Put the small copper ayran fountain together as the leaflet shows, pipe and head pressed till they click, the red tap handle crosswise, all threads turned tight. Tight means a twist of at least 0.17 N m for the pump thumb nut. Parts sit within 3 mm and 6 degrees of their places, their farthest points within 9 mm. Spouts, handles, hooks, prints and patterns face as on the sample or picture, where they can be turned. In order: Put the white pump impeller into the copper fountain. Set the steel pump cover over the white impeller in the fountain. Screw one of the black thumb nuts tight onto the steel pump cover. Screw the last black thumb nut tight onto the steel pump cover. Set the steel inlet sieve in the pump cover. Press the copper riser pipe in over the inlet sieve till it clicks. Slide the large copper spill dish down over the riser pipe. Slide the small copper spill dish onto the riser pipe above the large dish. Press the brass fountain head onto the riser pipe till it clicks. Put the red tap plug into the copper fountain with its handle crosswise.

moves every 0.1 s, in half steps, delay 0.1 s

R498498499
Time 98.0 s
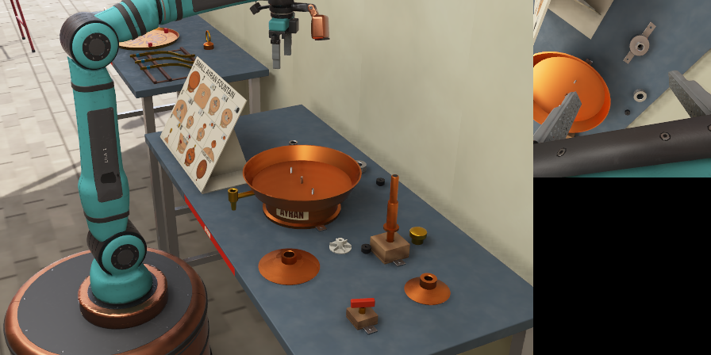C529 R512670724500600500529500596110

R491496492499498496500
R482492481499494490500
R466488462497488482500
R452482445496484474500
R443480433495480466500
R439478427496478462500
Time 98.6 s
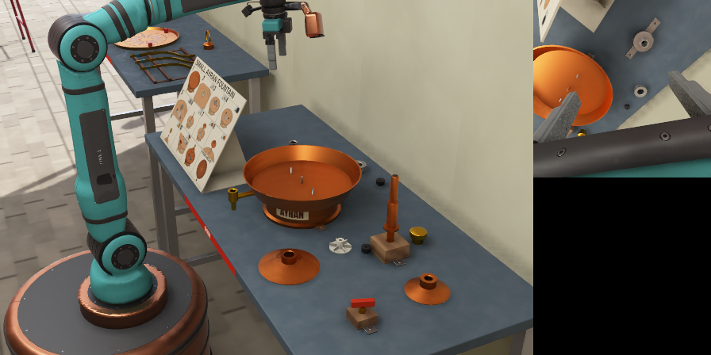C529 R508669719508600499524499597110

R436476426494478462500
R435476425495478462500
R435476426496476462500
R434476428498476460500
R432476429499476462500
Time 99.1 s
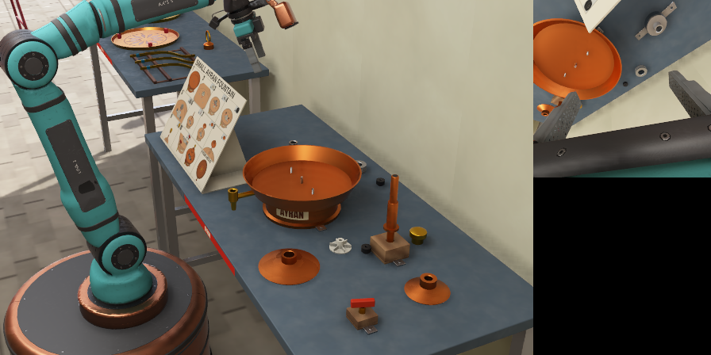C529 R495665704535594499507498600110

R432474428500478462500
R434474428503478461500
R434474431503478461500
R433474434504478461500
R435476437503478464500
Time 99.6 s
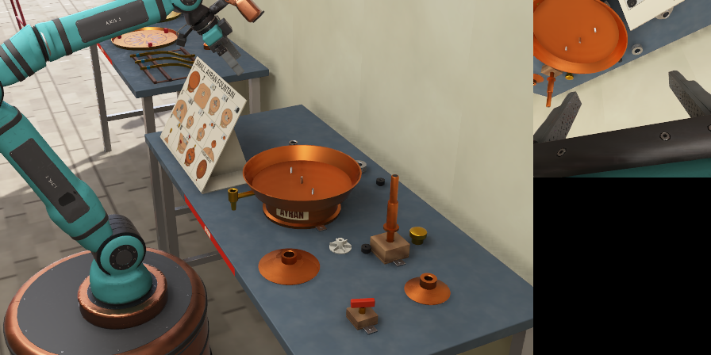C529 R481659689560580508489498599110

R445478445502482468500
R456482458501486476500
R474488474502492484500
hold
hold
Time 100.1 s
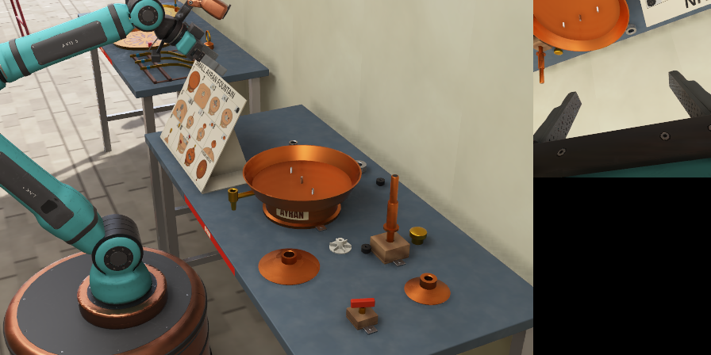C529 R470655678574565518476500597110

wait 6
R502498502
hold
hold
hold
E501503
E510521
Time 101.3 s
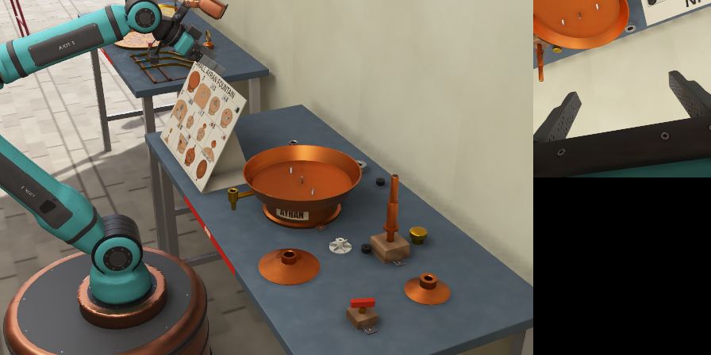C529 R470655677574564519476500597110

E524552
E540586
E551609
E554614
E547599
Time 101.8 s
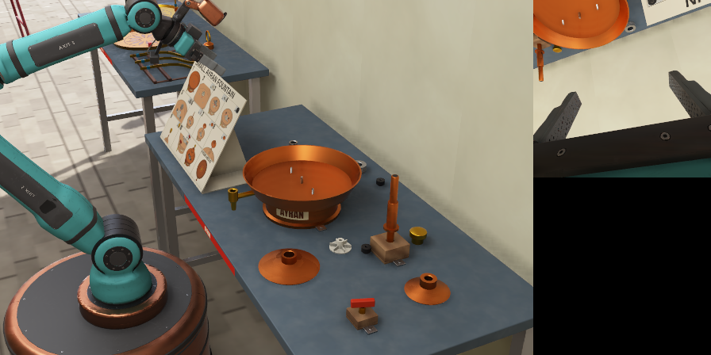C529 R470655677574564519476500597110

E531567
hold
hold
hold
hold
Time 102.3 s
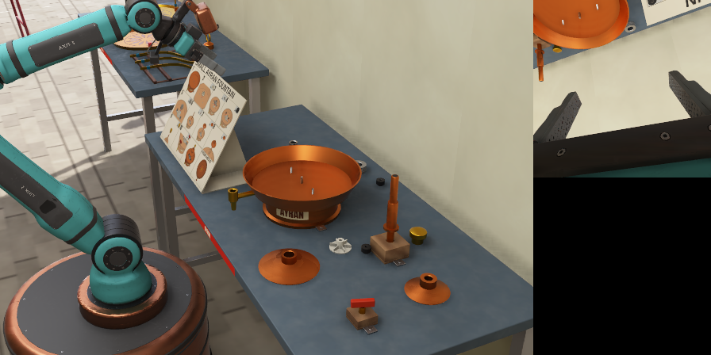C529 R470655677574564519476500597110

hold
hold
R513512489500496500460
R526526478500494502460
R540540465500492502460
R546548458497490503460
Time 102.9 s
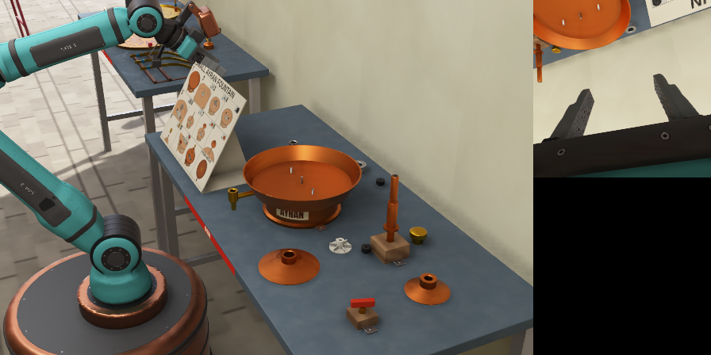C529 R472657675574565520474500597065

R551552452497490503500
R558558446499488504500
R563566438499488504500
R571574431498486506500
R575576427496486505500
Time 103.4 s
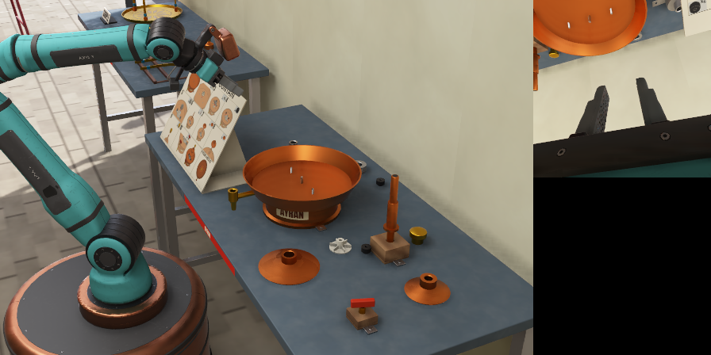C529 R483670664570567526466500594035

R578578425496484505500
R579578422496484505500
R578578420498484506500
R578578422497484505500
R576576422497484505500
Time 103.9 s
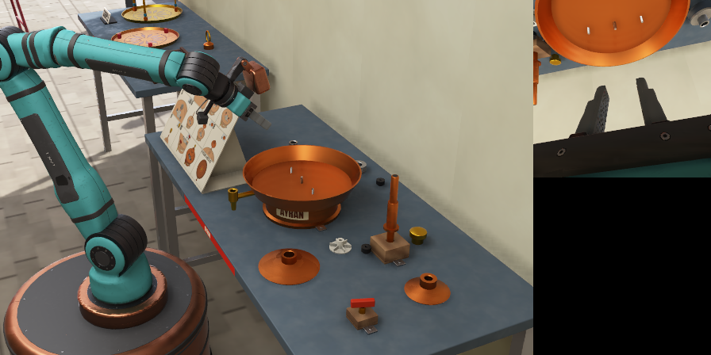C529 R500686648564570532455500589035

R577576421495484504500
R578574422495484504500
R576576422495484504500
R576574423497484505500
R576576421497484505500
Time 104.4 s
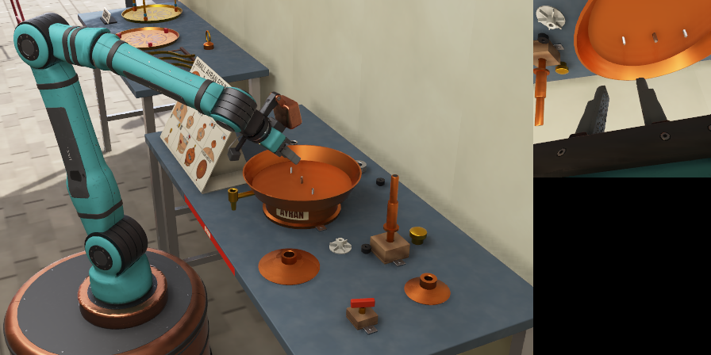C529 R517703631557573538444501583035

R576574421497484505500
R576576422496484505500
R574580426496484505500
R569586430496484505500
R555596442496484505500
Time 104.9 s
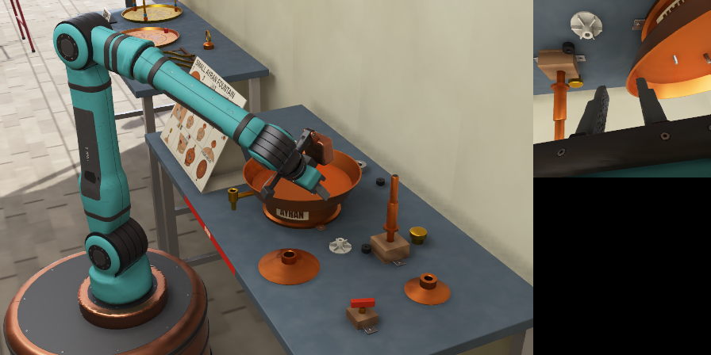C529 R533720615549576543434500575035

R539604459495484503500
R520594478494486503500
R508576491496490501500
R501546499
R499522501499498501500
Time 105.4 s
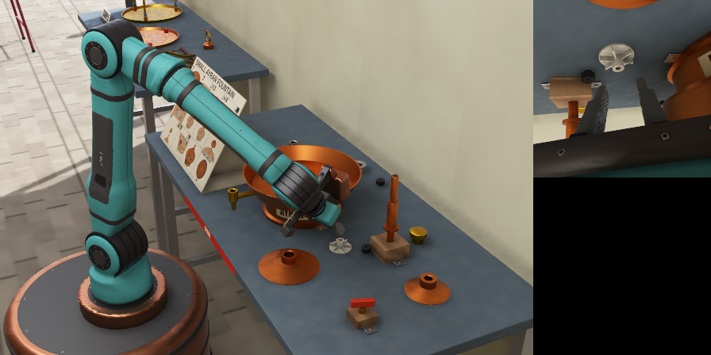C529 R540739608543578545427500568035

hold
hold
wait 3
R496496501
hold
hold
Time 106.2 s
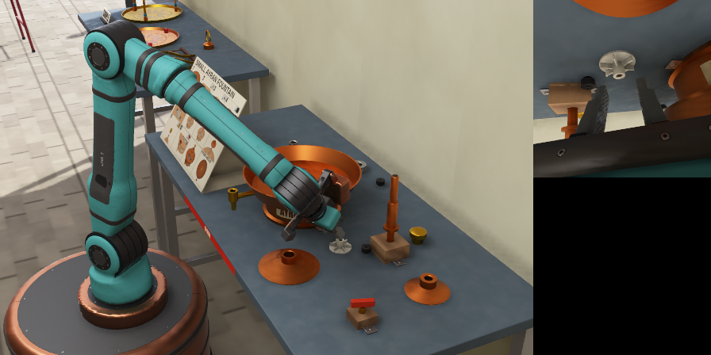C529 R540741608542579545427500568035

hold
R507506504
R514514509
R519522512
R519524515
R516524515
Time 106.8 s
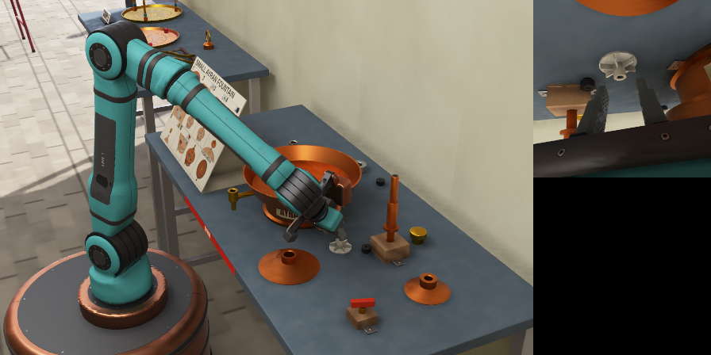C529 R542743609542579545427500568035

R514522515
R511520515
R509518513
R507512510
hold
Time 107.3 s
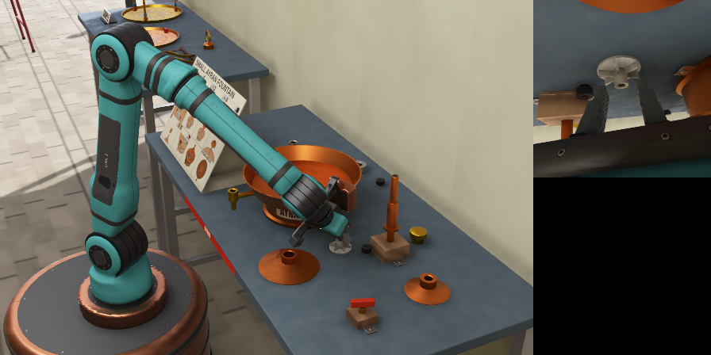C529 R545748611542579545427500568035

hold
hold
R499498501500500500494
hold
hold
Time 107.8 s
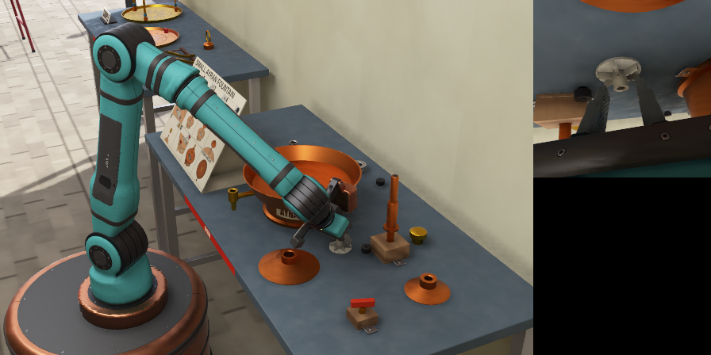C529 R545749612542579545427500568029

R499498501500500500494
hold
R499498501500500500494
hold
R500496500500500500494
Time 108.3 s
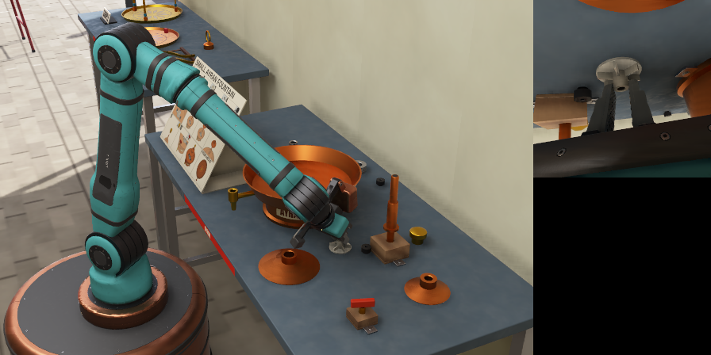C529 R545749612542579545427500568018

hold
hold
R499498501
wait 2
R499476501
R499452501500502500500
R500416500500510500500
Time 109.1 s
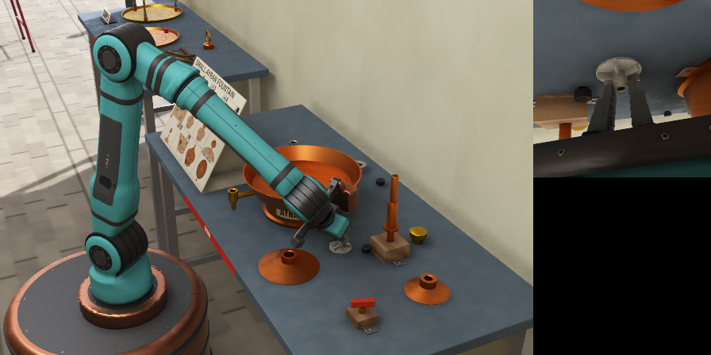C529 R545749612542579545427500568017

R499392499500518500500
R500374500499528499500
R496368507499534499500
R487378529500540500500
R476396555501544498500
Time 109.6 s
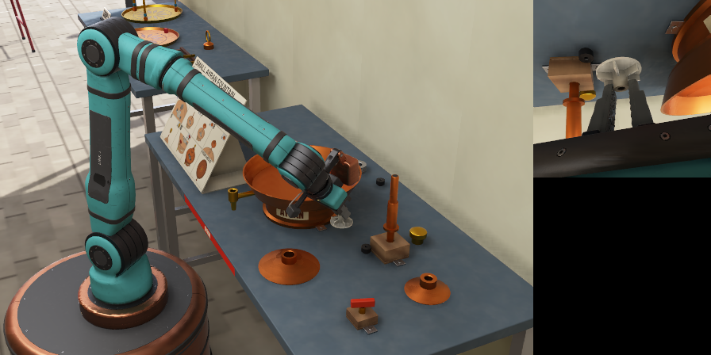C529 R545727612547579539437500578017

R464426585501544498500
R454454604499542497500
R449478613498538499500
R447494616500536500500
R445506618500536500500
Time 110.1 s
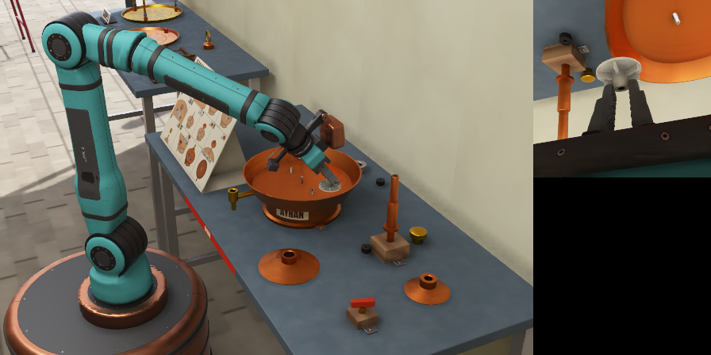C529 R538712629557579522464500593017

R445514617502536501500
R447526612500534500500
R452534602502532500500
R460536583502526498500
R471528561502520498500
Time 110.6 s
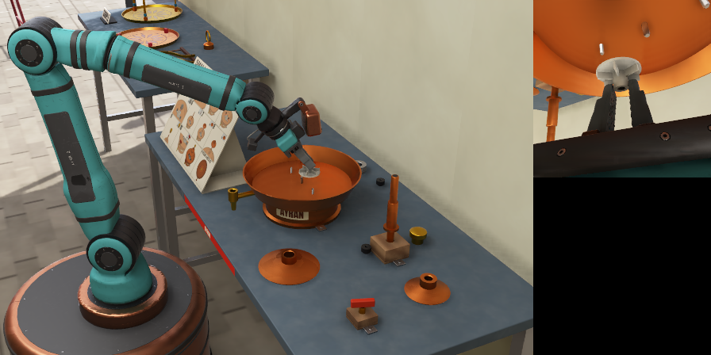C529 R528716653561579507489501599017

R481516535
hold
hold
hold
hold
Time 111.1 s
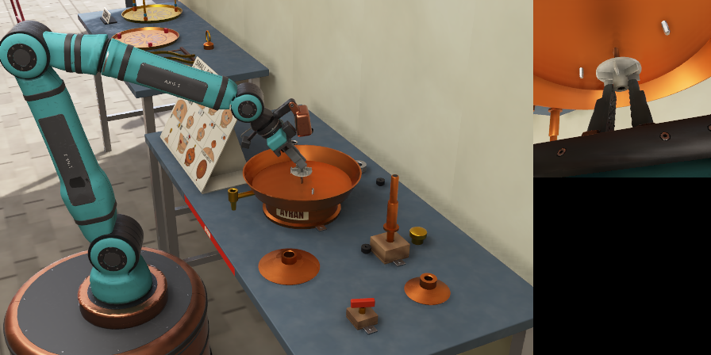C529 R524720661562578502497500600017

R498510500500500502500
R500520500
R500524502
R500522502
R498520502
R498522500502500500500
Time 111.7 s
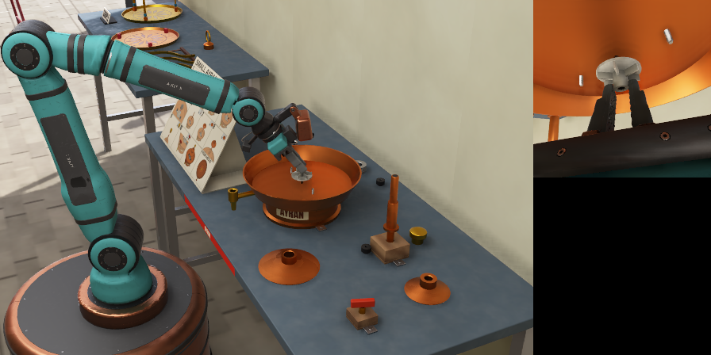C529 R524724661561579502497500600017

R498524500
R498522500
R498514500
hold
hold
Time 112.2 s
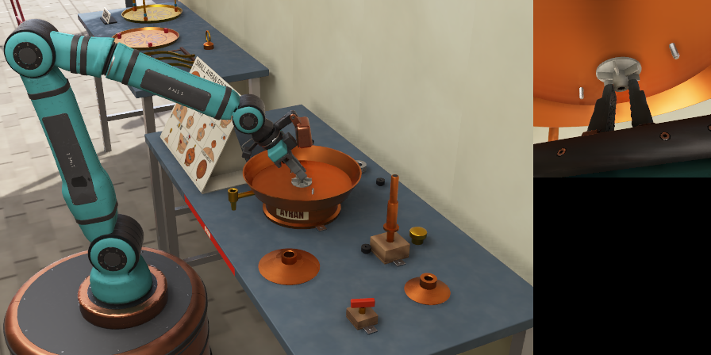C529 R524729661561579503497499600017

R498500502500500500528
hold
hold
hold
R496494500
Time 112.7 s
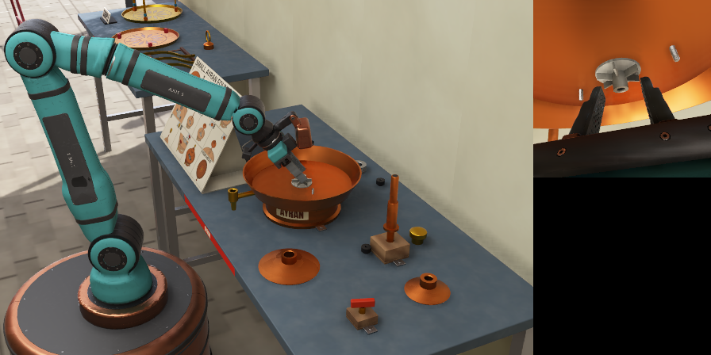C529 R524729661561579503497499600045

R486482500
R474462501
R470434517498498504500
R471412539498496508500
R480400563498492512500
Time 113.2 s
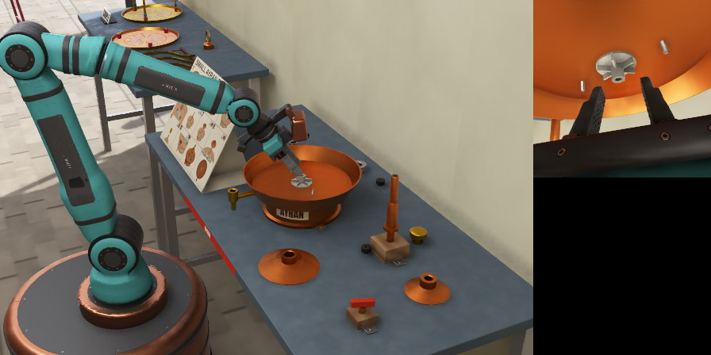C529 R520722662560580503497499600045

R489396580499492516500
R496400592499490518500
R500408600499490518500
R500424612499488518500
R500440622498488518500
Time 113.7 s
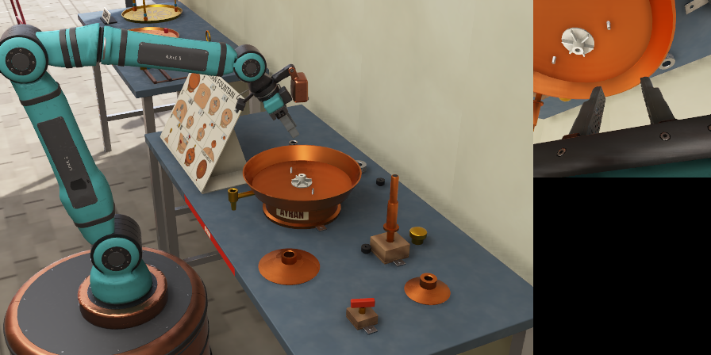C529 R519702680551586505491500600045

R501466633498488518500
R502490635498490520500
R502524633497490520500
R501550626497488520500
R500578611497488520500
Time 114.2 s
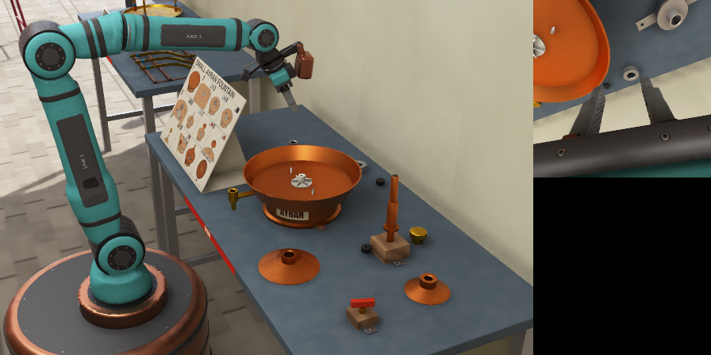C529 R519699707538592506483501599045

R499596597497488518500
R498612583498490518500
R496618575498490518500
R497616567498490518500
R497610563498490516500
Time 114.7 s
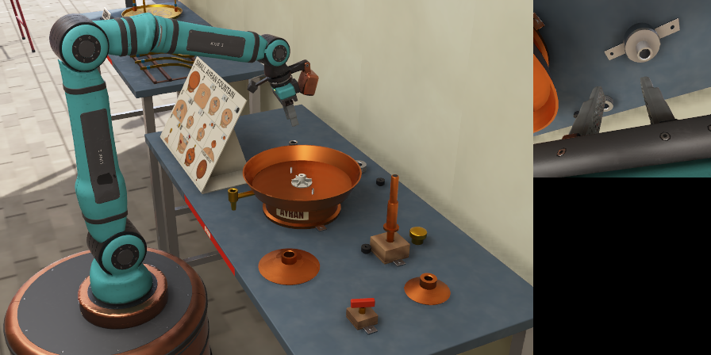C529 R519720726525597506475501597045

R495590550499492512500
R496566536500494508500
R496536520
R498514508499500502500
R498502501499500502500
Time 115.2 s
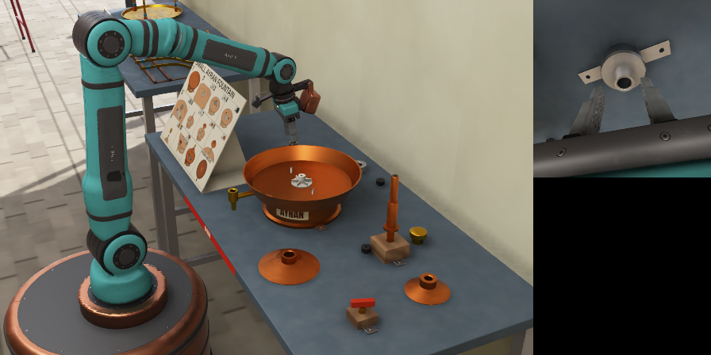C529 R519736735517598506470500596045

hold
hold
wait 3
R497496497
hold
hold
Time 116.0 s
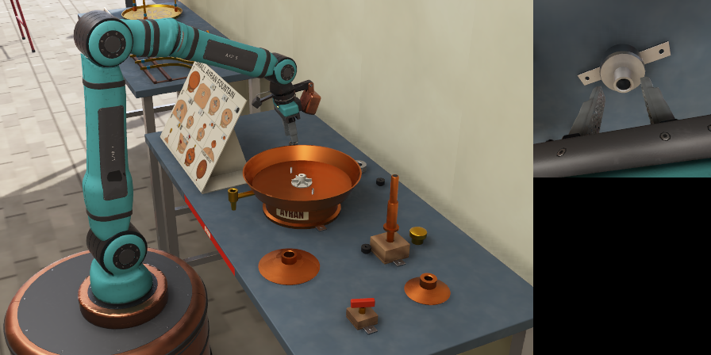C529 R519736735516599505471500596045

R499498498
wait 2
R501510502
R503522505
R505532506
R505534504
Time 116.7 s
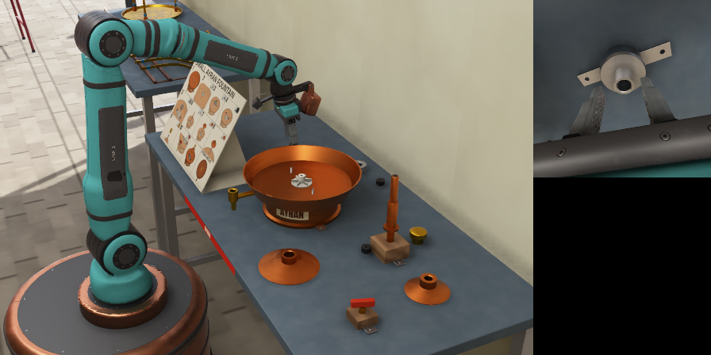C529 R519738735516599505471500596045

R504530501
R504528499
R502518501
hold
R498500499
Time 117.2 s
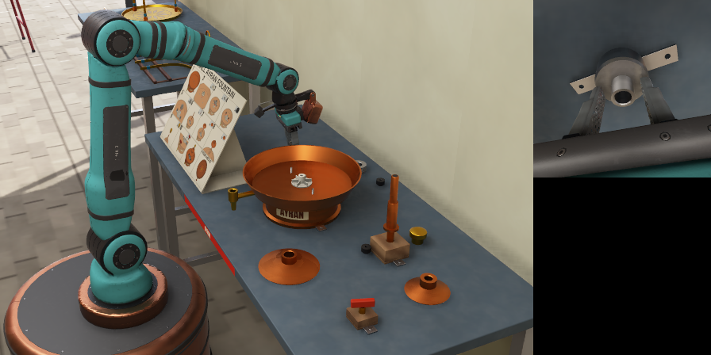C529 R521745736516599505471500596045

hold
hold
R498498499500500500494
hold
R498496499500500500494
hold
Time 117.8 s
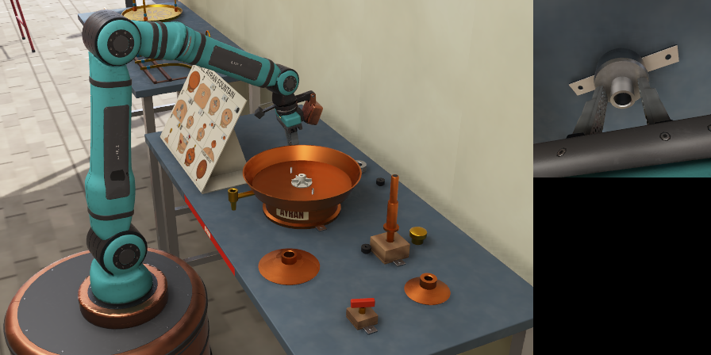C529 R521745736516599505471500596039

R499496498501500498494
hold
R499498498500500500494
hold
R498498499
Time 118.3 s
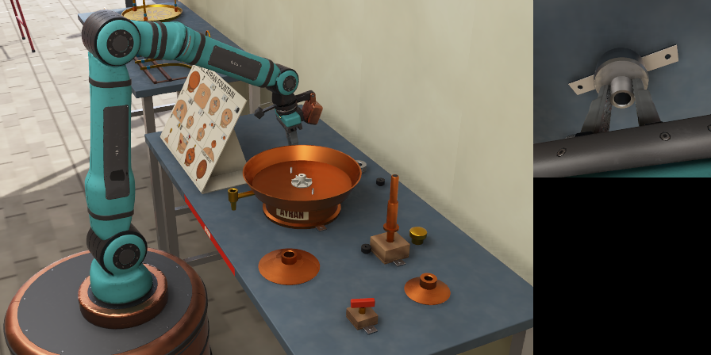C529 R521745736517598505470500596027

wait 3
R498478499
R497454497
R498416487
R498388472
R500374460501502498500
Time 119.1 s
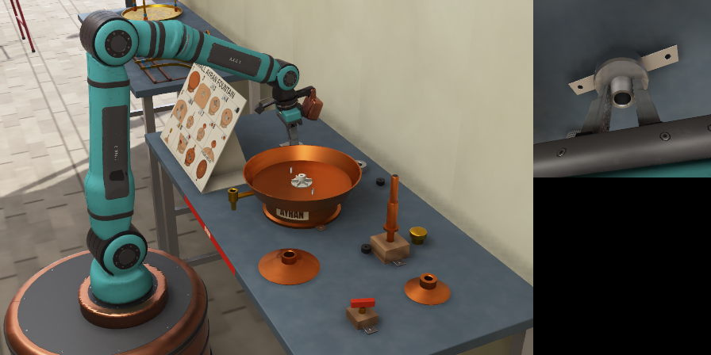C529 R521740736516599505471500596027

R499372449
R500384433
R501398413
R502422394500502500500
R502444380
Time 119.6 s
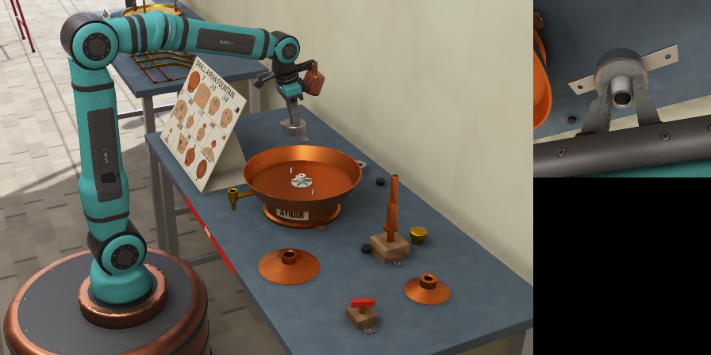C529 R521715724517598505471500596027

R501468371
R502482365498502499500
R502492363
R502498363
R502502363
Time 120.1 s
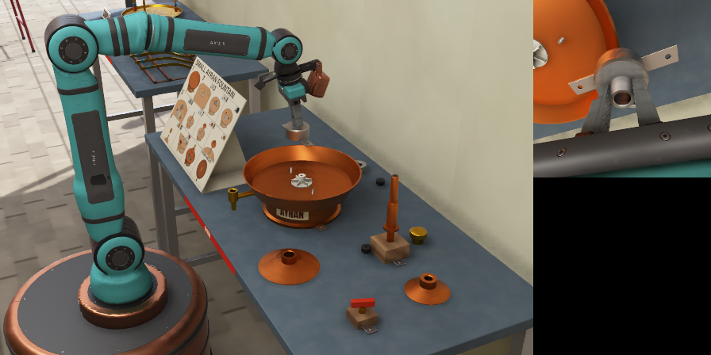C529 R522708697517598505472500596027

R501508365500502500500
R502518370
R501528378
R502532403498502499500
R499530429
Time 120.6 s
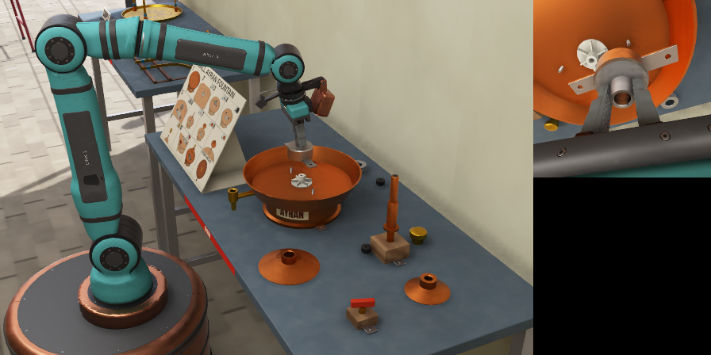C529 R523711670517598506473499596027

R498520460
hold
R499500496
hold
hold
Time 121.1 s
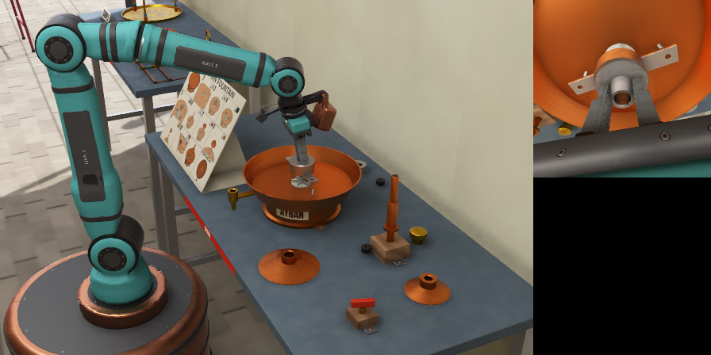C529 R523715661517598504474500597027

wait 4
R498508499
R498520499
R498526499501500498500
R498522499
R498516499
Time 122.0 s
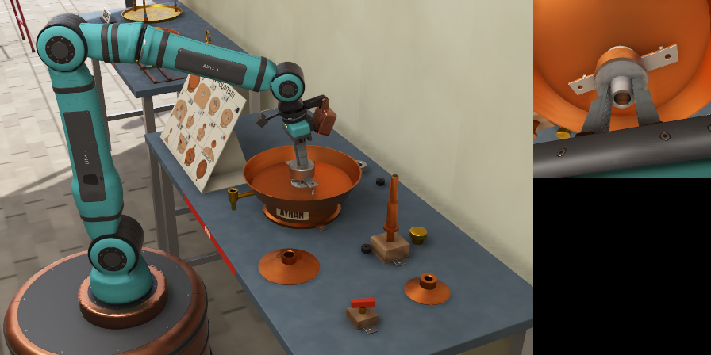C529 R523719661517598505474500597027

R498514499
R498516499
R498518499
R498518501
R498516501
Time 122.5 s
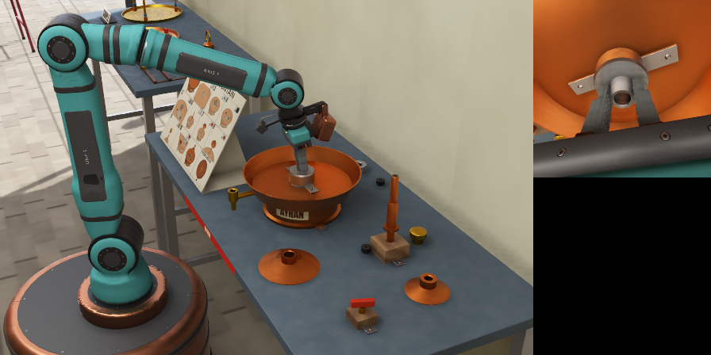C529 R523723660517598505474500597027

R498510499
R498504499
hold
hold
R498500499500500500512
hold
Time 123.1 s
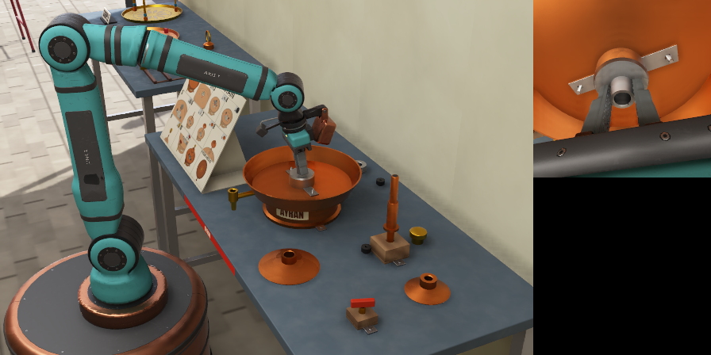C529 R523725661517598505474500597027

hold
hold
R496488499
R494468498
R498448501500496500500
R508432508500490500500
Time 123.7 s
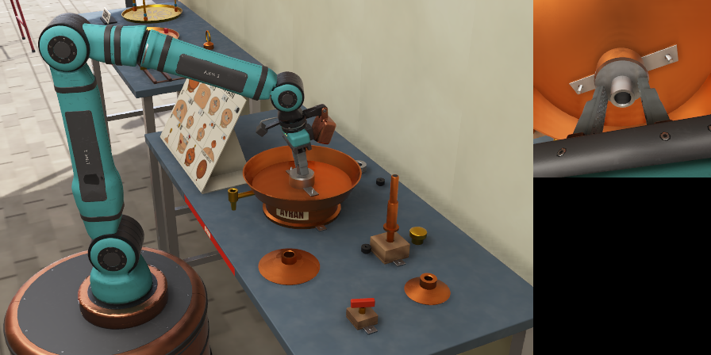C529 R523724660517598505474500597039

R535442522499480502500
R568466538498468506500
R595490551498460508500
R609500558497454507500
R610502558495454506500
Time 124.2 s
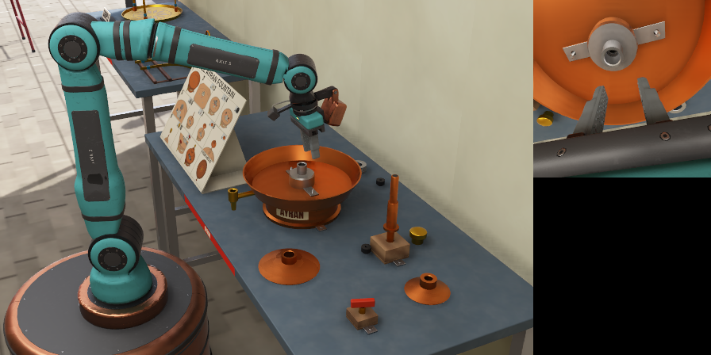C529 R532715666514599506459500591039

R609500558495452504500
R607506555495452504500
R603518553496452505500
R595534549495454506500
R585552544496454504500
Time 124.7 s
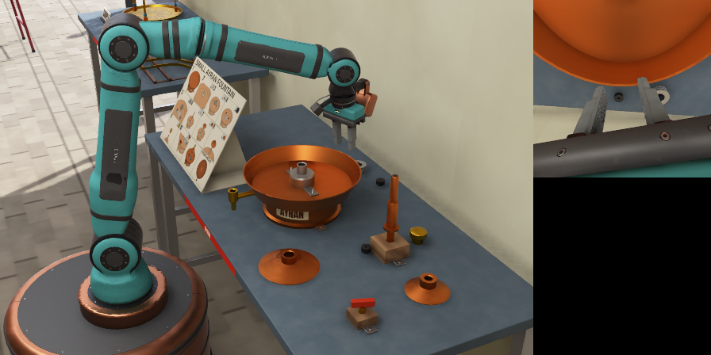C529 R555716678507600506430501571039

R578568540494454502500
R571582536494452502500
R567592532492454503500
R562596531495454503500
R552586526495460503500
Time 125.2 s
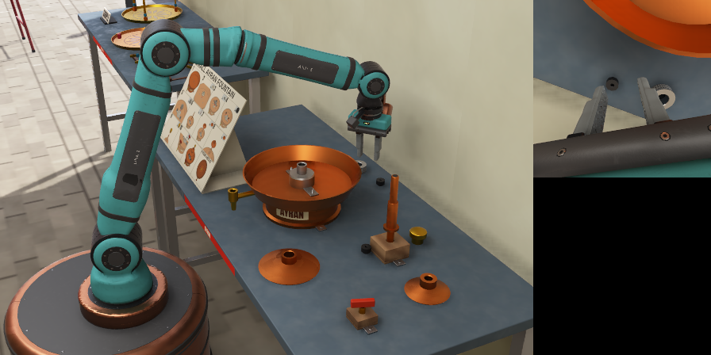C529 R573731687502600503410501543039

R540568518496468501500
R525542513498480501500
R512520507
R504506501500496500500
R500498500
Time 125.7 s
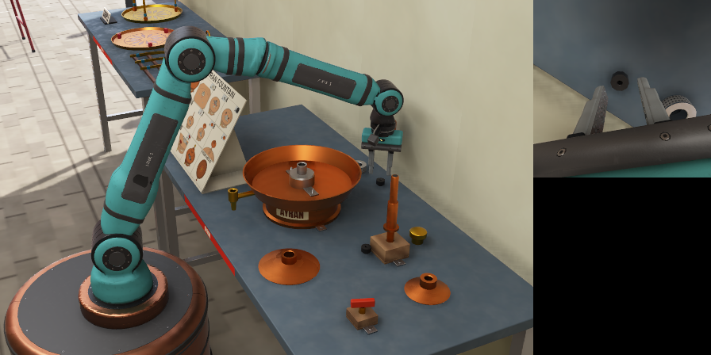C529 R581745691500600500403500523039

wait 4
R498496499
hold
hold
R500508498
R502518500
R502528500
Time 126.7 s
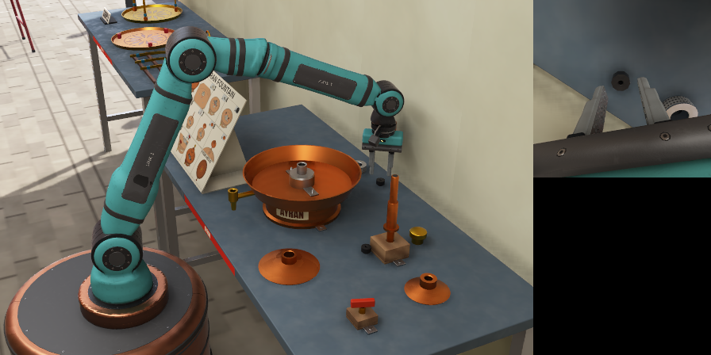C529 R581746691500600500403500523039

R502530500
R500528500
R498524499
R498516499
hold
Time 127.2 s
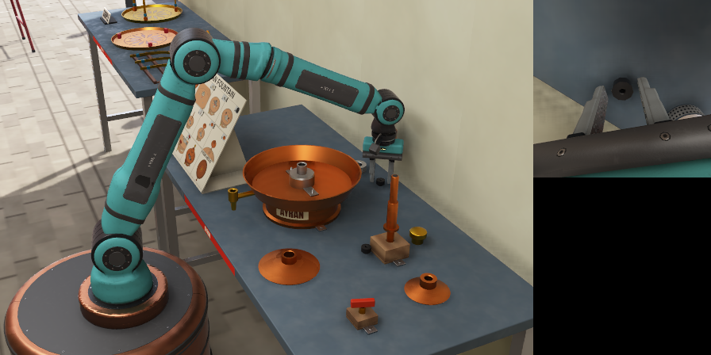C529 R582752691500600500403500523039

hold
hold
R498496500500500500496
hold
R498498500500500500496
R498498499
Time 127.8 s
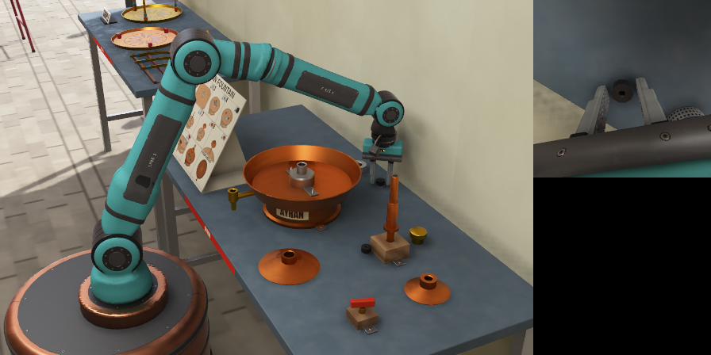C529 R582753691500600500403500523035

R498498499500500500496
hold
R498496499500500500496
hold
hold
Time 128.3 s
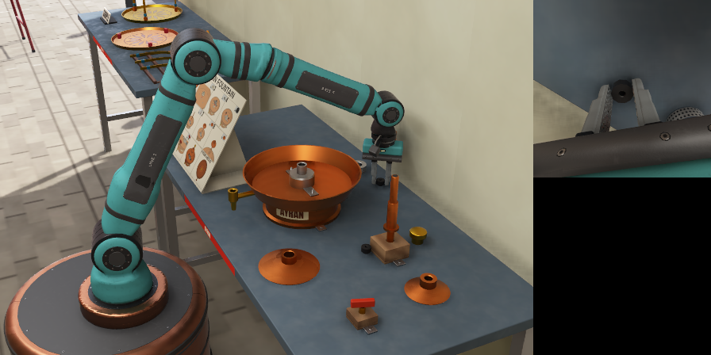C529 R582753691500600500403500523026

hold
R498476500500500498496
R496452499
R478420495500498498500
R457402490500496500500
R439388485500494500500
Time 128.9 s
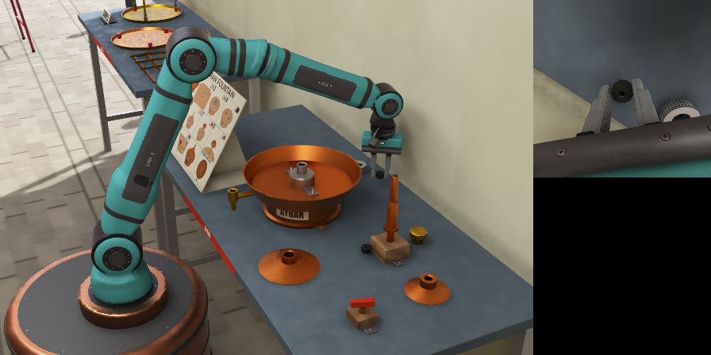C529 R580745691500600500402500522026

R429386483500494500500
R418390481500494500500
R410400478500494502500
R395416475500492502500
R387434472500492500500
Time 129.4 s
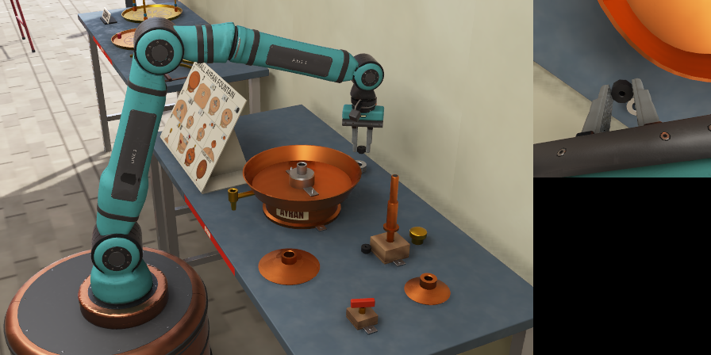C529 R564723687500600500402500518026

R375460471500492500500
R372480470500494500500
R368502469500494502500
R369514470500494502500
R373526470500494500500
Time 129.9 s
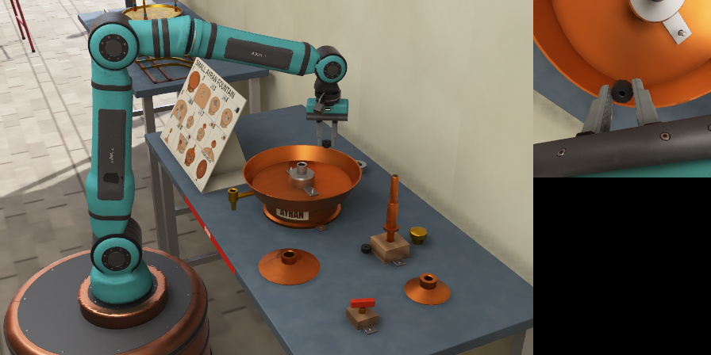C529 R538717681500600500401500512026

R382532472500494500500
R403530476
R428522483500496502500
R459512490
hold
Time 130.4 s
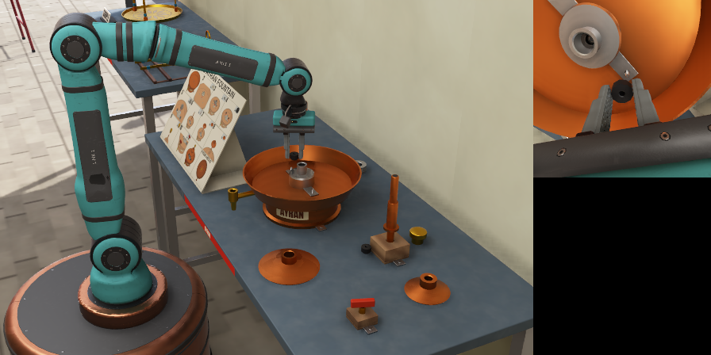C529 R517723676500600500400500509026

R494500499
hold
hold
R498508500
R498520500500500498500
R498526500
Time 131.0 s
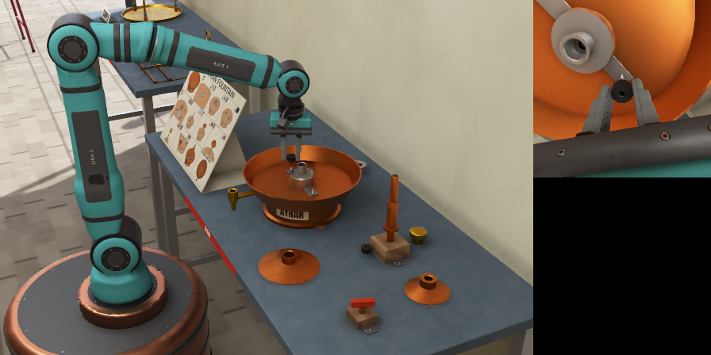C529 R516725676500600500400500508026

R498524500
R498520498
R498516498
R498514498
R498514500
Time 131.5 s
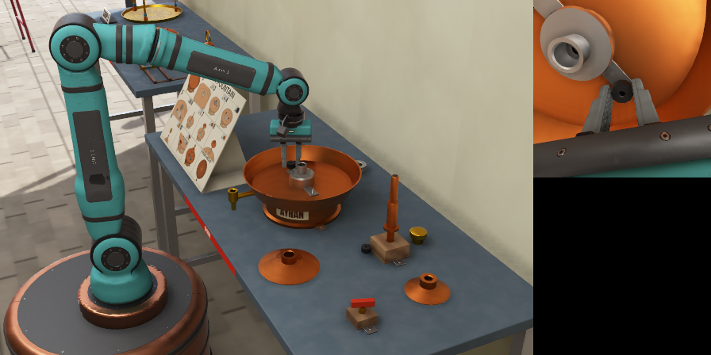C529 R516730675500600500400500508026

R498512500
hold
hold
hold
R498500498500542500500
R498500498500586500500
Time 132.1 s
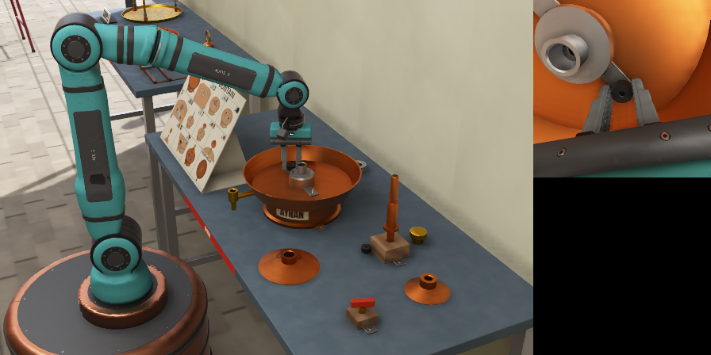C529 R516731676500600500400500508026

R498500498500620500500
R498500499500630500500
R497500499500632500500
R497500500500632500500
R497500500500632500500
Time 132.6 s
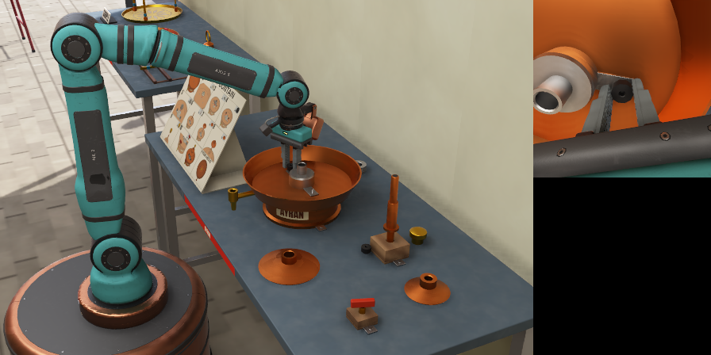C529 R516731676500600500433500575026

R498500499500632500500
R498500499500632500500
R498498500500632500500
R498498500500632500500
R498498499500630500500
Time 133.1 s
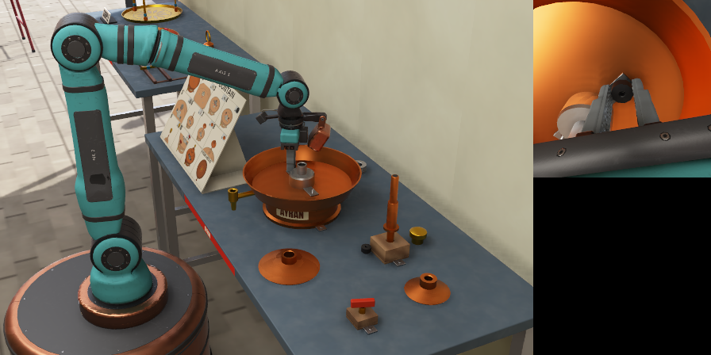C529 R516732676500600500523500597026

R497498499500630500500
R497498500500630500500
R499498499500630500500
R498498499500630500500
R498498499500632500500
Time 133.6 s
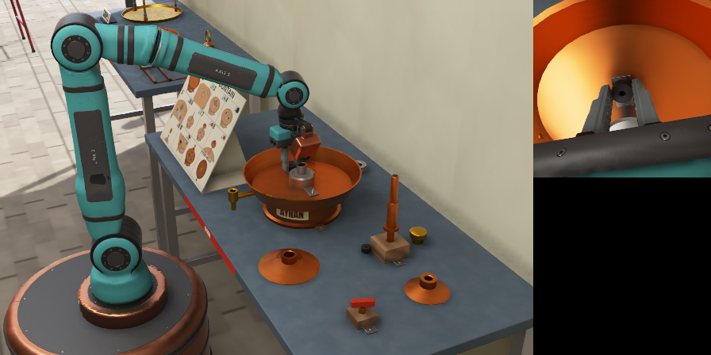C529 R516732676500600500593500537026

R498498500500632500500
R498498498500632500500
R498498498500630500500
R497498499500630500500
R497498499500624500500
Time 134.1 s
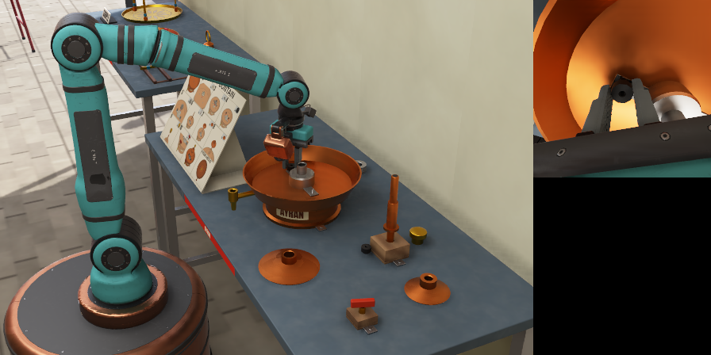C529 R516732676500600500583500445026

R499498499500588500500
R498498499500548500500
hold
hold
hold
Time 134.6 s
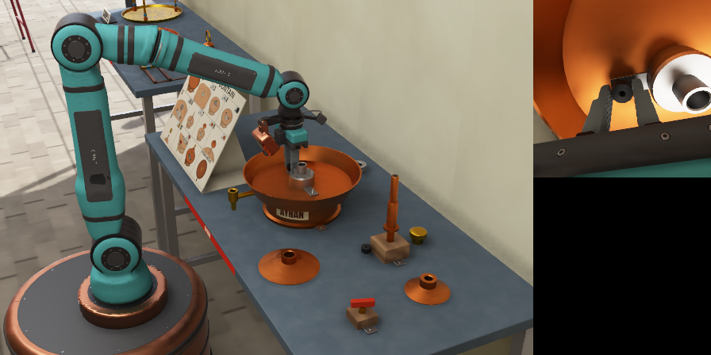C529 R516732676500600500540500408026

hold
R498498499500500500510
R498498499500500500506
hold
hold
R498498499500474500500
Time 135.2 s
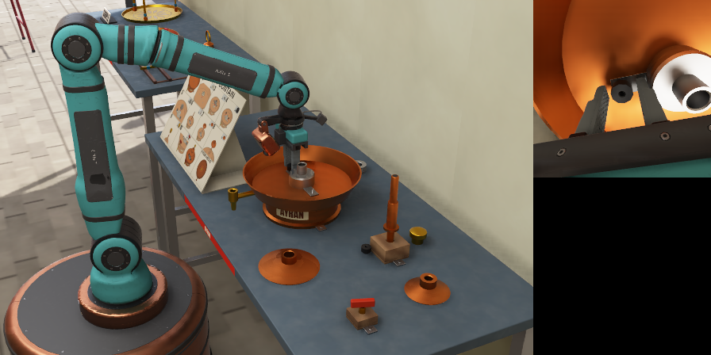C529 R516732676500600500539500408036

R496496498500430500500
R496496498500390500500
R497496501500370500500
R497498500500362500500
R498498501499360498500
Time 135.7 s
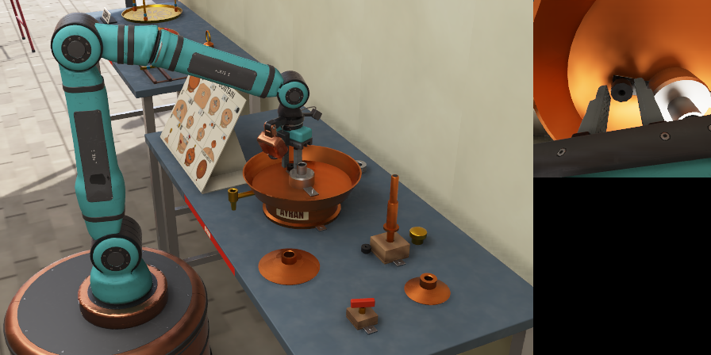C529 R516731676500600500579500439032

R497498499499360498500
R498498499500360498500
R498498498500360500500
R498498500500360500500
R498498499500360500500
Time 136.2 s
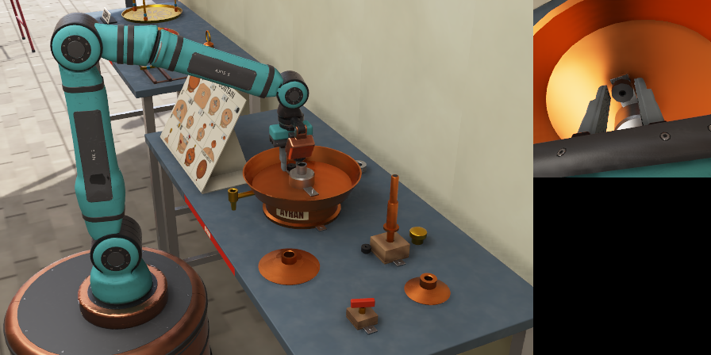C529 R516732676500600500593500536032

R498498499500360500500
R499498499500360500500
R497498499500360500500
R498496501502360499500
R498496500502360500500
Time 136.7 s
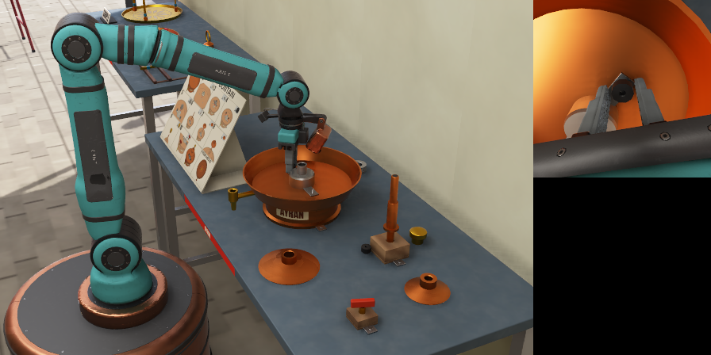C529 R516732676500600499517501598032

R498498500500360500500
R498498500500360500500
R498498499500360500500
R498498499500360500500
R499498498500360500500
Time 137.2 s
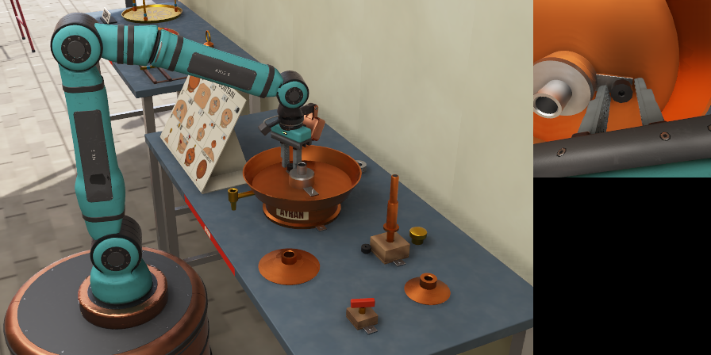C529 R516732676500600500425500566032

R497498499500360500500
R498498501500360500500
R498498500500360500500
R498498500500358500500
R498498499500358500500
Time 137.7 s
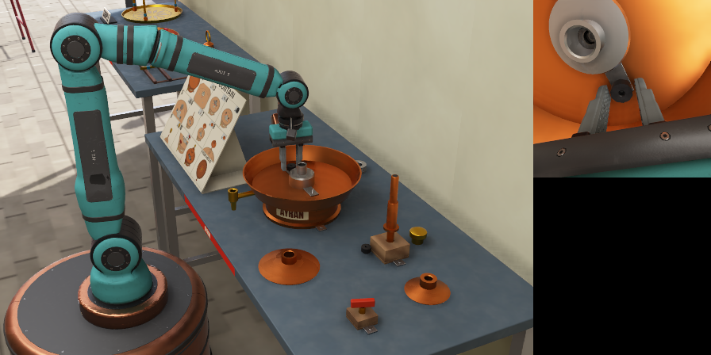C529 R516732676501600500405501469032

R498496499500360500500
R499498499500360500500
R499498498500386500500
R498498501500428500500
hold
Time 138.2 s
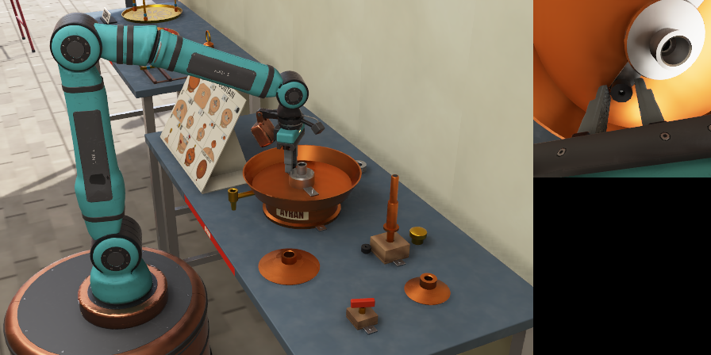C529 R516732676501600500475501403032

hold
hold
R498498498
R498498498500500500496
hold
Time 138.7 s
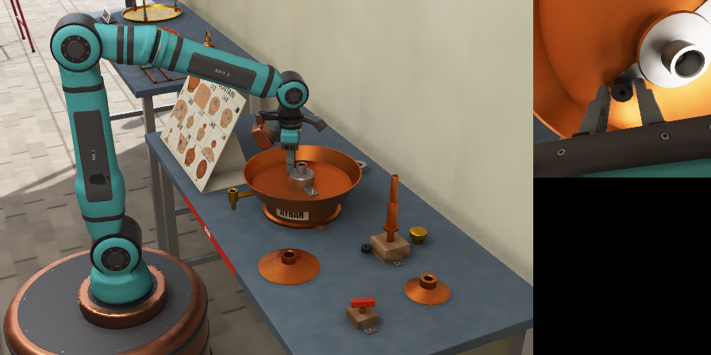C529 R516732676500600500488500401032

R498498500500500500496
R498498500500500500496
hold
R498498498500500500496
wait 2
R498498498500508500500
R498498498500546500500
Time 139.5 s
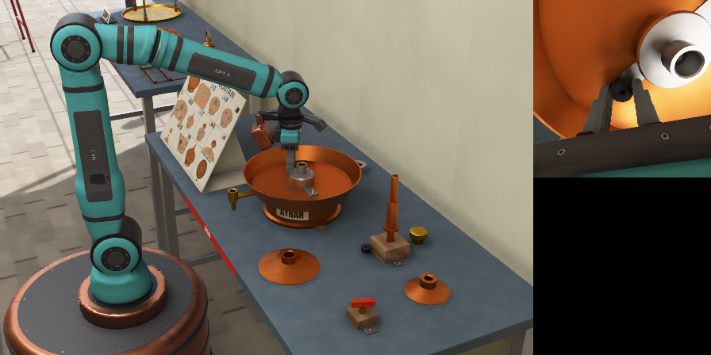C529 R516732676500600500488500401026

R498498498500590500500
R498498498500622500500
R499498498500636500500
R499498498500640500500
R499498498500642500500
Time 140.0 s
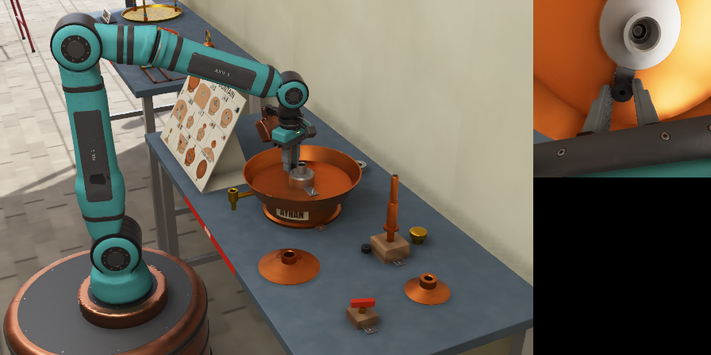C529 R516732676500600500427500432026

R498498499500642500500
R498498499500642500500
R499498498500642500500
R498498498500642500500
R498498498500642500500
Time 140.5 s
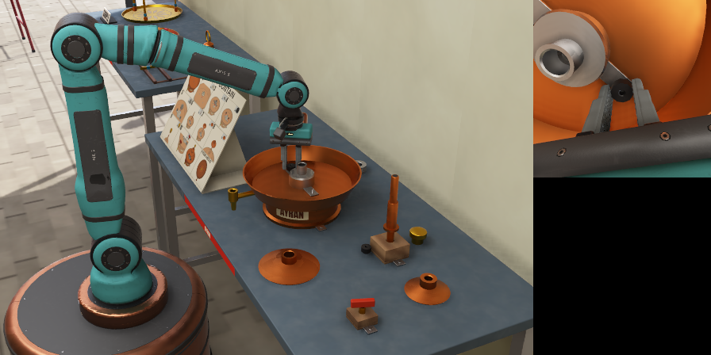C529 R516732676501600500404501528026

R497498499500640500500
R496498498500640500500
R497498497500640500500
R497498498500642500500
R496498499500642500500
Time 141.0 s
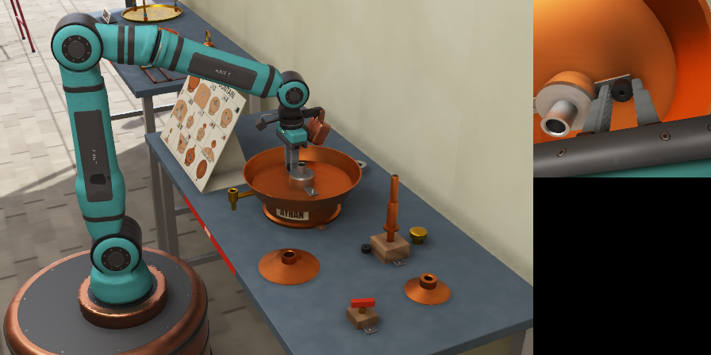C529 R516732676500600500474500597026

R496498499500642500500
R496498498502642500500
R498498499502640499500
R497498499500640500500
R497498500500640500500
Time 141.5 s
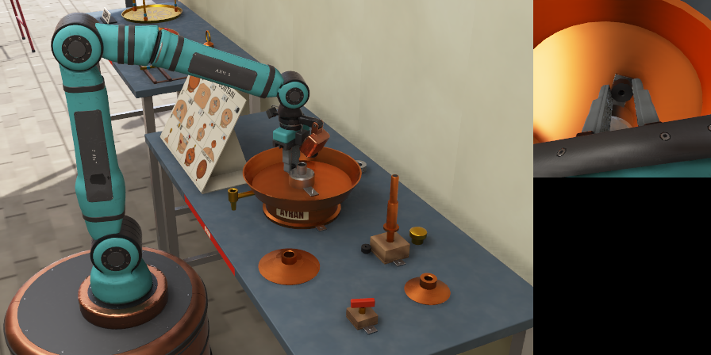C529 R516732676500600500570500572026

R497498500501640498500
R497498501501640498500
R498498499500640500500
R498498500500642500500
R498498500500642500500
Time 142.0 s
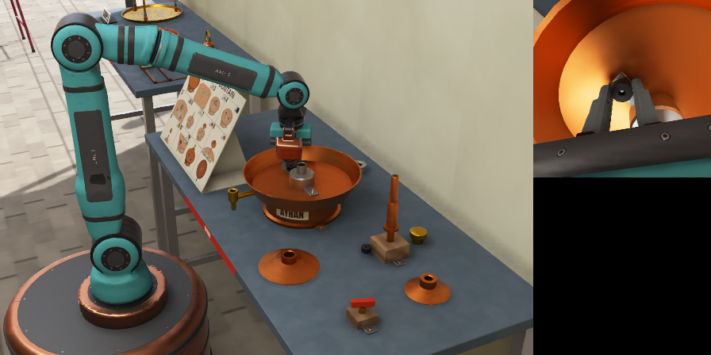C529 R516732676500600500597500477026

R498498501500640500500
R497498499500632500500
R497498500500594500500
hold
R498498499500518500500
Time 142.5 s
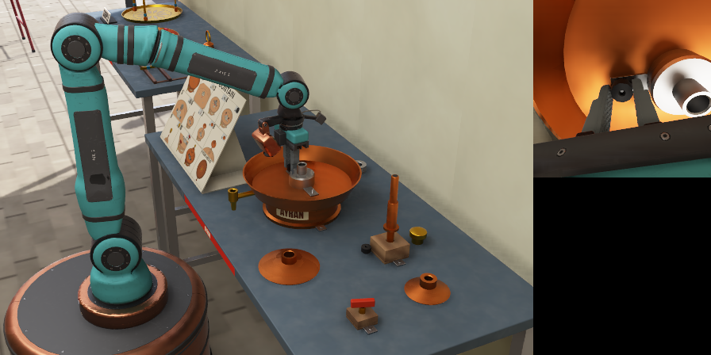C529 R516732676500600500543500410026

hold
hold
hold
R498498499500500500510
R498498499500500500506
hold
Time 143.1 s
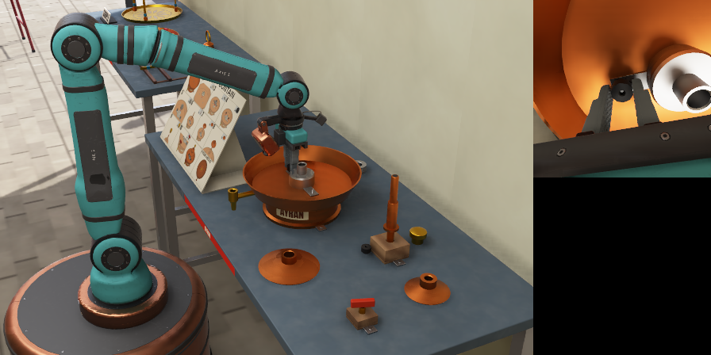C529 R516732676500600500539500408030

hold
R498496499500474500500
R498496499500432500500
R498498499500390500500
R497498501498370499500
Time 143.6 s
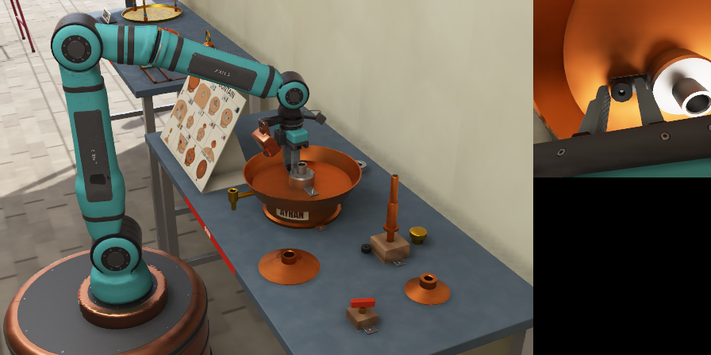C529 R516732676500600500551500414032

R499498502498362499500
R498498501499360498500
R499498498500360500500
R498498499500360500500
R498498498500360500500
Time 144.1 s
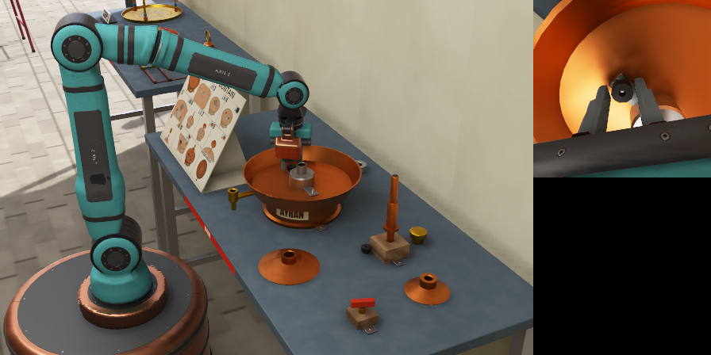C529 R516732676500600500600500496032

R498498500500360500500
R498498499500360500500
R498498499500360500500
R497496500501360499500
R497496499502360499500
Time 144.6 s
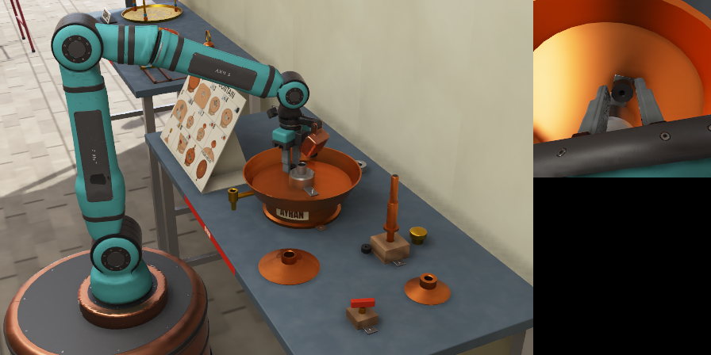C529 R516732676500600499555500583032

R497498499502360499500
R498498500500358500500
R498498500500358500500
R498498500500360500500
R498498499500360500500
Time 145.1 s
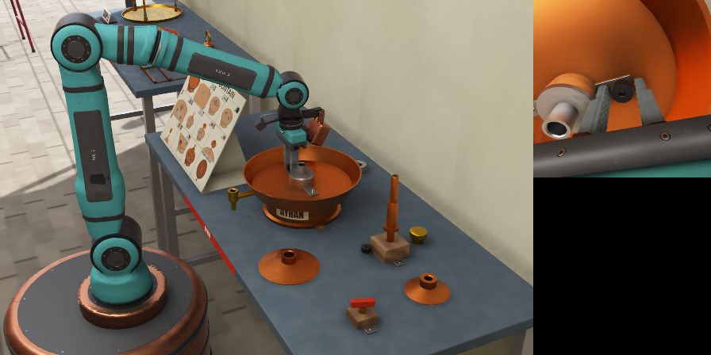C529 R516732676500600500457500590032

R498498499500360500500
R499498498500360500500
R499498498500360500500
R498498501500360500500
R498498500500360500500
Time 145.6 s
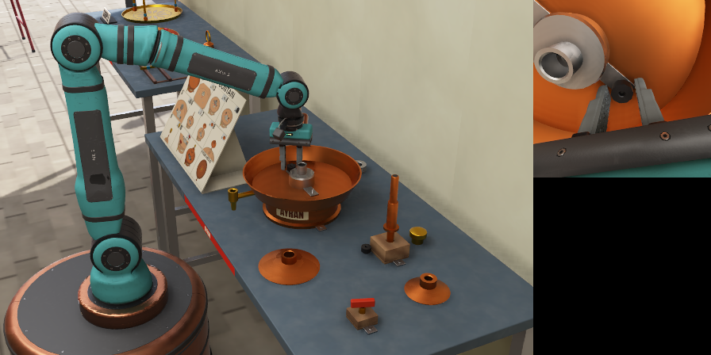C529 R516732676500600500400500510032

R498498500500360500500
R498496499500360500500
R498496499500360500500
R497498500500360500500
R498498501500384500500
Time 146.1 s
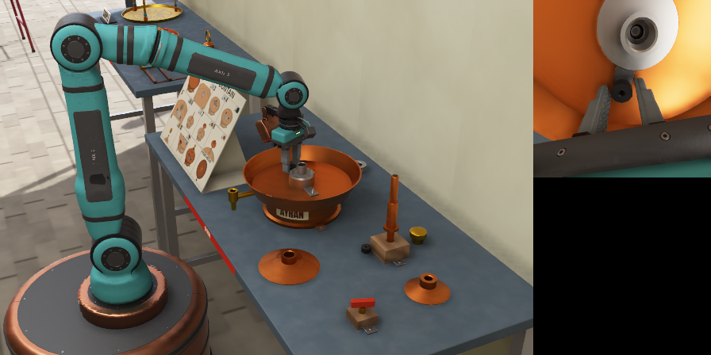C529 R516732676501600500440500420032

R498498501500428500500
hold
hold
hold
hold
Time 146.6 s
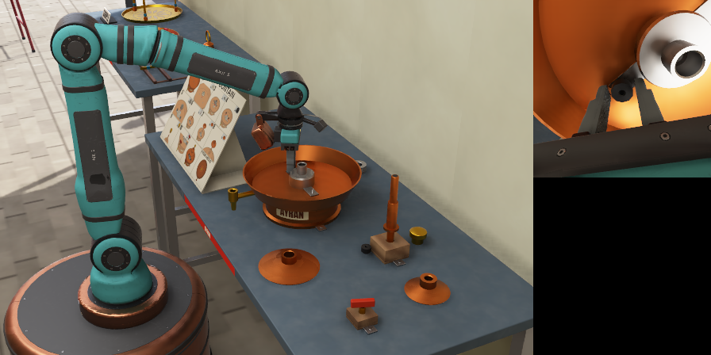C529 R516732676500600500488500401032

R498498498500500500496
hold
R498498498500500500496
hold
R498498498500500500496
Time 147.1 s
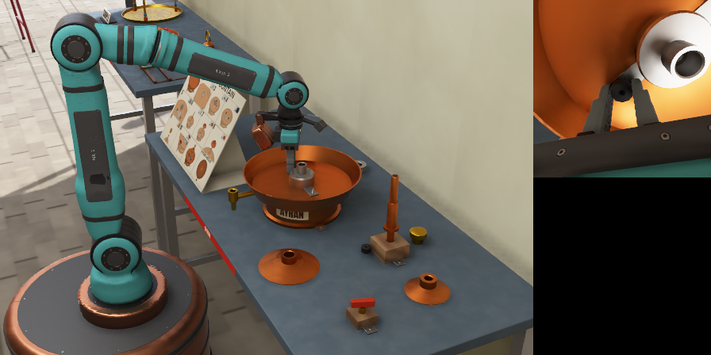C529 R516732676500600500488500401024

hold
R498498498500508500500
R498498498500546500500
R498498498500590500500
R498498498500622500500
R499498498500636500500
R499498498500640500500
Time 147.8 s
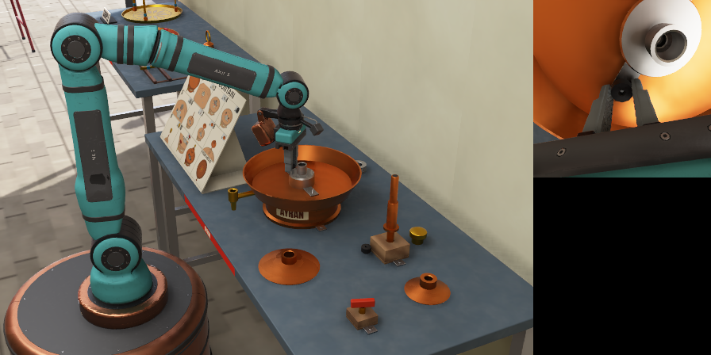C529 R516732676500600500450500413024

R499498498500642500500
R498498499500642500500
R498498499500642500500
R499498498500642500500
R498498498500642500500
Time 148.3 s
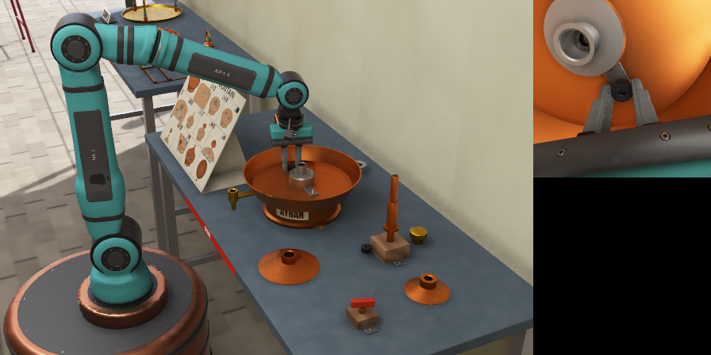C529 R516732676501600500400501497024

R498498498500640500500
R497498499500640500500
R496498498500640500500
R497498497500640500500
R497498498500640500500
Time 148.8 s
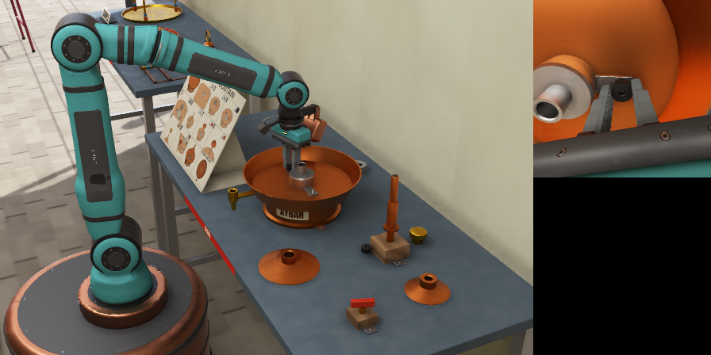C529 R516732676500600500446500584024

R496498499502640501500
R496498499502642500500
R496498498502642500500
R496498499502640499500
R497498499502640499500
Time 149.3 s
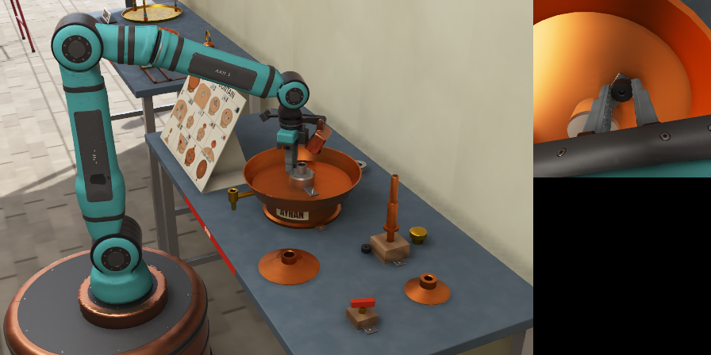C529 R516732676500600500545500589024

R497498500500640500500
R497498500501640498500
R497498501501640498500
R498498499500640500500
R498498500500640500500
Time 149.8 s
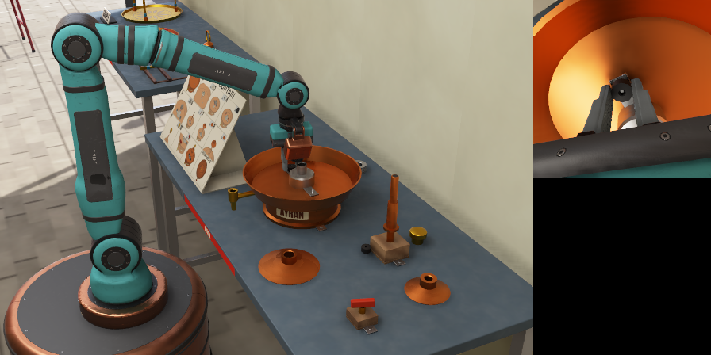C529 R516732676500600500600500508024

R498498500500640500500
R498498501500640500500
R498498501500634500500
R497498500500596500500
hold
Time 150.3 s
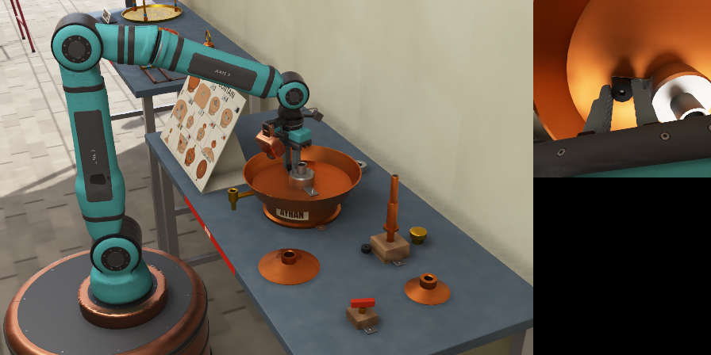C529 R516732676500600500559500419024

R498498499
hold
hold
R498498499500500500510
R498498499500500500508
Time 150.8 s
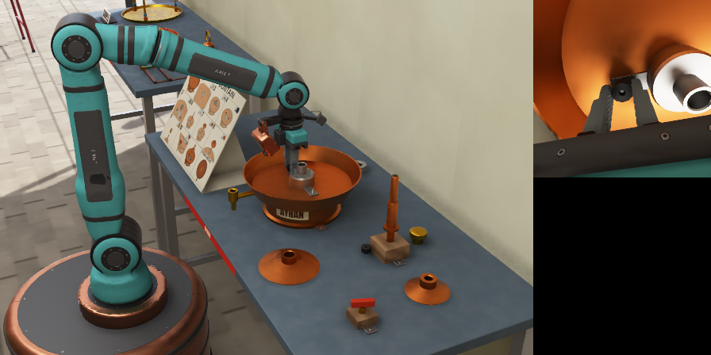C529 R516732676500600500540500408024

hold
hold
R498498499501492498500
R498498499501454498500
R498498499500410500500
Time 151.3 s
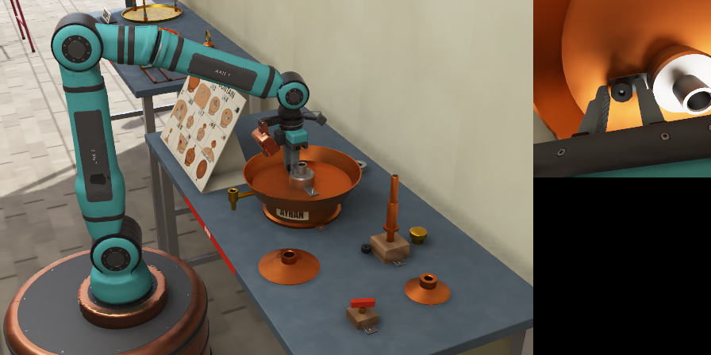C529 R516732676500600500542500409032

R498498499500378500500
R499498502498364499500
R499496501499362499500
R498496501499360498500
R497498499500360500500
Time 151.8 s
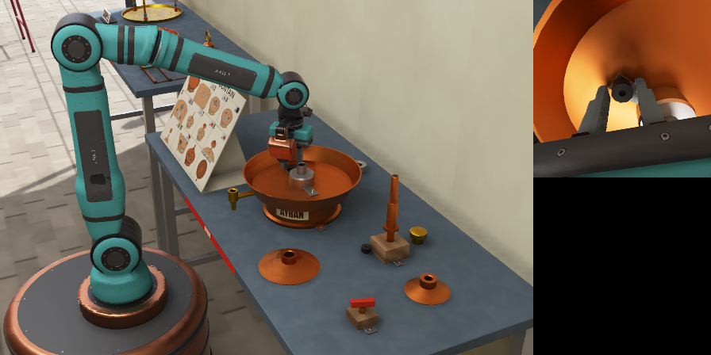C529 R516732676500600500597500475032

R498498498500360500500
R498498498500360500500
R498498499500360500500
R498498499500360500500
R497498500500360500500
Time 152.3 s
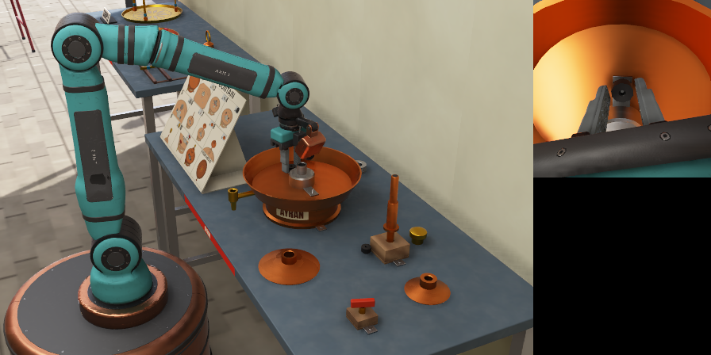C529 R516732676500600500571500570032

R497498500502360499500
R497498499502360499500
R498498499500360500500
R498496500500360500500
R498496500500360500500
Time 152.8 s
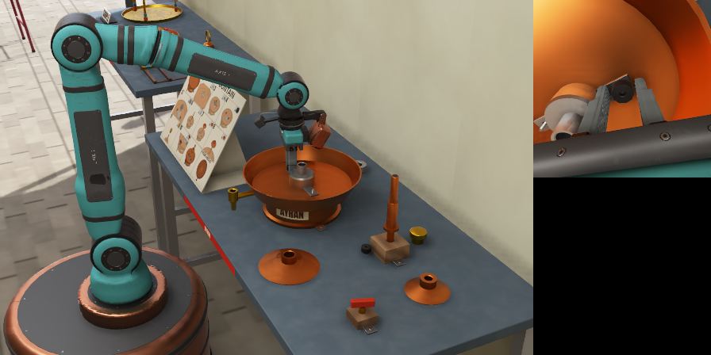C529 R516732676500600500477500597032

R498498499500360500500
R498498499500360500500
R499498499500360500500
R500498500500360500500
R500498500500358500500
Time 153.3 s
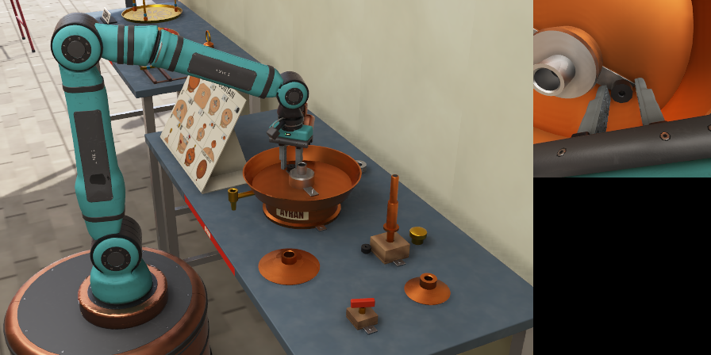C529 R516732676500600500405500530032

R498498500500358500500
R498498500500360500500
R498498500500360500500
R498498499500360500500
R498498499500360500500
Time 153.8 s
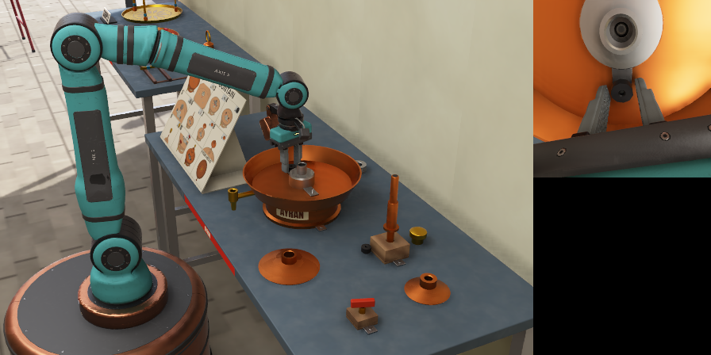C529 R516732676501600500425501434032

R497496500500368500500
R497496499500406500500
R497498499498450501500
hold
R498498500500496500500
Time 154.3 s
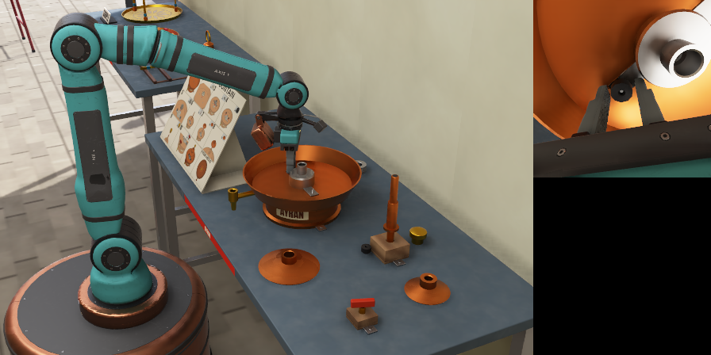C529 R516732676501600500488500401032

hold
hold
hold
R500498500500500500496
hold
R498498498500500500496
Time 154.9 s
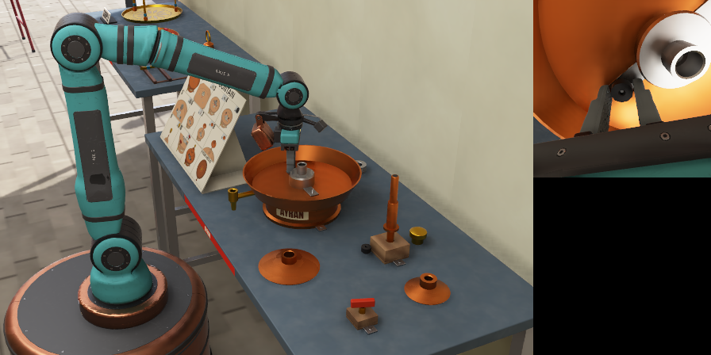C529 R516732676500600500488500401028

R498498498
R498498498500500500496
hold
R498498498500524500500
R498498498500564500500
R498498498500602500500
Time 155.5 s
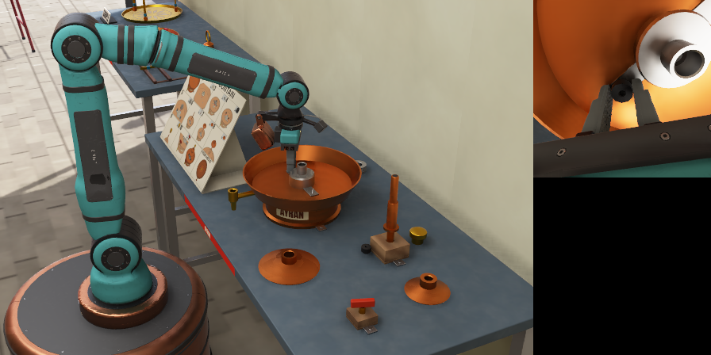C529 R516732676500600500482500402026

R498498499500622500500
R497498499500630500500
R497498499500630500500
R497498500500630500500
R498498499500630500500
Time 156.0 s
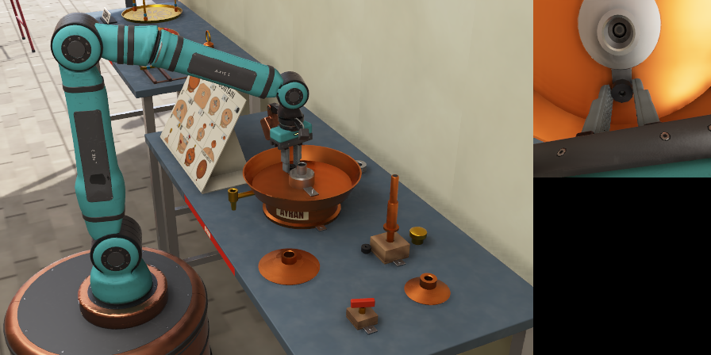C529 R516732676500600500412500452026

R498498499500632500500
R498498500500632500500
R498498500500632500500
R498498498500630500500
R497498499500630500500
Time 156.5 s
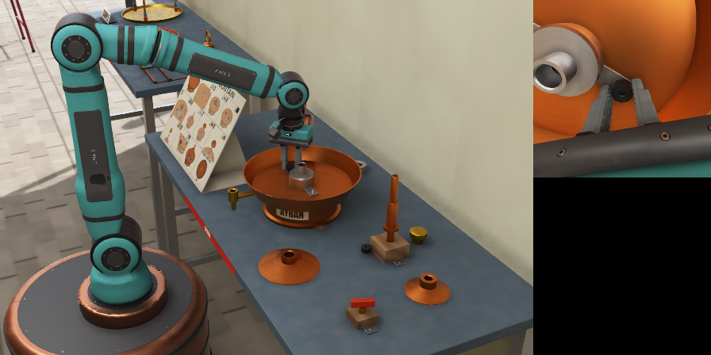C529 R516732676500600500411500545026

R497498499500630500500
R497498500500630500500
R498498499500630500500
R498498499500632500500
R498498500500632500500
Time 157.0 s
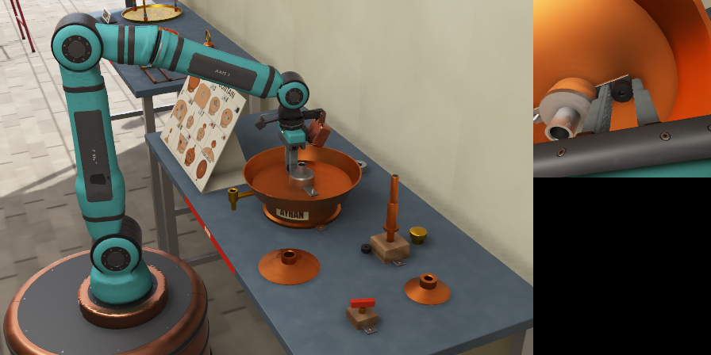C529 R516732676500600500485500599026

R498498500500632500500
R498498498500632500500
R497498499500610500500
R497498499499570498500
hold
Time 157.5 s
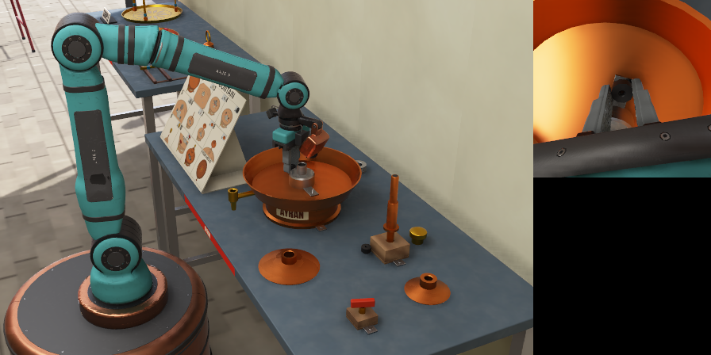C529 R516732676500600500567500574025

R499498499
R499498499500504500496
R499498499500504500500
hold
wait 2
R499498499500502500514
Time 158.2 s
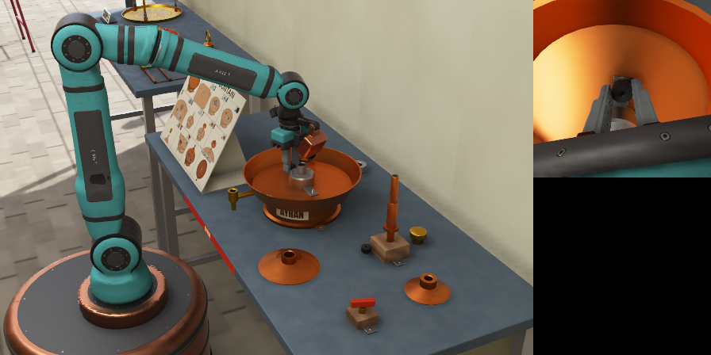C529 R516732676500600500572500569024

hold
hold
hold
R497486500
R497468500
R500440497499496499500
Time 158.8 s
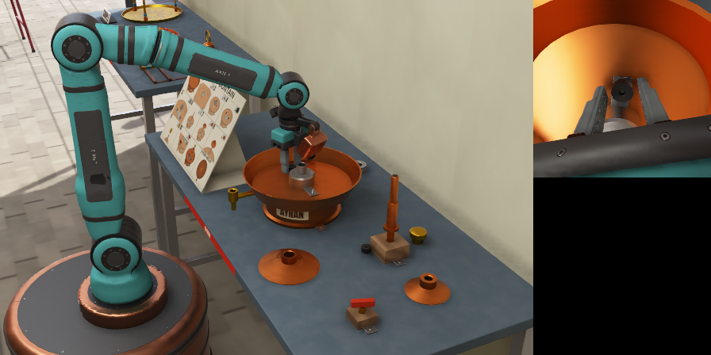C529 R516732676500600500573500569038

R503414491496490493500
R515412467493480487500
R531432435491472483500
R547460402489466480500
R559480385489466478500
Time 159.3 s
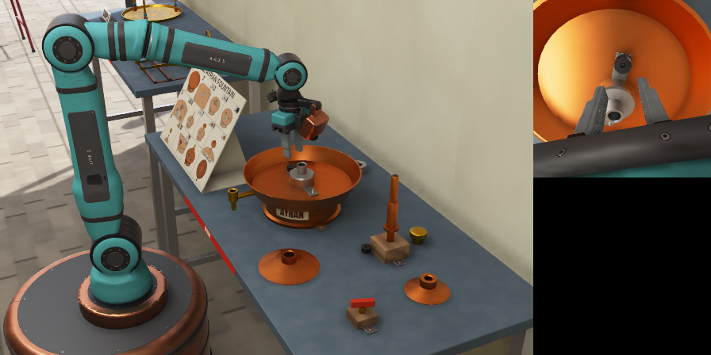C529 R518717671506600497566498575038

R559490377490466477500
R560494377489466478500
R561496376491466478500
R561498376490466478500
R561498376490466476500
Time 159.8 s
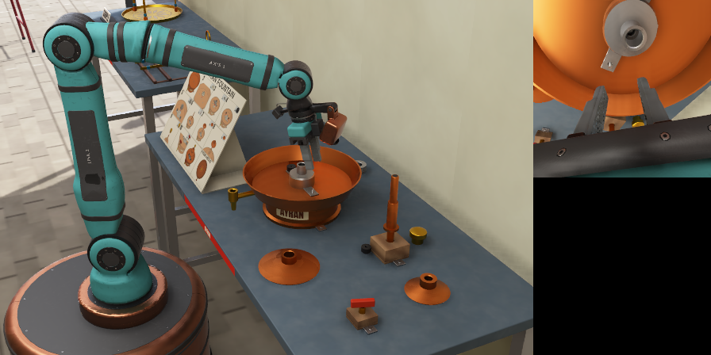C529 R531715647522597494544496590038

R560496376490466476500
R561498377489466476500
R560502378490466476500
R559512386492464475500
R552528396493462475500
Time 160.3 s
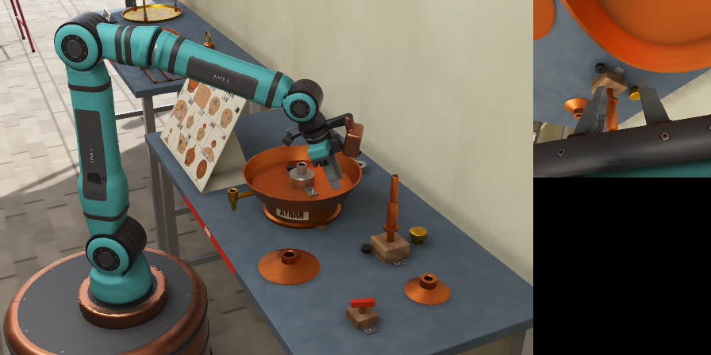C529 R545715621539592496520496598038

R544550417494462473500
R533576441496462472500
R521596465497464474500
R510610484499466476500
R504604496500472480500
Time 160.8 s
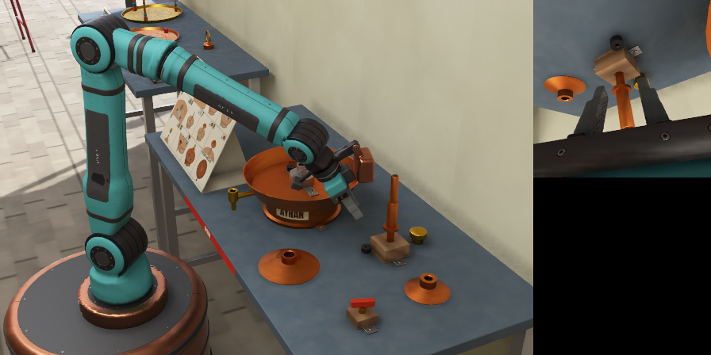C529 R554727604555583506491498600038

R500584502500478484500
R499552504500486488500
R500526502
R500508502500496498500
hold
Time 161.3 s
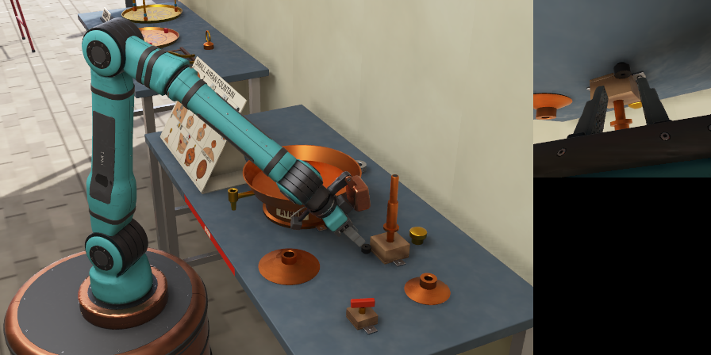C529 R555743604563576515476500597038

hold
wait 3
R499498504
hold
R499498504
hold
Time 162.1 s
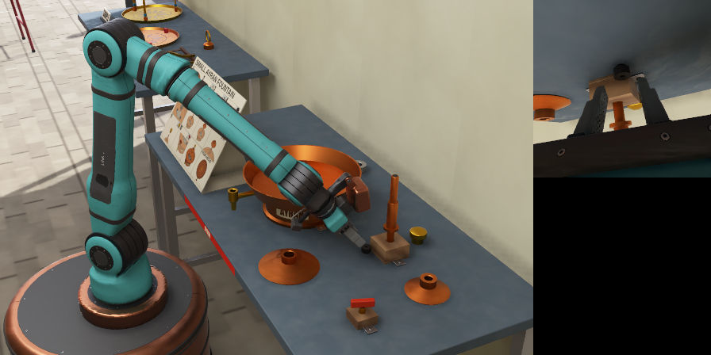C529 R555744604562577516476500597038

hold
R507510504
R517520506
R523530508
R525530508
R523528506
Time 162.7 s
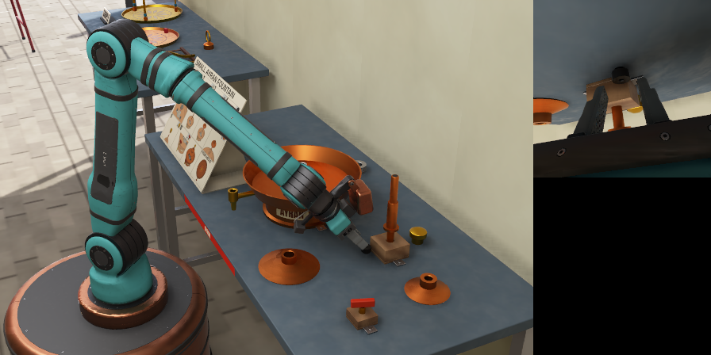C529 R557746605562577516476500597038

R521524505
R514516503
hold
hold
hold
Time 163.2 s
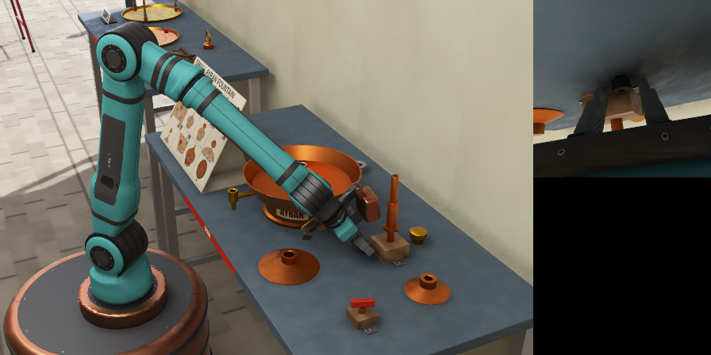C529 R561752606562577516476500597038

R500498502500500500496
hold
hold
R498496501500500500496
hold
R498496501500500500496
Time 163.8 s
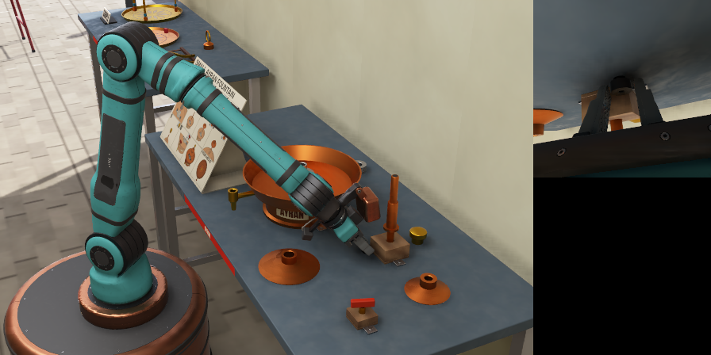C529 R561752606562577516476500597030

hold
R500498500500500500496
hold
hold
hold
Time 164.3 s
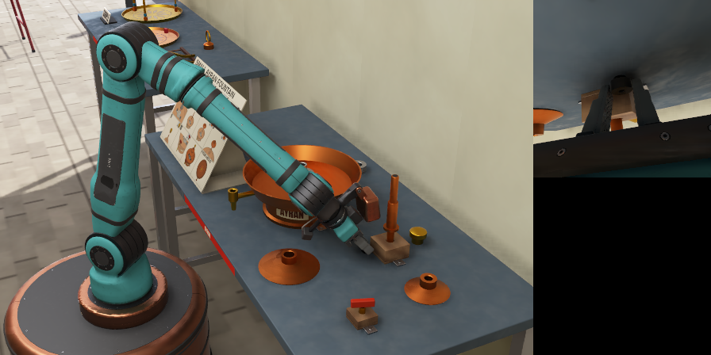C529 R561752606562577516476500597026

hold
R494480499
R488456497
R483422502
R479398509
R480382516
R480374522
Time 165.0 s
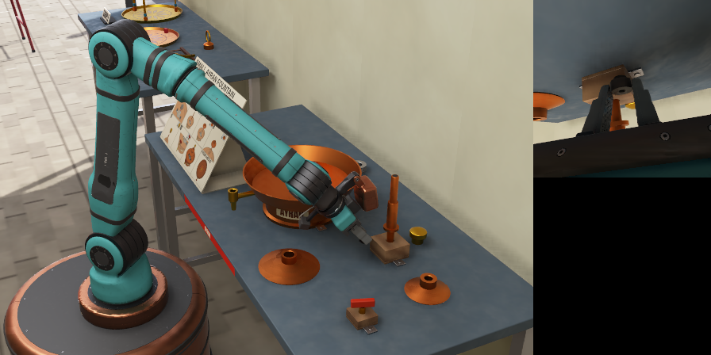C529 R559741606562577516476500597026

R476374531500502500500
R469380542
R456398561
R444420577
R435448591
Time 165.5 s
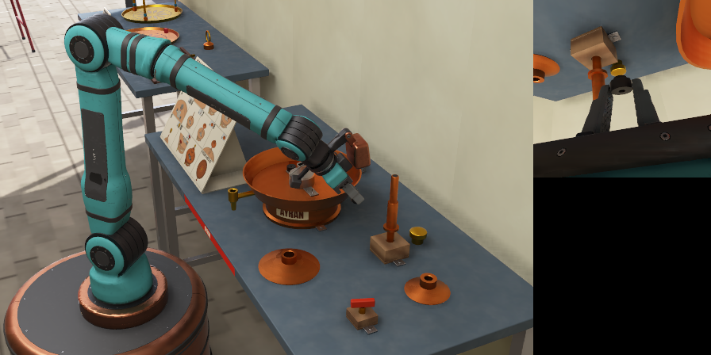C529 R553717613562577515477500597026

R427472600
R424496605
R426512604
R433536593500500500500
R442556579
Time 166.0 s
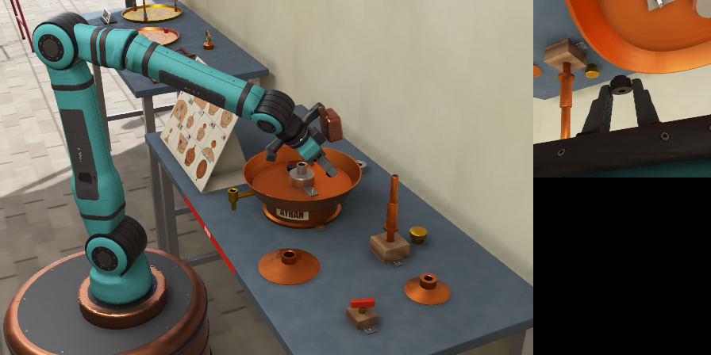C529 R539711634562577515477500597026

R458560556
R473550537
R485530519
R492514508500502500500
hold
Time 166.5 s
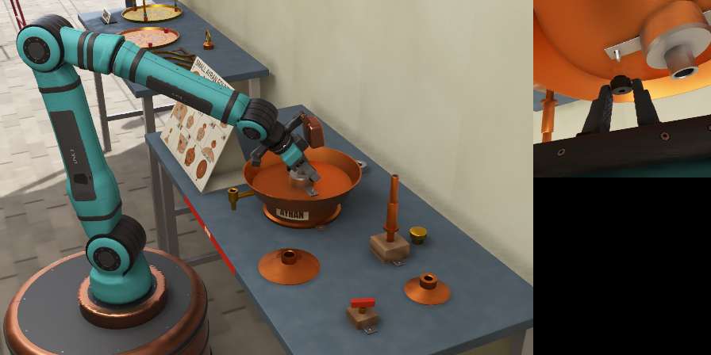C529 R531722646562577515477500597026

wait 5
R498498500
hold
hold
R498508500
R498518500
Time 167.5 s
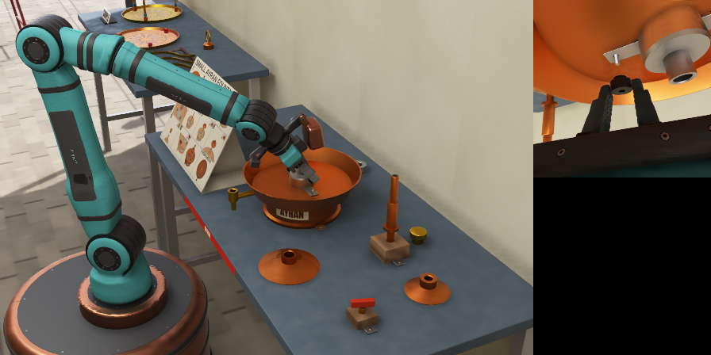C529 R530722646563577514478500597026

R498524500
R498524500
R498518500
R498516500
R498516500
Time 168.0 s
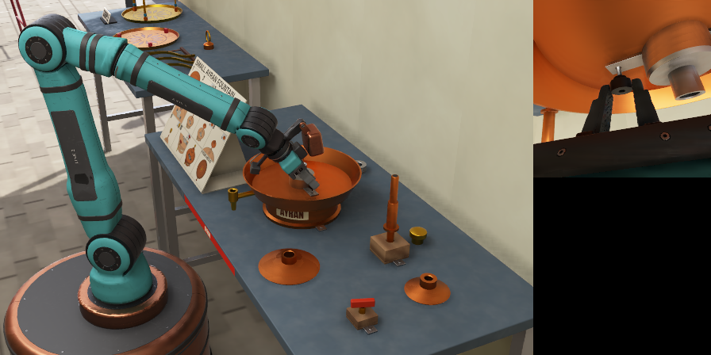C529 R530727645563577514478500598026

R498516502
R498512502
hold
R498500500500500500500
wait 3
R498500500500500500510
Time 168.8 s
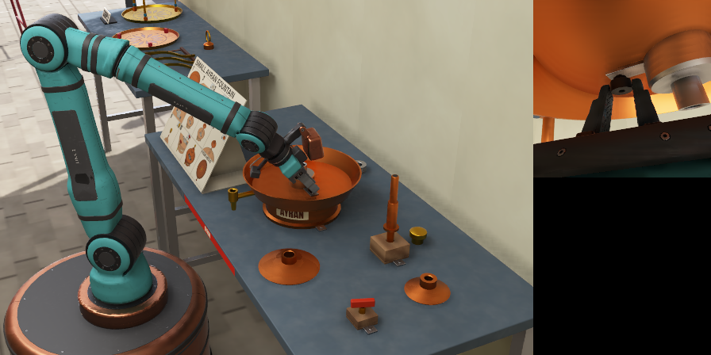C529 R530730646563577514478500597026

R498500500500500500506
hold
hold
R498498500499500504500
R498500500497500512500
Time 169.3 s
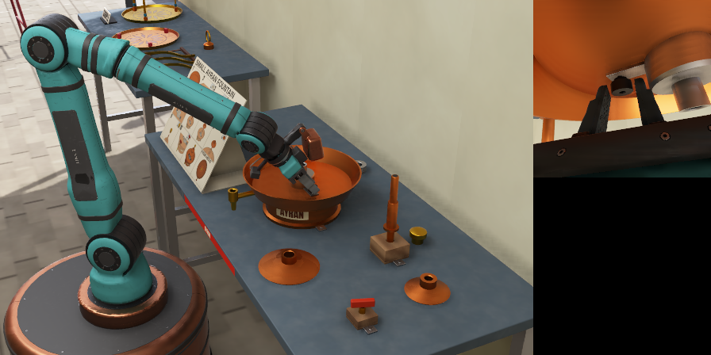C529 R530730645563577514478500597032

R498502502495500521500
R498502502492500533500
R496502499491500541500
R496502499489500547500
R496502499489500549500
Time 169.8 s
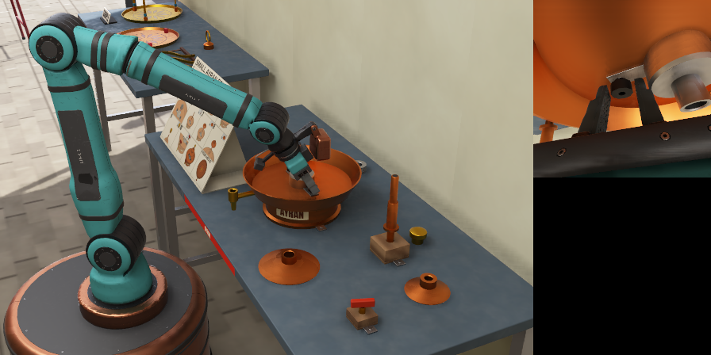C529 R530731646546588511478500597032

R496500499489500549500
R494498499487500548500
R494498499487500546500
R494498499491500541500
R496498499492500533500
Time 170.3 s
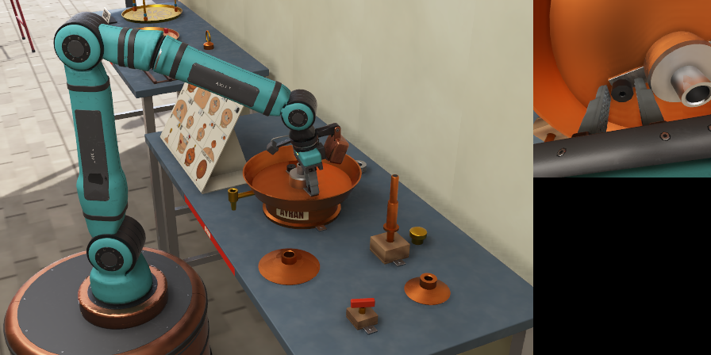C529 R529731645513599503478500597032

R496498499495500521500
R498496500497500512500
hold
hold
hold
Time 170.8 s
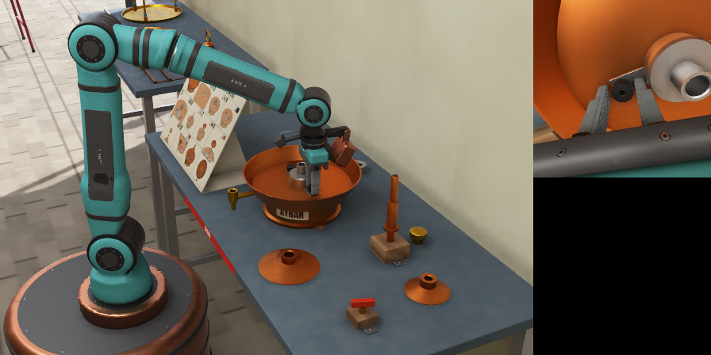C529 R529731645500600500478500598032

R498498502500456500500
R498498500500414500500
R498498499500380500500
R498498499500370500500
R497498501500366500500
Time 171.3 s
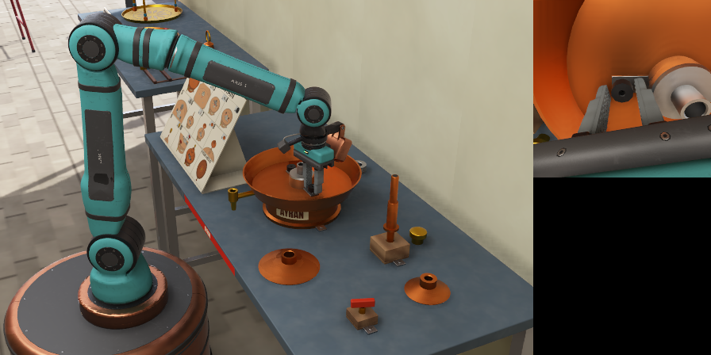C529 R529731645500600500435500576032

R497498500500366500500
R497498499500366500500
R498498501500368500500
R498498500500368500500
R498498500500366500500
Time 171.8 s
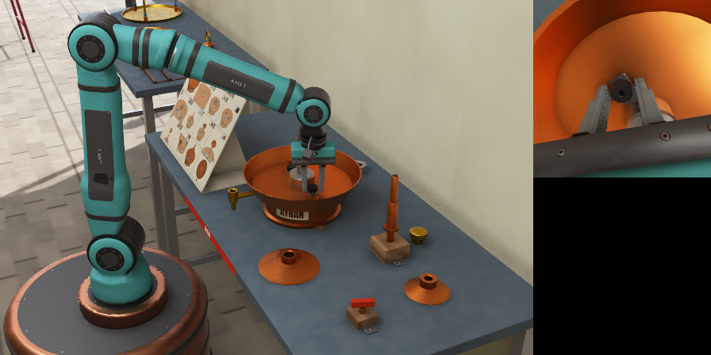C529 R529731645500600500401500489032

R498498500500366500500
R498498499500374500500
R500498500500410500500
hold
hold
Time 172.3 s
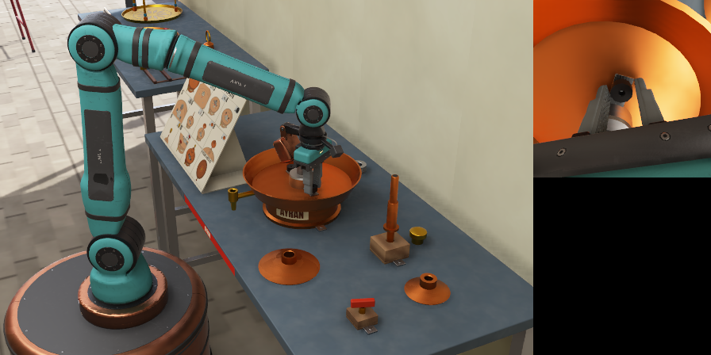C529 R529731645500600500443500418032

hold
hold
R497498499500500500496
hold
R497498499500500500496
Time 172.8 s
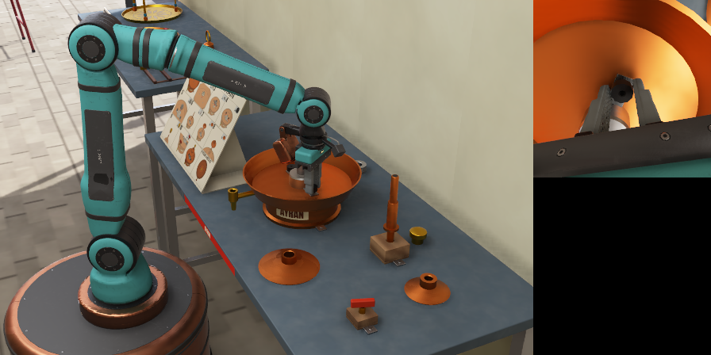C529 R529732645500600500446500416028

hold
R497496499500508500496
R497496499500546500500
R497498499500590500500
R497498500500622500500
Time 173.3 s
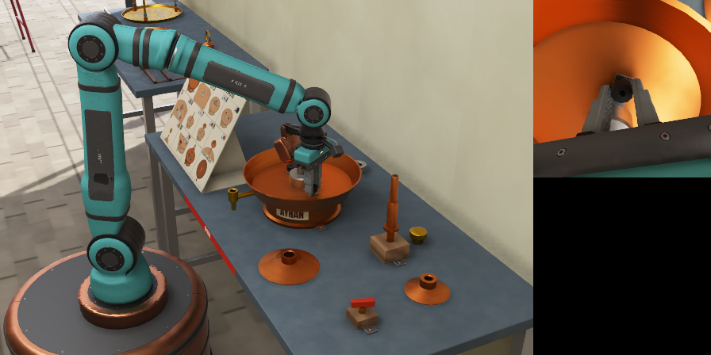C529 R529732645500600500435500424025

R497498500500634500500
R498498499500638500500
R498498499500640500500
R498498500500640500500
R498498500500640500500
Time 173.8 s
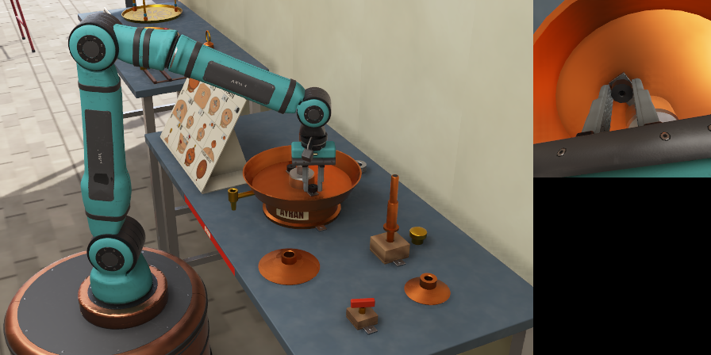C529 R529732645500600500401500512025

R498498500500640500500
R497498499500640500500
R497498500500638500500
R497498500500638500500
R498498499500640500500
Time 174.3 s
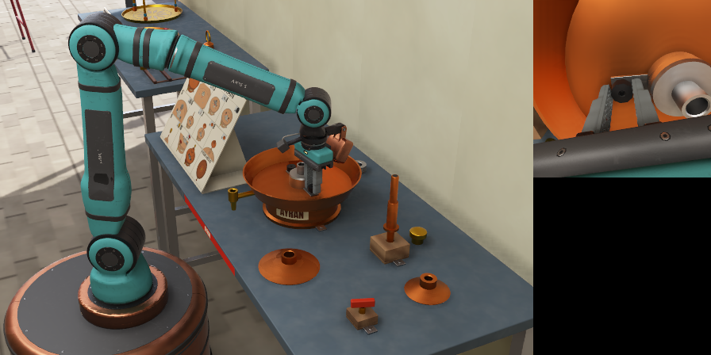C529 R529732645500600500458500591025

R498496499500640500500
R498496500500640500500
R498498500500640500500
R498498501500640500500
R497498499500640500500
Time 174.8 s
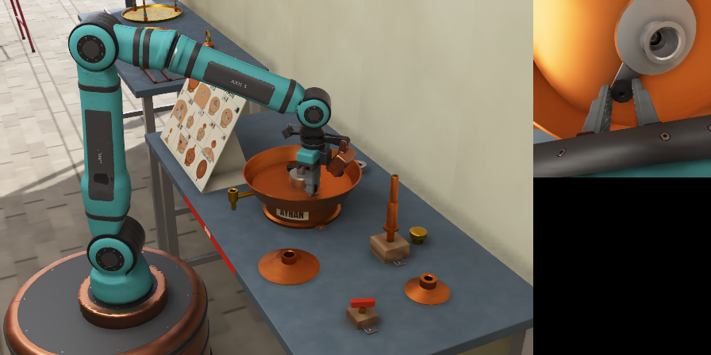C529 R529732645500600500556500583025

R497498500500638500500
R497496500500638500500
R498496499500640500500
R498498499500640500500
R498498500500640500500
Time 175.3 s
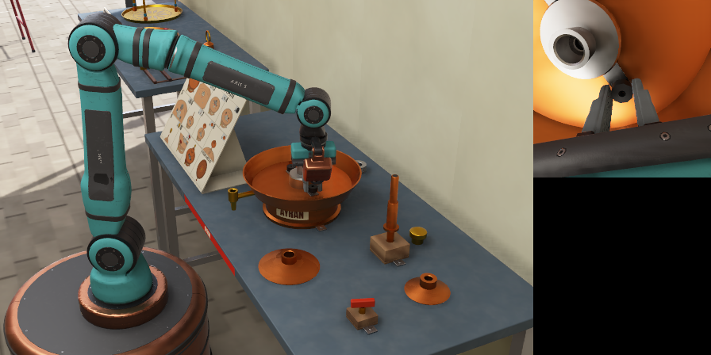C529 R529732645500600500600500495025

R498498500500640500500
R498498501500640500500
R497496499500632500500
R497496500500594500500
R497496500500550500500
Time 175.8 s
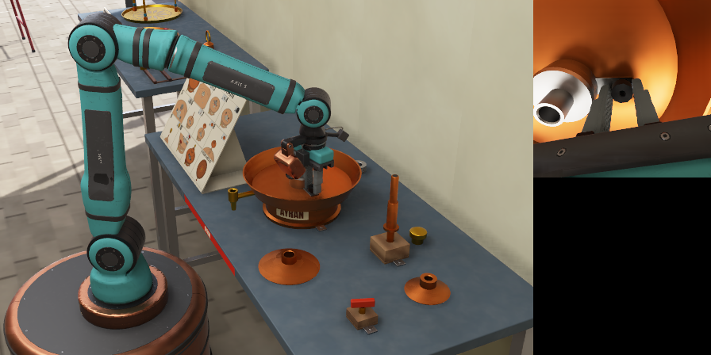C529 R529732645500600500550500414025

hold
hold
hold
hold
R498496499500500500510
R498496499500500500507
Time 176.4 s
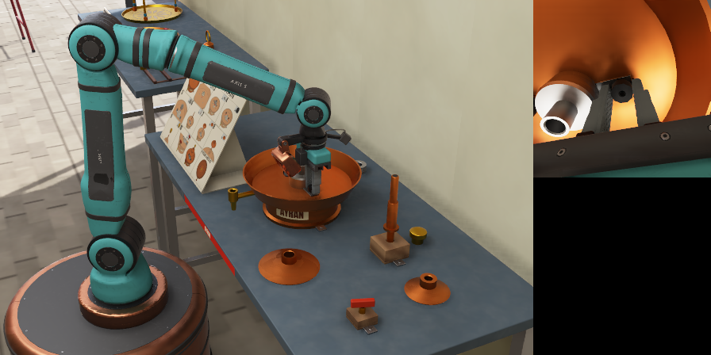C529 R529732645500600500538500408025

hold
hold
R498500499500476500500
R498498499500432500500
R497498501500392500500
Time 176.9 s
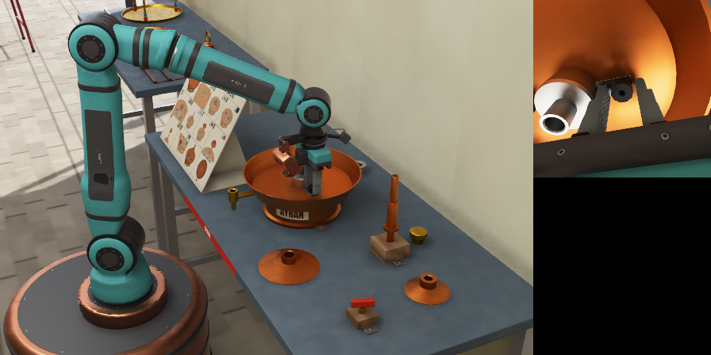C529 R529732645500600500544500410032

R497498501500368500500
R499498502500362500500
R497498500500360500500
R498498501500360500500
R498498499500360500500
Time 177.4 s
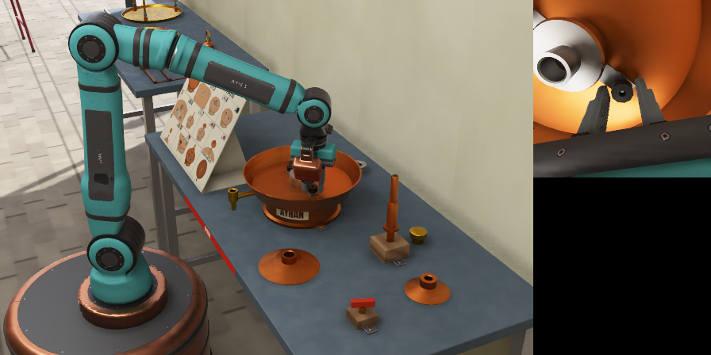C529 R529732645500600500599500484032

R498498500500360498500
R498498500500362498500
R498496499501362498500
R498496499500360500500
R499498499500360500500
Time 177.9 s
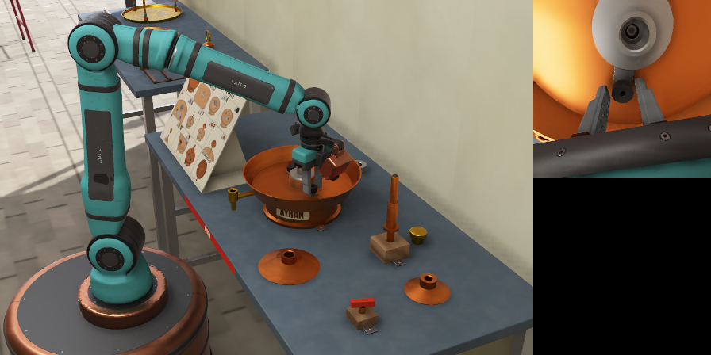C529 R529732645500600500565500576032

R498498501500360500500
R498498501500360500500
R498498500500360500500
R498498500500362500500
R498498500502362500500
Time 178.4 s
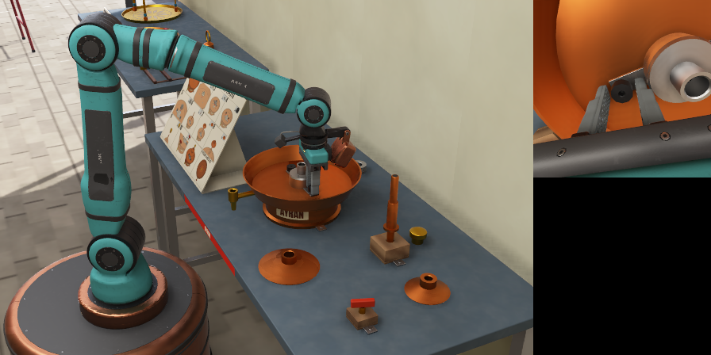C529 R529732645500600500469500595032

R498498499502360501500
R498498499500360500500
R499498499501360499500
R498496501502360499500
R498496501500360500500
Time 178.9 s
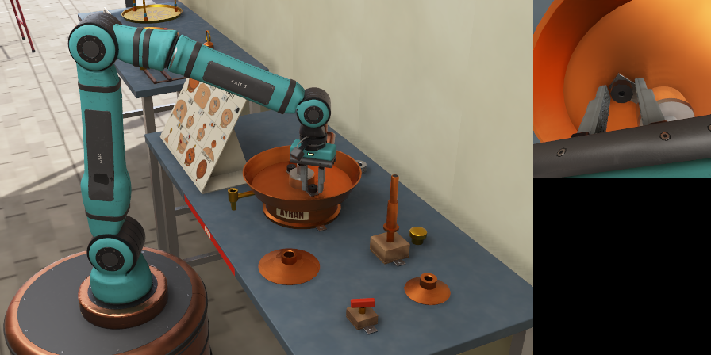C529 R529732645500600500403500523032

R498498500500362500500
R498498500500362500500
R498498499500362500500
R500498500500384500500
R498498499500428500500
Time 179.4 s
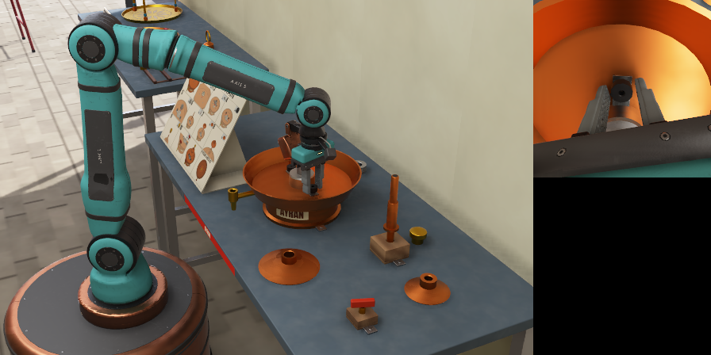C529 R529732645500600500429500430032

R500498500500468500500
hold
hold
R497498499
R497498499500500500496
hold
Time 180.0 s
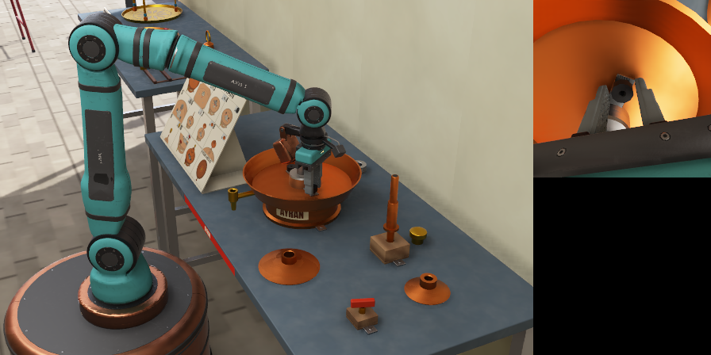C529 R529732645500600500446500416032

R497498499500500500496
hold
R497498499500500500496
hold
R497498499500508500500
R497498499500546500500
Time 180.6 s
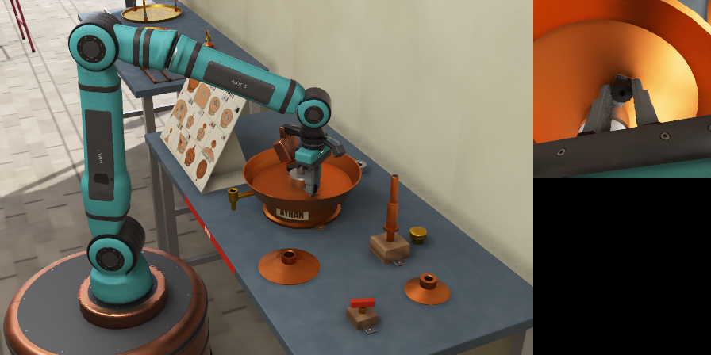C529 R529732645500600500446500416024

R497498499500590500500
R497498500500622500500
R497498500500636500500
R498498499500640500500
R498498499500640500500
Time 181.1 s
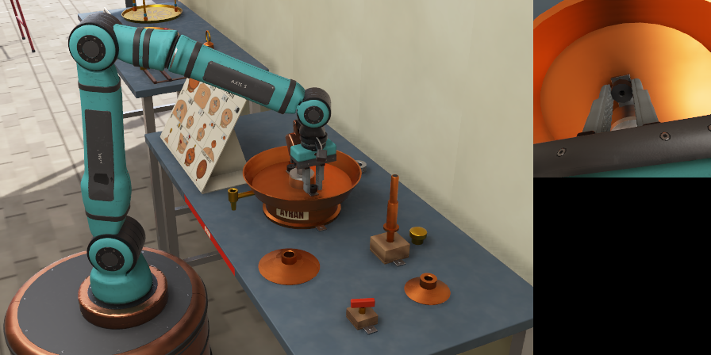C529 R529732645500600500404500471024

R498498500500640500500
R498498500500640500500
R498498500500640500500
R497498499500640500500
R497498500500638500500
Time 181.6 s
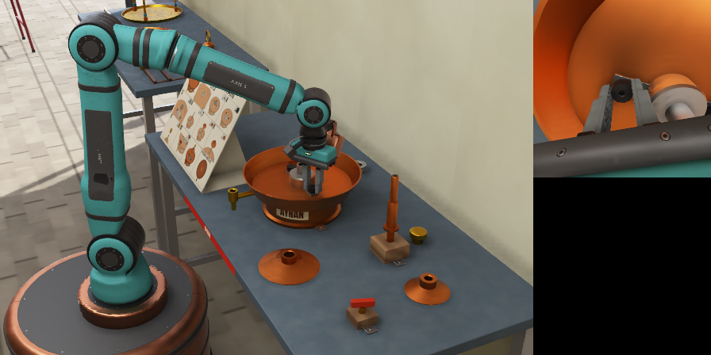C529 R529732645500600500426500567024

R497498500500638500500
R498498499500640500500
R498498499500640500500
R498498500500640500500
R498498500500640500500
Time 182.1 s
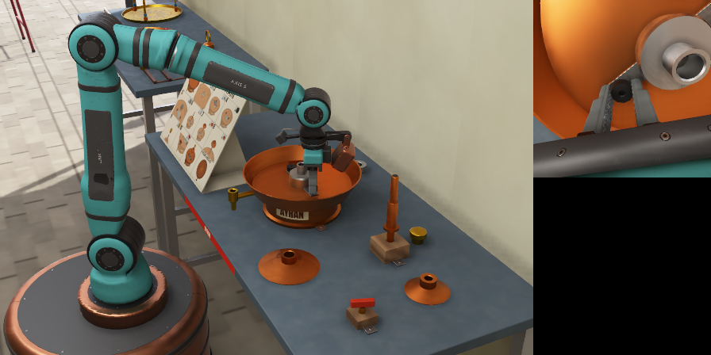C529 R529732645500600500518500598024

R498498501500640500500
R497498499500640500500
R497498500500640500500
R497498500500638500500
R498498499500638500500
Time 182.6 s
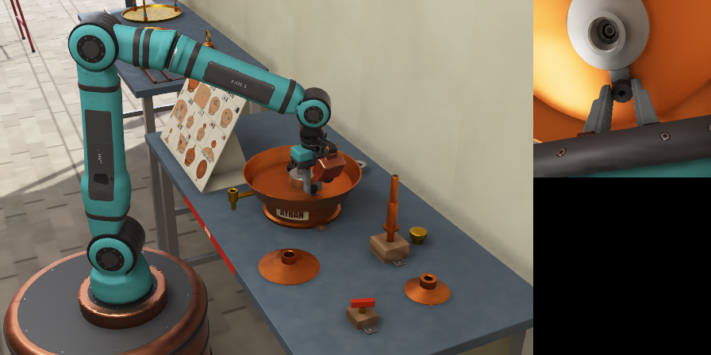C529 R529732645500600500594500535024

R498498499500640500500
R498498500502640500500
R498498500500640500500
R498498501500640500500
R497498499500632500500
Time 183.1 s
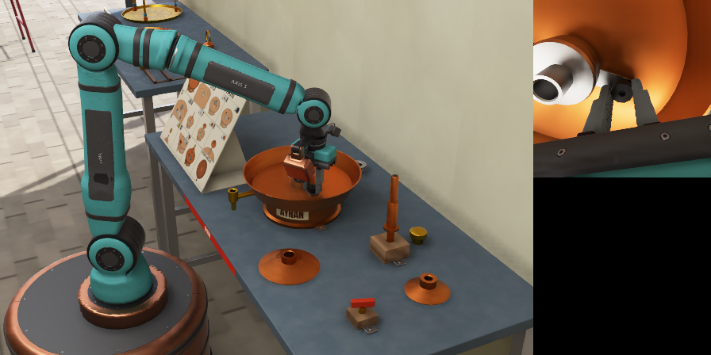C529 R529732645500600500579500439024

R497498500500594500500
R497498500500550500500
hold
hold
hold
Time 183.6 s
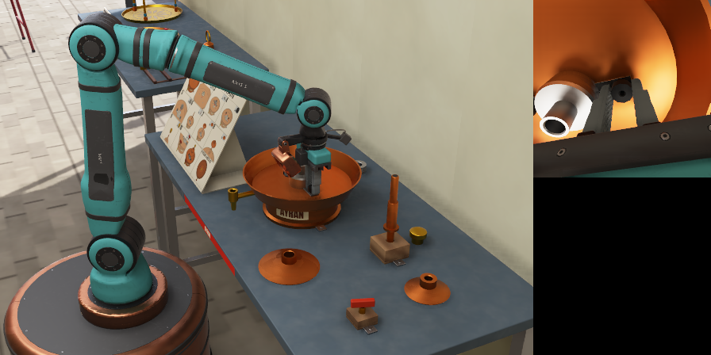C529 R529732645500600500538500408024

hold
R498498499500500500510
R498498499500500500508
hold
hold
R498496499500476500500
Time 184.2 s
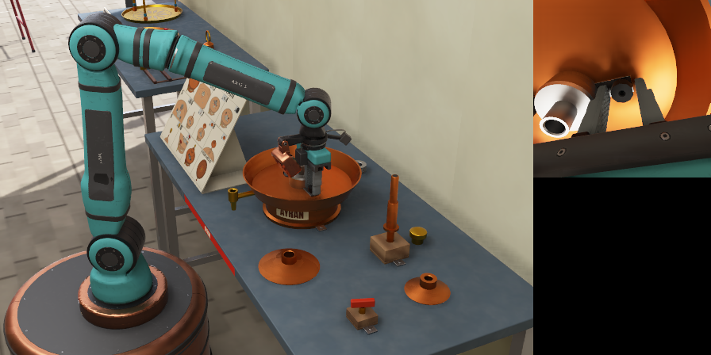C529 R529732645500600500538500408032

R498496499500432500500
R497496501501392498500
R497498501501368498500
R497498500500362500500
R500498500500360500500
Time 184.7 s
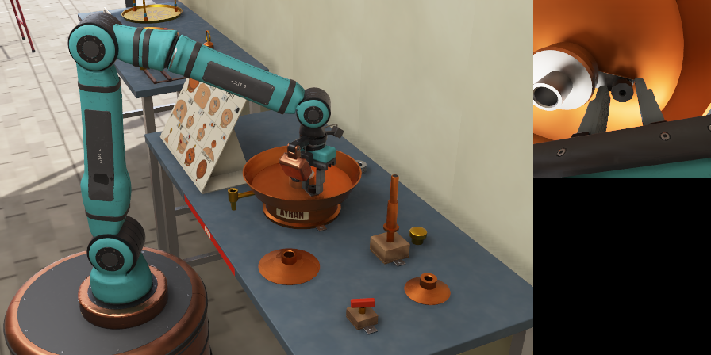C529 R529732645500600500584500446032

R500498500500360500500
R498498501500360500500
R498498500500362498500
R498498500500362498500
R498498499501360498500
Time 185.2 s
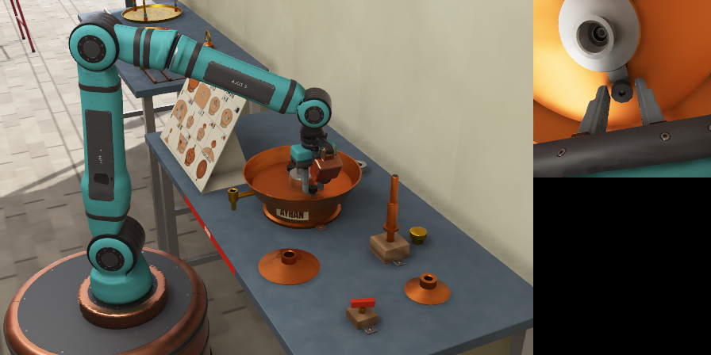C529 R529732645500600500590500543032

R498498499500360500500
R497498500500360500500
R497496500500360500500
R498496501502360499500
R498496500502362500500
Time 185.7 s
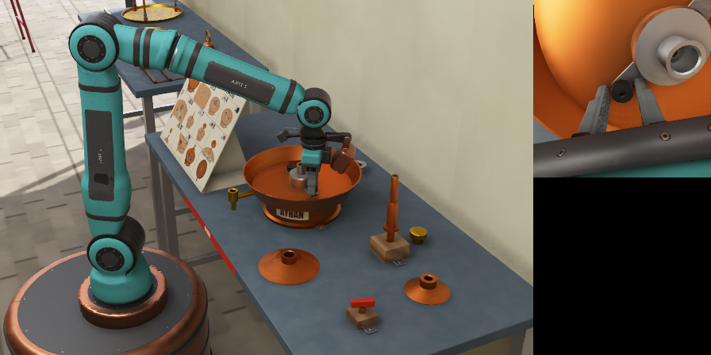C529 R529732645500600500509500600032

R498498500500362500500
R498498500500360500500
R498498499501360498500
R498498499501360498500
R499498499500362500500
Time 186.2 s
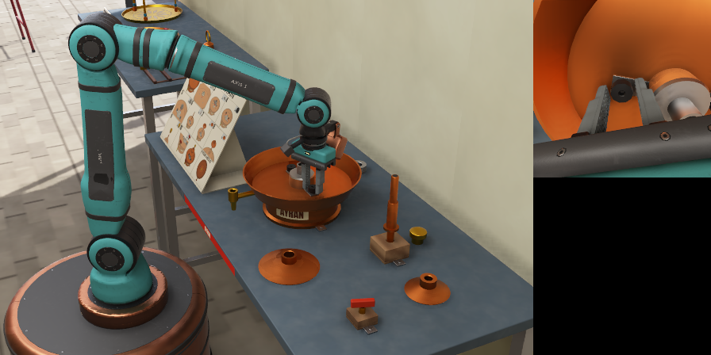C529 R529732645500600500420500560032

R498498501500360500500
R498498501500360500500
R498498500500360500500
R498498500500362500500
R498498499500360500500
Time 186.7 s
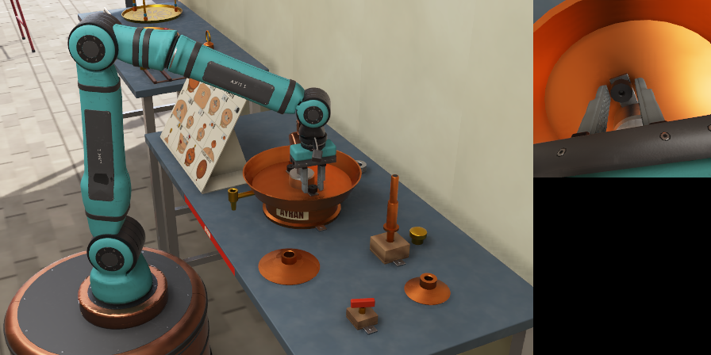C529 R529732645500600500407500463032

R500498500500384500500
R498498499500428500500
hold
hold
hold
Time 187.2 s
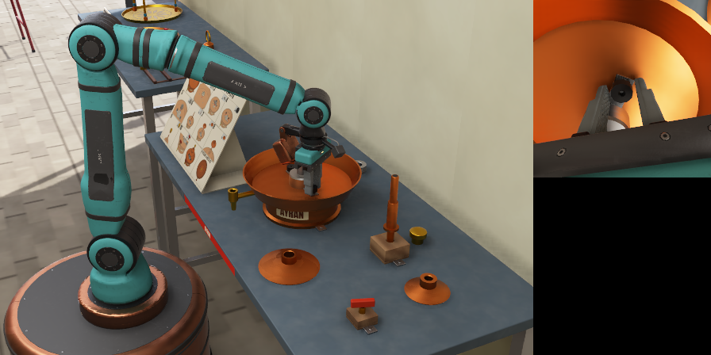C529 R529732645500600500446500416032

hold
R498496501500500500496
hold
R498498501500500500496
hold
R497498499500500500496
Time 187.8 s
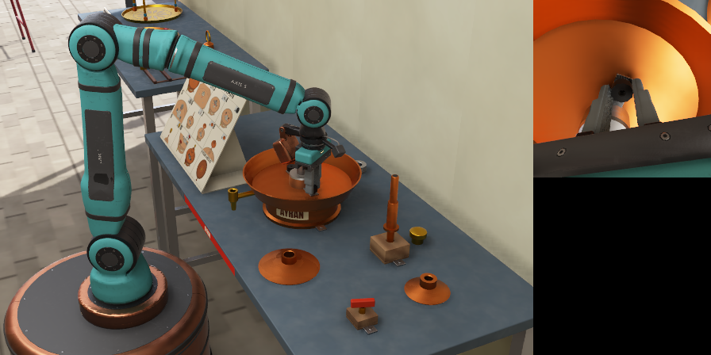C529 R529732645500600500446500416025

hold
R497498499500508500500
R497498499500546500500
R497498499500590500500
R497498500500622500500
R499498499500634500500
R498498499500638500500
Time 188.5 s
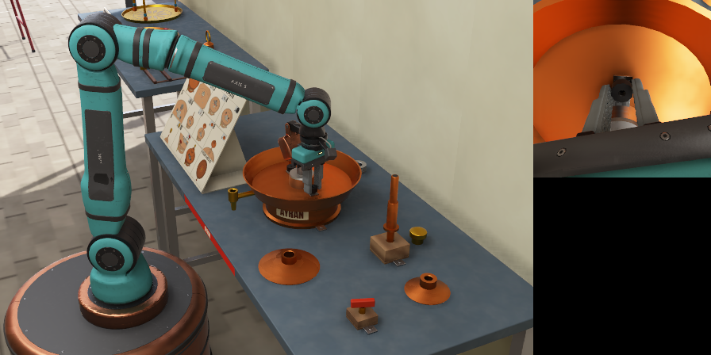C529 R529732645500600500417500444025

R498498499500640500500
R498498500500640500500
R498498500500640500500
R498498498500640500500
R497498499500640500500
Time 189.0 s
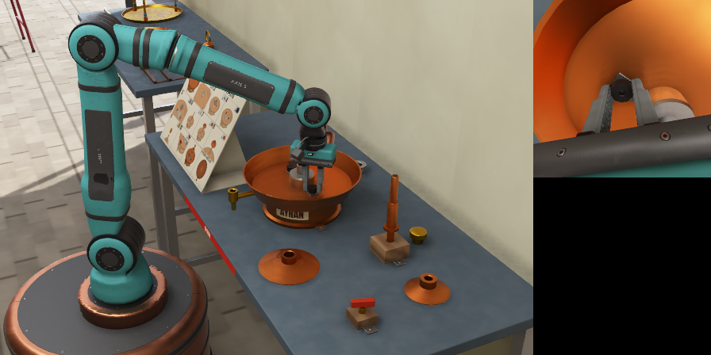C529 R529732645500600500409500541025

R497498500500640500500
R497498500500640500500
R497498501500640500500
R498498499500640500500
R498498500500640500500
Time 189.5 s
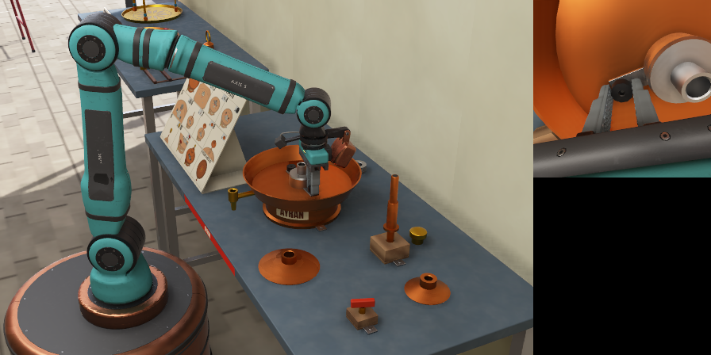C529 R529732645500600500488500599025

R498498500500638500500
R498498499500638500500
R497498499500640500500
R497498500500640500500
R497498500500640500500
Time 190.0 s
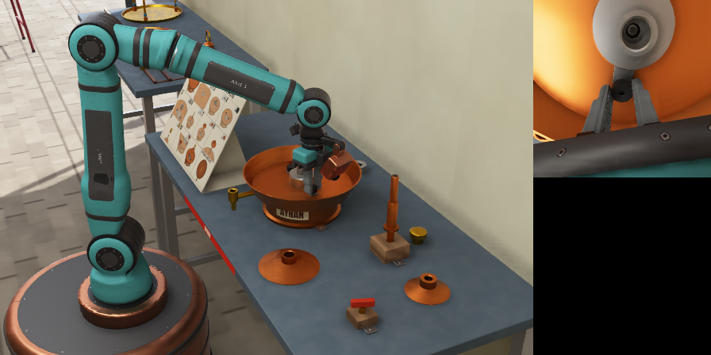C529 R529732645500600500578500562025

R497498501500640500500
R498498499500640500500
R498498500500640500500
R498498500500638500500
R498498501500638500500
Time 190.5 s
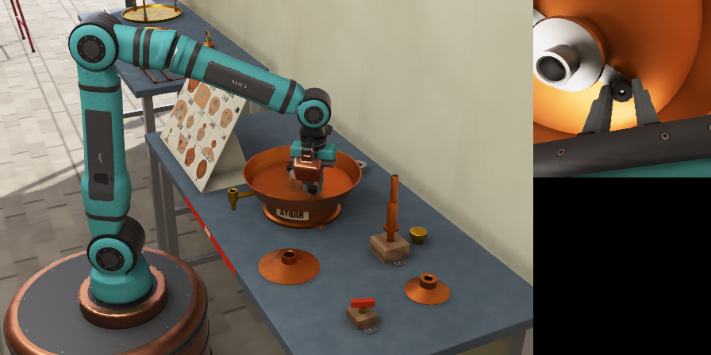C529 R529732645500600500594500465025

R498498501500632500500
R497498500500594500500
R497498500500552500500
hold
hold
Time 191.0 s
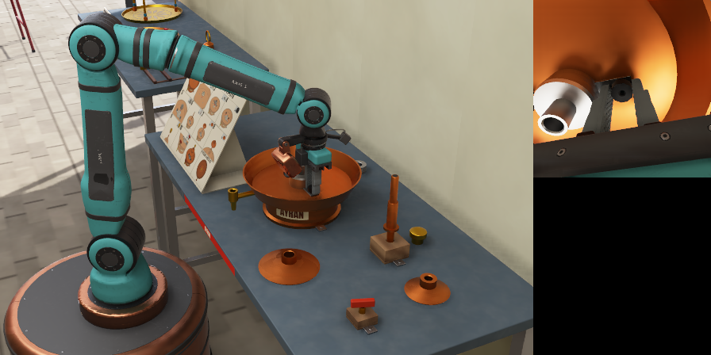C529 R529732645500600500540500408025

hold
hold
R498498499500498500510
R498498499500498500507
hold
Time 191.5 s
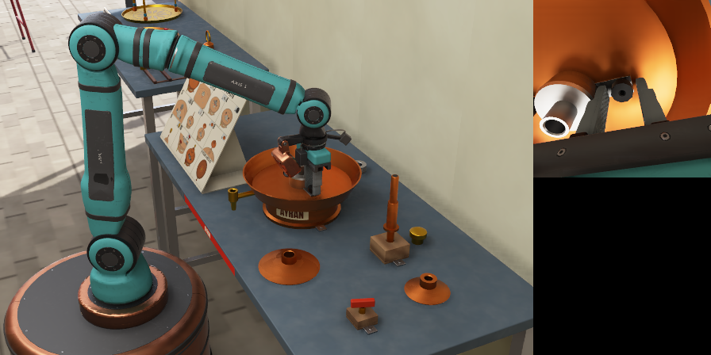C529 R529732645500600500538500408035

hold
R498498499500476500500
R497498501500432500500
R497498501500392500500
R499498502501370498500
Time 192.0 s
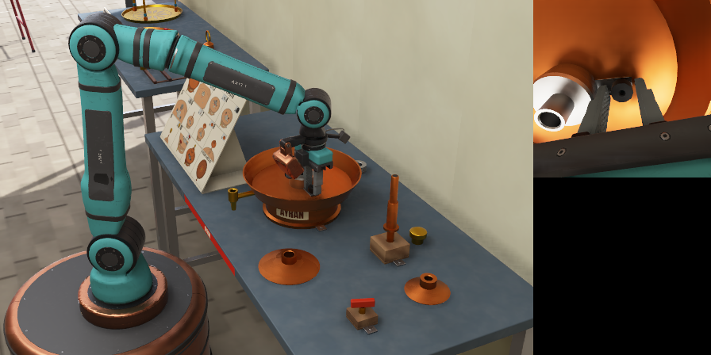C529 R529732645500600500557500418032

R500498500501364498500
R499498498500362500500
R497496499500360500500
R498496501499360498500
R498496500500360498500
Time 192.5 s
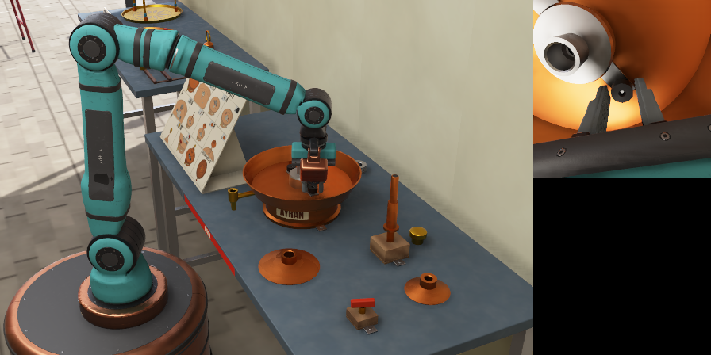C529 R529732645500600500600500504032

R498498500500360498500
R498498499500360500500
R498498499500360500500
R497498500500362500500
R497498500500362500500
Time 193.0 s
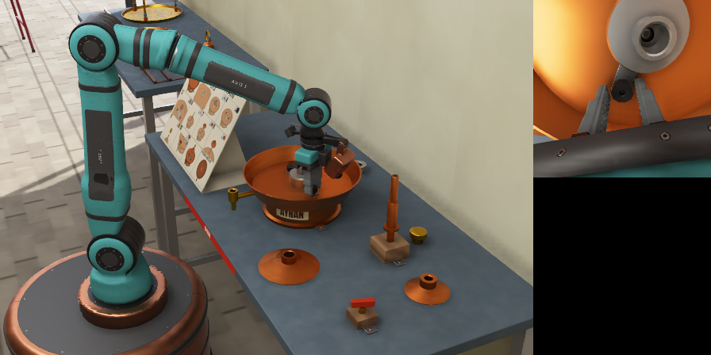C529 R529732645500600500548500588032

R498498501502360499500
R498498500502360500500
R498498500500360500500
R498498500500360498500
R498498499501360498500
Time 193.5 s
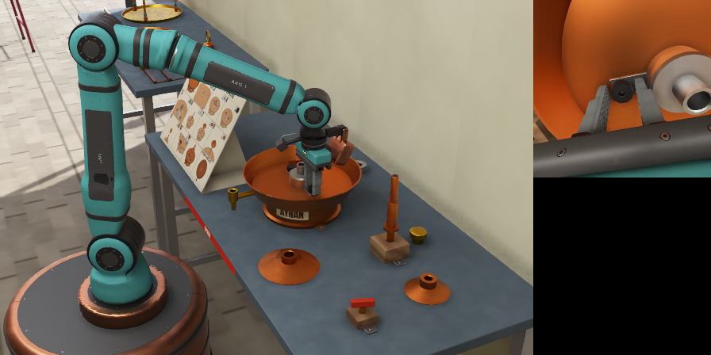C529 R529732645500600500451500587032

R498498499500362500500
R500498500500362500500
R500498500500360500500
R498496501500360500500
R498496500500360500500
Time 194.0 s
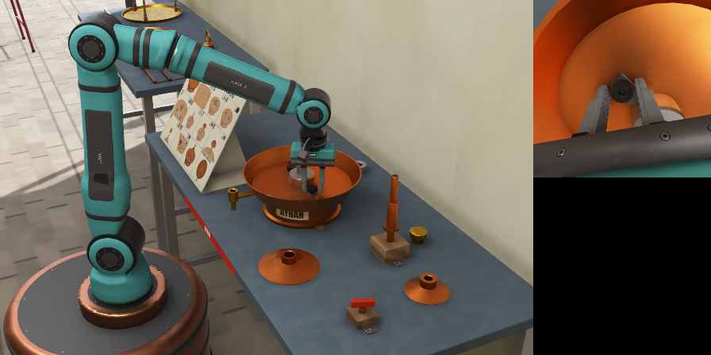C529 R529732645500600500400500503032

R498496500500360500500
R498498499500360500500
R498498499500386500500
R498498499500430500500
hold
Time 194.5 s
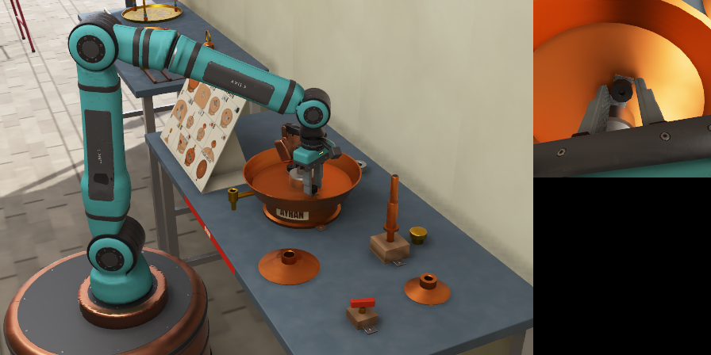C529 R529732645500600500440500420032

R498498501500492500500
R498498501500498500500
hold
hold
R497498499500500500496
hold
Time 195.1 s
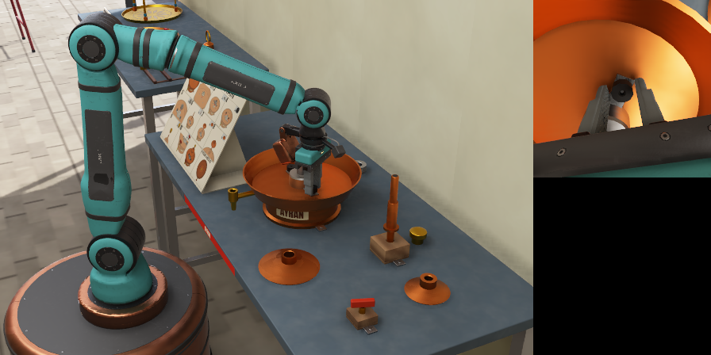C529 R529732645500600500446500416032

R497498499500500500496
hold
R499498498500508500496
R499498498500544500500
R499498498500588500500
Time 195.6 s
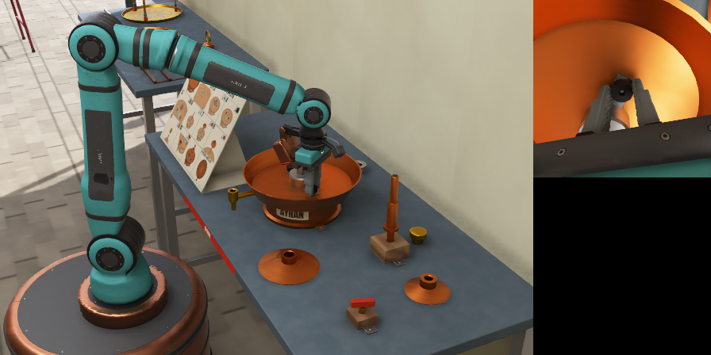C529 R529732645500600500445500416026

R499498498500620500500
R499498499500634500500
R498498499500638500500
R498498499500638500500
R498498500500638500500
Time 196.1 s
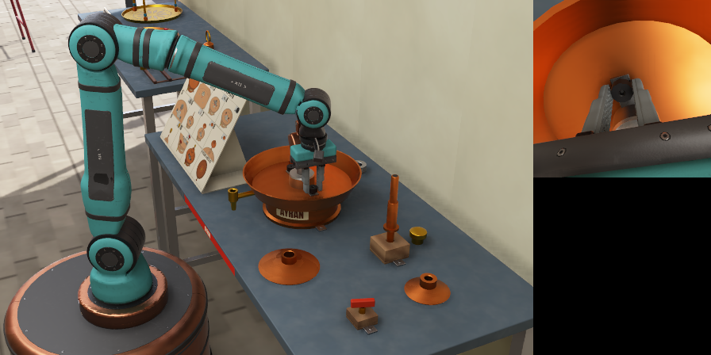C529 R529732645500600500402500479026

R498498500500638500500
R498498498500638500500
R497498499500638500500
R497498499500638500500
R497498500501638501500
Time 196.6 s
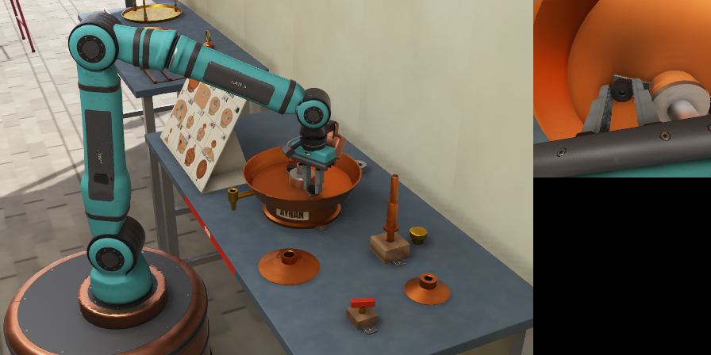C529 R529732645501600500430500572026

R498498499502636501500
R496498499500636500500
R496498499500636500500
R496498500502638500500
R496498501502638500500
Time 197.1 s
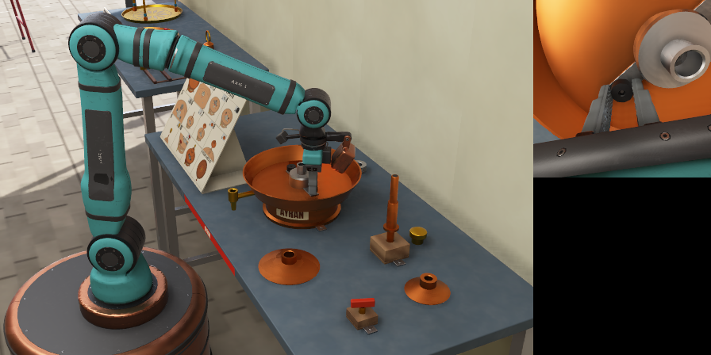C529 R529732645500600500523500597026

R497498499500632500500
R497498500500594500500
R497498500500552500500
R497498500500522500500
R498498499
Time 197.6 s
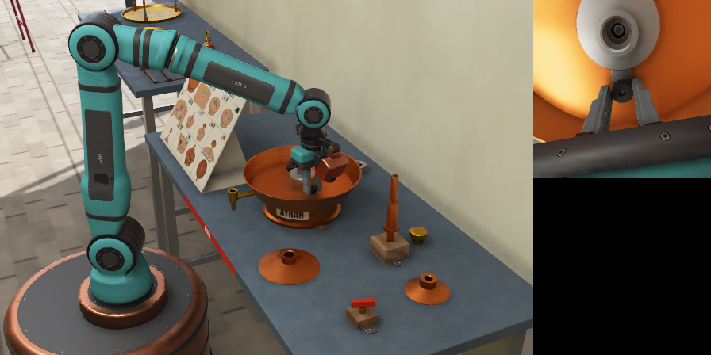C529 R529732645500600500585500553026

hold
hold
R498498499500502500540
R498498499500502500540
R498498499500502500540
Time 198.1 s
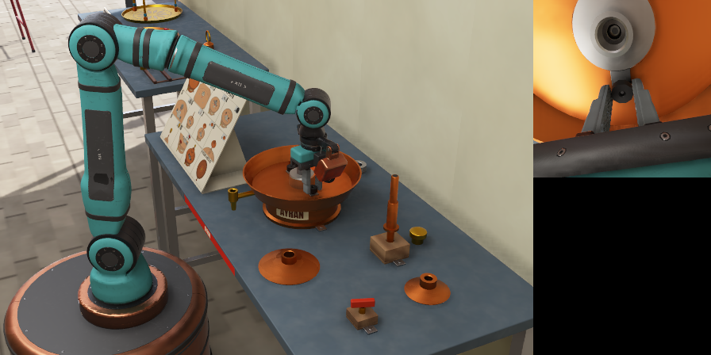C529 R529732645500600500586500551028

R498498499500502500522
hold
hold
R497486501
R497464501
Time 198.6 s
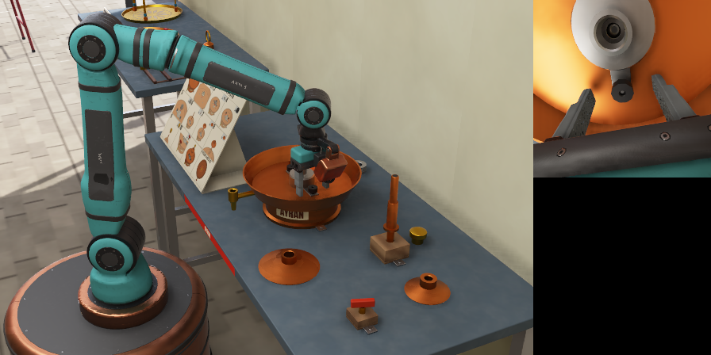C529 R529732645500600500587500550072

R504440514498494499500
R517420535495486497500
R533422566492474493500
R546436594490464489500
R555458612489460488500
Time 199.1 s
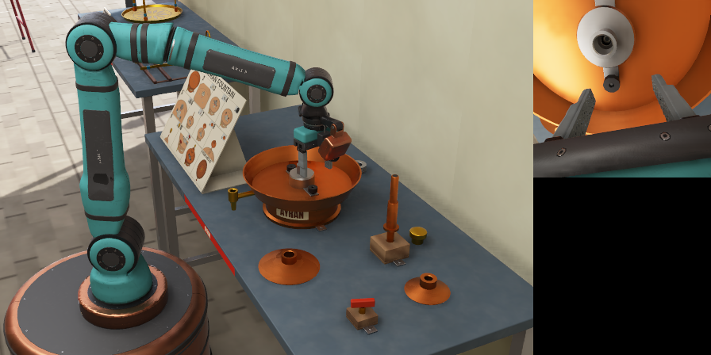C529 R533719652503600497582500558072

R561476621488458486500
R562488624489458485500
R563492625490458485500
R562498627491456484500
R563504626492456483500
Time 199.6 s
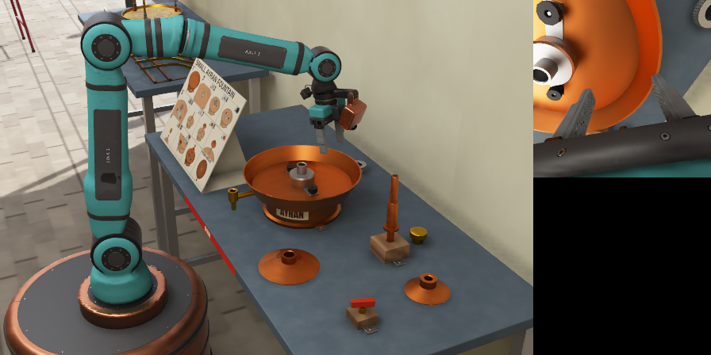C529 R546715677514599490560499580072

R561516621491456484500
R557532613492456484500
R550552600492456481500
R543576586496456480500
R535596570497456480500
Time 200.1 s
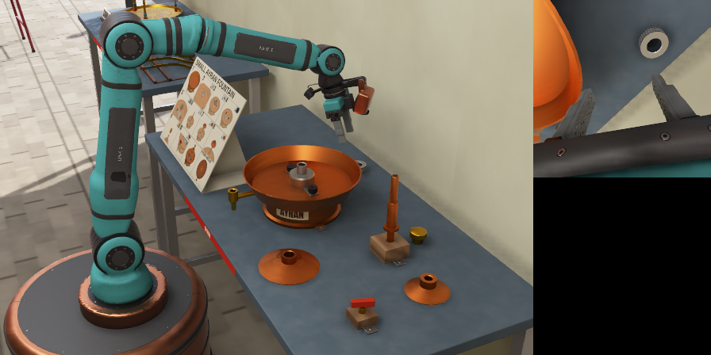C529 R558721702529595491531500595072

R530610558497458482500
R522606544498462484500
R515588532500470486500
R508558519501480490500
R502528508
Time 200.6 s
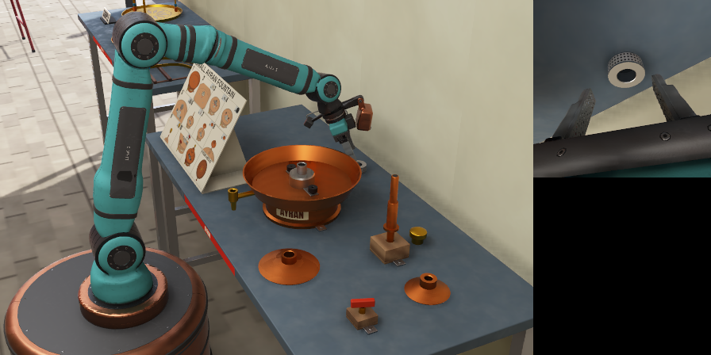C529 R564742713541591498504500600072

hold
hold
hold
R506508500
R514520502
R518528502
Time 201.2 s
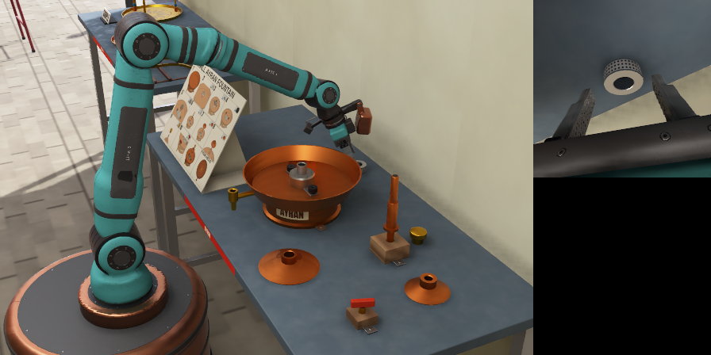C529 R565745714543590500502500600072

R516530500
R512526500
R510524500
R508516500
hold
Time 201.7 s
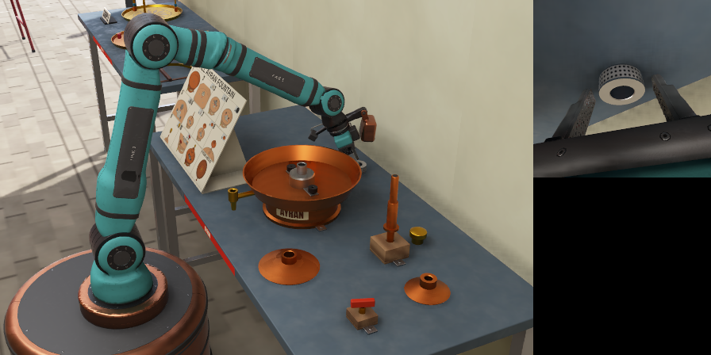C529 R568751714542591500502500600072

hold
hold
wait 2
R498498498500500500494
hold
R498496498500500500494
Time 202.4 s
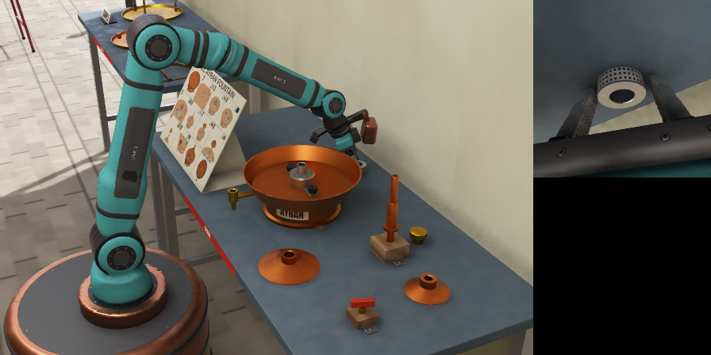C529 R569753714542591499502500600066

hold
R498496500500500500494
hold
R498498500500500500494
hold
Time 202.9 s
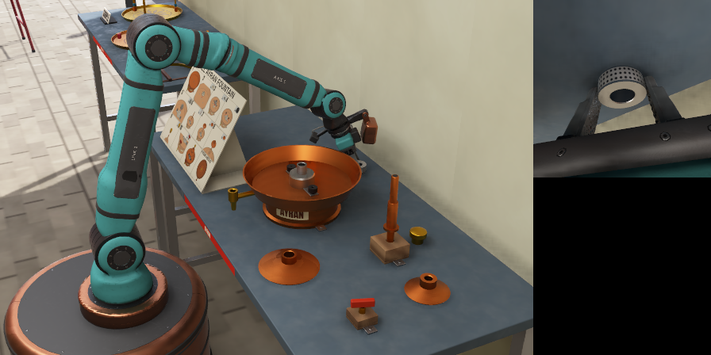C529 R569753714542591499502500600054

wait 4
R498476498
R494450494
R484418480
R467396465
R455386449500498500500
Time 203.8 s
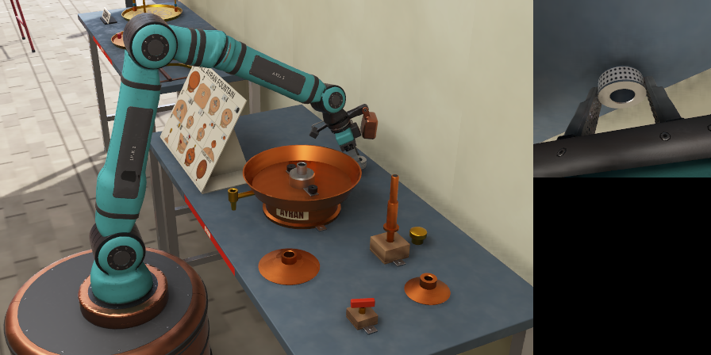C529 R568747713542591499502500600053

R449384441
R441390433500498500500
R435400425
R427416415500498500500
R421432407
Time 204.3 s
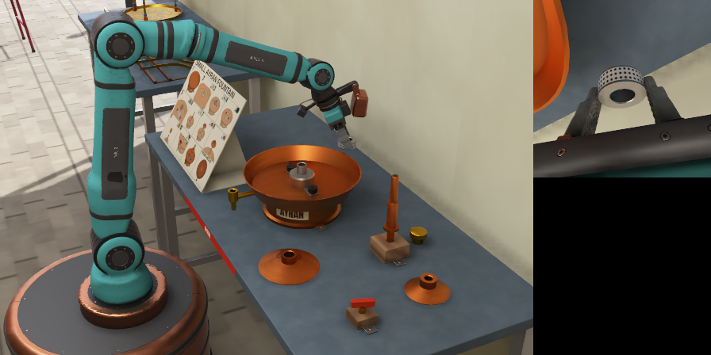C529 R558724701542591500501500600053

R416452400500498500500
R412464398
R408476396498498500500
R409482394498498500500
R409488395
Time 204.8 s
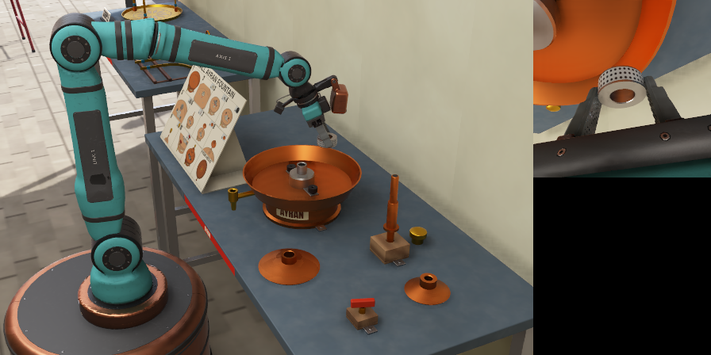C529 R540714680543590501499499600053

R415492401500498500500
R433502423
R455510449
R477512475
hold
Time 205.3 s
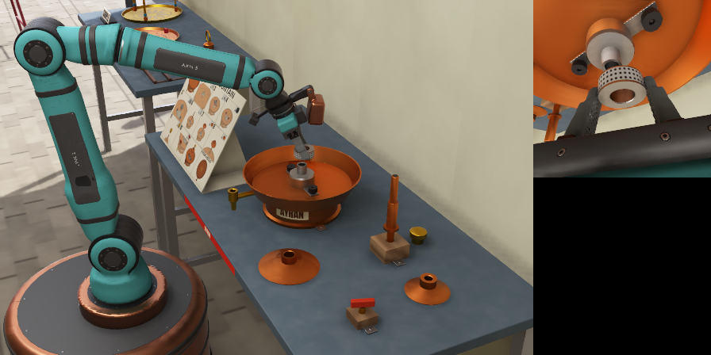C529 R525713662543590502497499600053

hold
R498498500
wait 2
R498508500
R498518500
R500524500
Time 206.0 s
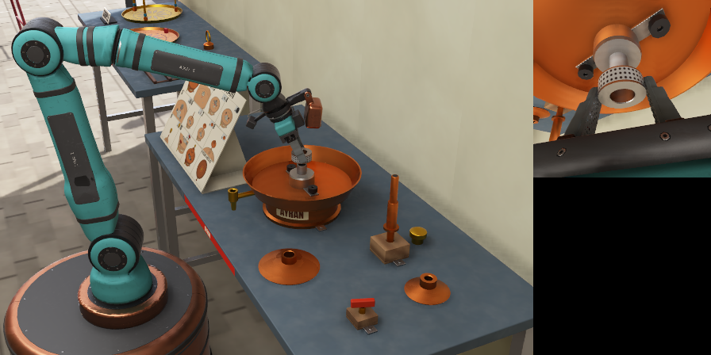C529 R524715661543590501498500600053

R500520500
R498518500
R498520500
R498522500
R498522500
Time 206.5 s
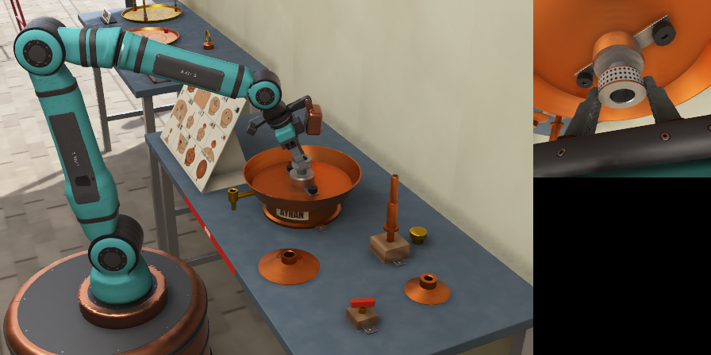C529 R524720660543591501498500600053

R498520500
R498520500
R498514500
hold
hold
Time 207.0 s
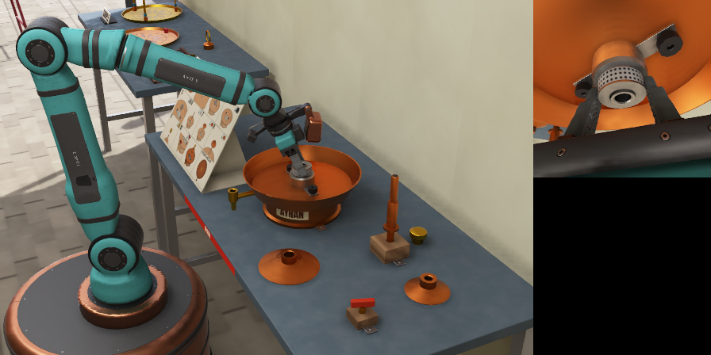C529 R524725660543591501498500600053

R498500500500500500512
hold
hold
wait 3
R496494500
R488478500
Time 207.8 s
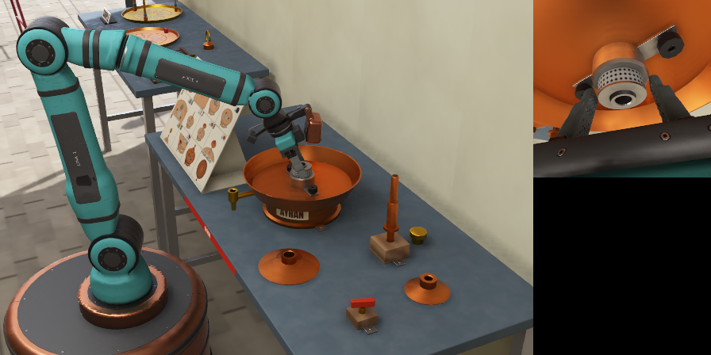C529 R524725660542591501498500600065

R482458498
R488436484500502504500
R503426466500506508500
R535430441500512514500
R563442421500514518500
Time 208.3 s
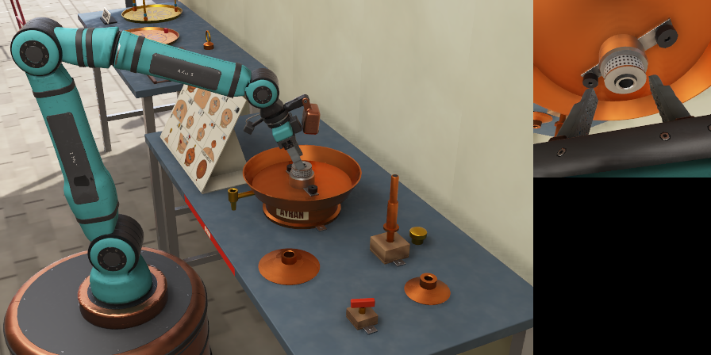C529 R522716658541591501499500600065

R583452407500516520500
R591456403501518522500
R591458403501518522500
R591462403502518522500
R592466402502518520500
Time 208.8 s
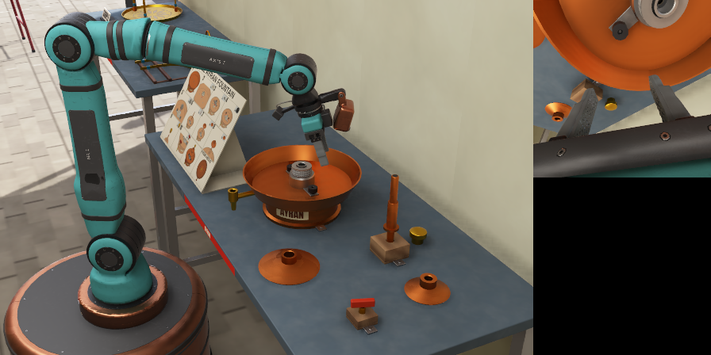C529 R538706640527596498510499599065

R592468401503518520500
R593470400503518520500
R593472401504518522500
R592478403504516520500
R586482407505516519500
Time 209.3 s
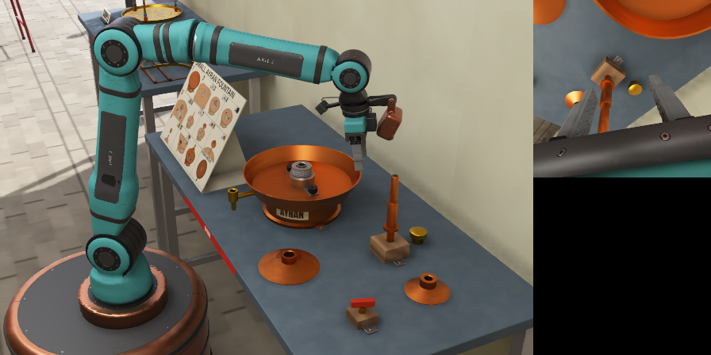C529 R558699619512599498524499597065

R571486425504514515500
R553488445501510512500
R530492469500506506500
R512494485
hold
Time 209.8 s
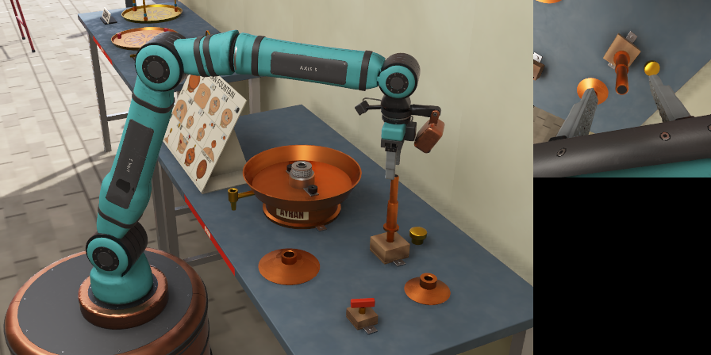C529 R573696604500600500532500595065

hold
hold
R501512502500500500494
R503524501
R503536501
R500538500500500500494
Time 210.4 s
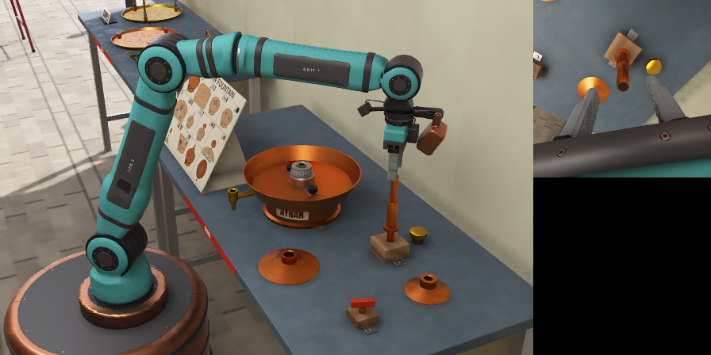C529 R574698603500600500533500594059

R498536501
R498536501500500500494
R498536501
R498536501500500500494
R498536501
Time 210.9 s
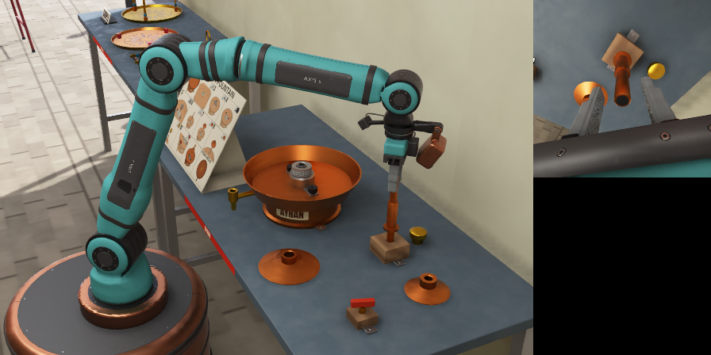C529 R574707603500600500533500594047

R498532501
R498520501
R498510501
hold
R498498501
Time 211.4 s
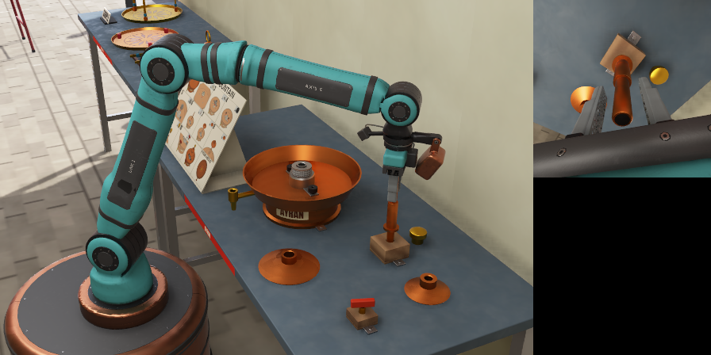C529 R574713604500600500533500594041

hold
hold
R498496501499500498460
hold
hold
hold
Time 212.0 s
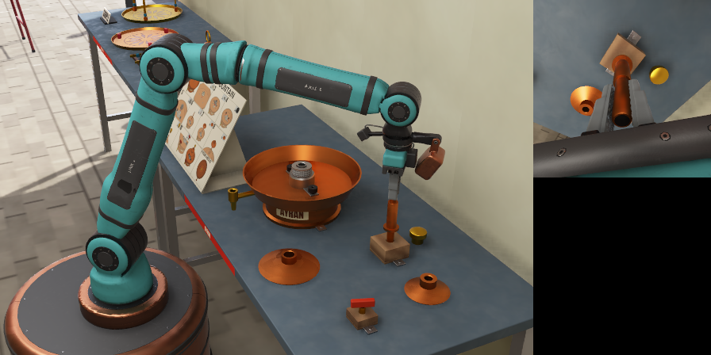C529 R574713604500600500533500594017

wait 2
R498478501
R498458501
R498438501
R496428501
R488414513500496500500
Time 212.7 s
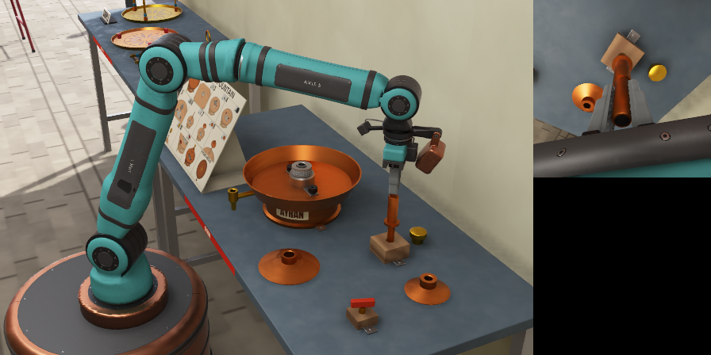C529 R574708604500600500533500594017

R474402528500492500500
R454396550500488500500
R438404567500484500500
R423422582500482500500
R415442595500482500500
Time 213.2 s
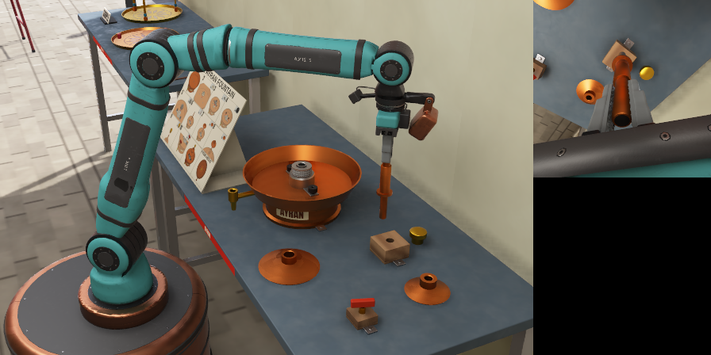C529 R568689610500600500527500596017

R409458599500482500500
R406470603502484500500
R404476602502484502500
R404478604502484502500
R404478605500482500500
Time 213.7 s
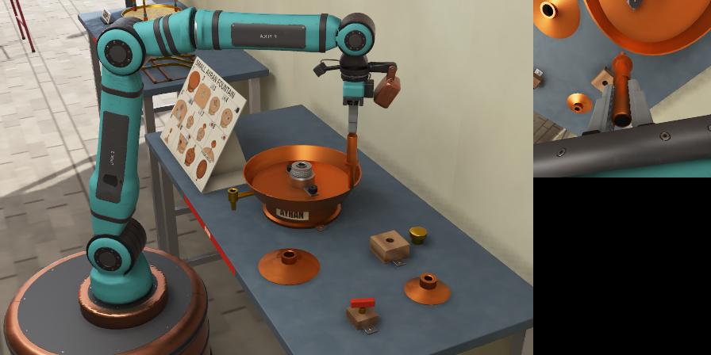C529 R549680631500600500515500599017

R404480605500482500500
R405482602500482500500
R410486596502484500500
R425490579502488500500
R445492559502490500500
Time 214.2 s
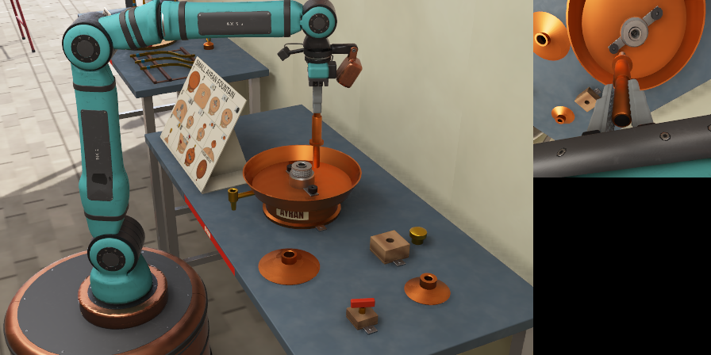C529 R530677653500600499502501600017

R468494534
hold
R494498504
hold
hold
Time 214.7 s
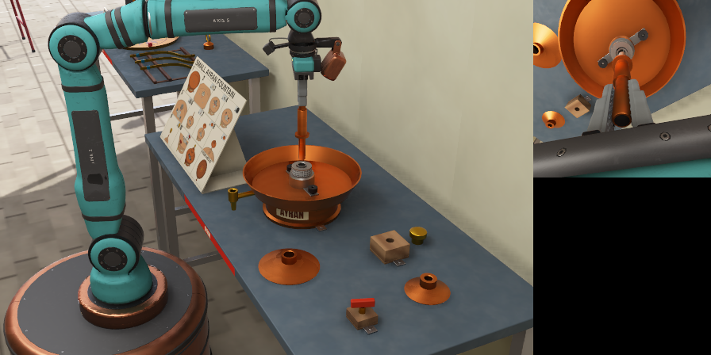C529 R523676660500600500497500600017

hold
R498508500
R498520500498500500500
R498524500
R498520500
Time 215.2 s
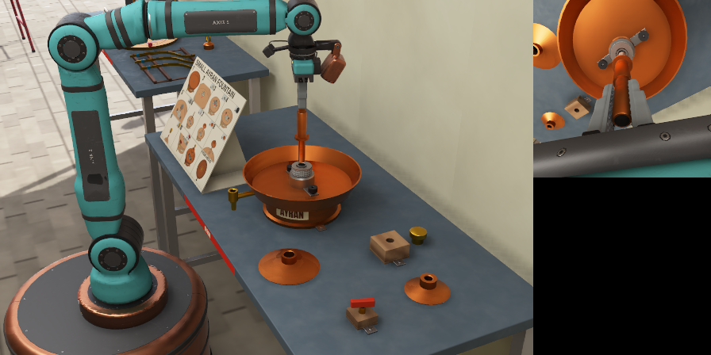C529 R523679660500600500497500600017

R498518500
R498518500
R498514500
hold
hold
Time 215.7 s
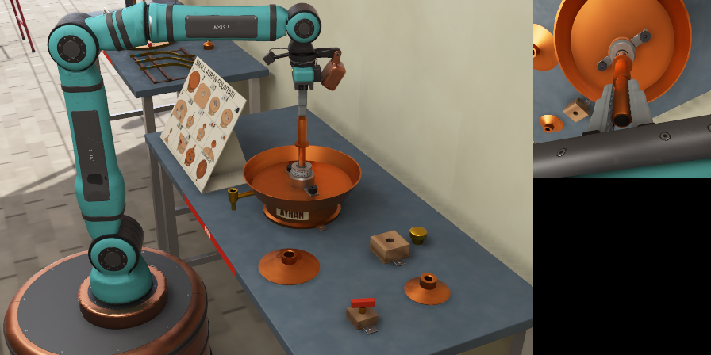C529 R523683661500600499497501600017

hold
R498504498
R498514498
R498520500
R496522500
R498520500
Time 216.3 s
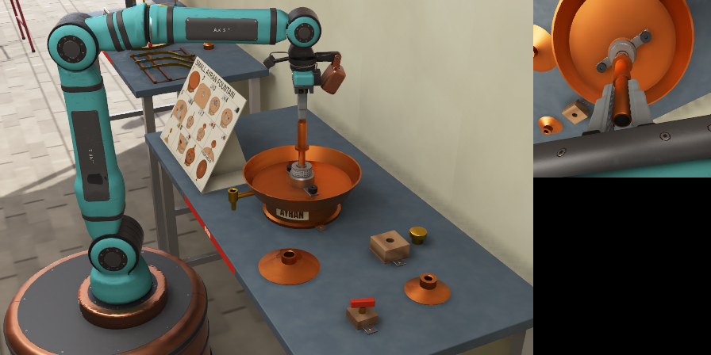C529 R523686660500600500497500600017

R498522500
R500528500
R500534500
R500536500
hold
hold
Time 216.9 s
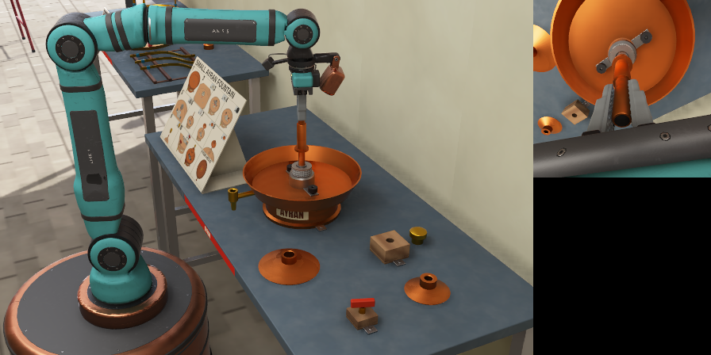C529 R522686660500600500497500600017

hold
R498524500
R498514500
R498504500
R498496500
R498494500
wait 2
R496502500
R496510500
R498518500
R498528500
R498536500
R498544500
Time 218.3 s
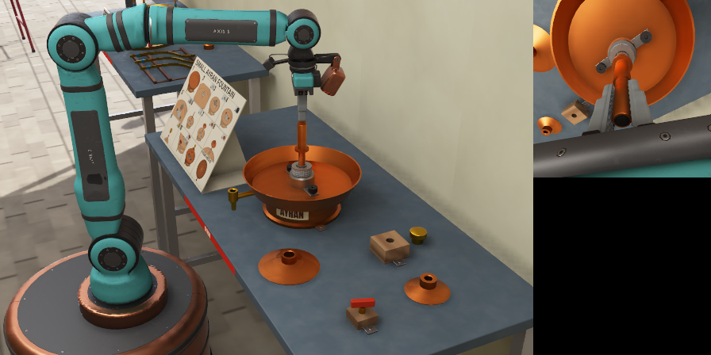C529 R523687660500600500497500600017

R498552500
R498558500
R498560500
R500498500
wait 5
R498496500
hold
hold
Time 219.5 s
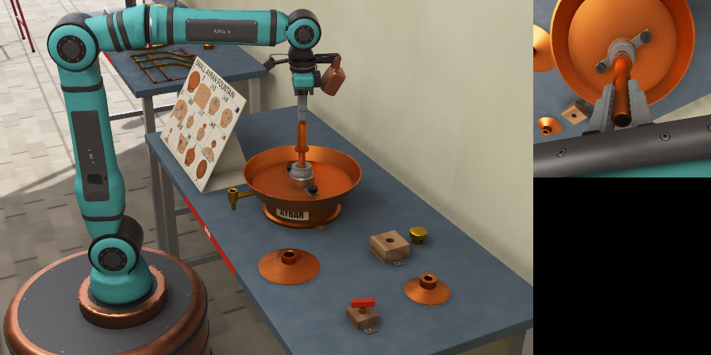C529 R523687660500600500497500600017

R498496500500500500539
hold
hold
R498498500
hold
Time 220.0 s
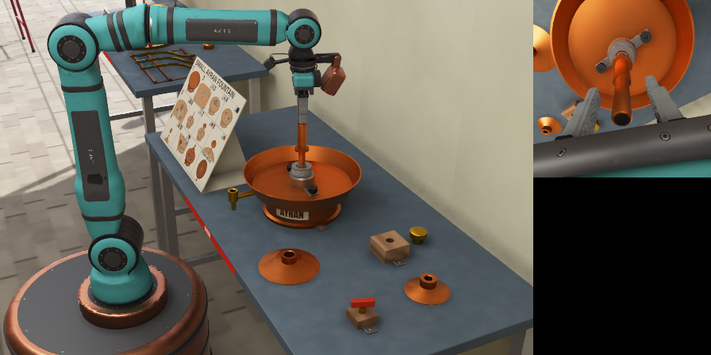C529 R523686661500600500497500600056

hold
R498488500
R498468500
R498446500
R496430500
R492422498500500498500
R484424492500502496500
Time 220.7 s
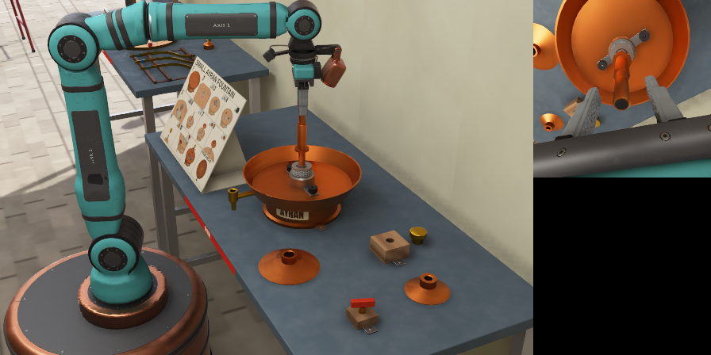C529 R523679661500600500497500600056

R466452481498506490500
R441500465498512484500
R419542453498516478500
R410566442500520474500
R414574436499520472500
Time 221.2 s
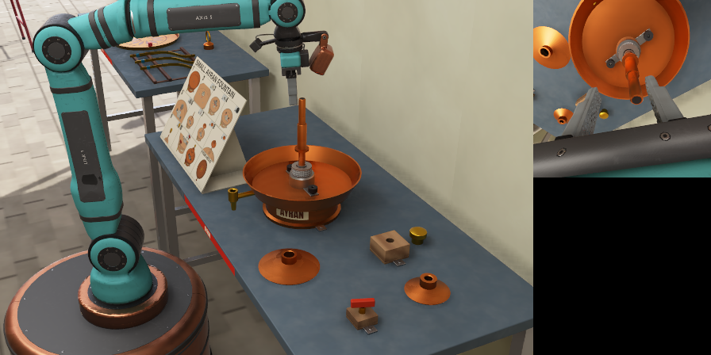C529 R515673656508600499503501600056

R422578430496520472500
R433582426495520472500
R442586418495520472500
R454588412494520473500
R465590409493520473500
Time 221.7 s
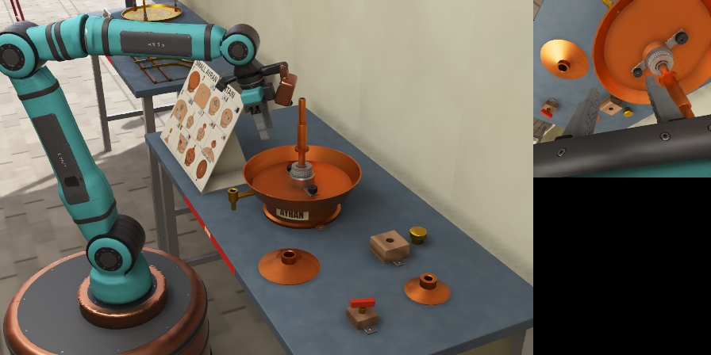C529 R499690641527596495518500598056

R476590407490522473500
R487592404490522474500
R501594404489520474500
R515596405490520474500
R526596409489520474500
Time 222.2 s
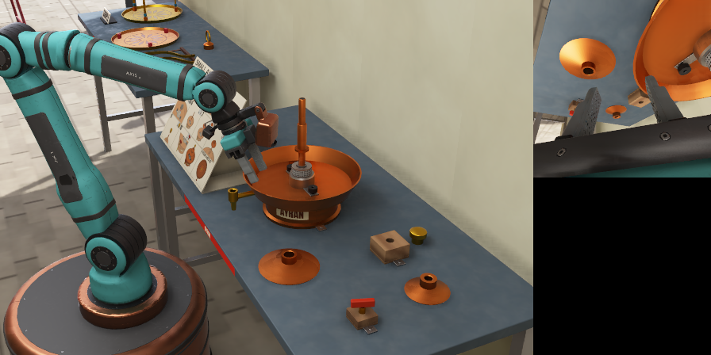C529 R495710621544589485532500595056

R535596410488520474500
R540594414488520475500
R544592417488520477500
R541580427490518478500
R531562443492514484500
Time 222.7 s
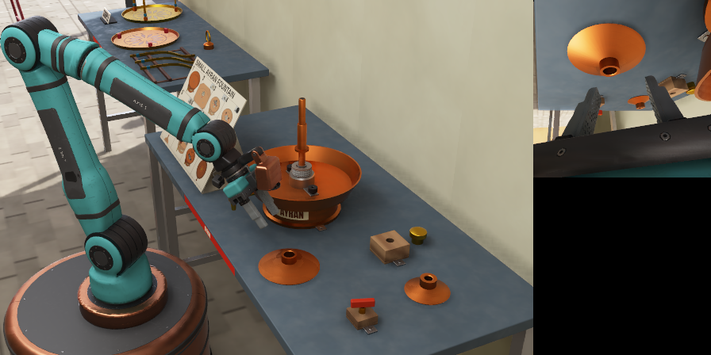C529 R502731602556578471546500589056

R521540463493508488500
R511518480
hold
hold
hold
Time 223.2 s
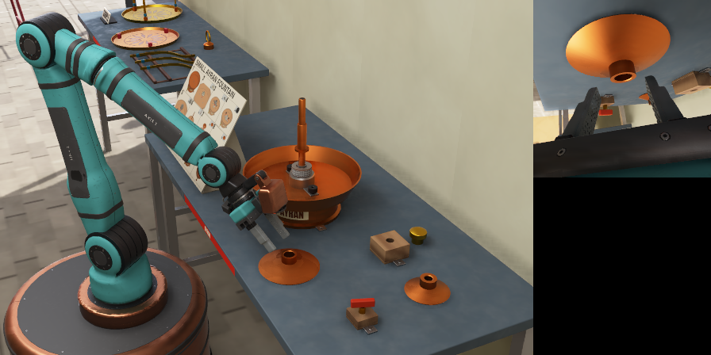C529 R506739595560572465551500586056

R506508499
R514516496
R519524493
R520522490500502500500
R517522490
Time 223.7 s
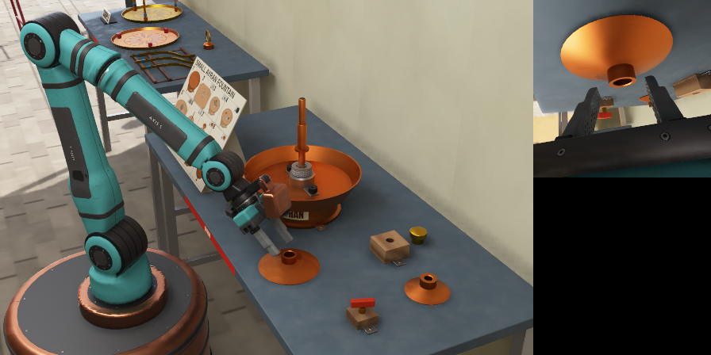C529 R509742594560572464551500586056

R517520490
R517520490
R515518491
hold
hold
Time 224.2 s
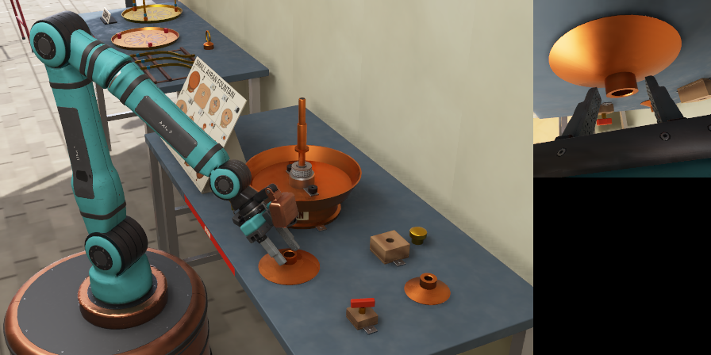C529 R512747591560572464552500585056

R500498500
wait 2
R498498501500500500494
hold
R498498501500500500494
hold
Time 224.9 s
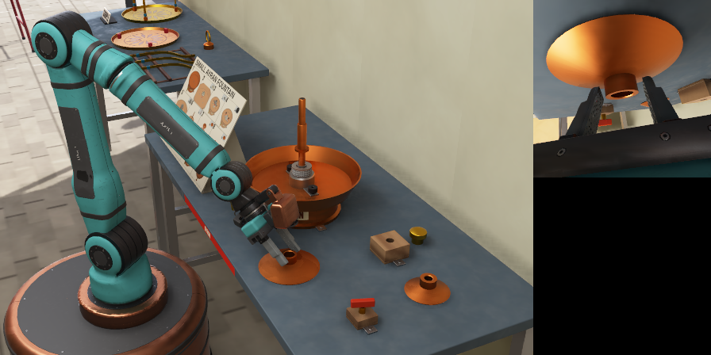C529 R513747591560572464552500585050

R498498501500500500494
hold
R498498501500500500494
hold
hold
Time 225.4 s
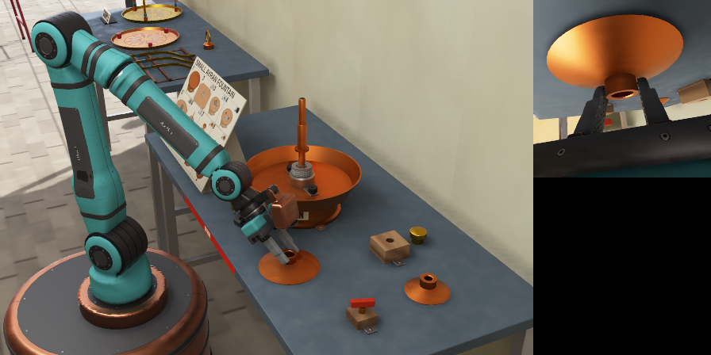C529 R513747591560572464552500585038

hold
R500476500
R499450503500498500500
R500412512500494500500
R502384522500490500500
R505368532500486500500
R508362537499482498500
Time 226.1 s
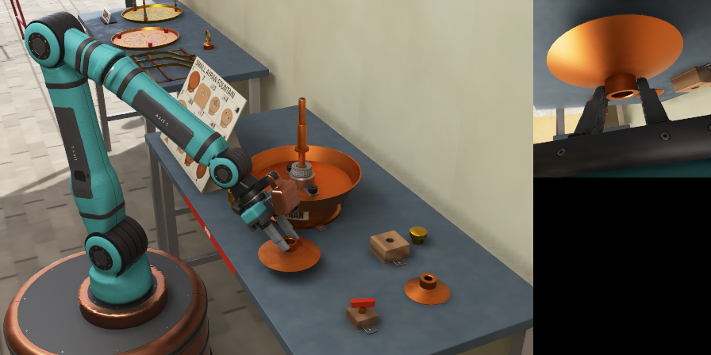C529 R513736593560572466550500587038

R506362540499482498500
R505360540499482498500
R507360541500482500500
R507360541500480500500
R506360541502480499500
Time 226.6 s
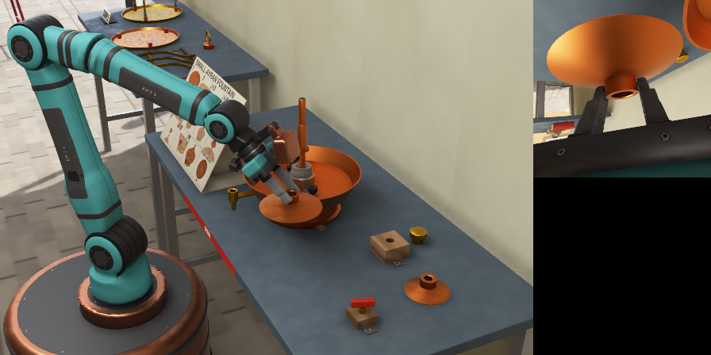C529 R514707601564572473539500592038

R505362541501482497500
R507364549499482498500
R508370558500480500500
R511382578500480500500
R515400595500478500500
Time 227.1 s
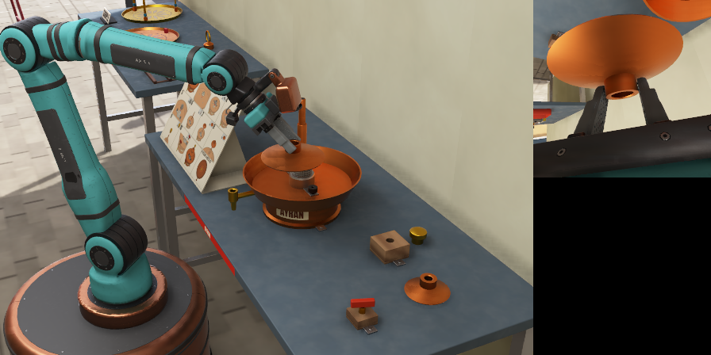C529 R516679610567572482525500597038

R517424617500480498500
R518444629500478498500
R520464639502480500500
R522476640502480500500
R522486640502482500500
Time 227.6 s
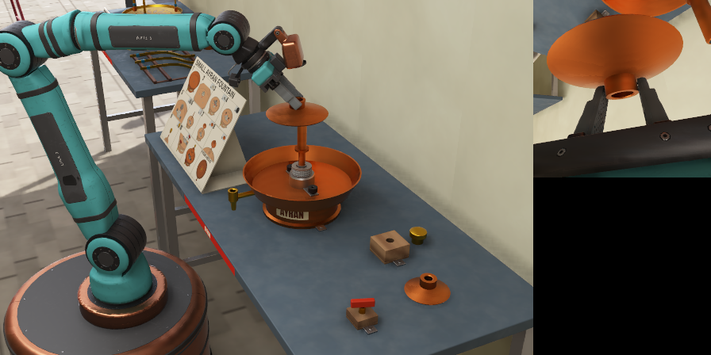C529 R520663634569572492511501599038

R519490633502482500500
R514500605502484500500
R510510572502488500500
R504514538502492498500
R500508516500496498500
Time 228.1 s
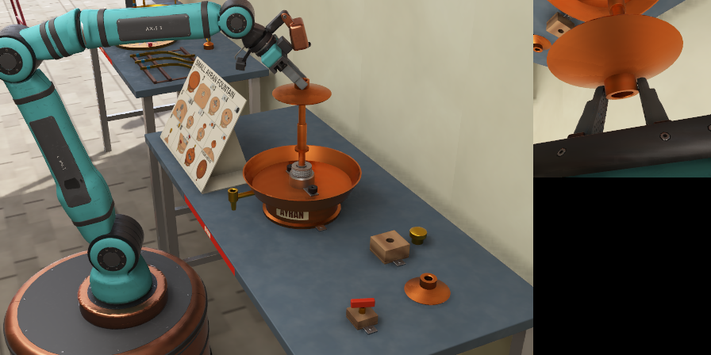C529 R524662659569572500499500600038

hold
R498498502
hold
hold
R498514500
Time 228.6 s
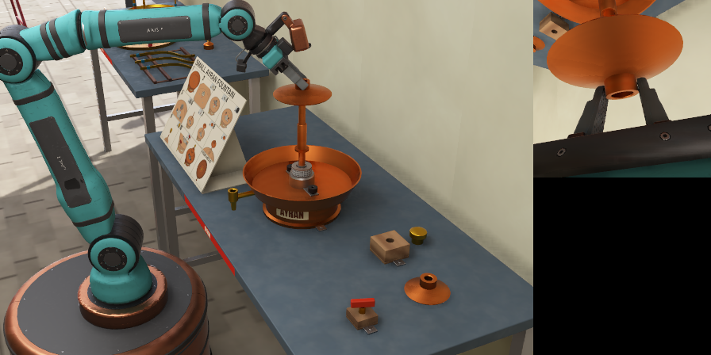C529 R524663661570572502497500600038

R498530500
R498548500
R498556500
R496560500
R496564500
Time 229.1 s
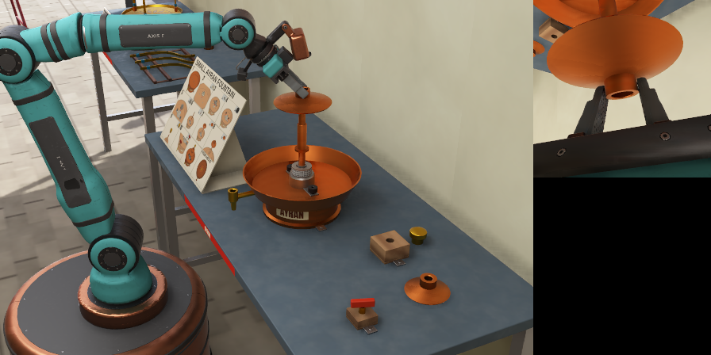C529 R524670661570572502497500600038

R496564500
R498560500
R498550500
R498538500
R498526502
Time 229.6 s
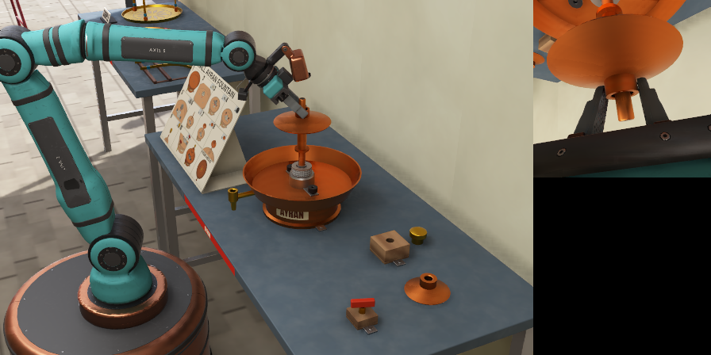C529 R524683660570572502497500600038

R498520502
R498512500
R498504500
R498500500502500500500
hold
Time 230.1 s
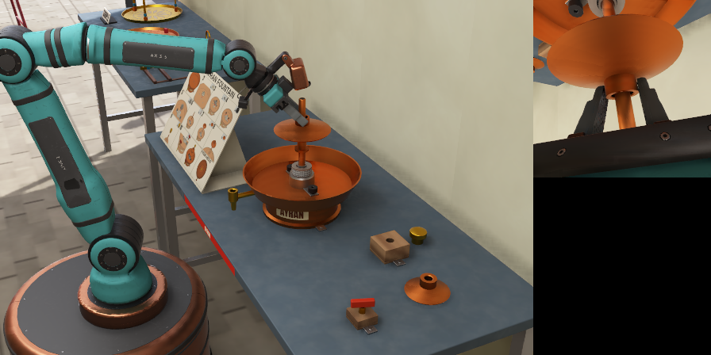C529 R524688661570572502497500600038

hold
hold
E500493
E500471
E500438
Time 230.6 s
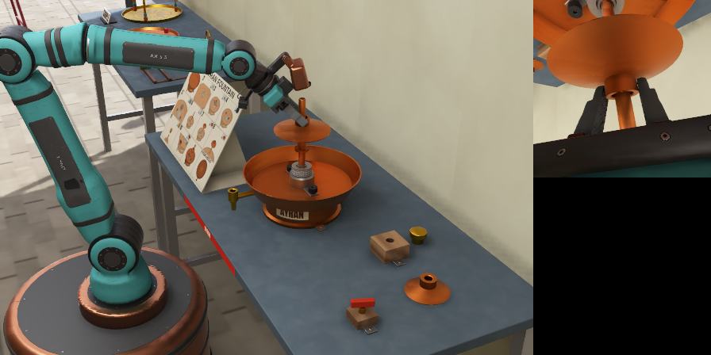C529 R524688661569572502497499600038

E500404
E500378
E500366
E500369
E500388
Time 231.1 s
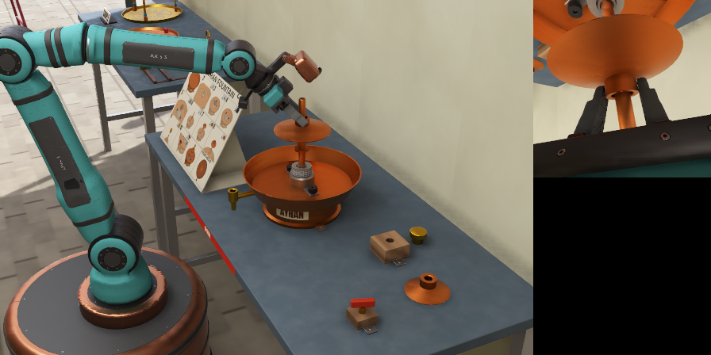C529 R524688661569572502497499600038

E500420
hold
hold
hold
hold
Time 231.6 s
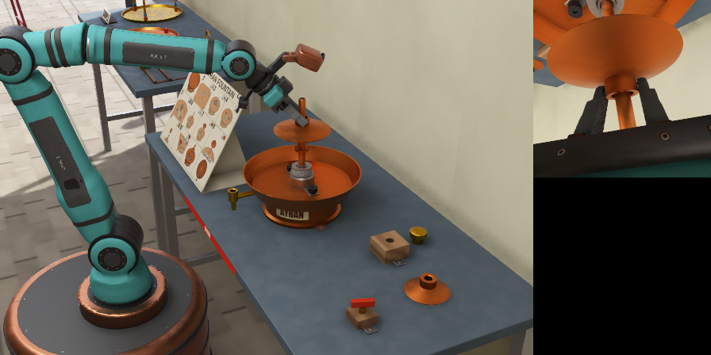C529 R524688661569572502497499600038

hold
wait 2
R498512500
R498526500
R498540500
R498546500
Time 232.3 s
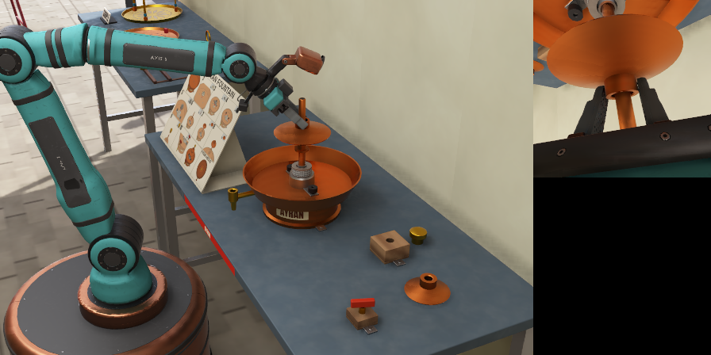C529 R524691660569572502497499600038

R498548500
R498550500
R498542500
R498534500
R498524500
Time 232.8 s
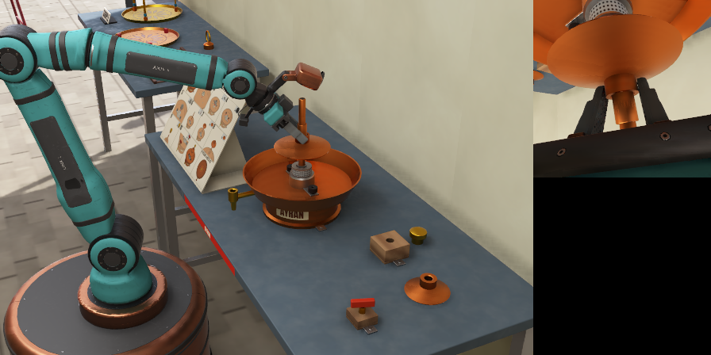C529 R524701660569572502497499600038

R498518502
R498510502
hold
hold
R498502500500500500518
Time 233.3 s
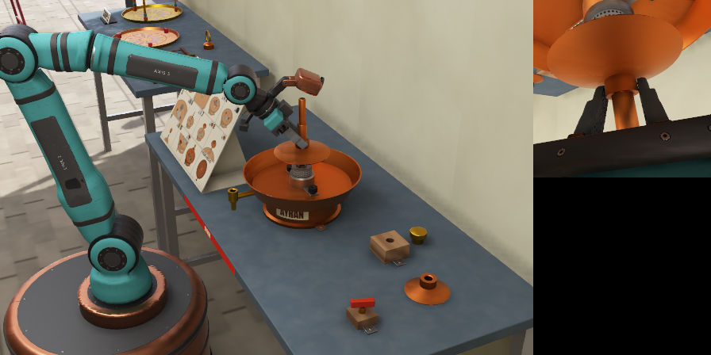C529 R524704661570572502497500600038

hold
hold
hold
R494494500
R484482500
R468468499
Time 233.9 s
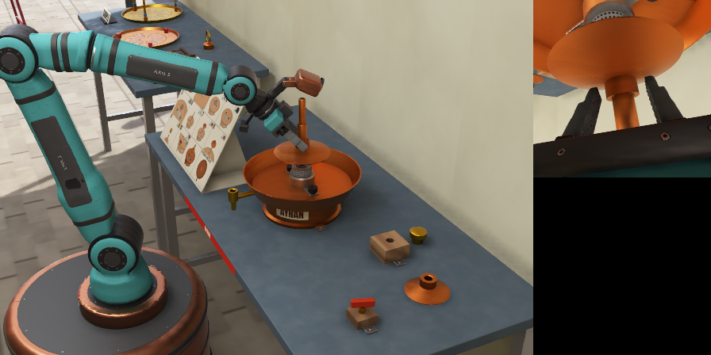C529 R524705661570572502497500600056

R448458493
R434458480500502500500
R439478449500508500500
R454504419498512500500
R493524396498514498500
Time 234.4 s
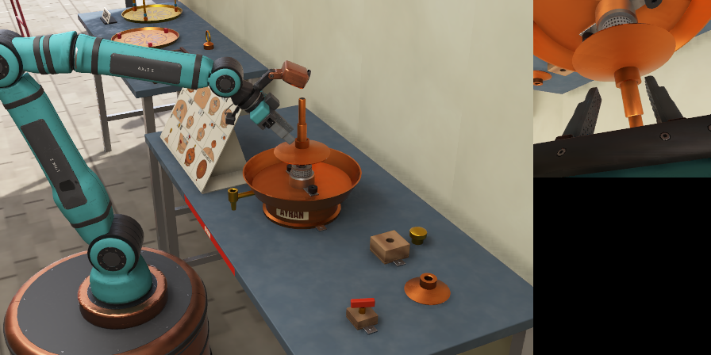C529 R515698657570572501499500600056

R529530388498514498500
R559528384500514500500
R573528387500514500500
R579524387500514500500
R579524389498514498500
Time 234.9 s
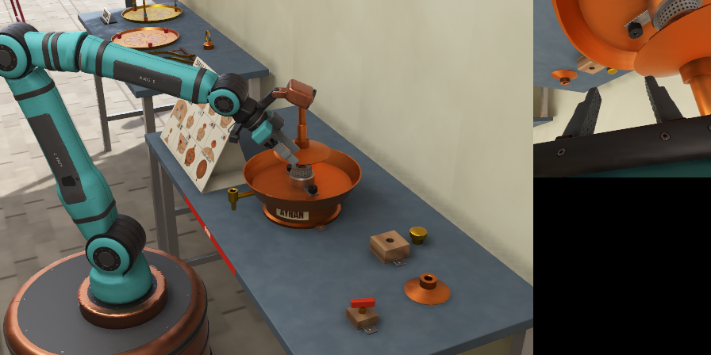C529 R520703635570571495508499600056

R579524389498516498500
R579524389498514498500
R579524389498514498500
R581524391498514498500
R580526394500514498500
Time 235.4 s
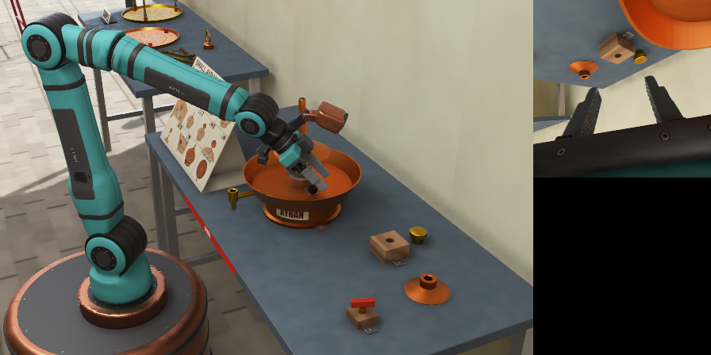C529 R537709612569571487518500598056

R581530397500514498500
R584538401500514498500
R584546407498514499500
R587554414498514499500
R588558422498514499500
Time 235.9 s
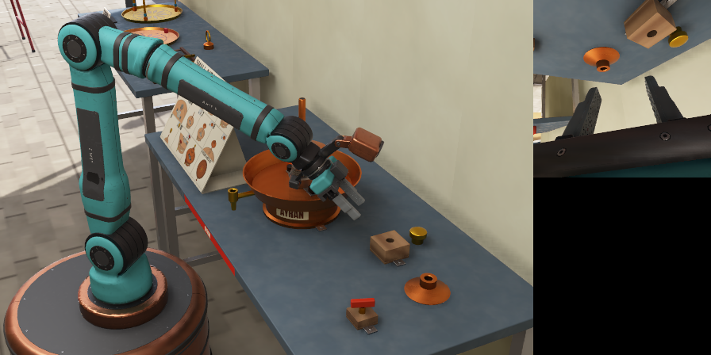C529 R554716590568571481528500596056

R589566428499514498500
R590570434499514498500
R587572439499514498500
R582570445499512498500
R568556455499510498500
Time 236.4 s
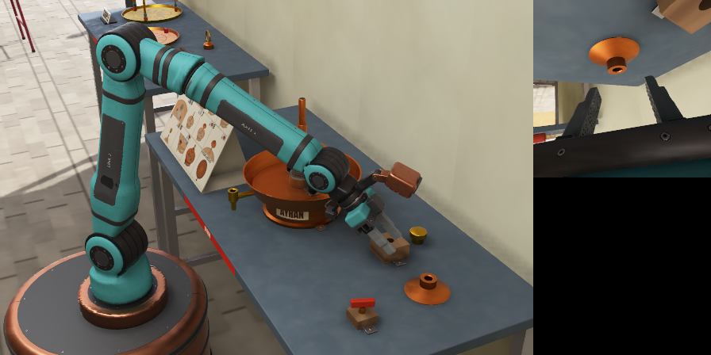C529 R574731574566570474537500593056

R549540466499508498500
R527520482
hold
hold
hold
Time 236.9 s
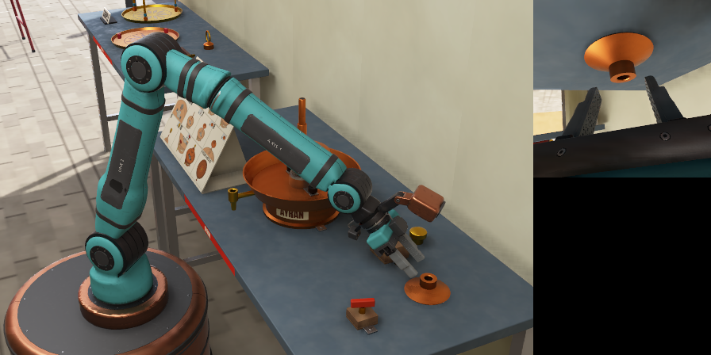C529 R584739568565570470542500591056

E500502
E500517
E500545
E500580
E500610
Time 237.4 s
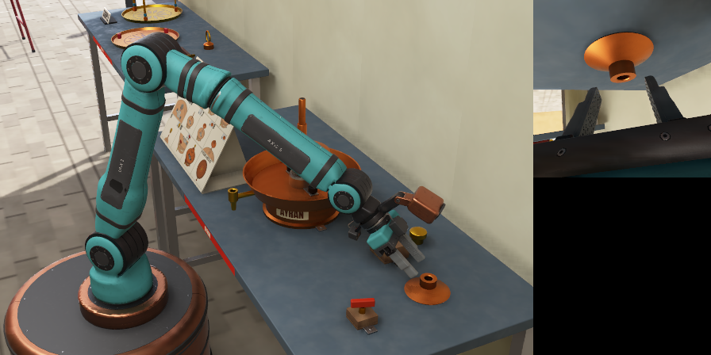C529 R584739568565570470542500591056

E500630
E500634
E500623
E500597
E500562
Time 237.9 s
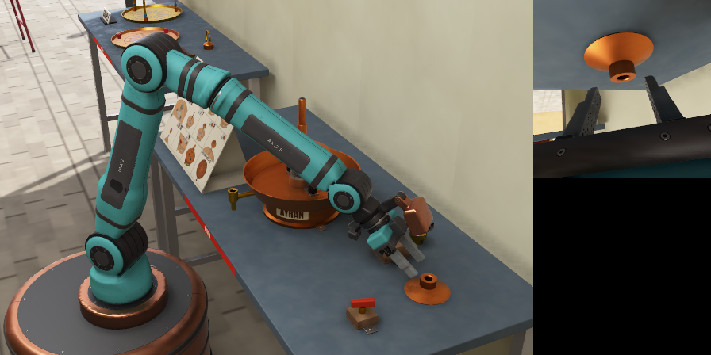C529 R584739568565570470542500591056

hold
hold
hold
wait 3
R507506497
R515514495
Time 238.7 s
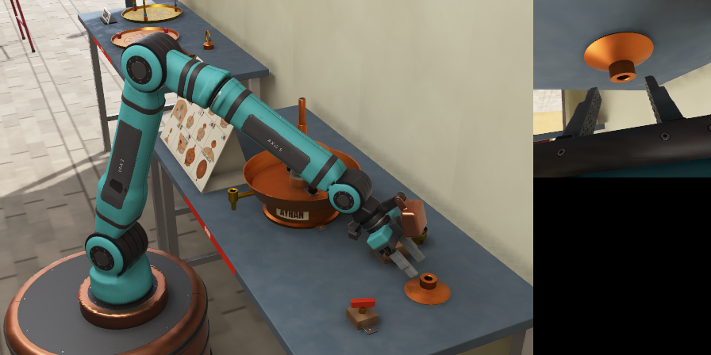C529 R584739568565570470542500591056

R521522492
R521522492
R519520493
R519520493
R518520492
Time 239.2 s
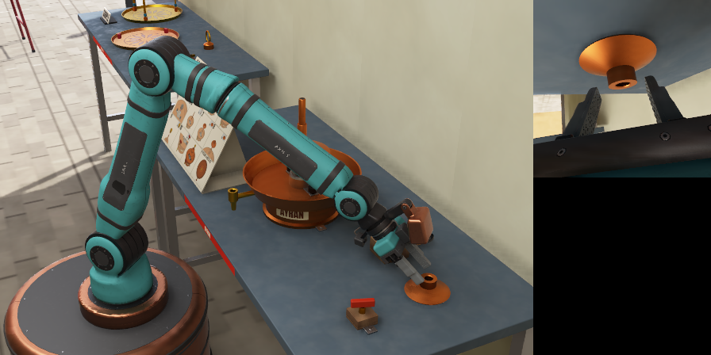C529 R588744566565570470542500591056

R518516492
hold
R505504497
hold
hold
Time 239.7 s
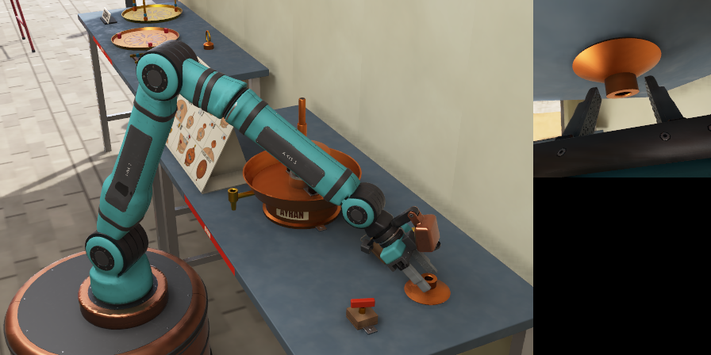C529 R591747565565570470542500591056

R498498501498500501494
hold
R499496503500500500494
hold
R498496501500500500494
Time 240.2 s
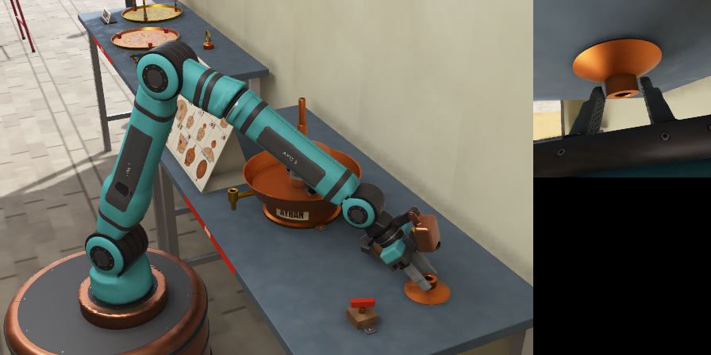C529 R591747565565570470542500591045

hold
R498498501500500500494
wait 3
R498498501499500498494
R498494501
R498476501
R497452504
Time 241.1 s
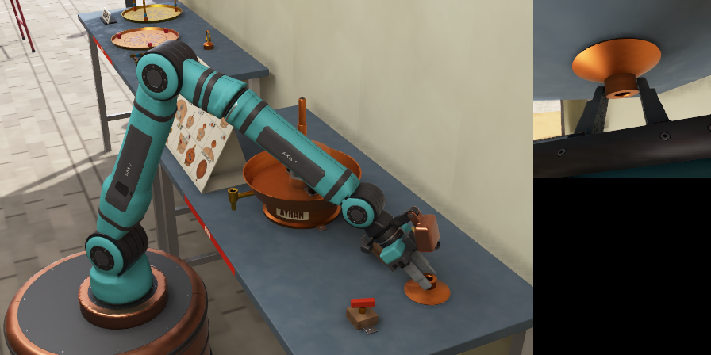C529 R591747565565569470542500591037

R488418517500496500500
R478394533500494500500
R469378547500490500500
R465374553500490500500
R463374555500488500500
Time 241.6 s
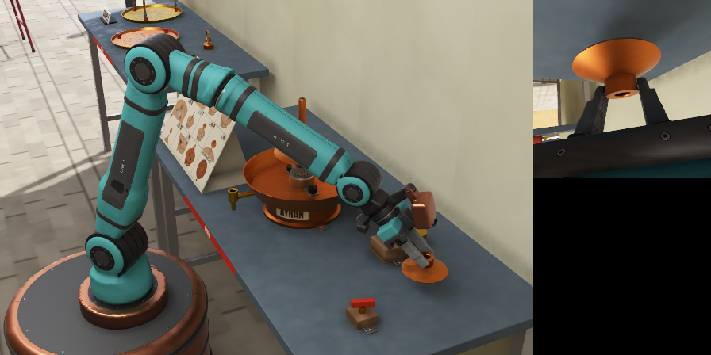C529 R588731569566569471540500592037

R463374557500488500500
R462376556500488500500
R462376557500488500500
R463376556500488500500
R460376558500488500500
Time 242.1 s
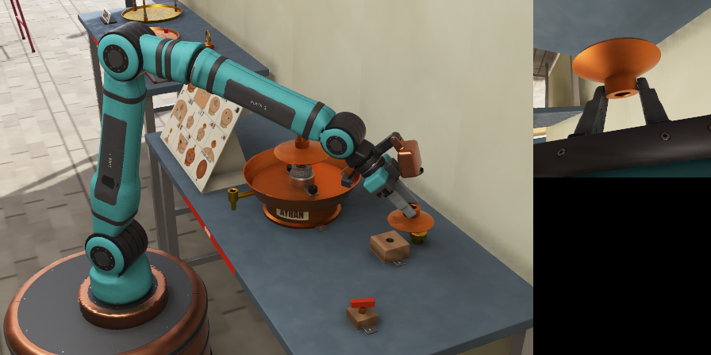C529 R580706580568569477532501595037

R457380562500488500500
R452386571500488500500
R444400580500488500500
R436414589500486500500
R430430600502486500500
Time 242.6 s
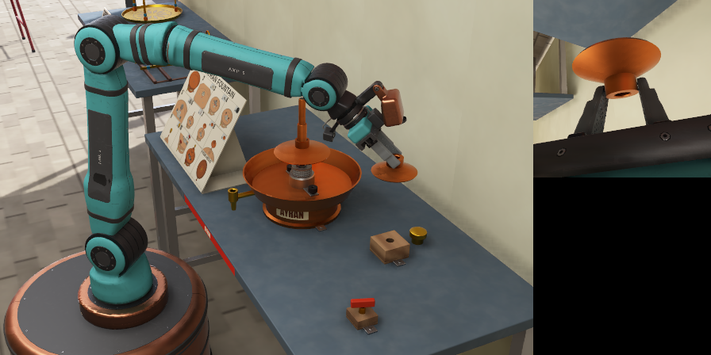C529 R571681594570570483524501597037

R425446607502488500500
R422458609502488500500
R421466612500488500500
R420470613500488500500
R420472613500488500500
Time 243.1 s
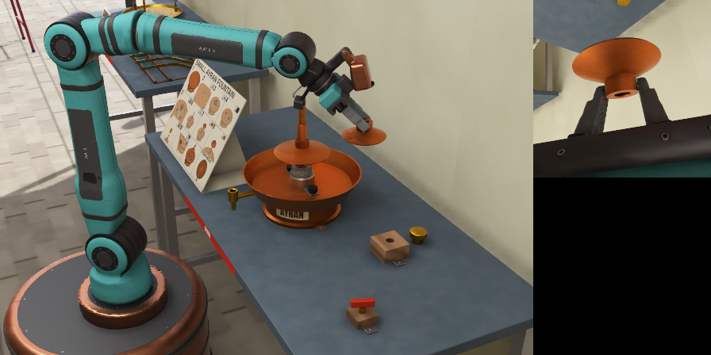C529 R556670616571569489515500599037

R418474614500488500500
R418472612502488500500
R419472613502488500500
R419472611502488502500
R421476609500486502500
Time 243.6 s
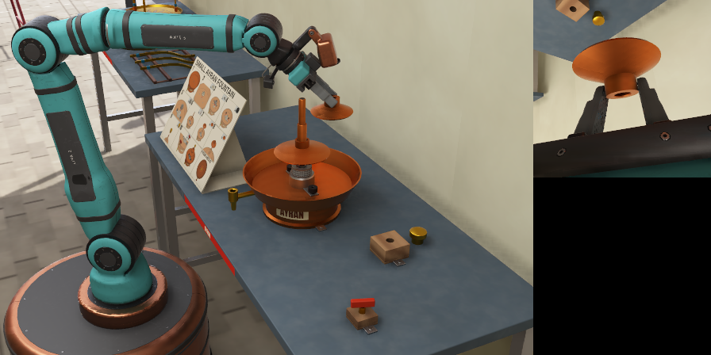C529 R539665640572569495506500600037

R425480604500488500500
R441492582500490500500
R459504557502492500500
R480508530
hold
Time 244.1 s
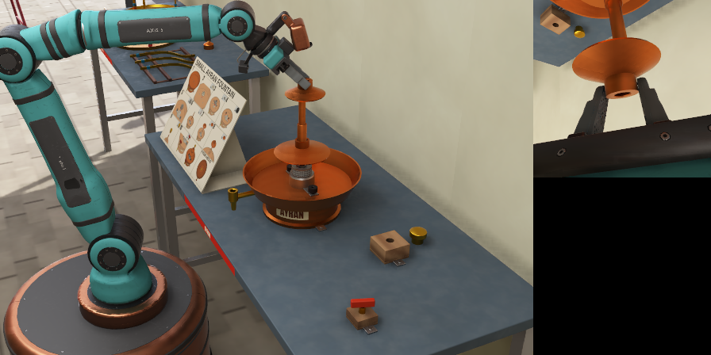C529 R525662659572569500499501600037

hold
hold
hold
R496510500
R496522500
R496528500
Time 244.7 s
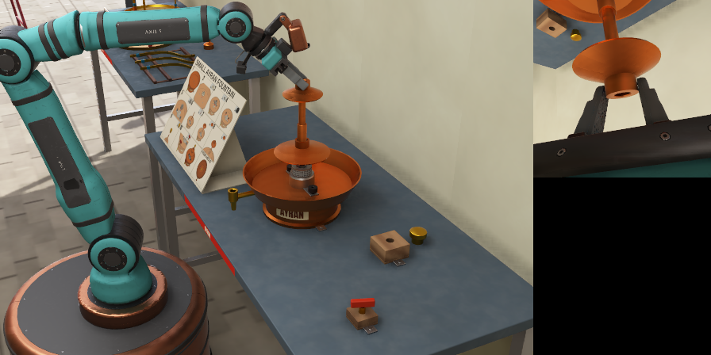C529 R524663661572570502497500600037

R498524500
R498524500
R498522500
R498514500
R498506500
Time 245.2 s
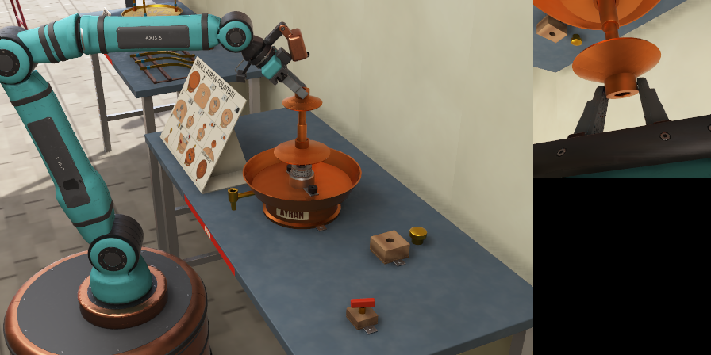C529 R524669661572570502498500600037

hold
hold
hold
R498514502
R498532502
R498548500
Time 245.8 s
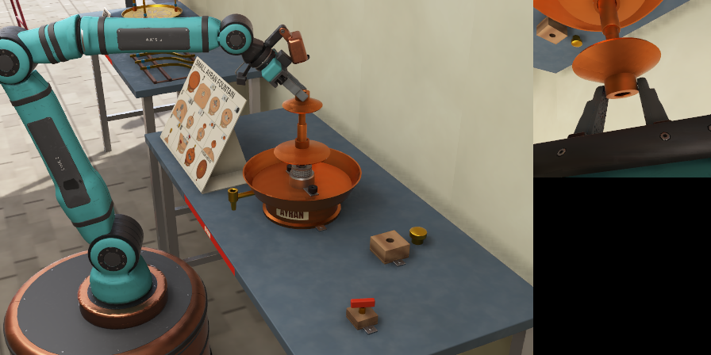C529 R524671661572570502498500600037

R498554500
R496556500
R498552500
R496544500
R498532500
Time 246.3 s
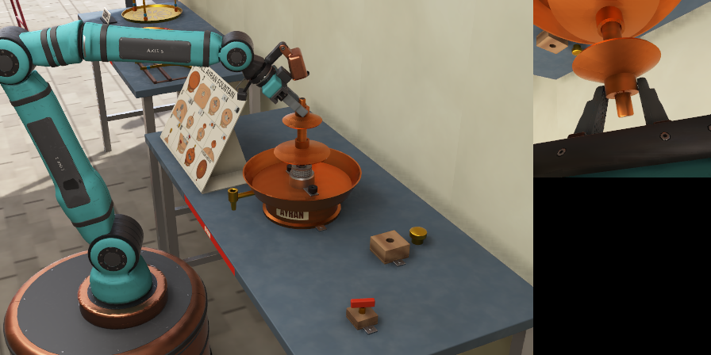C529 R524682661572570502498500600037

R498518502
R498506502
hold
hold
R498500500500500502524
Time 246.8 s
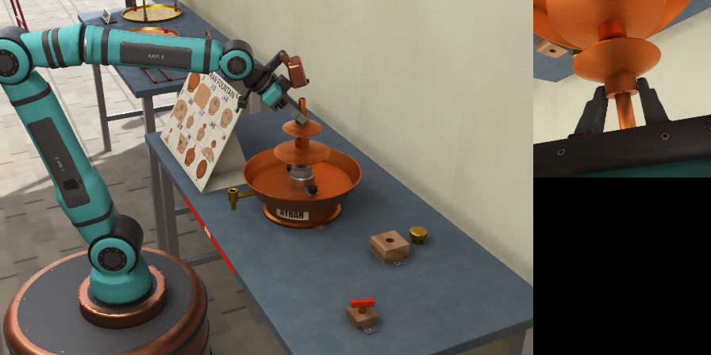C529 R524686661572569502498500600037

hold
hold
hold
R490490502
R474476501
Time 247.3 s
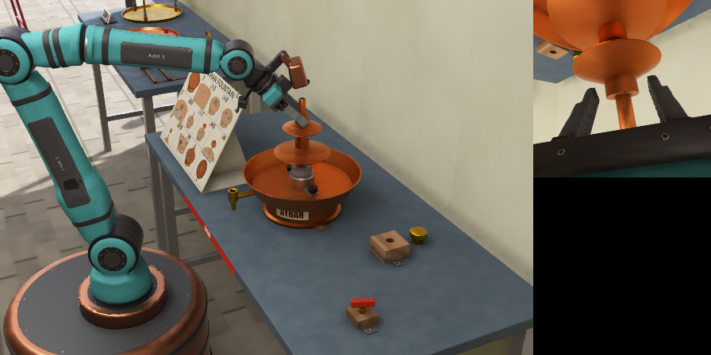C529 R524687660571570502498500600061

R452462497
R430456488
R421472470500502500500
R419502446
R458522425500504502500
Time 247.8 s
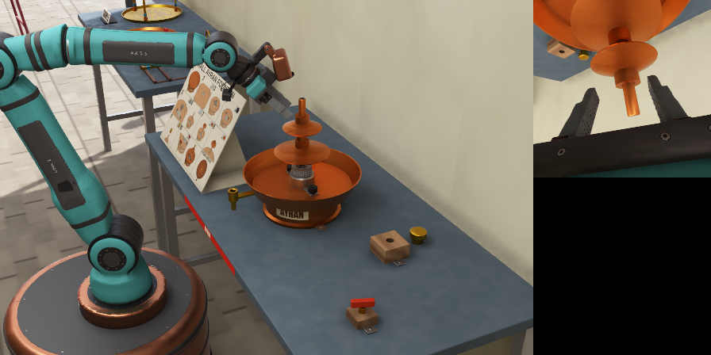C529 R513681658572570502498500600061

R518524414500506502500
R575516415
R610508421498506504500
R622502428
R625500431498506502500
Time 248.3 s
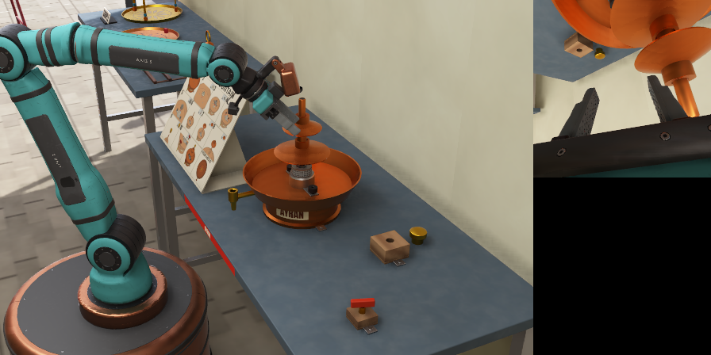C529 R521685641570571499501500600061

R625502432
R625504433500504500500
R622512436500504500500
R622526442500506500500
R618546451500506502500
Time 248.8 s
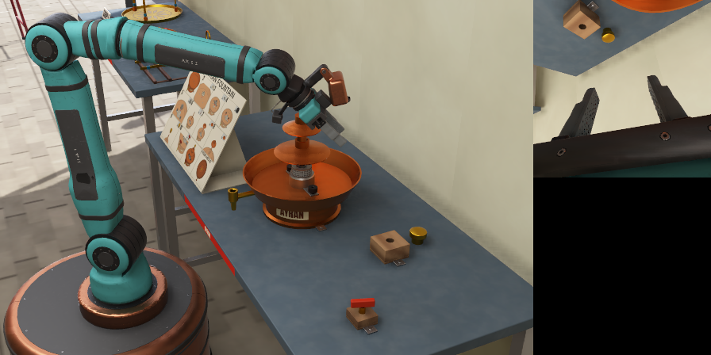C529 R548686627569572497504500600061

R612566459
R602582468500504500500
R593598478500504500500
R585606486500504500500
R581610488500504500500
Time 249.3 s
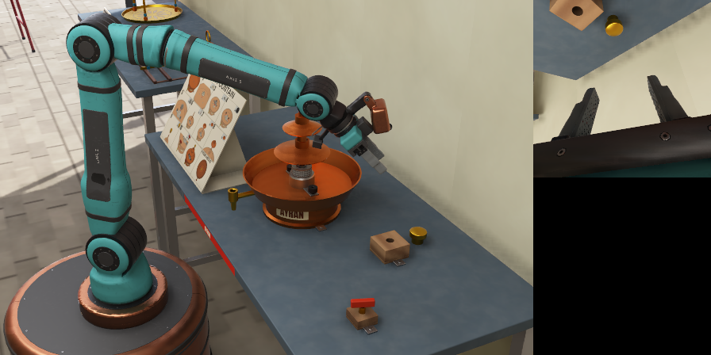C529 R571702619568573495507500600061

R579612490500504500500
R579612489500504502500
R579612491498504502500
R579610490498504502500
R570596493500504500500
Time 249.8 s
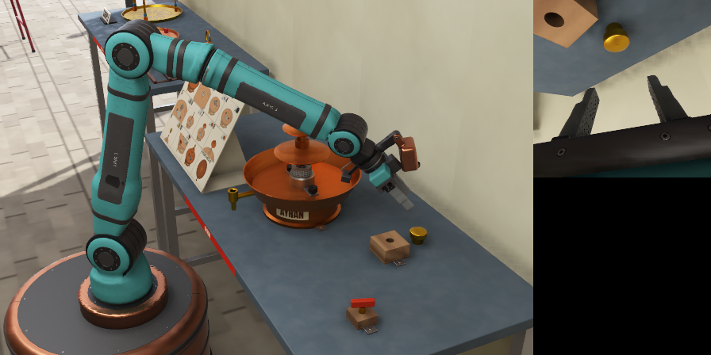C529 R589727617567574493510500599061

R554576494
R534548496
R516524496
hold
hold
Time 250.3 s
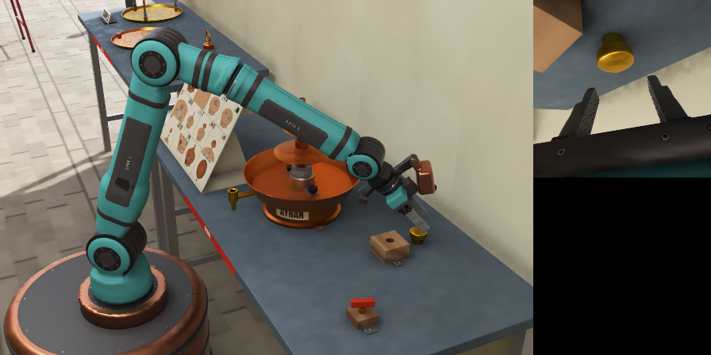C529 R598740616567574492512500599061

hold
R498510500
R496522500
R496532500
R496534500
R496534500
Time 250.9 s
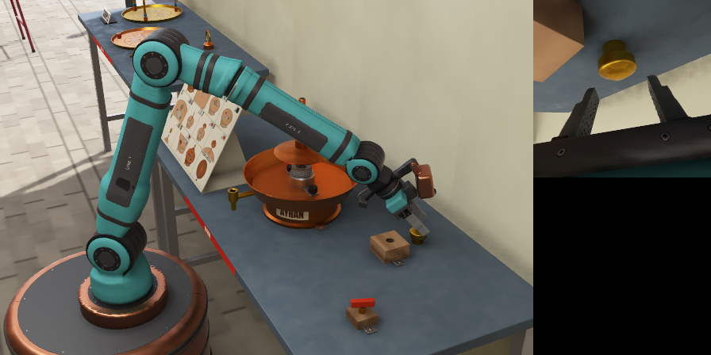C529 R598743616567574492512500599061

R498532500
R498530500
R498526500
R498518500
hold
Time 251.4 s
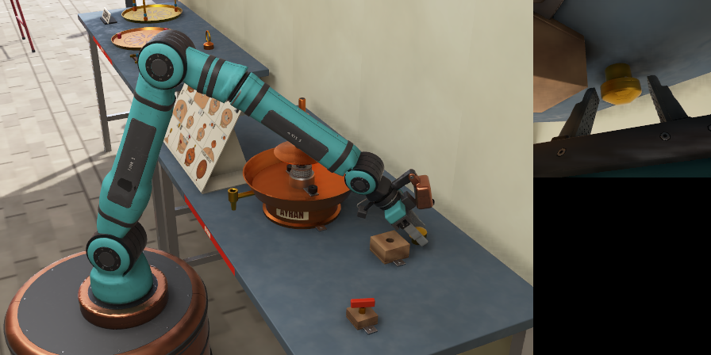C529 R598750616567574492512500599061

hold
hold
R498498500500500500460
R498498500500500500460
R498496500500500500460
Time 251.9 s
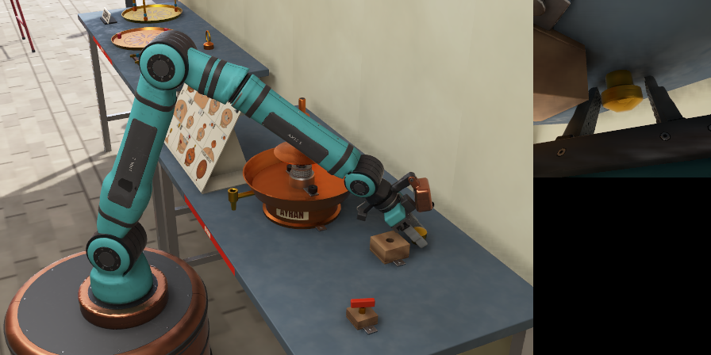C529 R598752616567574492512500599045

R498496500500500500490
R498496500500500500490
R498498500500500500490
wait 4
R500476500
R496450502
R487416508
R476392515500498500500
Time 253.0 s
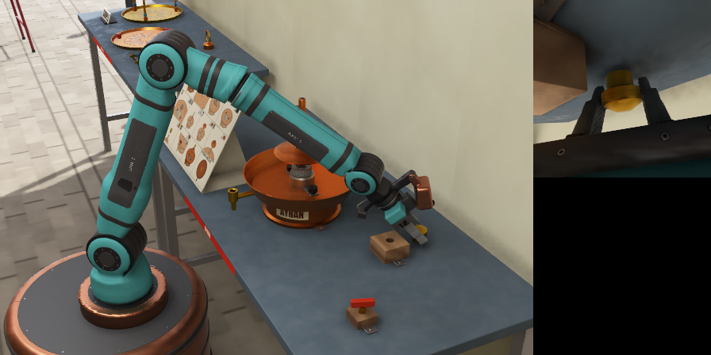C529 R598749616566574492512500599041

R466376520
R461370525500496500500
R457370527500496500500
R457370527500496500500
R456370527500496500500
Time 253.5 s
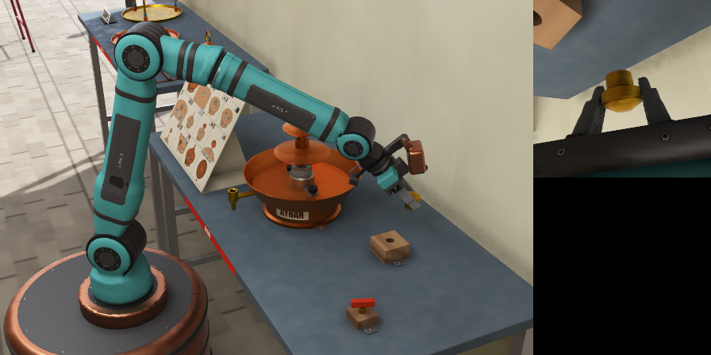C529 R591725620567574493510500600040

R457370528500494500500
R454370528
R452370530500496500500
R444378534500496500500
R435386541500496500500
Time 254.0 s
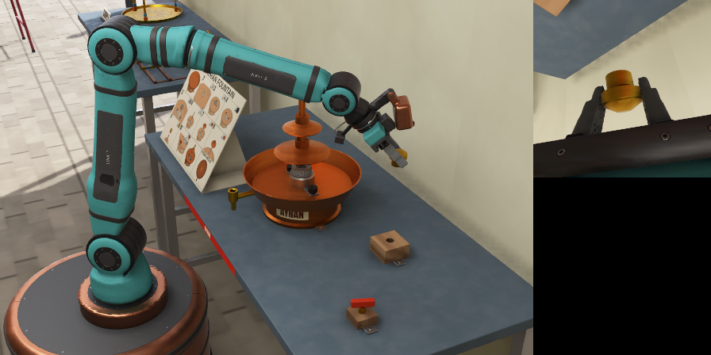C529 R582698626567574495507500600040

R421398547500494500500
R411410555
R401428561500494500500
R393442567
R388454568500496500500
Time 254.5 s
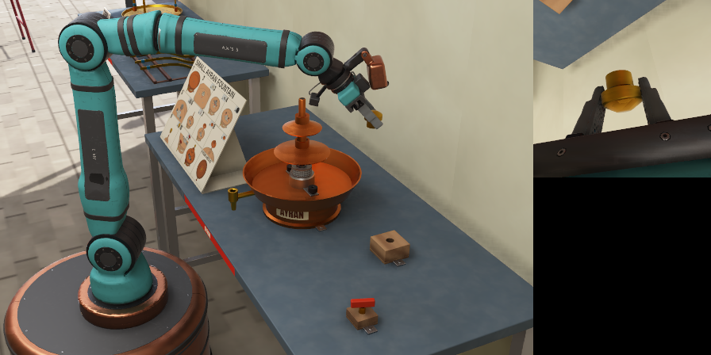C529 R566677636567574497503500600040

R386460569500496500500
R388462569502494500500
R387462570
R389464569502494502500
R394468564
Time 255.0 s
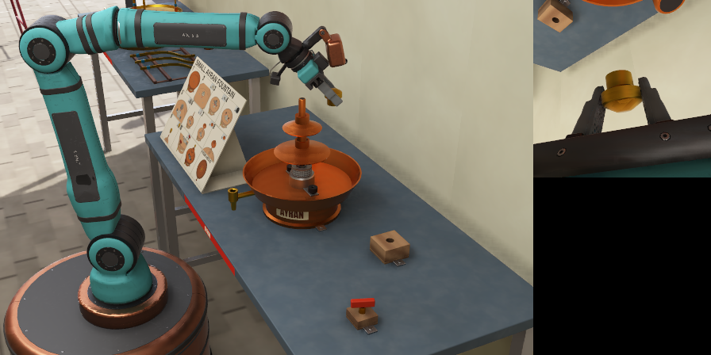C529 R542669651567574500500500600040

R418484550500496500500
R444500533
R472508518500498500500
hold
hold
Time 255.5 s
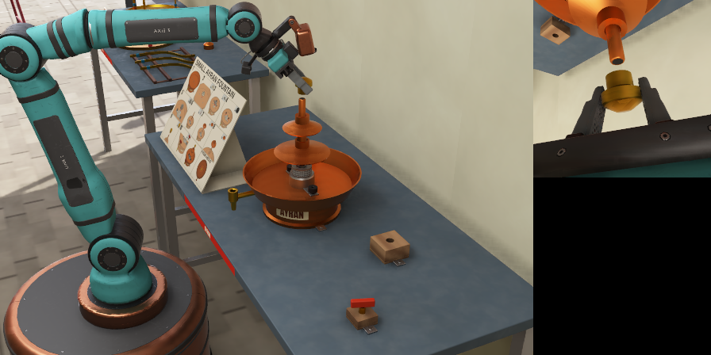C529 R527666660567574501498500600040

hold
R496496500
hold
hold
R498508500
R498520500
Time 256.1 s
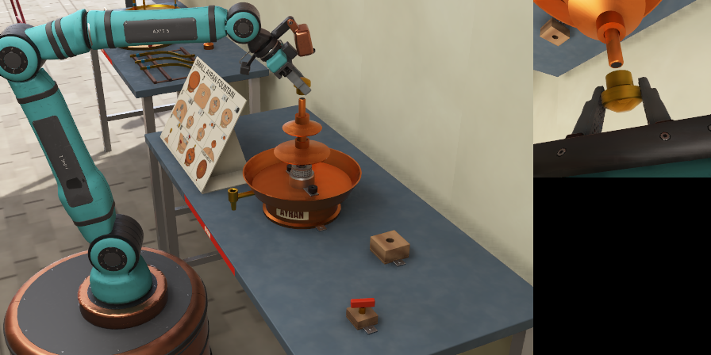C529 R526666661567574502498500600040

R498524500
R498520500
R498518500
R498516500
hold
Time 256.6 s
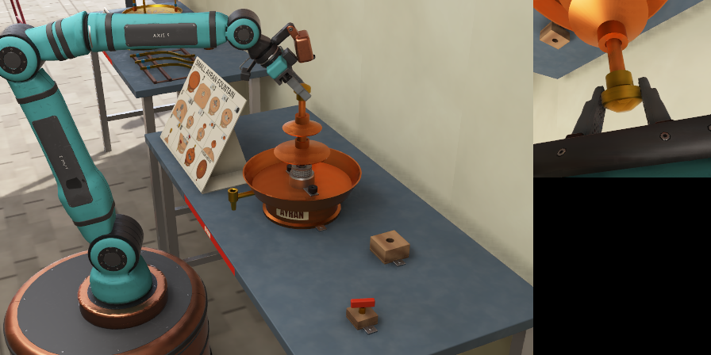C529 R526671661567574502498500600040

hold
hold
R500514502
R500524502
R502532502
R506534500502500502500
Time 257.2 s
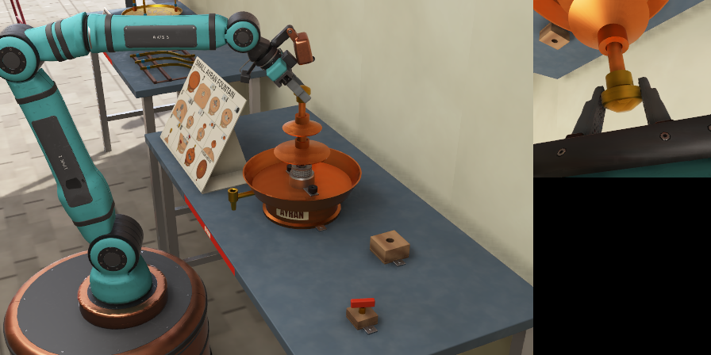C529 R526672661567574502498500600040

R508536500502500504500
R510542500
R510542502500500506500
R502500500500500500500
hold
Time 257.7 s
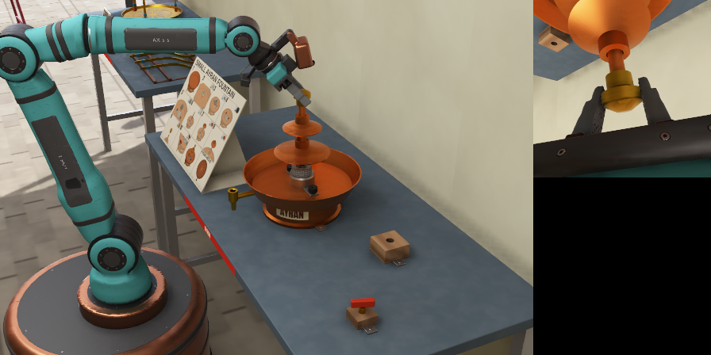C529 R526674661568574502498499600041

hold
hold
hold
R502498500
R500498502500500500500
hold
hold
hold
R500498500500500500527
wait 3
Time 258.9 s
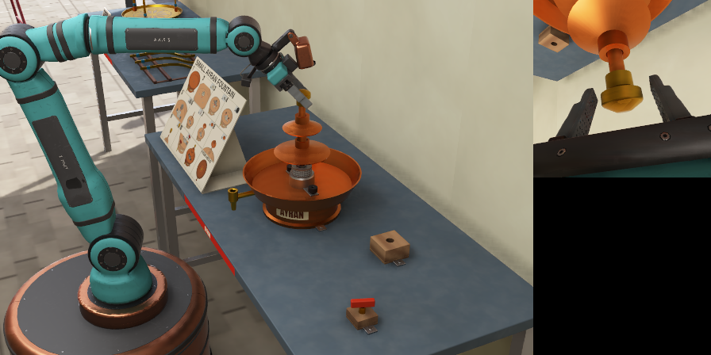C529 R527674661567574502498499600067

R490488502
R476474499
R460456499
R448442499
R432450488500506500500
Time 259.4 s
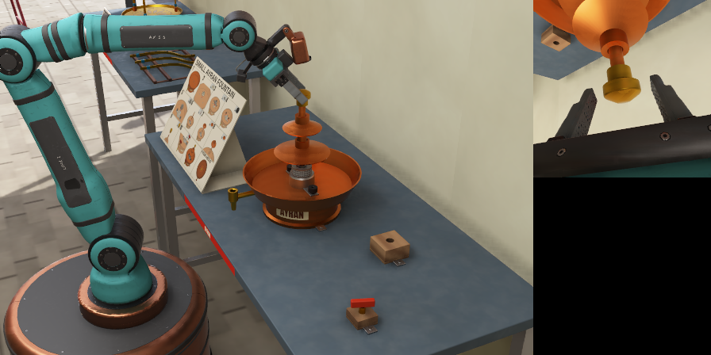C529 R523670660567574502498499600067

R417474468500516500500
R415508441500528500500
R427538415498538500500
R458560394498544500500
R489570382498548500500
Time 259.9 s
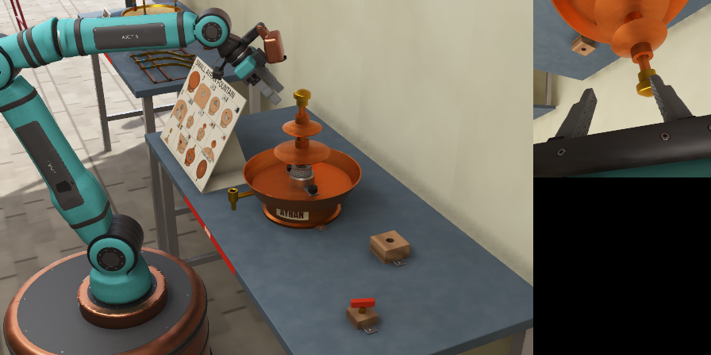C529 R507669650567574491514499599067

R513574374500548502500
R528572373500548500500
R536572371500546500500
R539570372498546501500
R539570373498546501500
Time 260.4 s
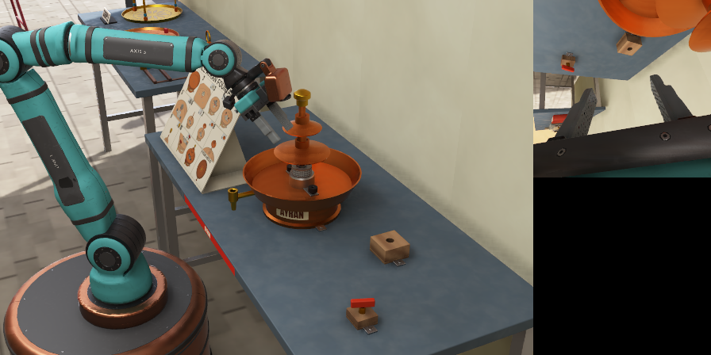C529 R511684624560574470546499589067

R539570373498546501500
R540570374498546501500
R538570374498546501500
R538568375498546501500
R538568376497544500500
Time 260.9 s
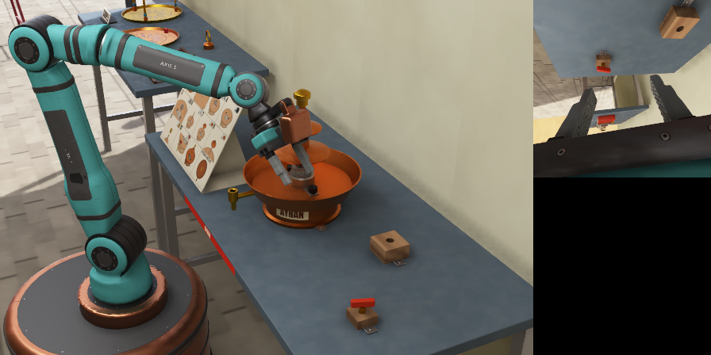C529 R519699598546575452572499569067

R540568377499544499500
R545570381498546499500
R551572384500546500500
R559572389497546501500
R565574394497546501500
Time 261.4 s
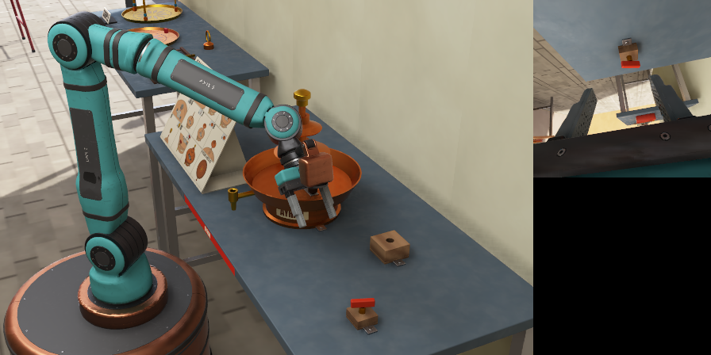C529 R528714573529575440591499542067

R573572401497546501500
R577572408500546500500
R578570413500544500500
R570562426500538500500
R556548443498530500500
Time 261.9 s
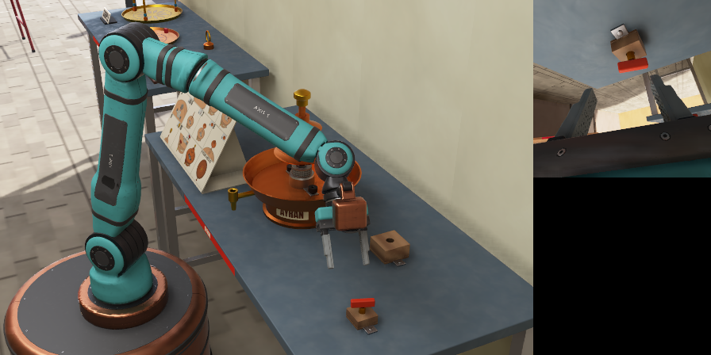C529 R544729552507575434599500511067

R535530463498520500500
R517512481
R506502494
hold
hold
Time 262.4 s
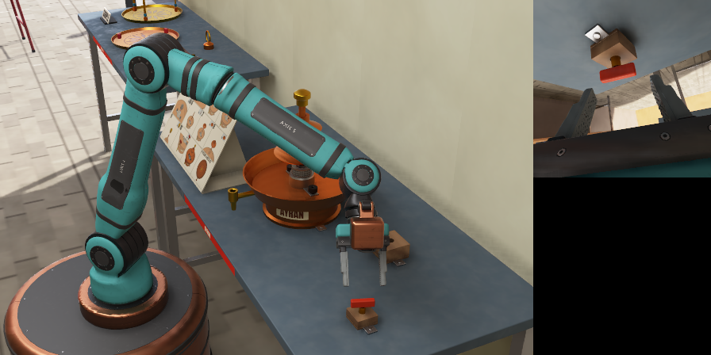C529 R550735546499575433600500499067

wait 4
R498496502
hold
hold
R494504500500496500500
R490510496500490500500
R490518488500490500500
R492520484500492500500
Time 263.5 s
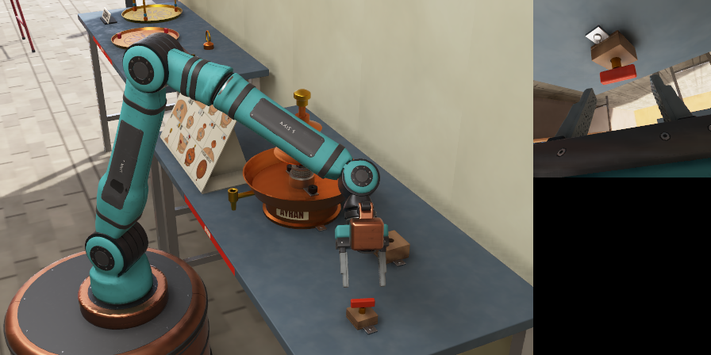C529 R550736546501575433600500501067

R495524480
R497524480
R499520480
R501518482
R501510488
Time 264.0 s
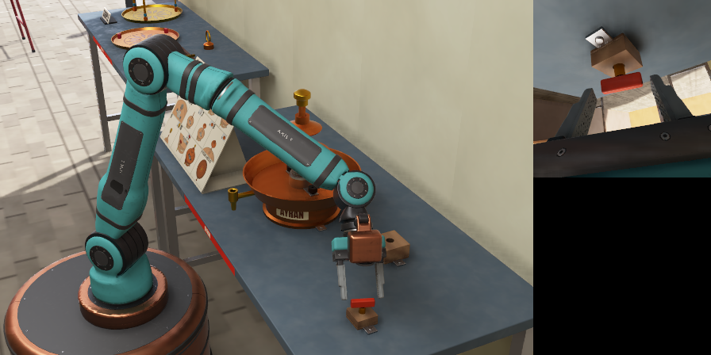C529 R549741542503575433600500505067

hold
hold
hold
R498498502500498500460
R498498502500498500460
R498496502500500500460
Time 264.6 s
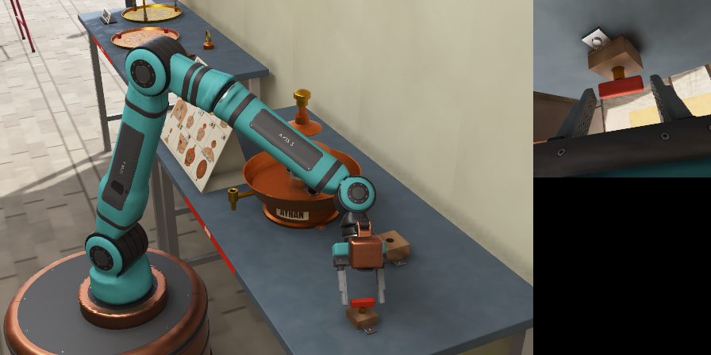C529 R549743540503575433600500505067

hold
hold
R500498502498500500460
R498498502498500500490
R498498502500500500490
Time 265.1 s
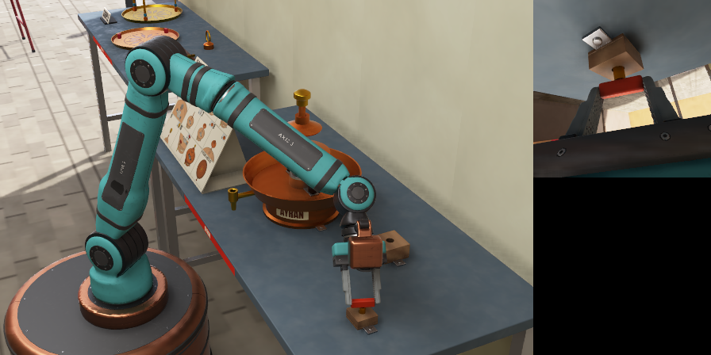C529 R549742540503575433600500505050

R498498500500500500490
hold
hold
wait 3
R500480502
R498458502
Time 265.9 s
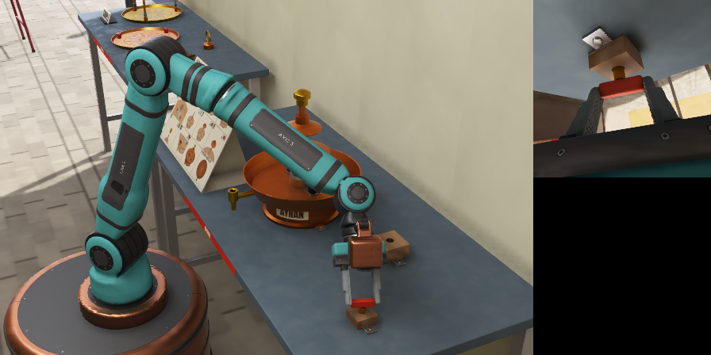C529 R549742540503574433600500505050

R496436506500498500500
R491426514500492500500
R476432535500480500500
R460444558500466500500
R447456575500458498500
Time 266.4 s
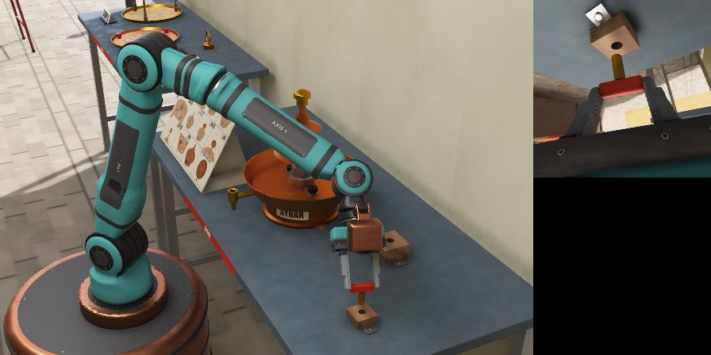C529 R548732542506574433600500509050

R444466583500452498500
R443474586500452498500
R442478587500452500500
R440478589500452500500
R440480589500452500500
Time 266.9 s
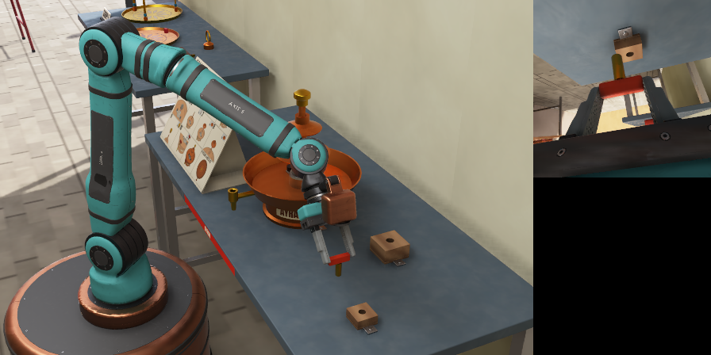C529 R536725558528574439591500541050

R441482589500452500500
R441482590502452501500
R439482589503452500500
R439482590503452500500
R439484591501450499500
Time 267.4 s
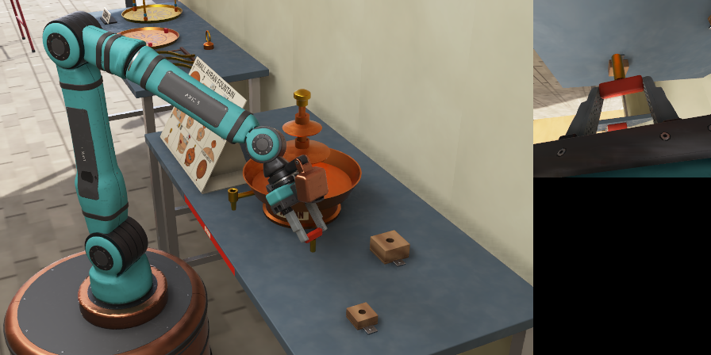C529 R524721577547574452571501570050

R438484593500450500500
R436484591500450500500
R436482592500452500500
R437482592502452499500
R436482594503452501500
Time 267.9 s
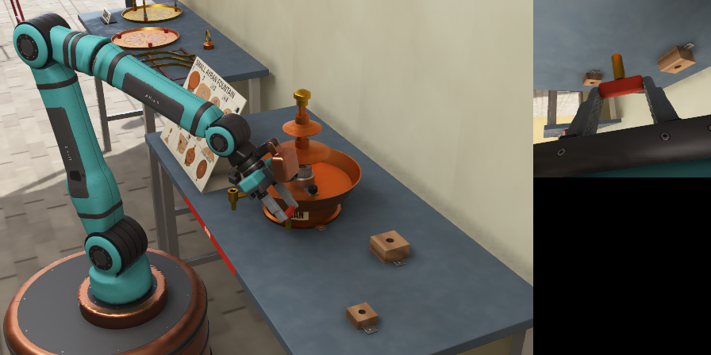C529 R511718596561574471542501591050

R435482594502450499500
R435484593502450499500
R433484593502450500500
R434486593502450502500
R434486594502450502500
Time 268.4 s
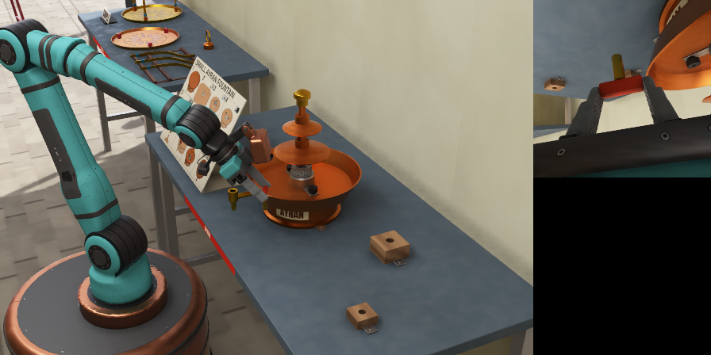C529 R497715616567574494508501600050

R433490593502450502500
R432494592502452500500
R434496586500454500500
R444498572502462500500
R459500553501472502500
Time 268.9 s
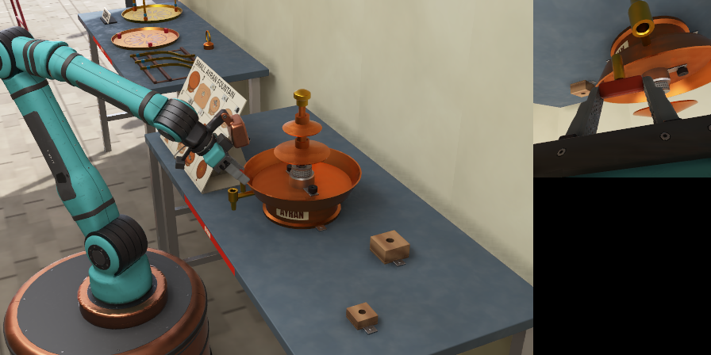C529 R483714635565574517473501596050

R477500530501484503500
hold
R497498503
hold
hold
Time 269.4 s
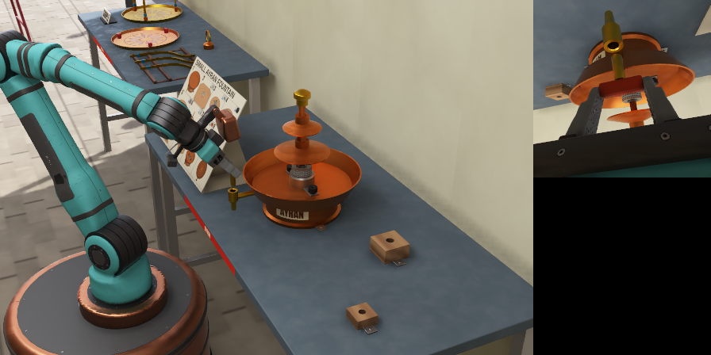C529 R478714642562574525461500592050

hold
hold
R501500498
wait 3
R498508499
R497518497503500499500
R499522497
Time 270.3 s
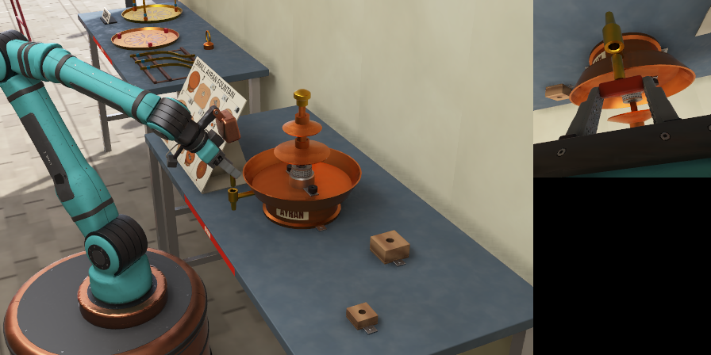C529 R478715642562574525461500592050

R499520497
R500518500
R498516499
R500516500
R500518500
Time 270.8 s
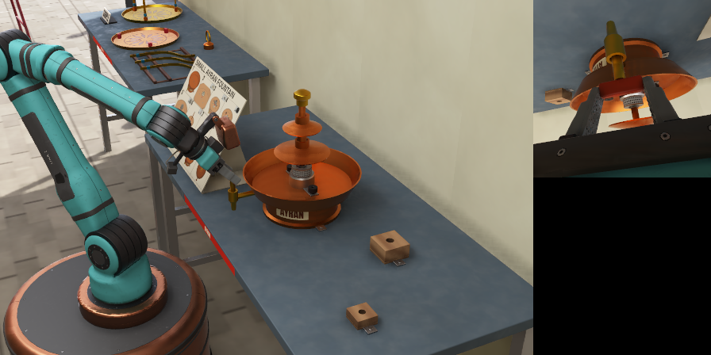C529 R478719641562574526461500592050

R500514500
hold
hold
hold
hold
R500514500
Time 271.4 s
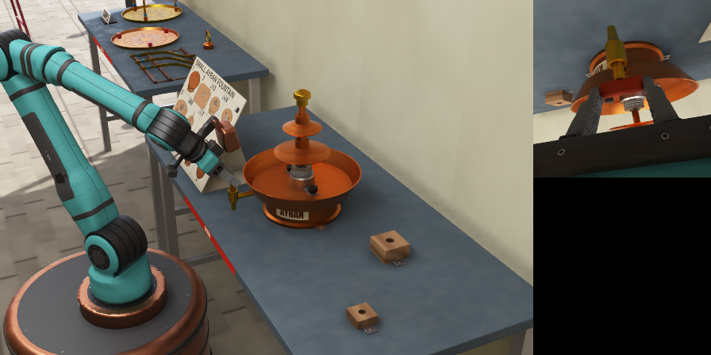C529 R478720641562574526462500592050

R500524500
R502530501499498502500
R504530502498500504500
R506528502498500504500
R506526502498500504500
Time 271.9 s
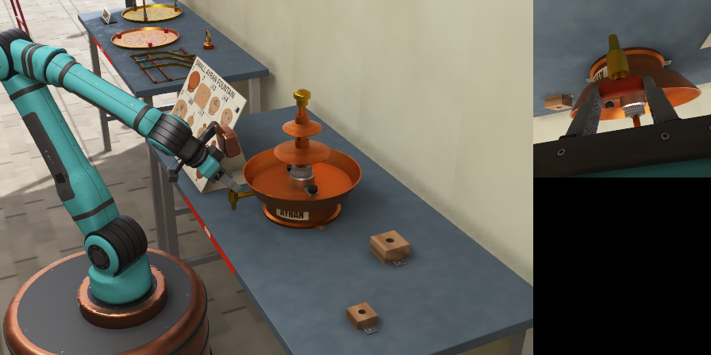C529 R478724642562574526461500592050

R506528502
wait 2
R504520502
R502512501499500502500
R500506500500500500500
R500500500501500498500
R498498499
hold
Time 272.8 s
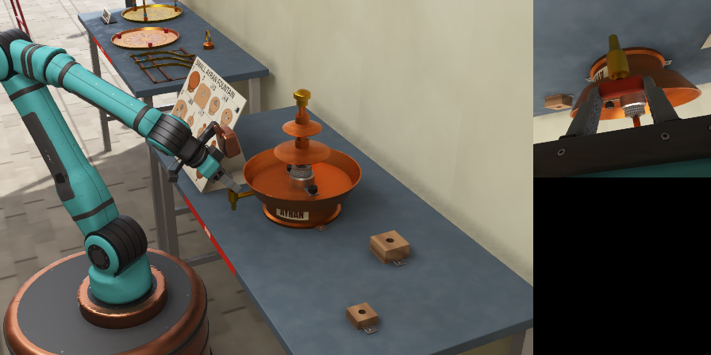C529 R478724642562574526461500592050

hold
hold
R500498500500500500530
hold
hold
hold
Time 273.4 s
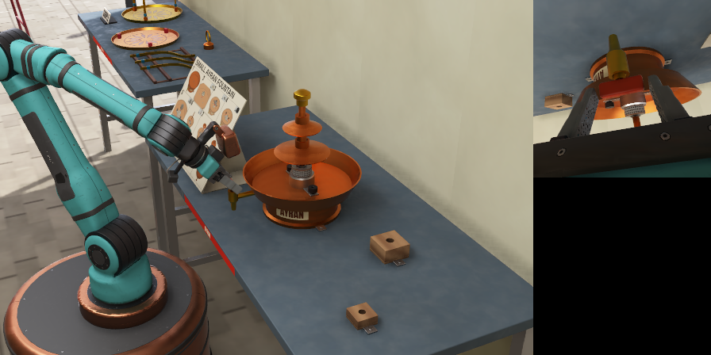C529 R478724642562574526461500592074

R493492497
R482478492
R469460487
R460444481500504500500
R459426479500512500500
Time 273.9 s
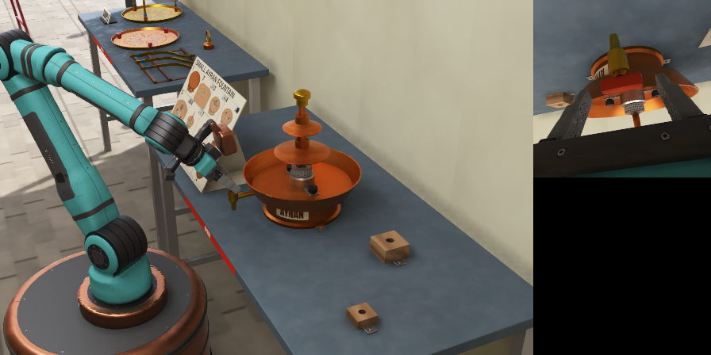C529 R475721641562574526461500592080

R463412478500524500500
R471400480500534500500
R472398482500542500500
R474398482500542500500
R473402482500542500500
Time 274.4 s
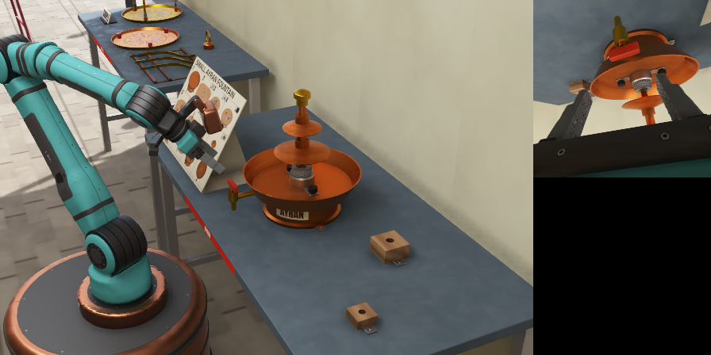C529 R468703636566574515478500598080

R475416482500536500500
R479436484500528500500
R484460489500518500500
R492480492
R498492496
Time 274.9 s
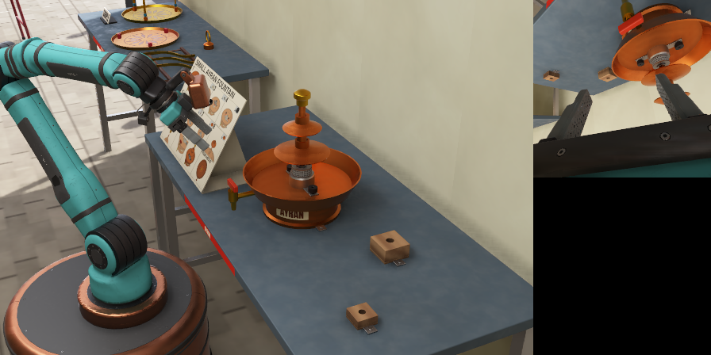C529 R463687633567574499502500600080

hold
hold
hold
hold
hold
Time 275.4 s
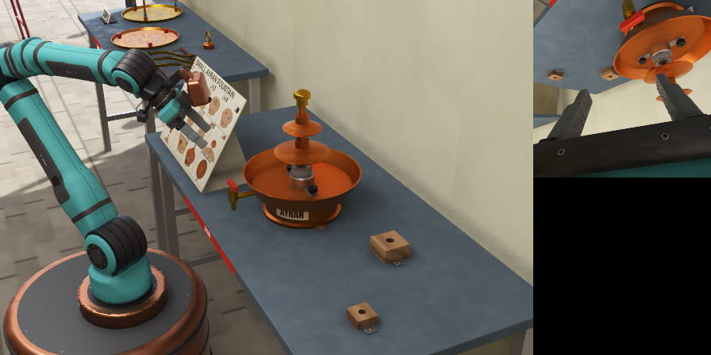C529 R463686633567574498504500600080

hold
hold
hold
hold
hold
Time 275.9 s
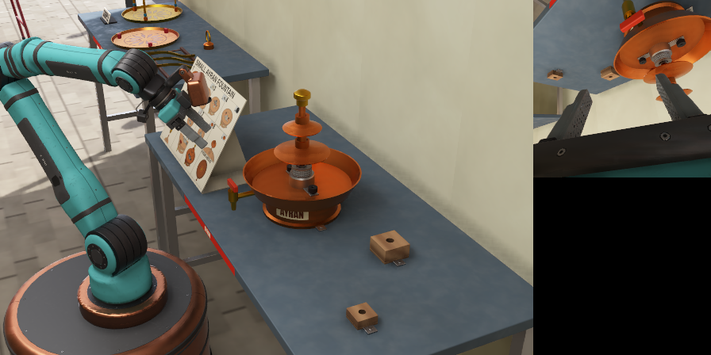C529 R463686633567574498503500600080

done
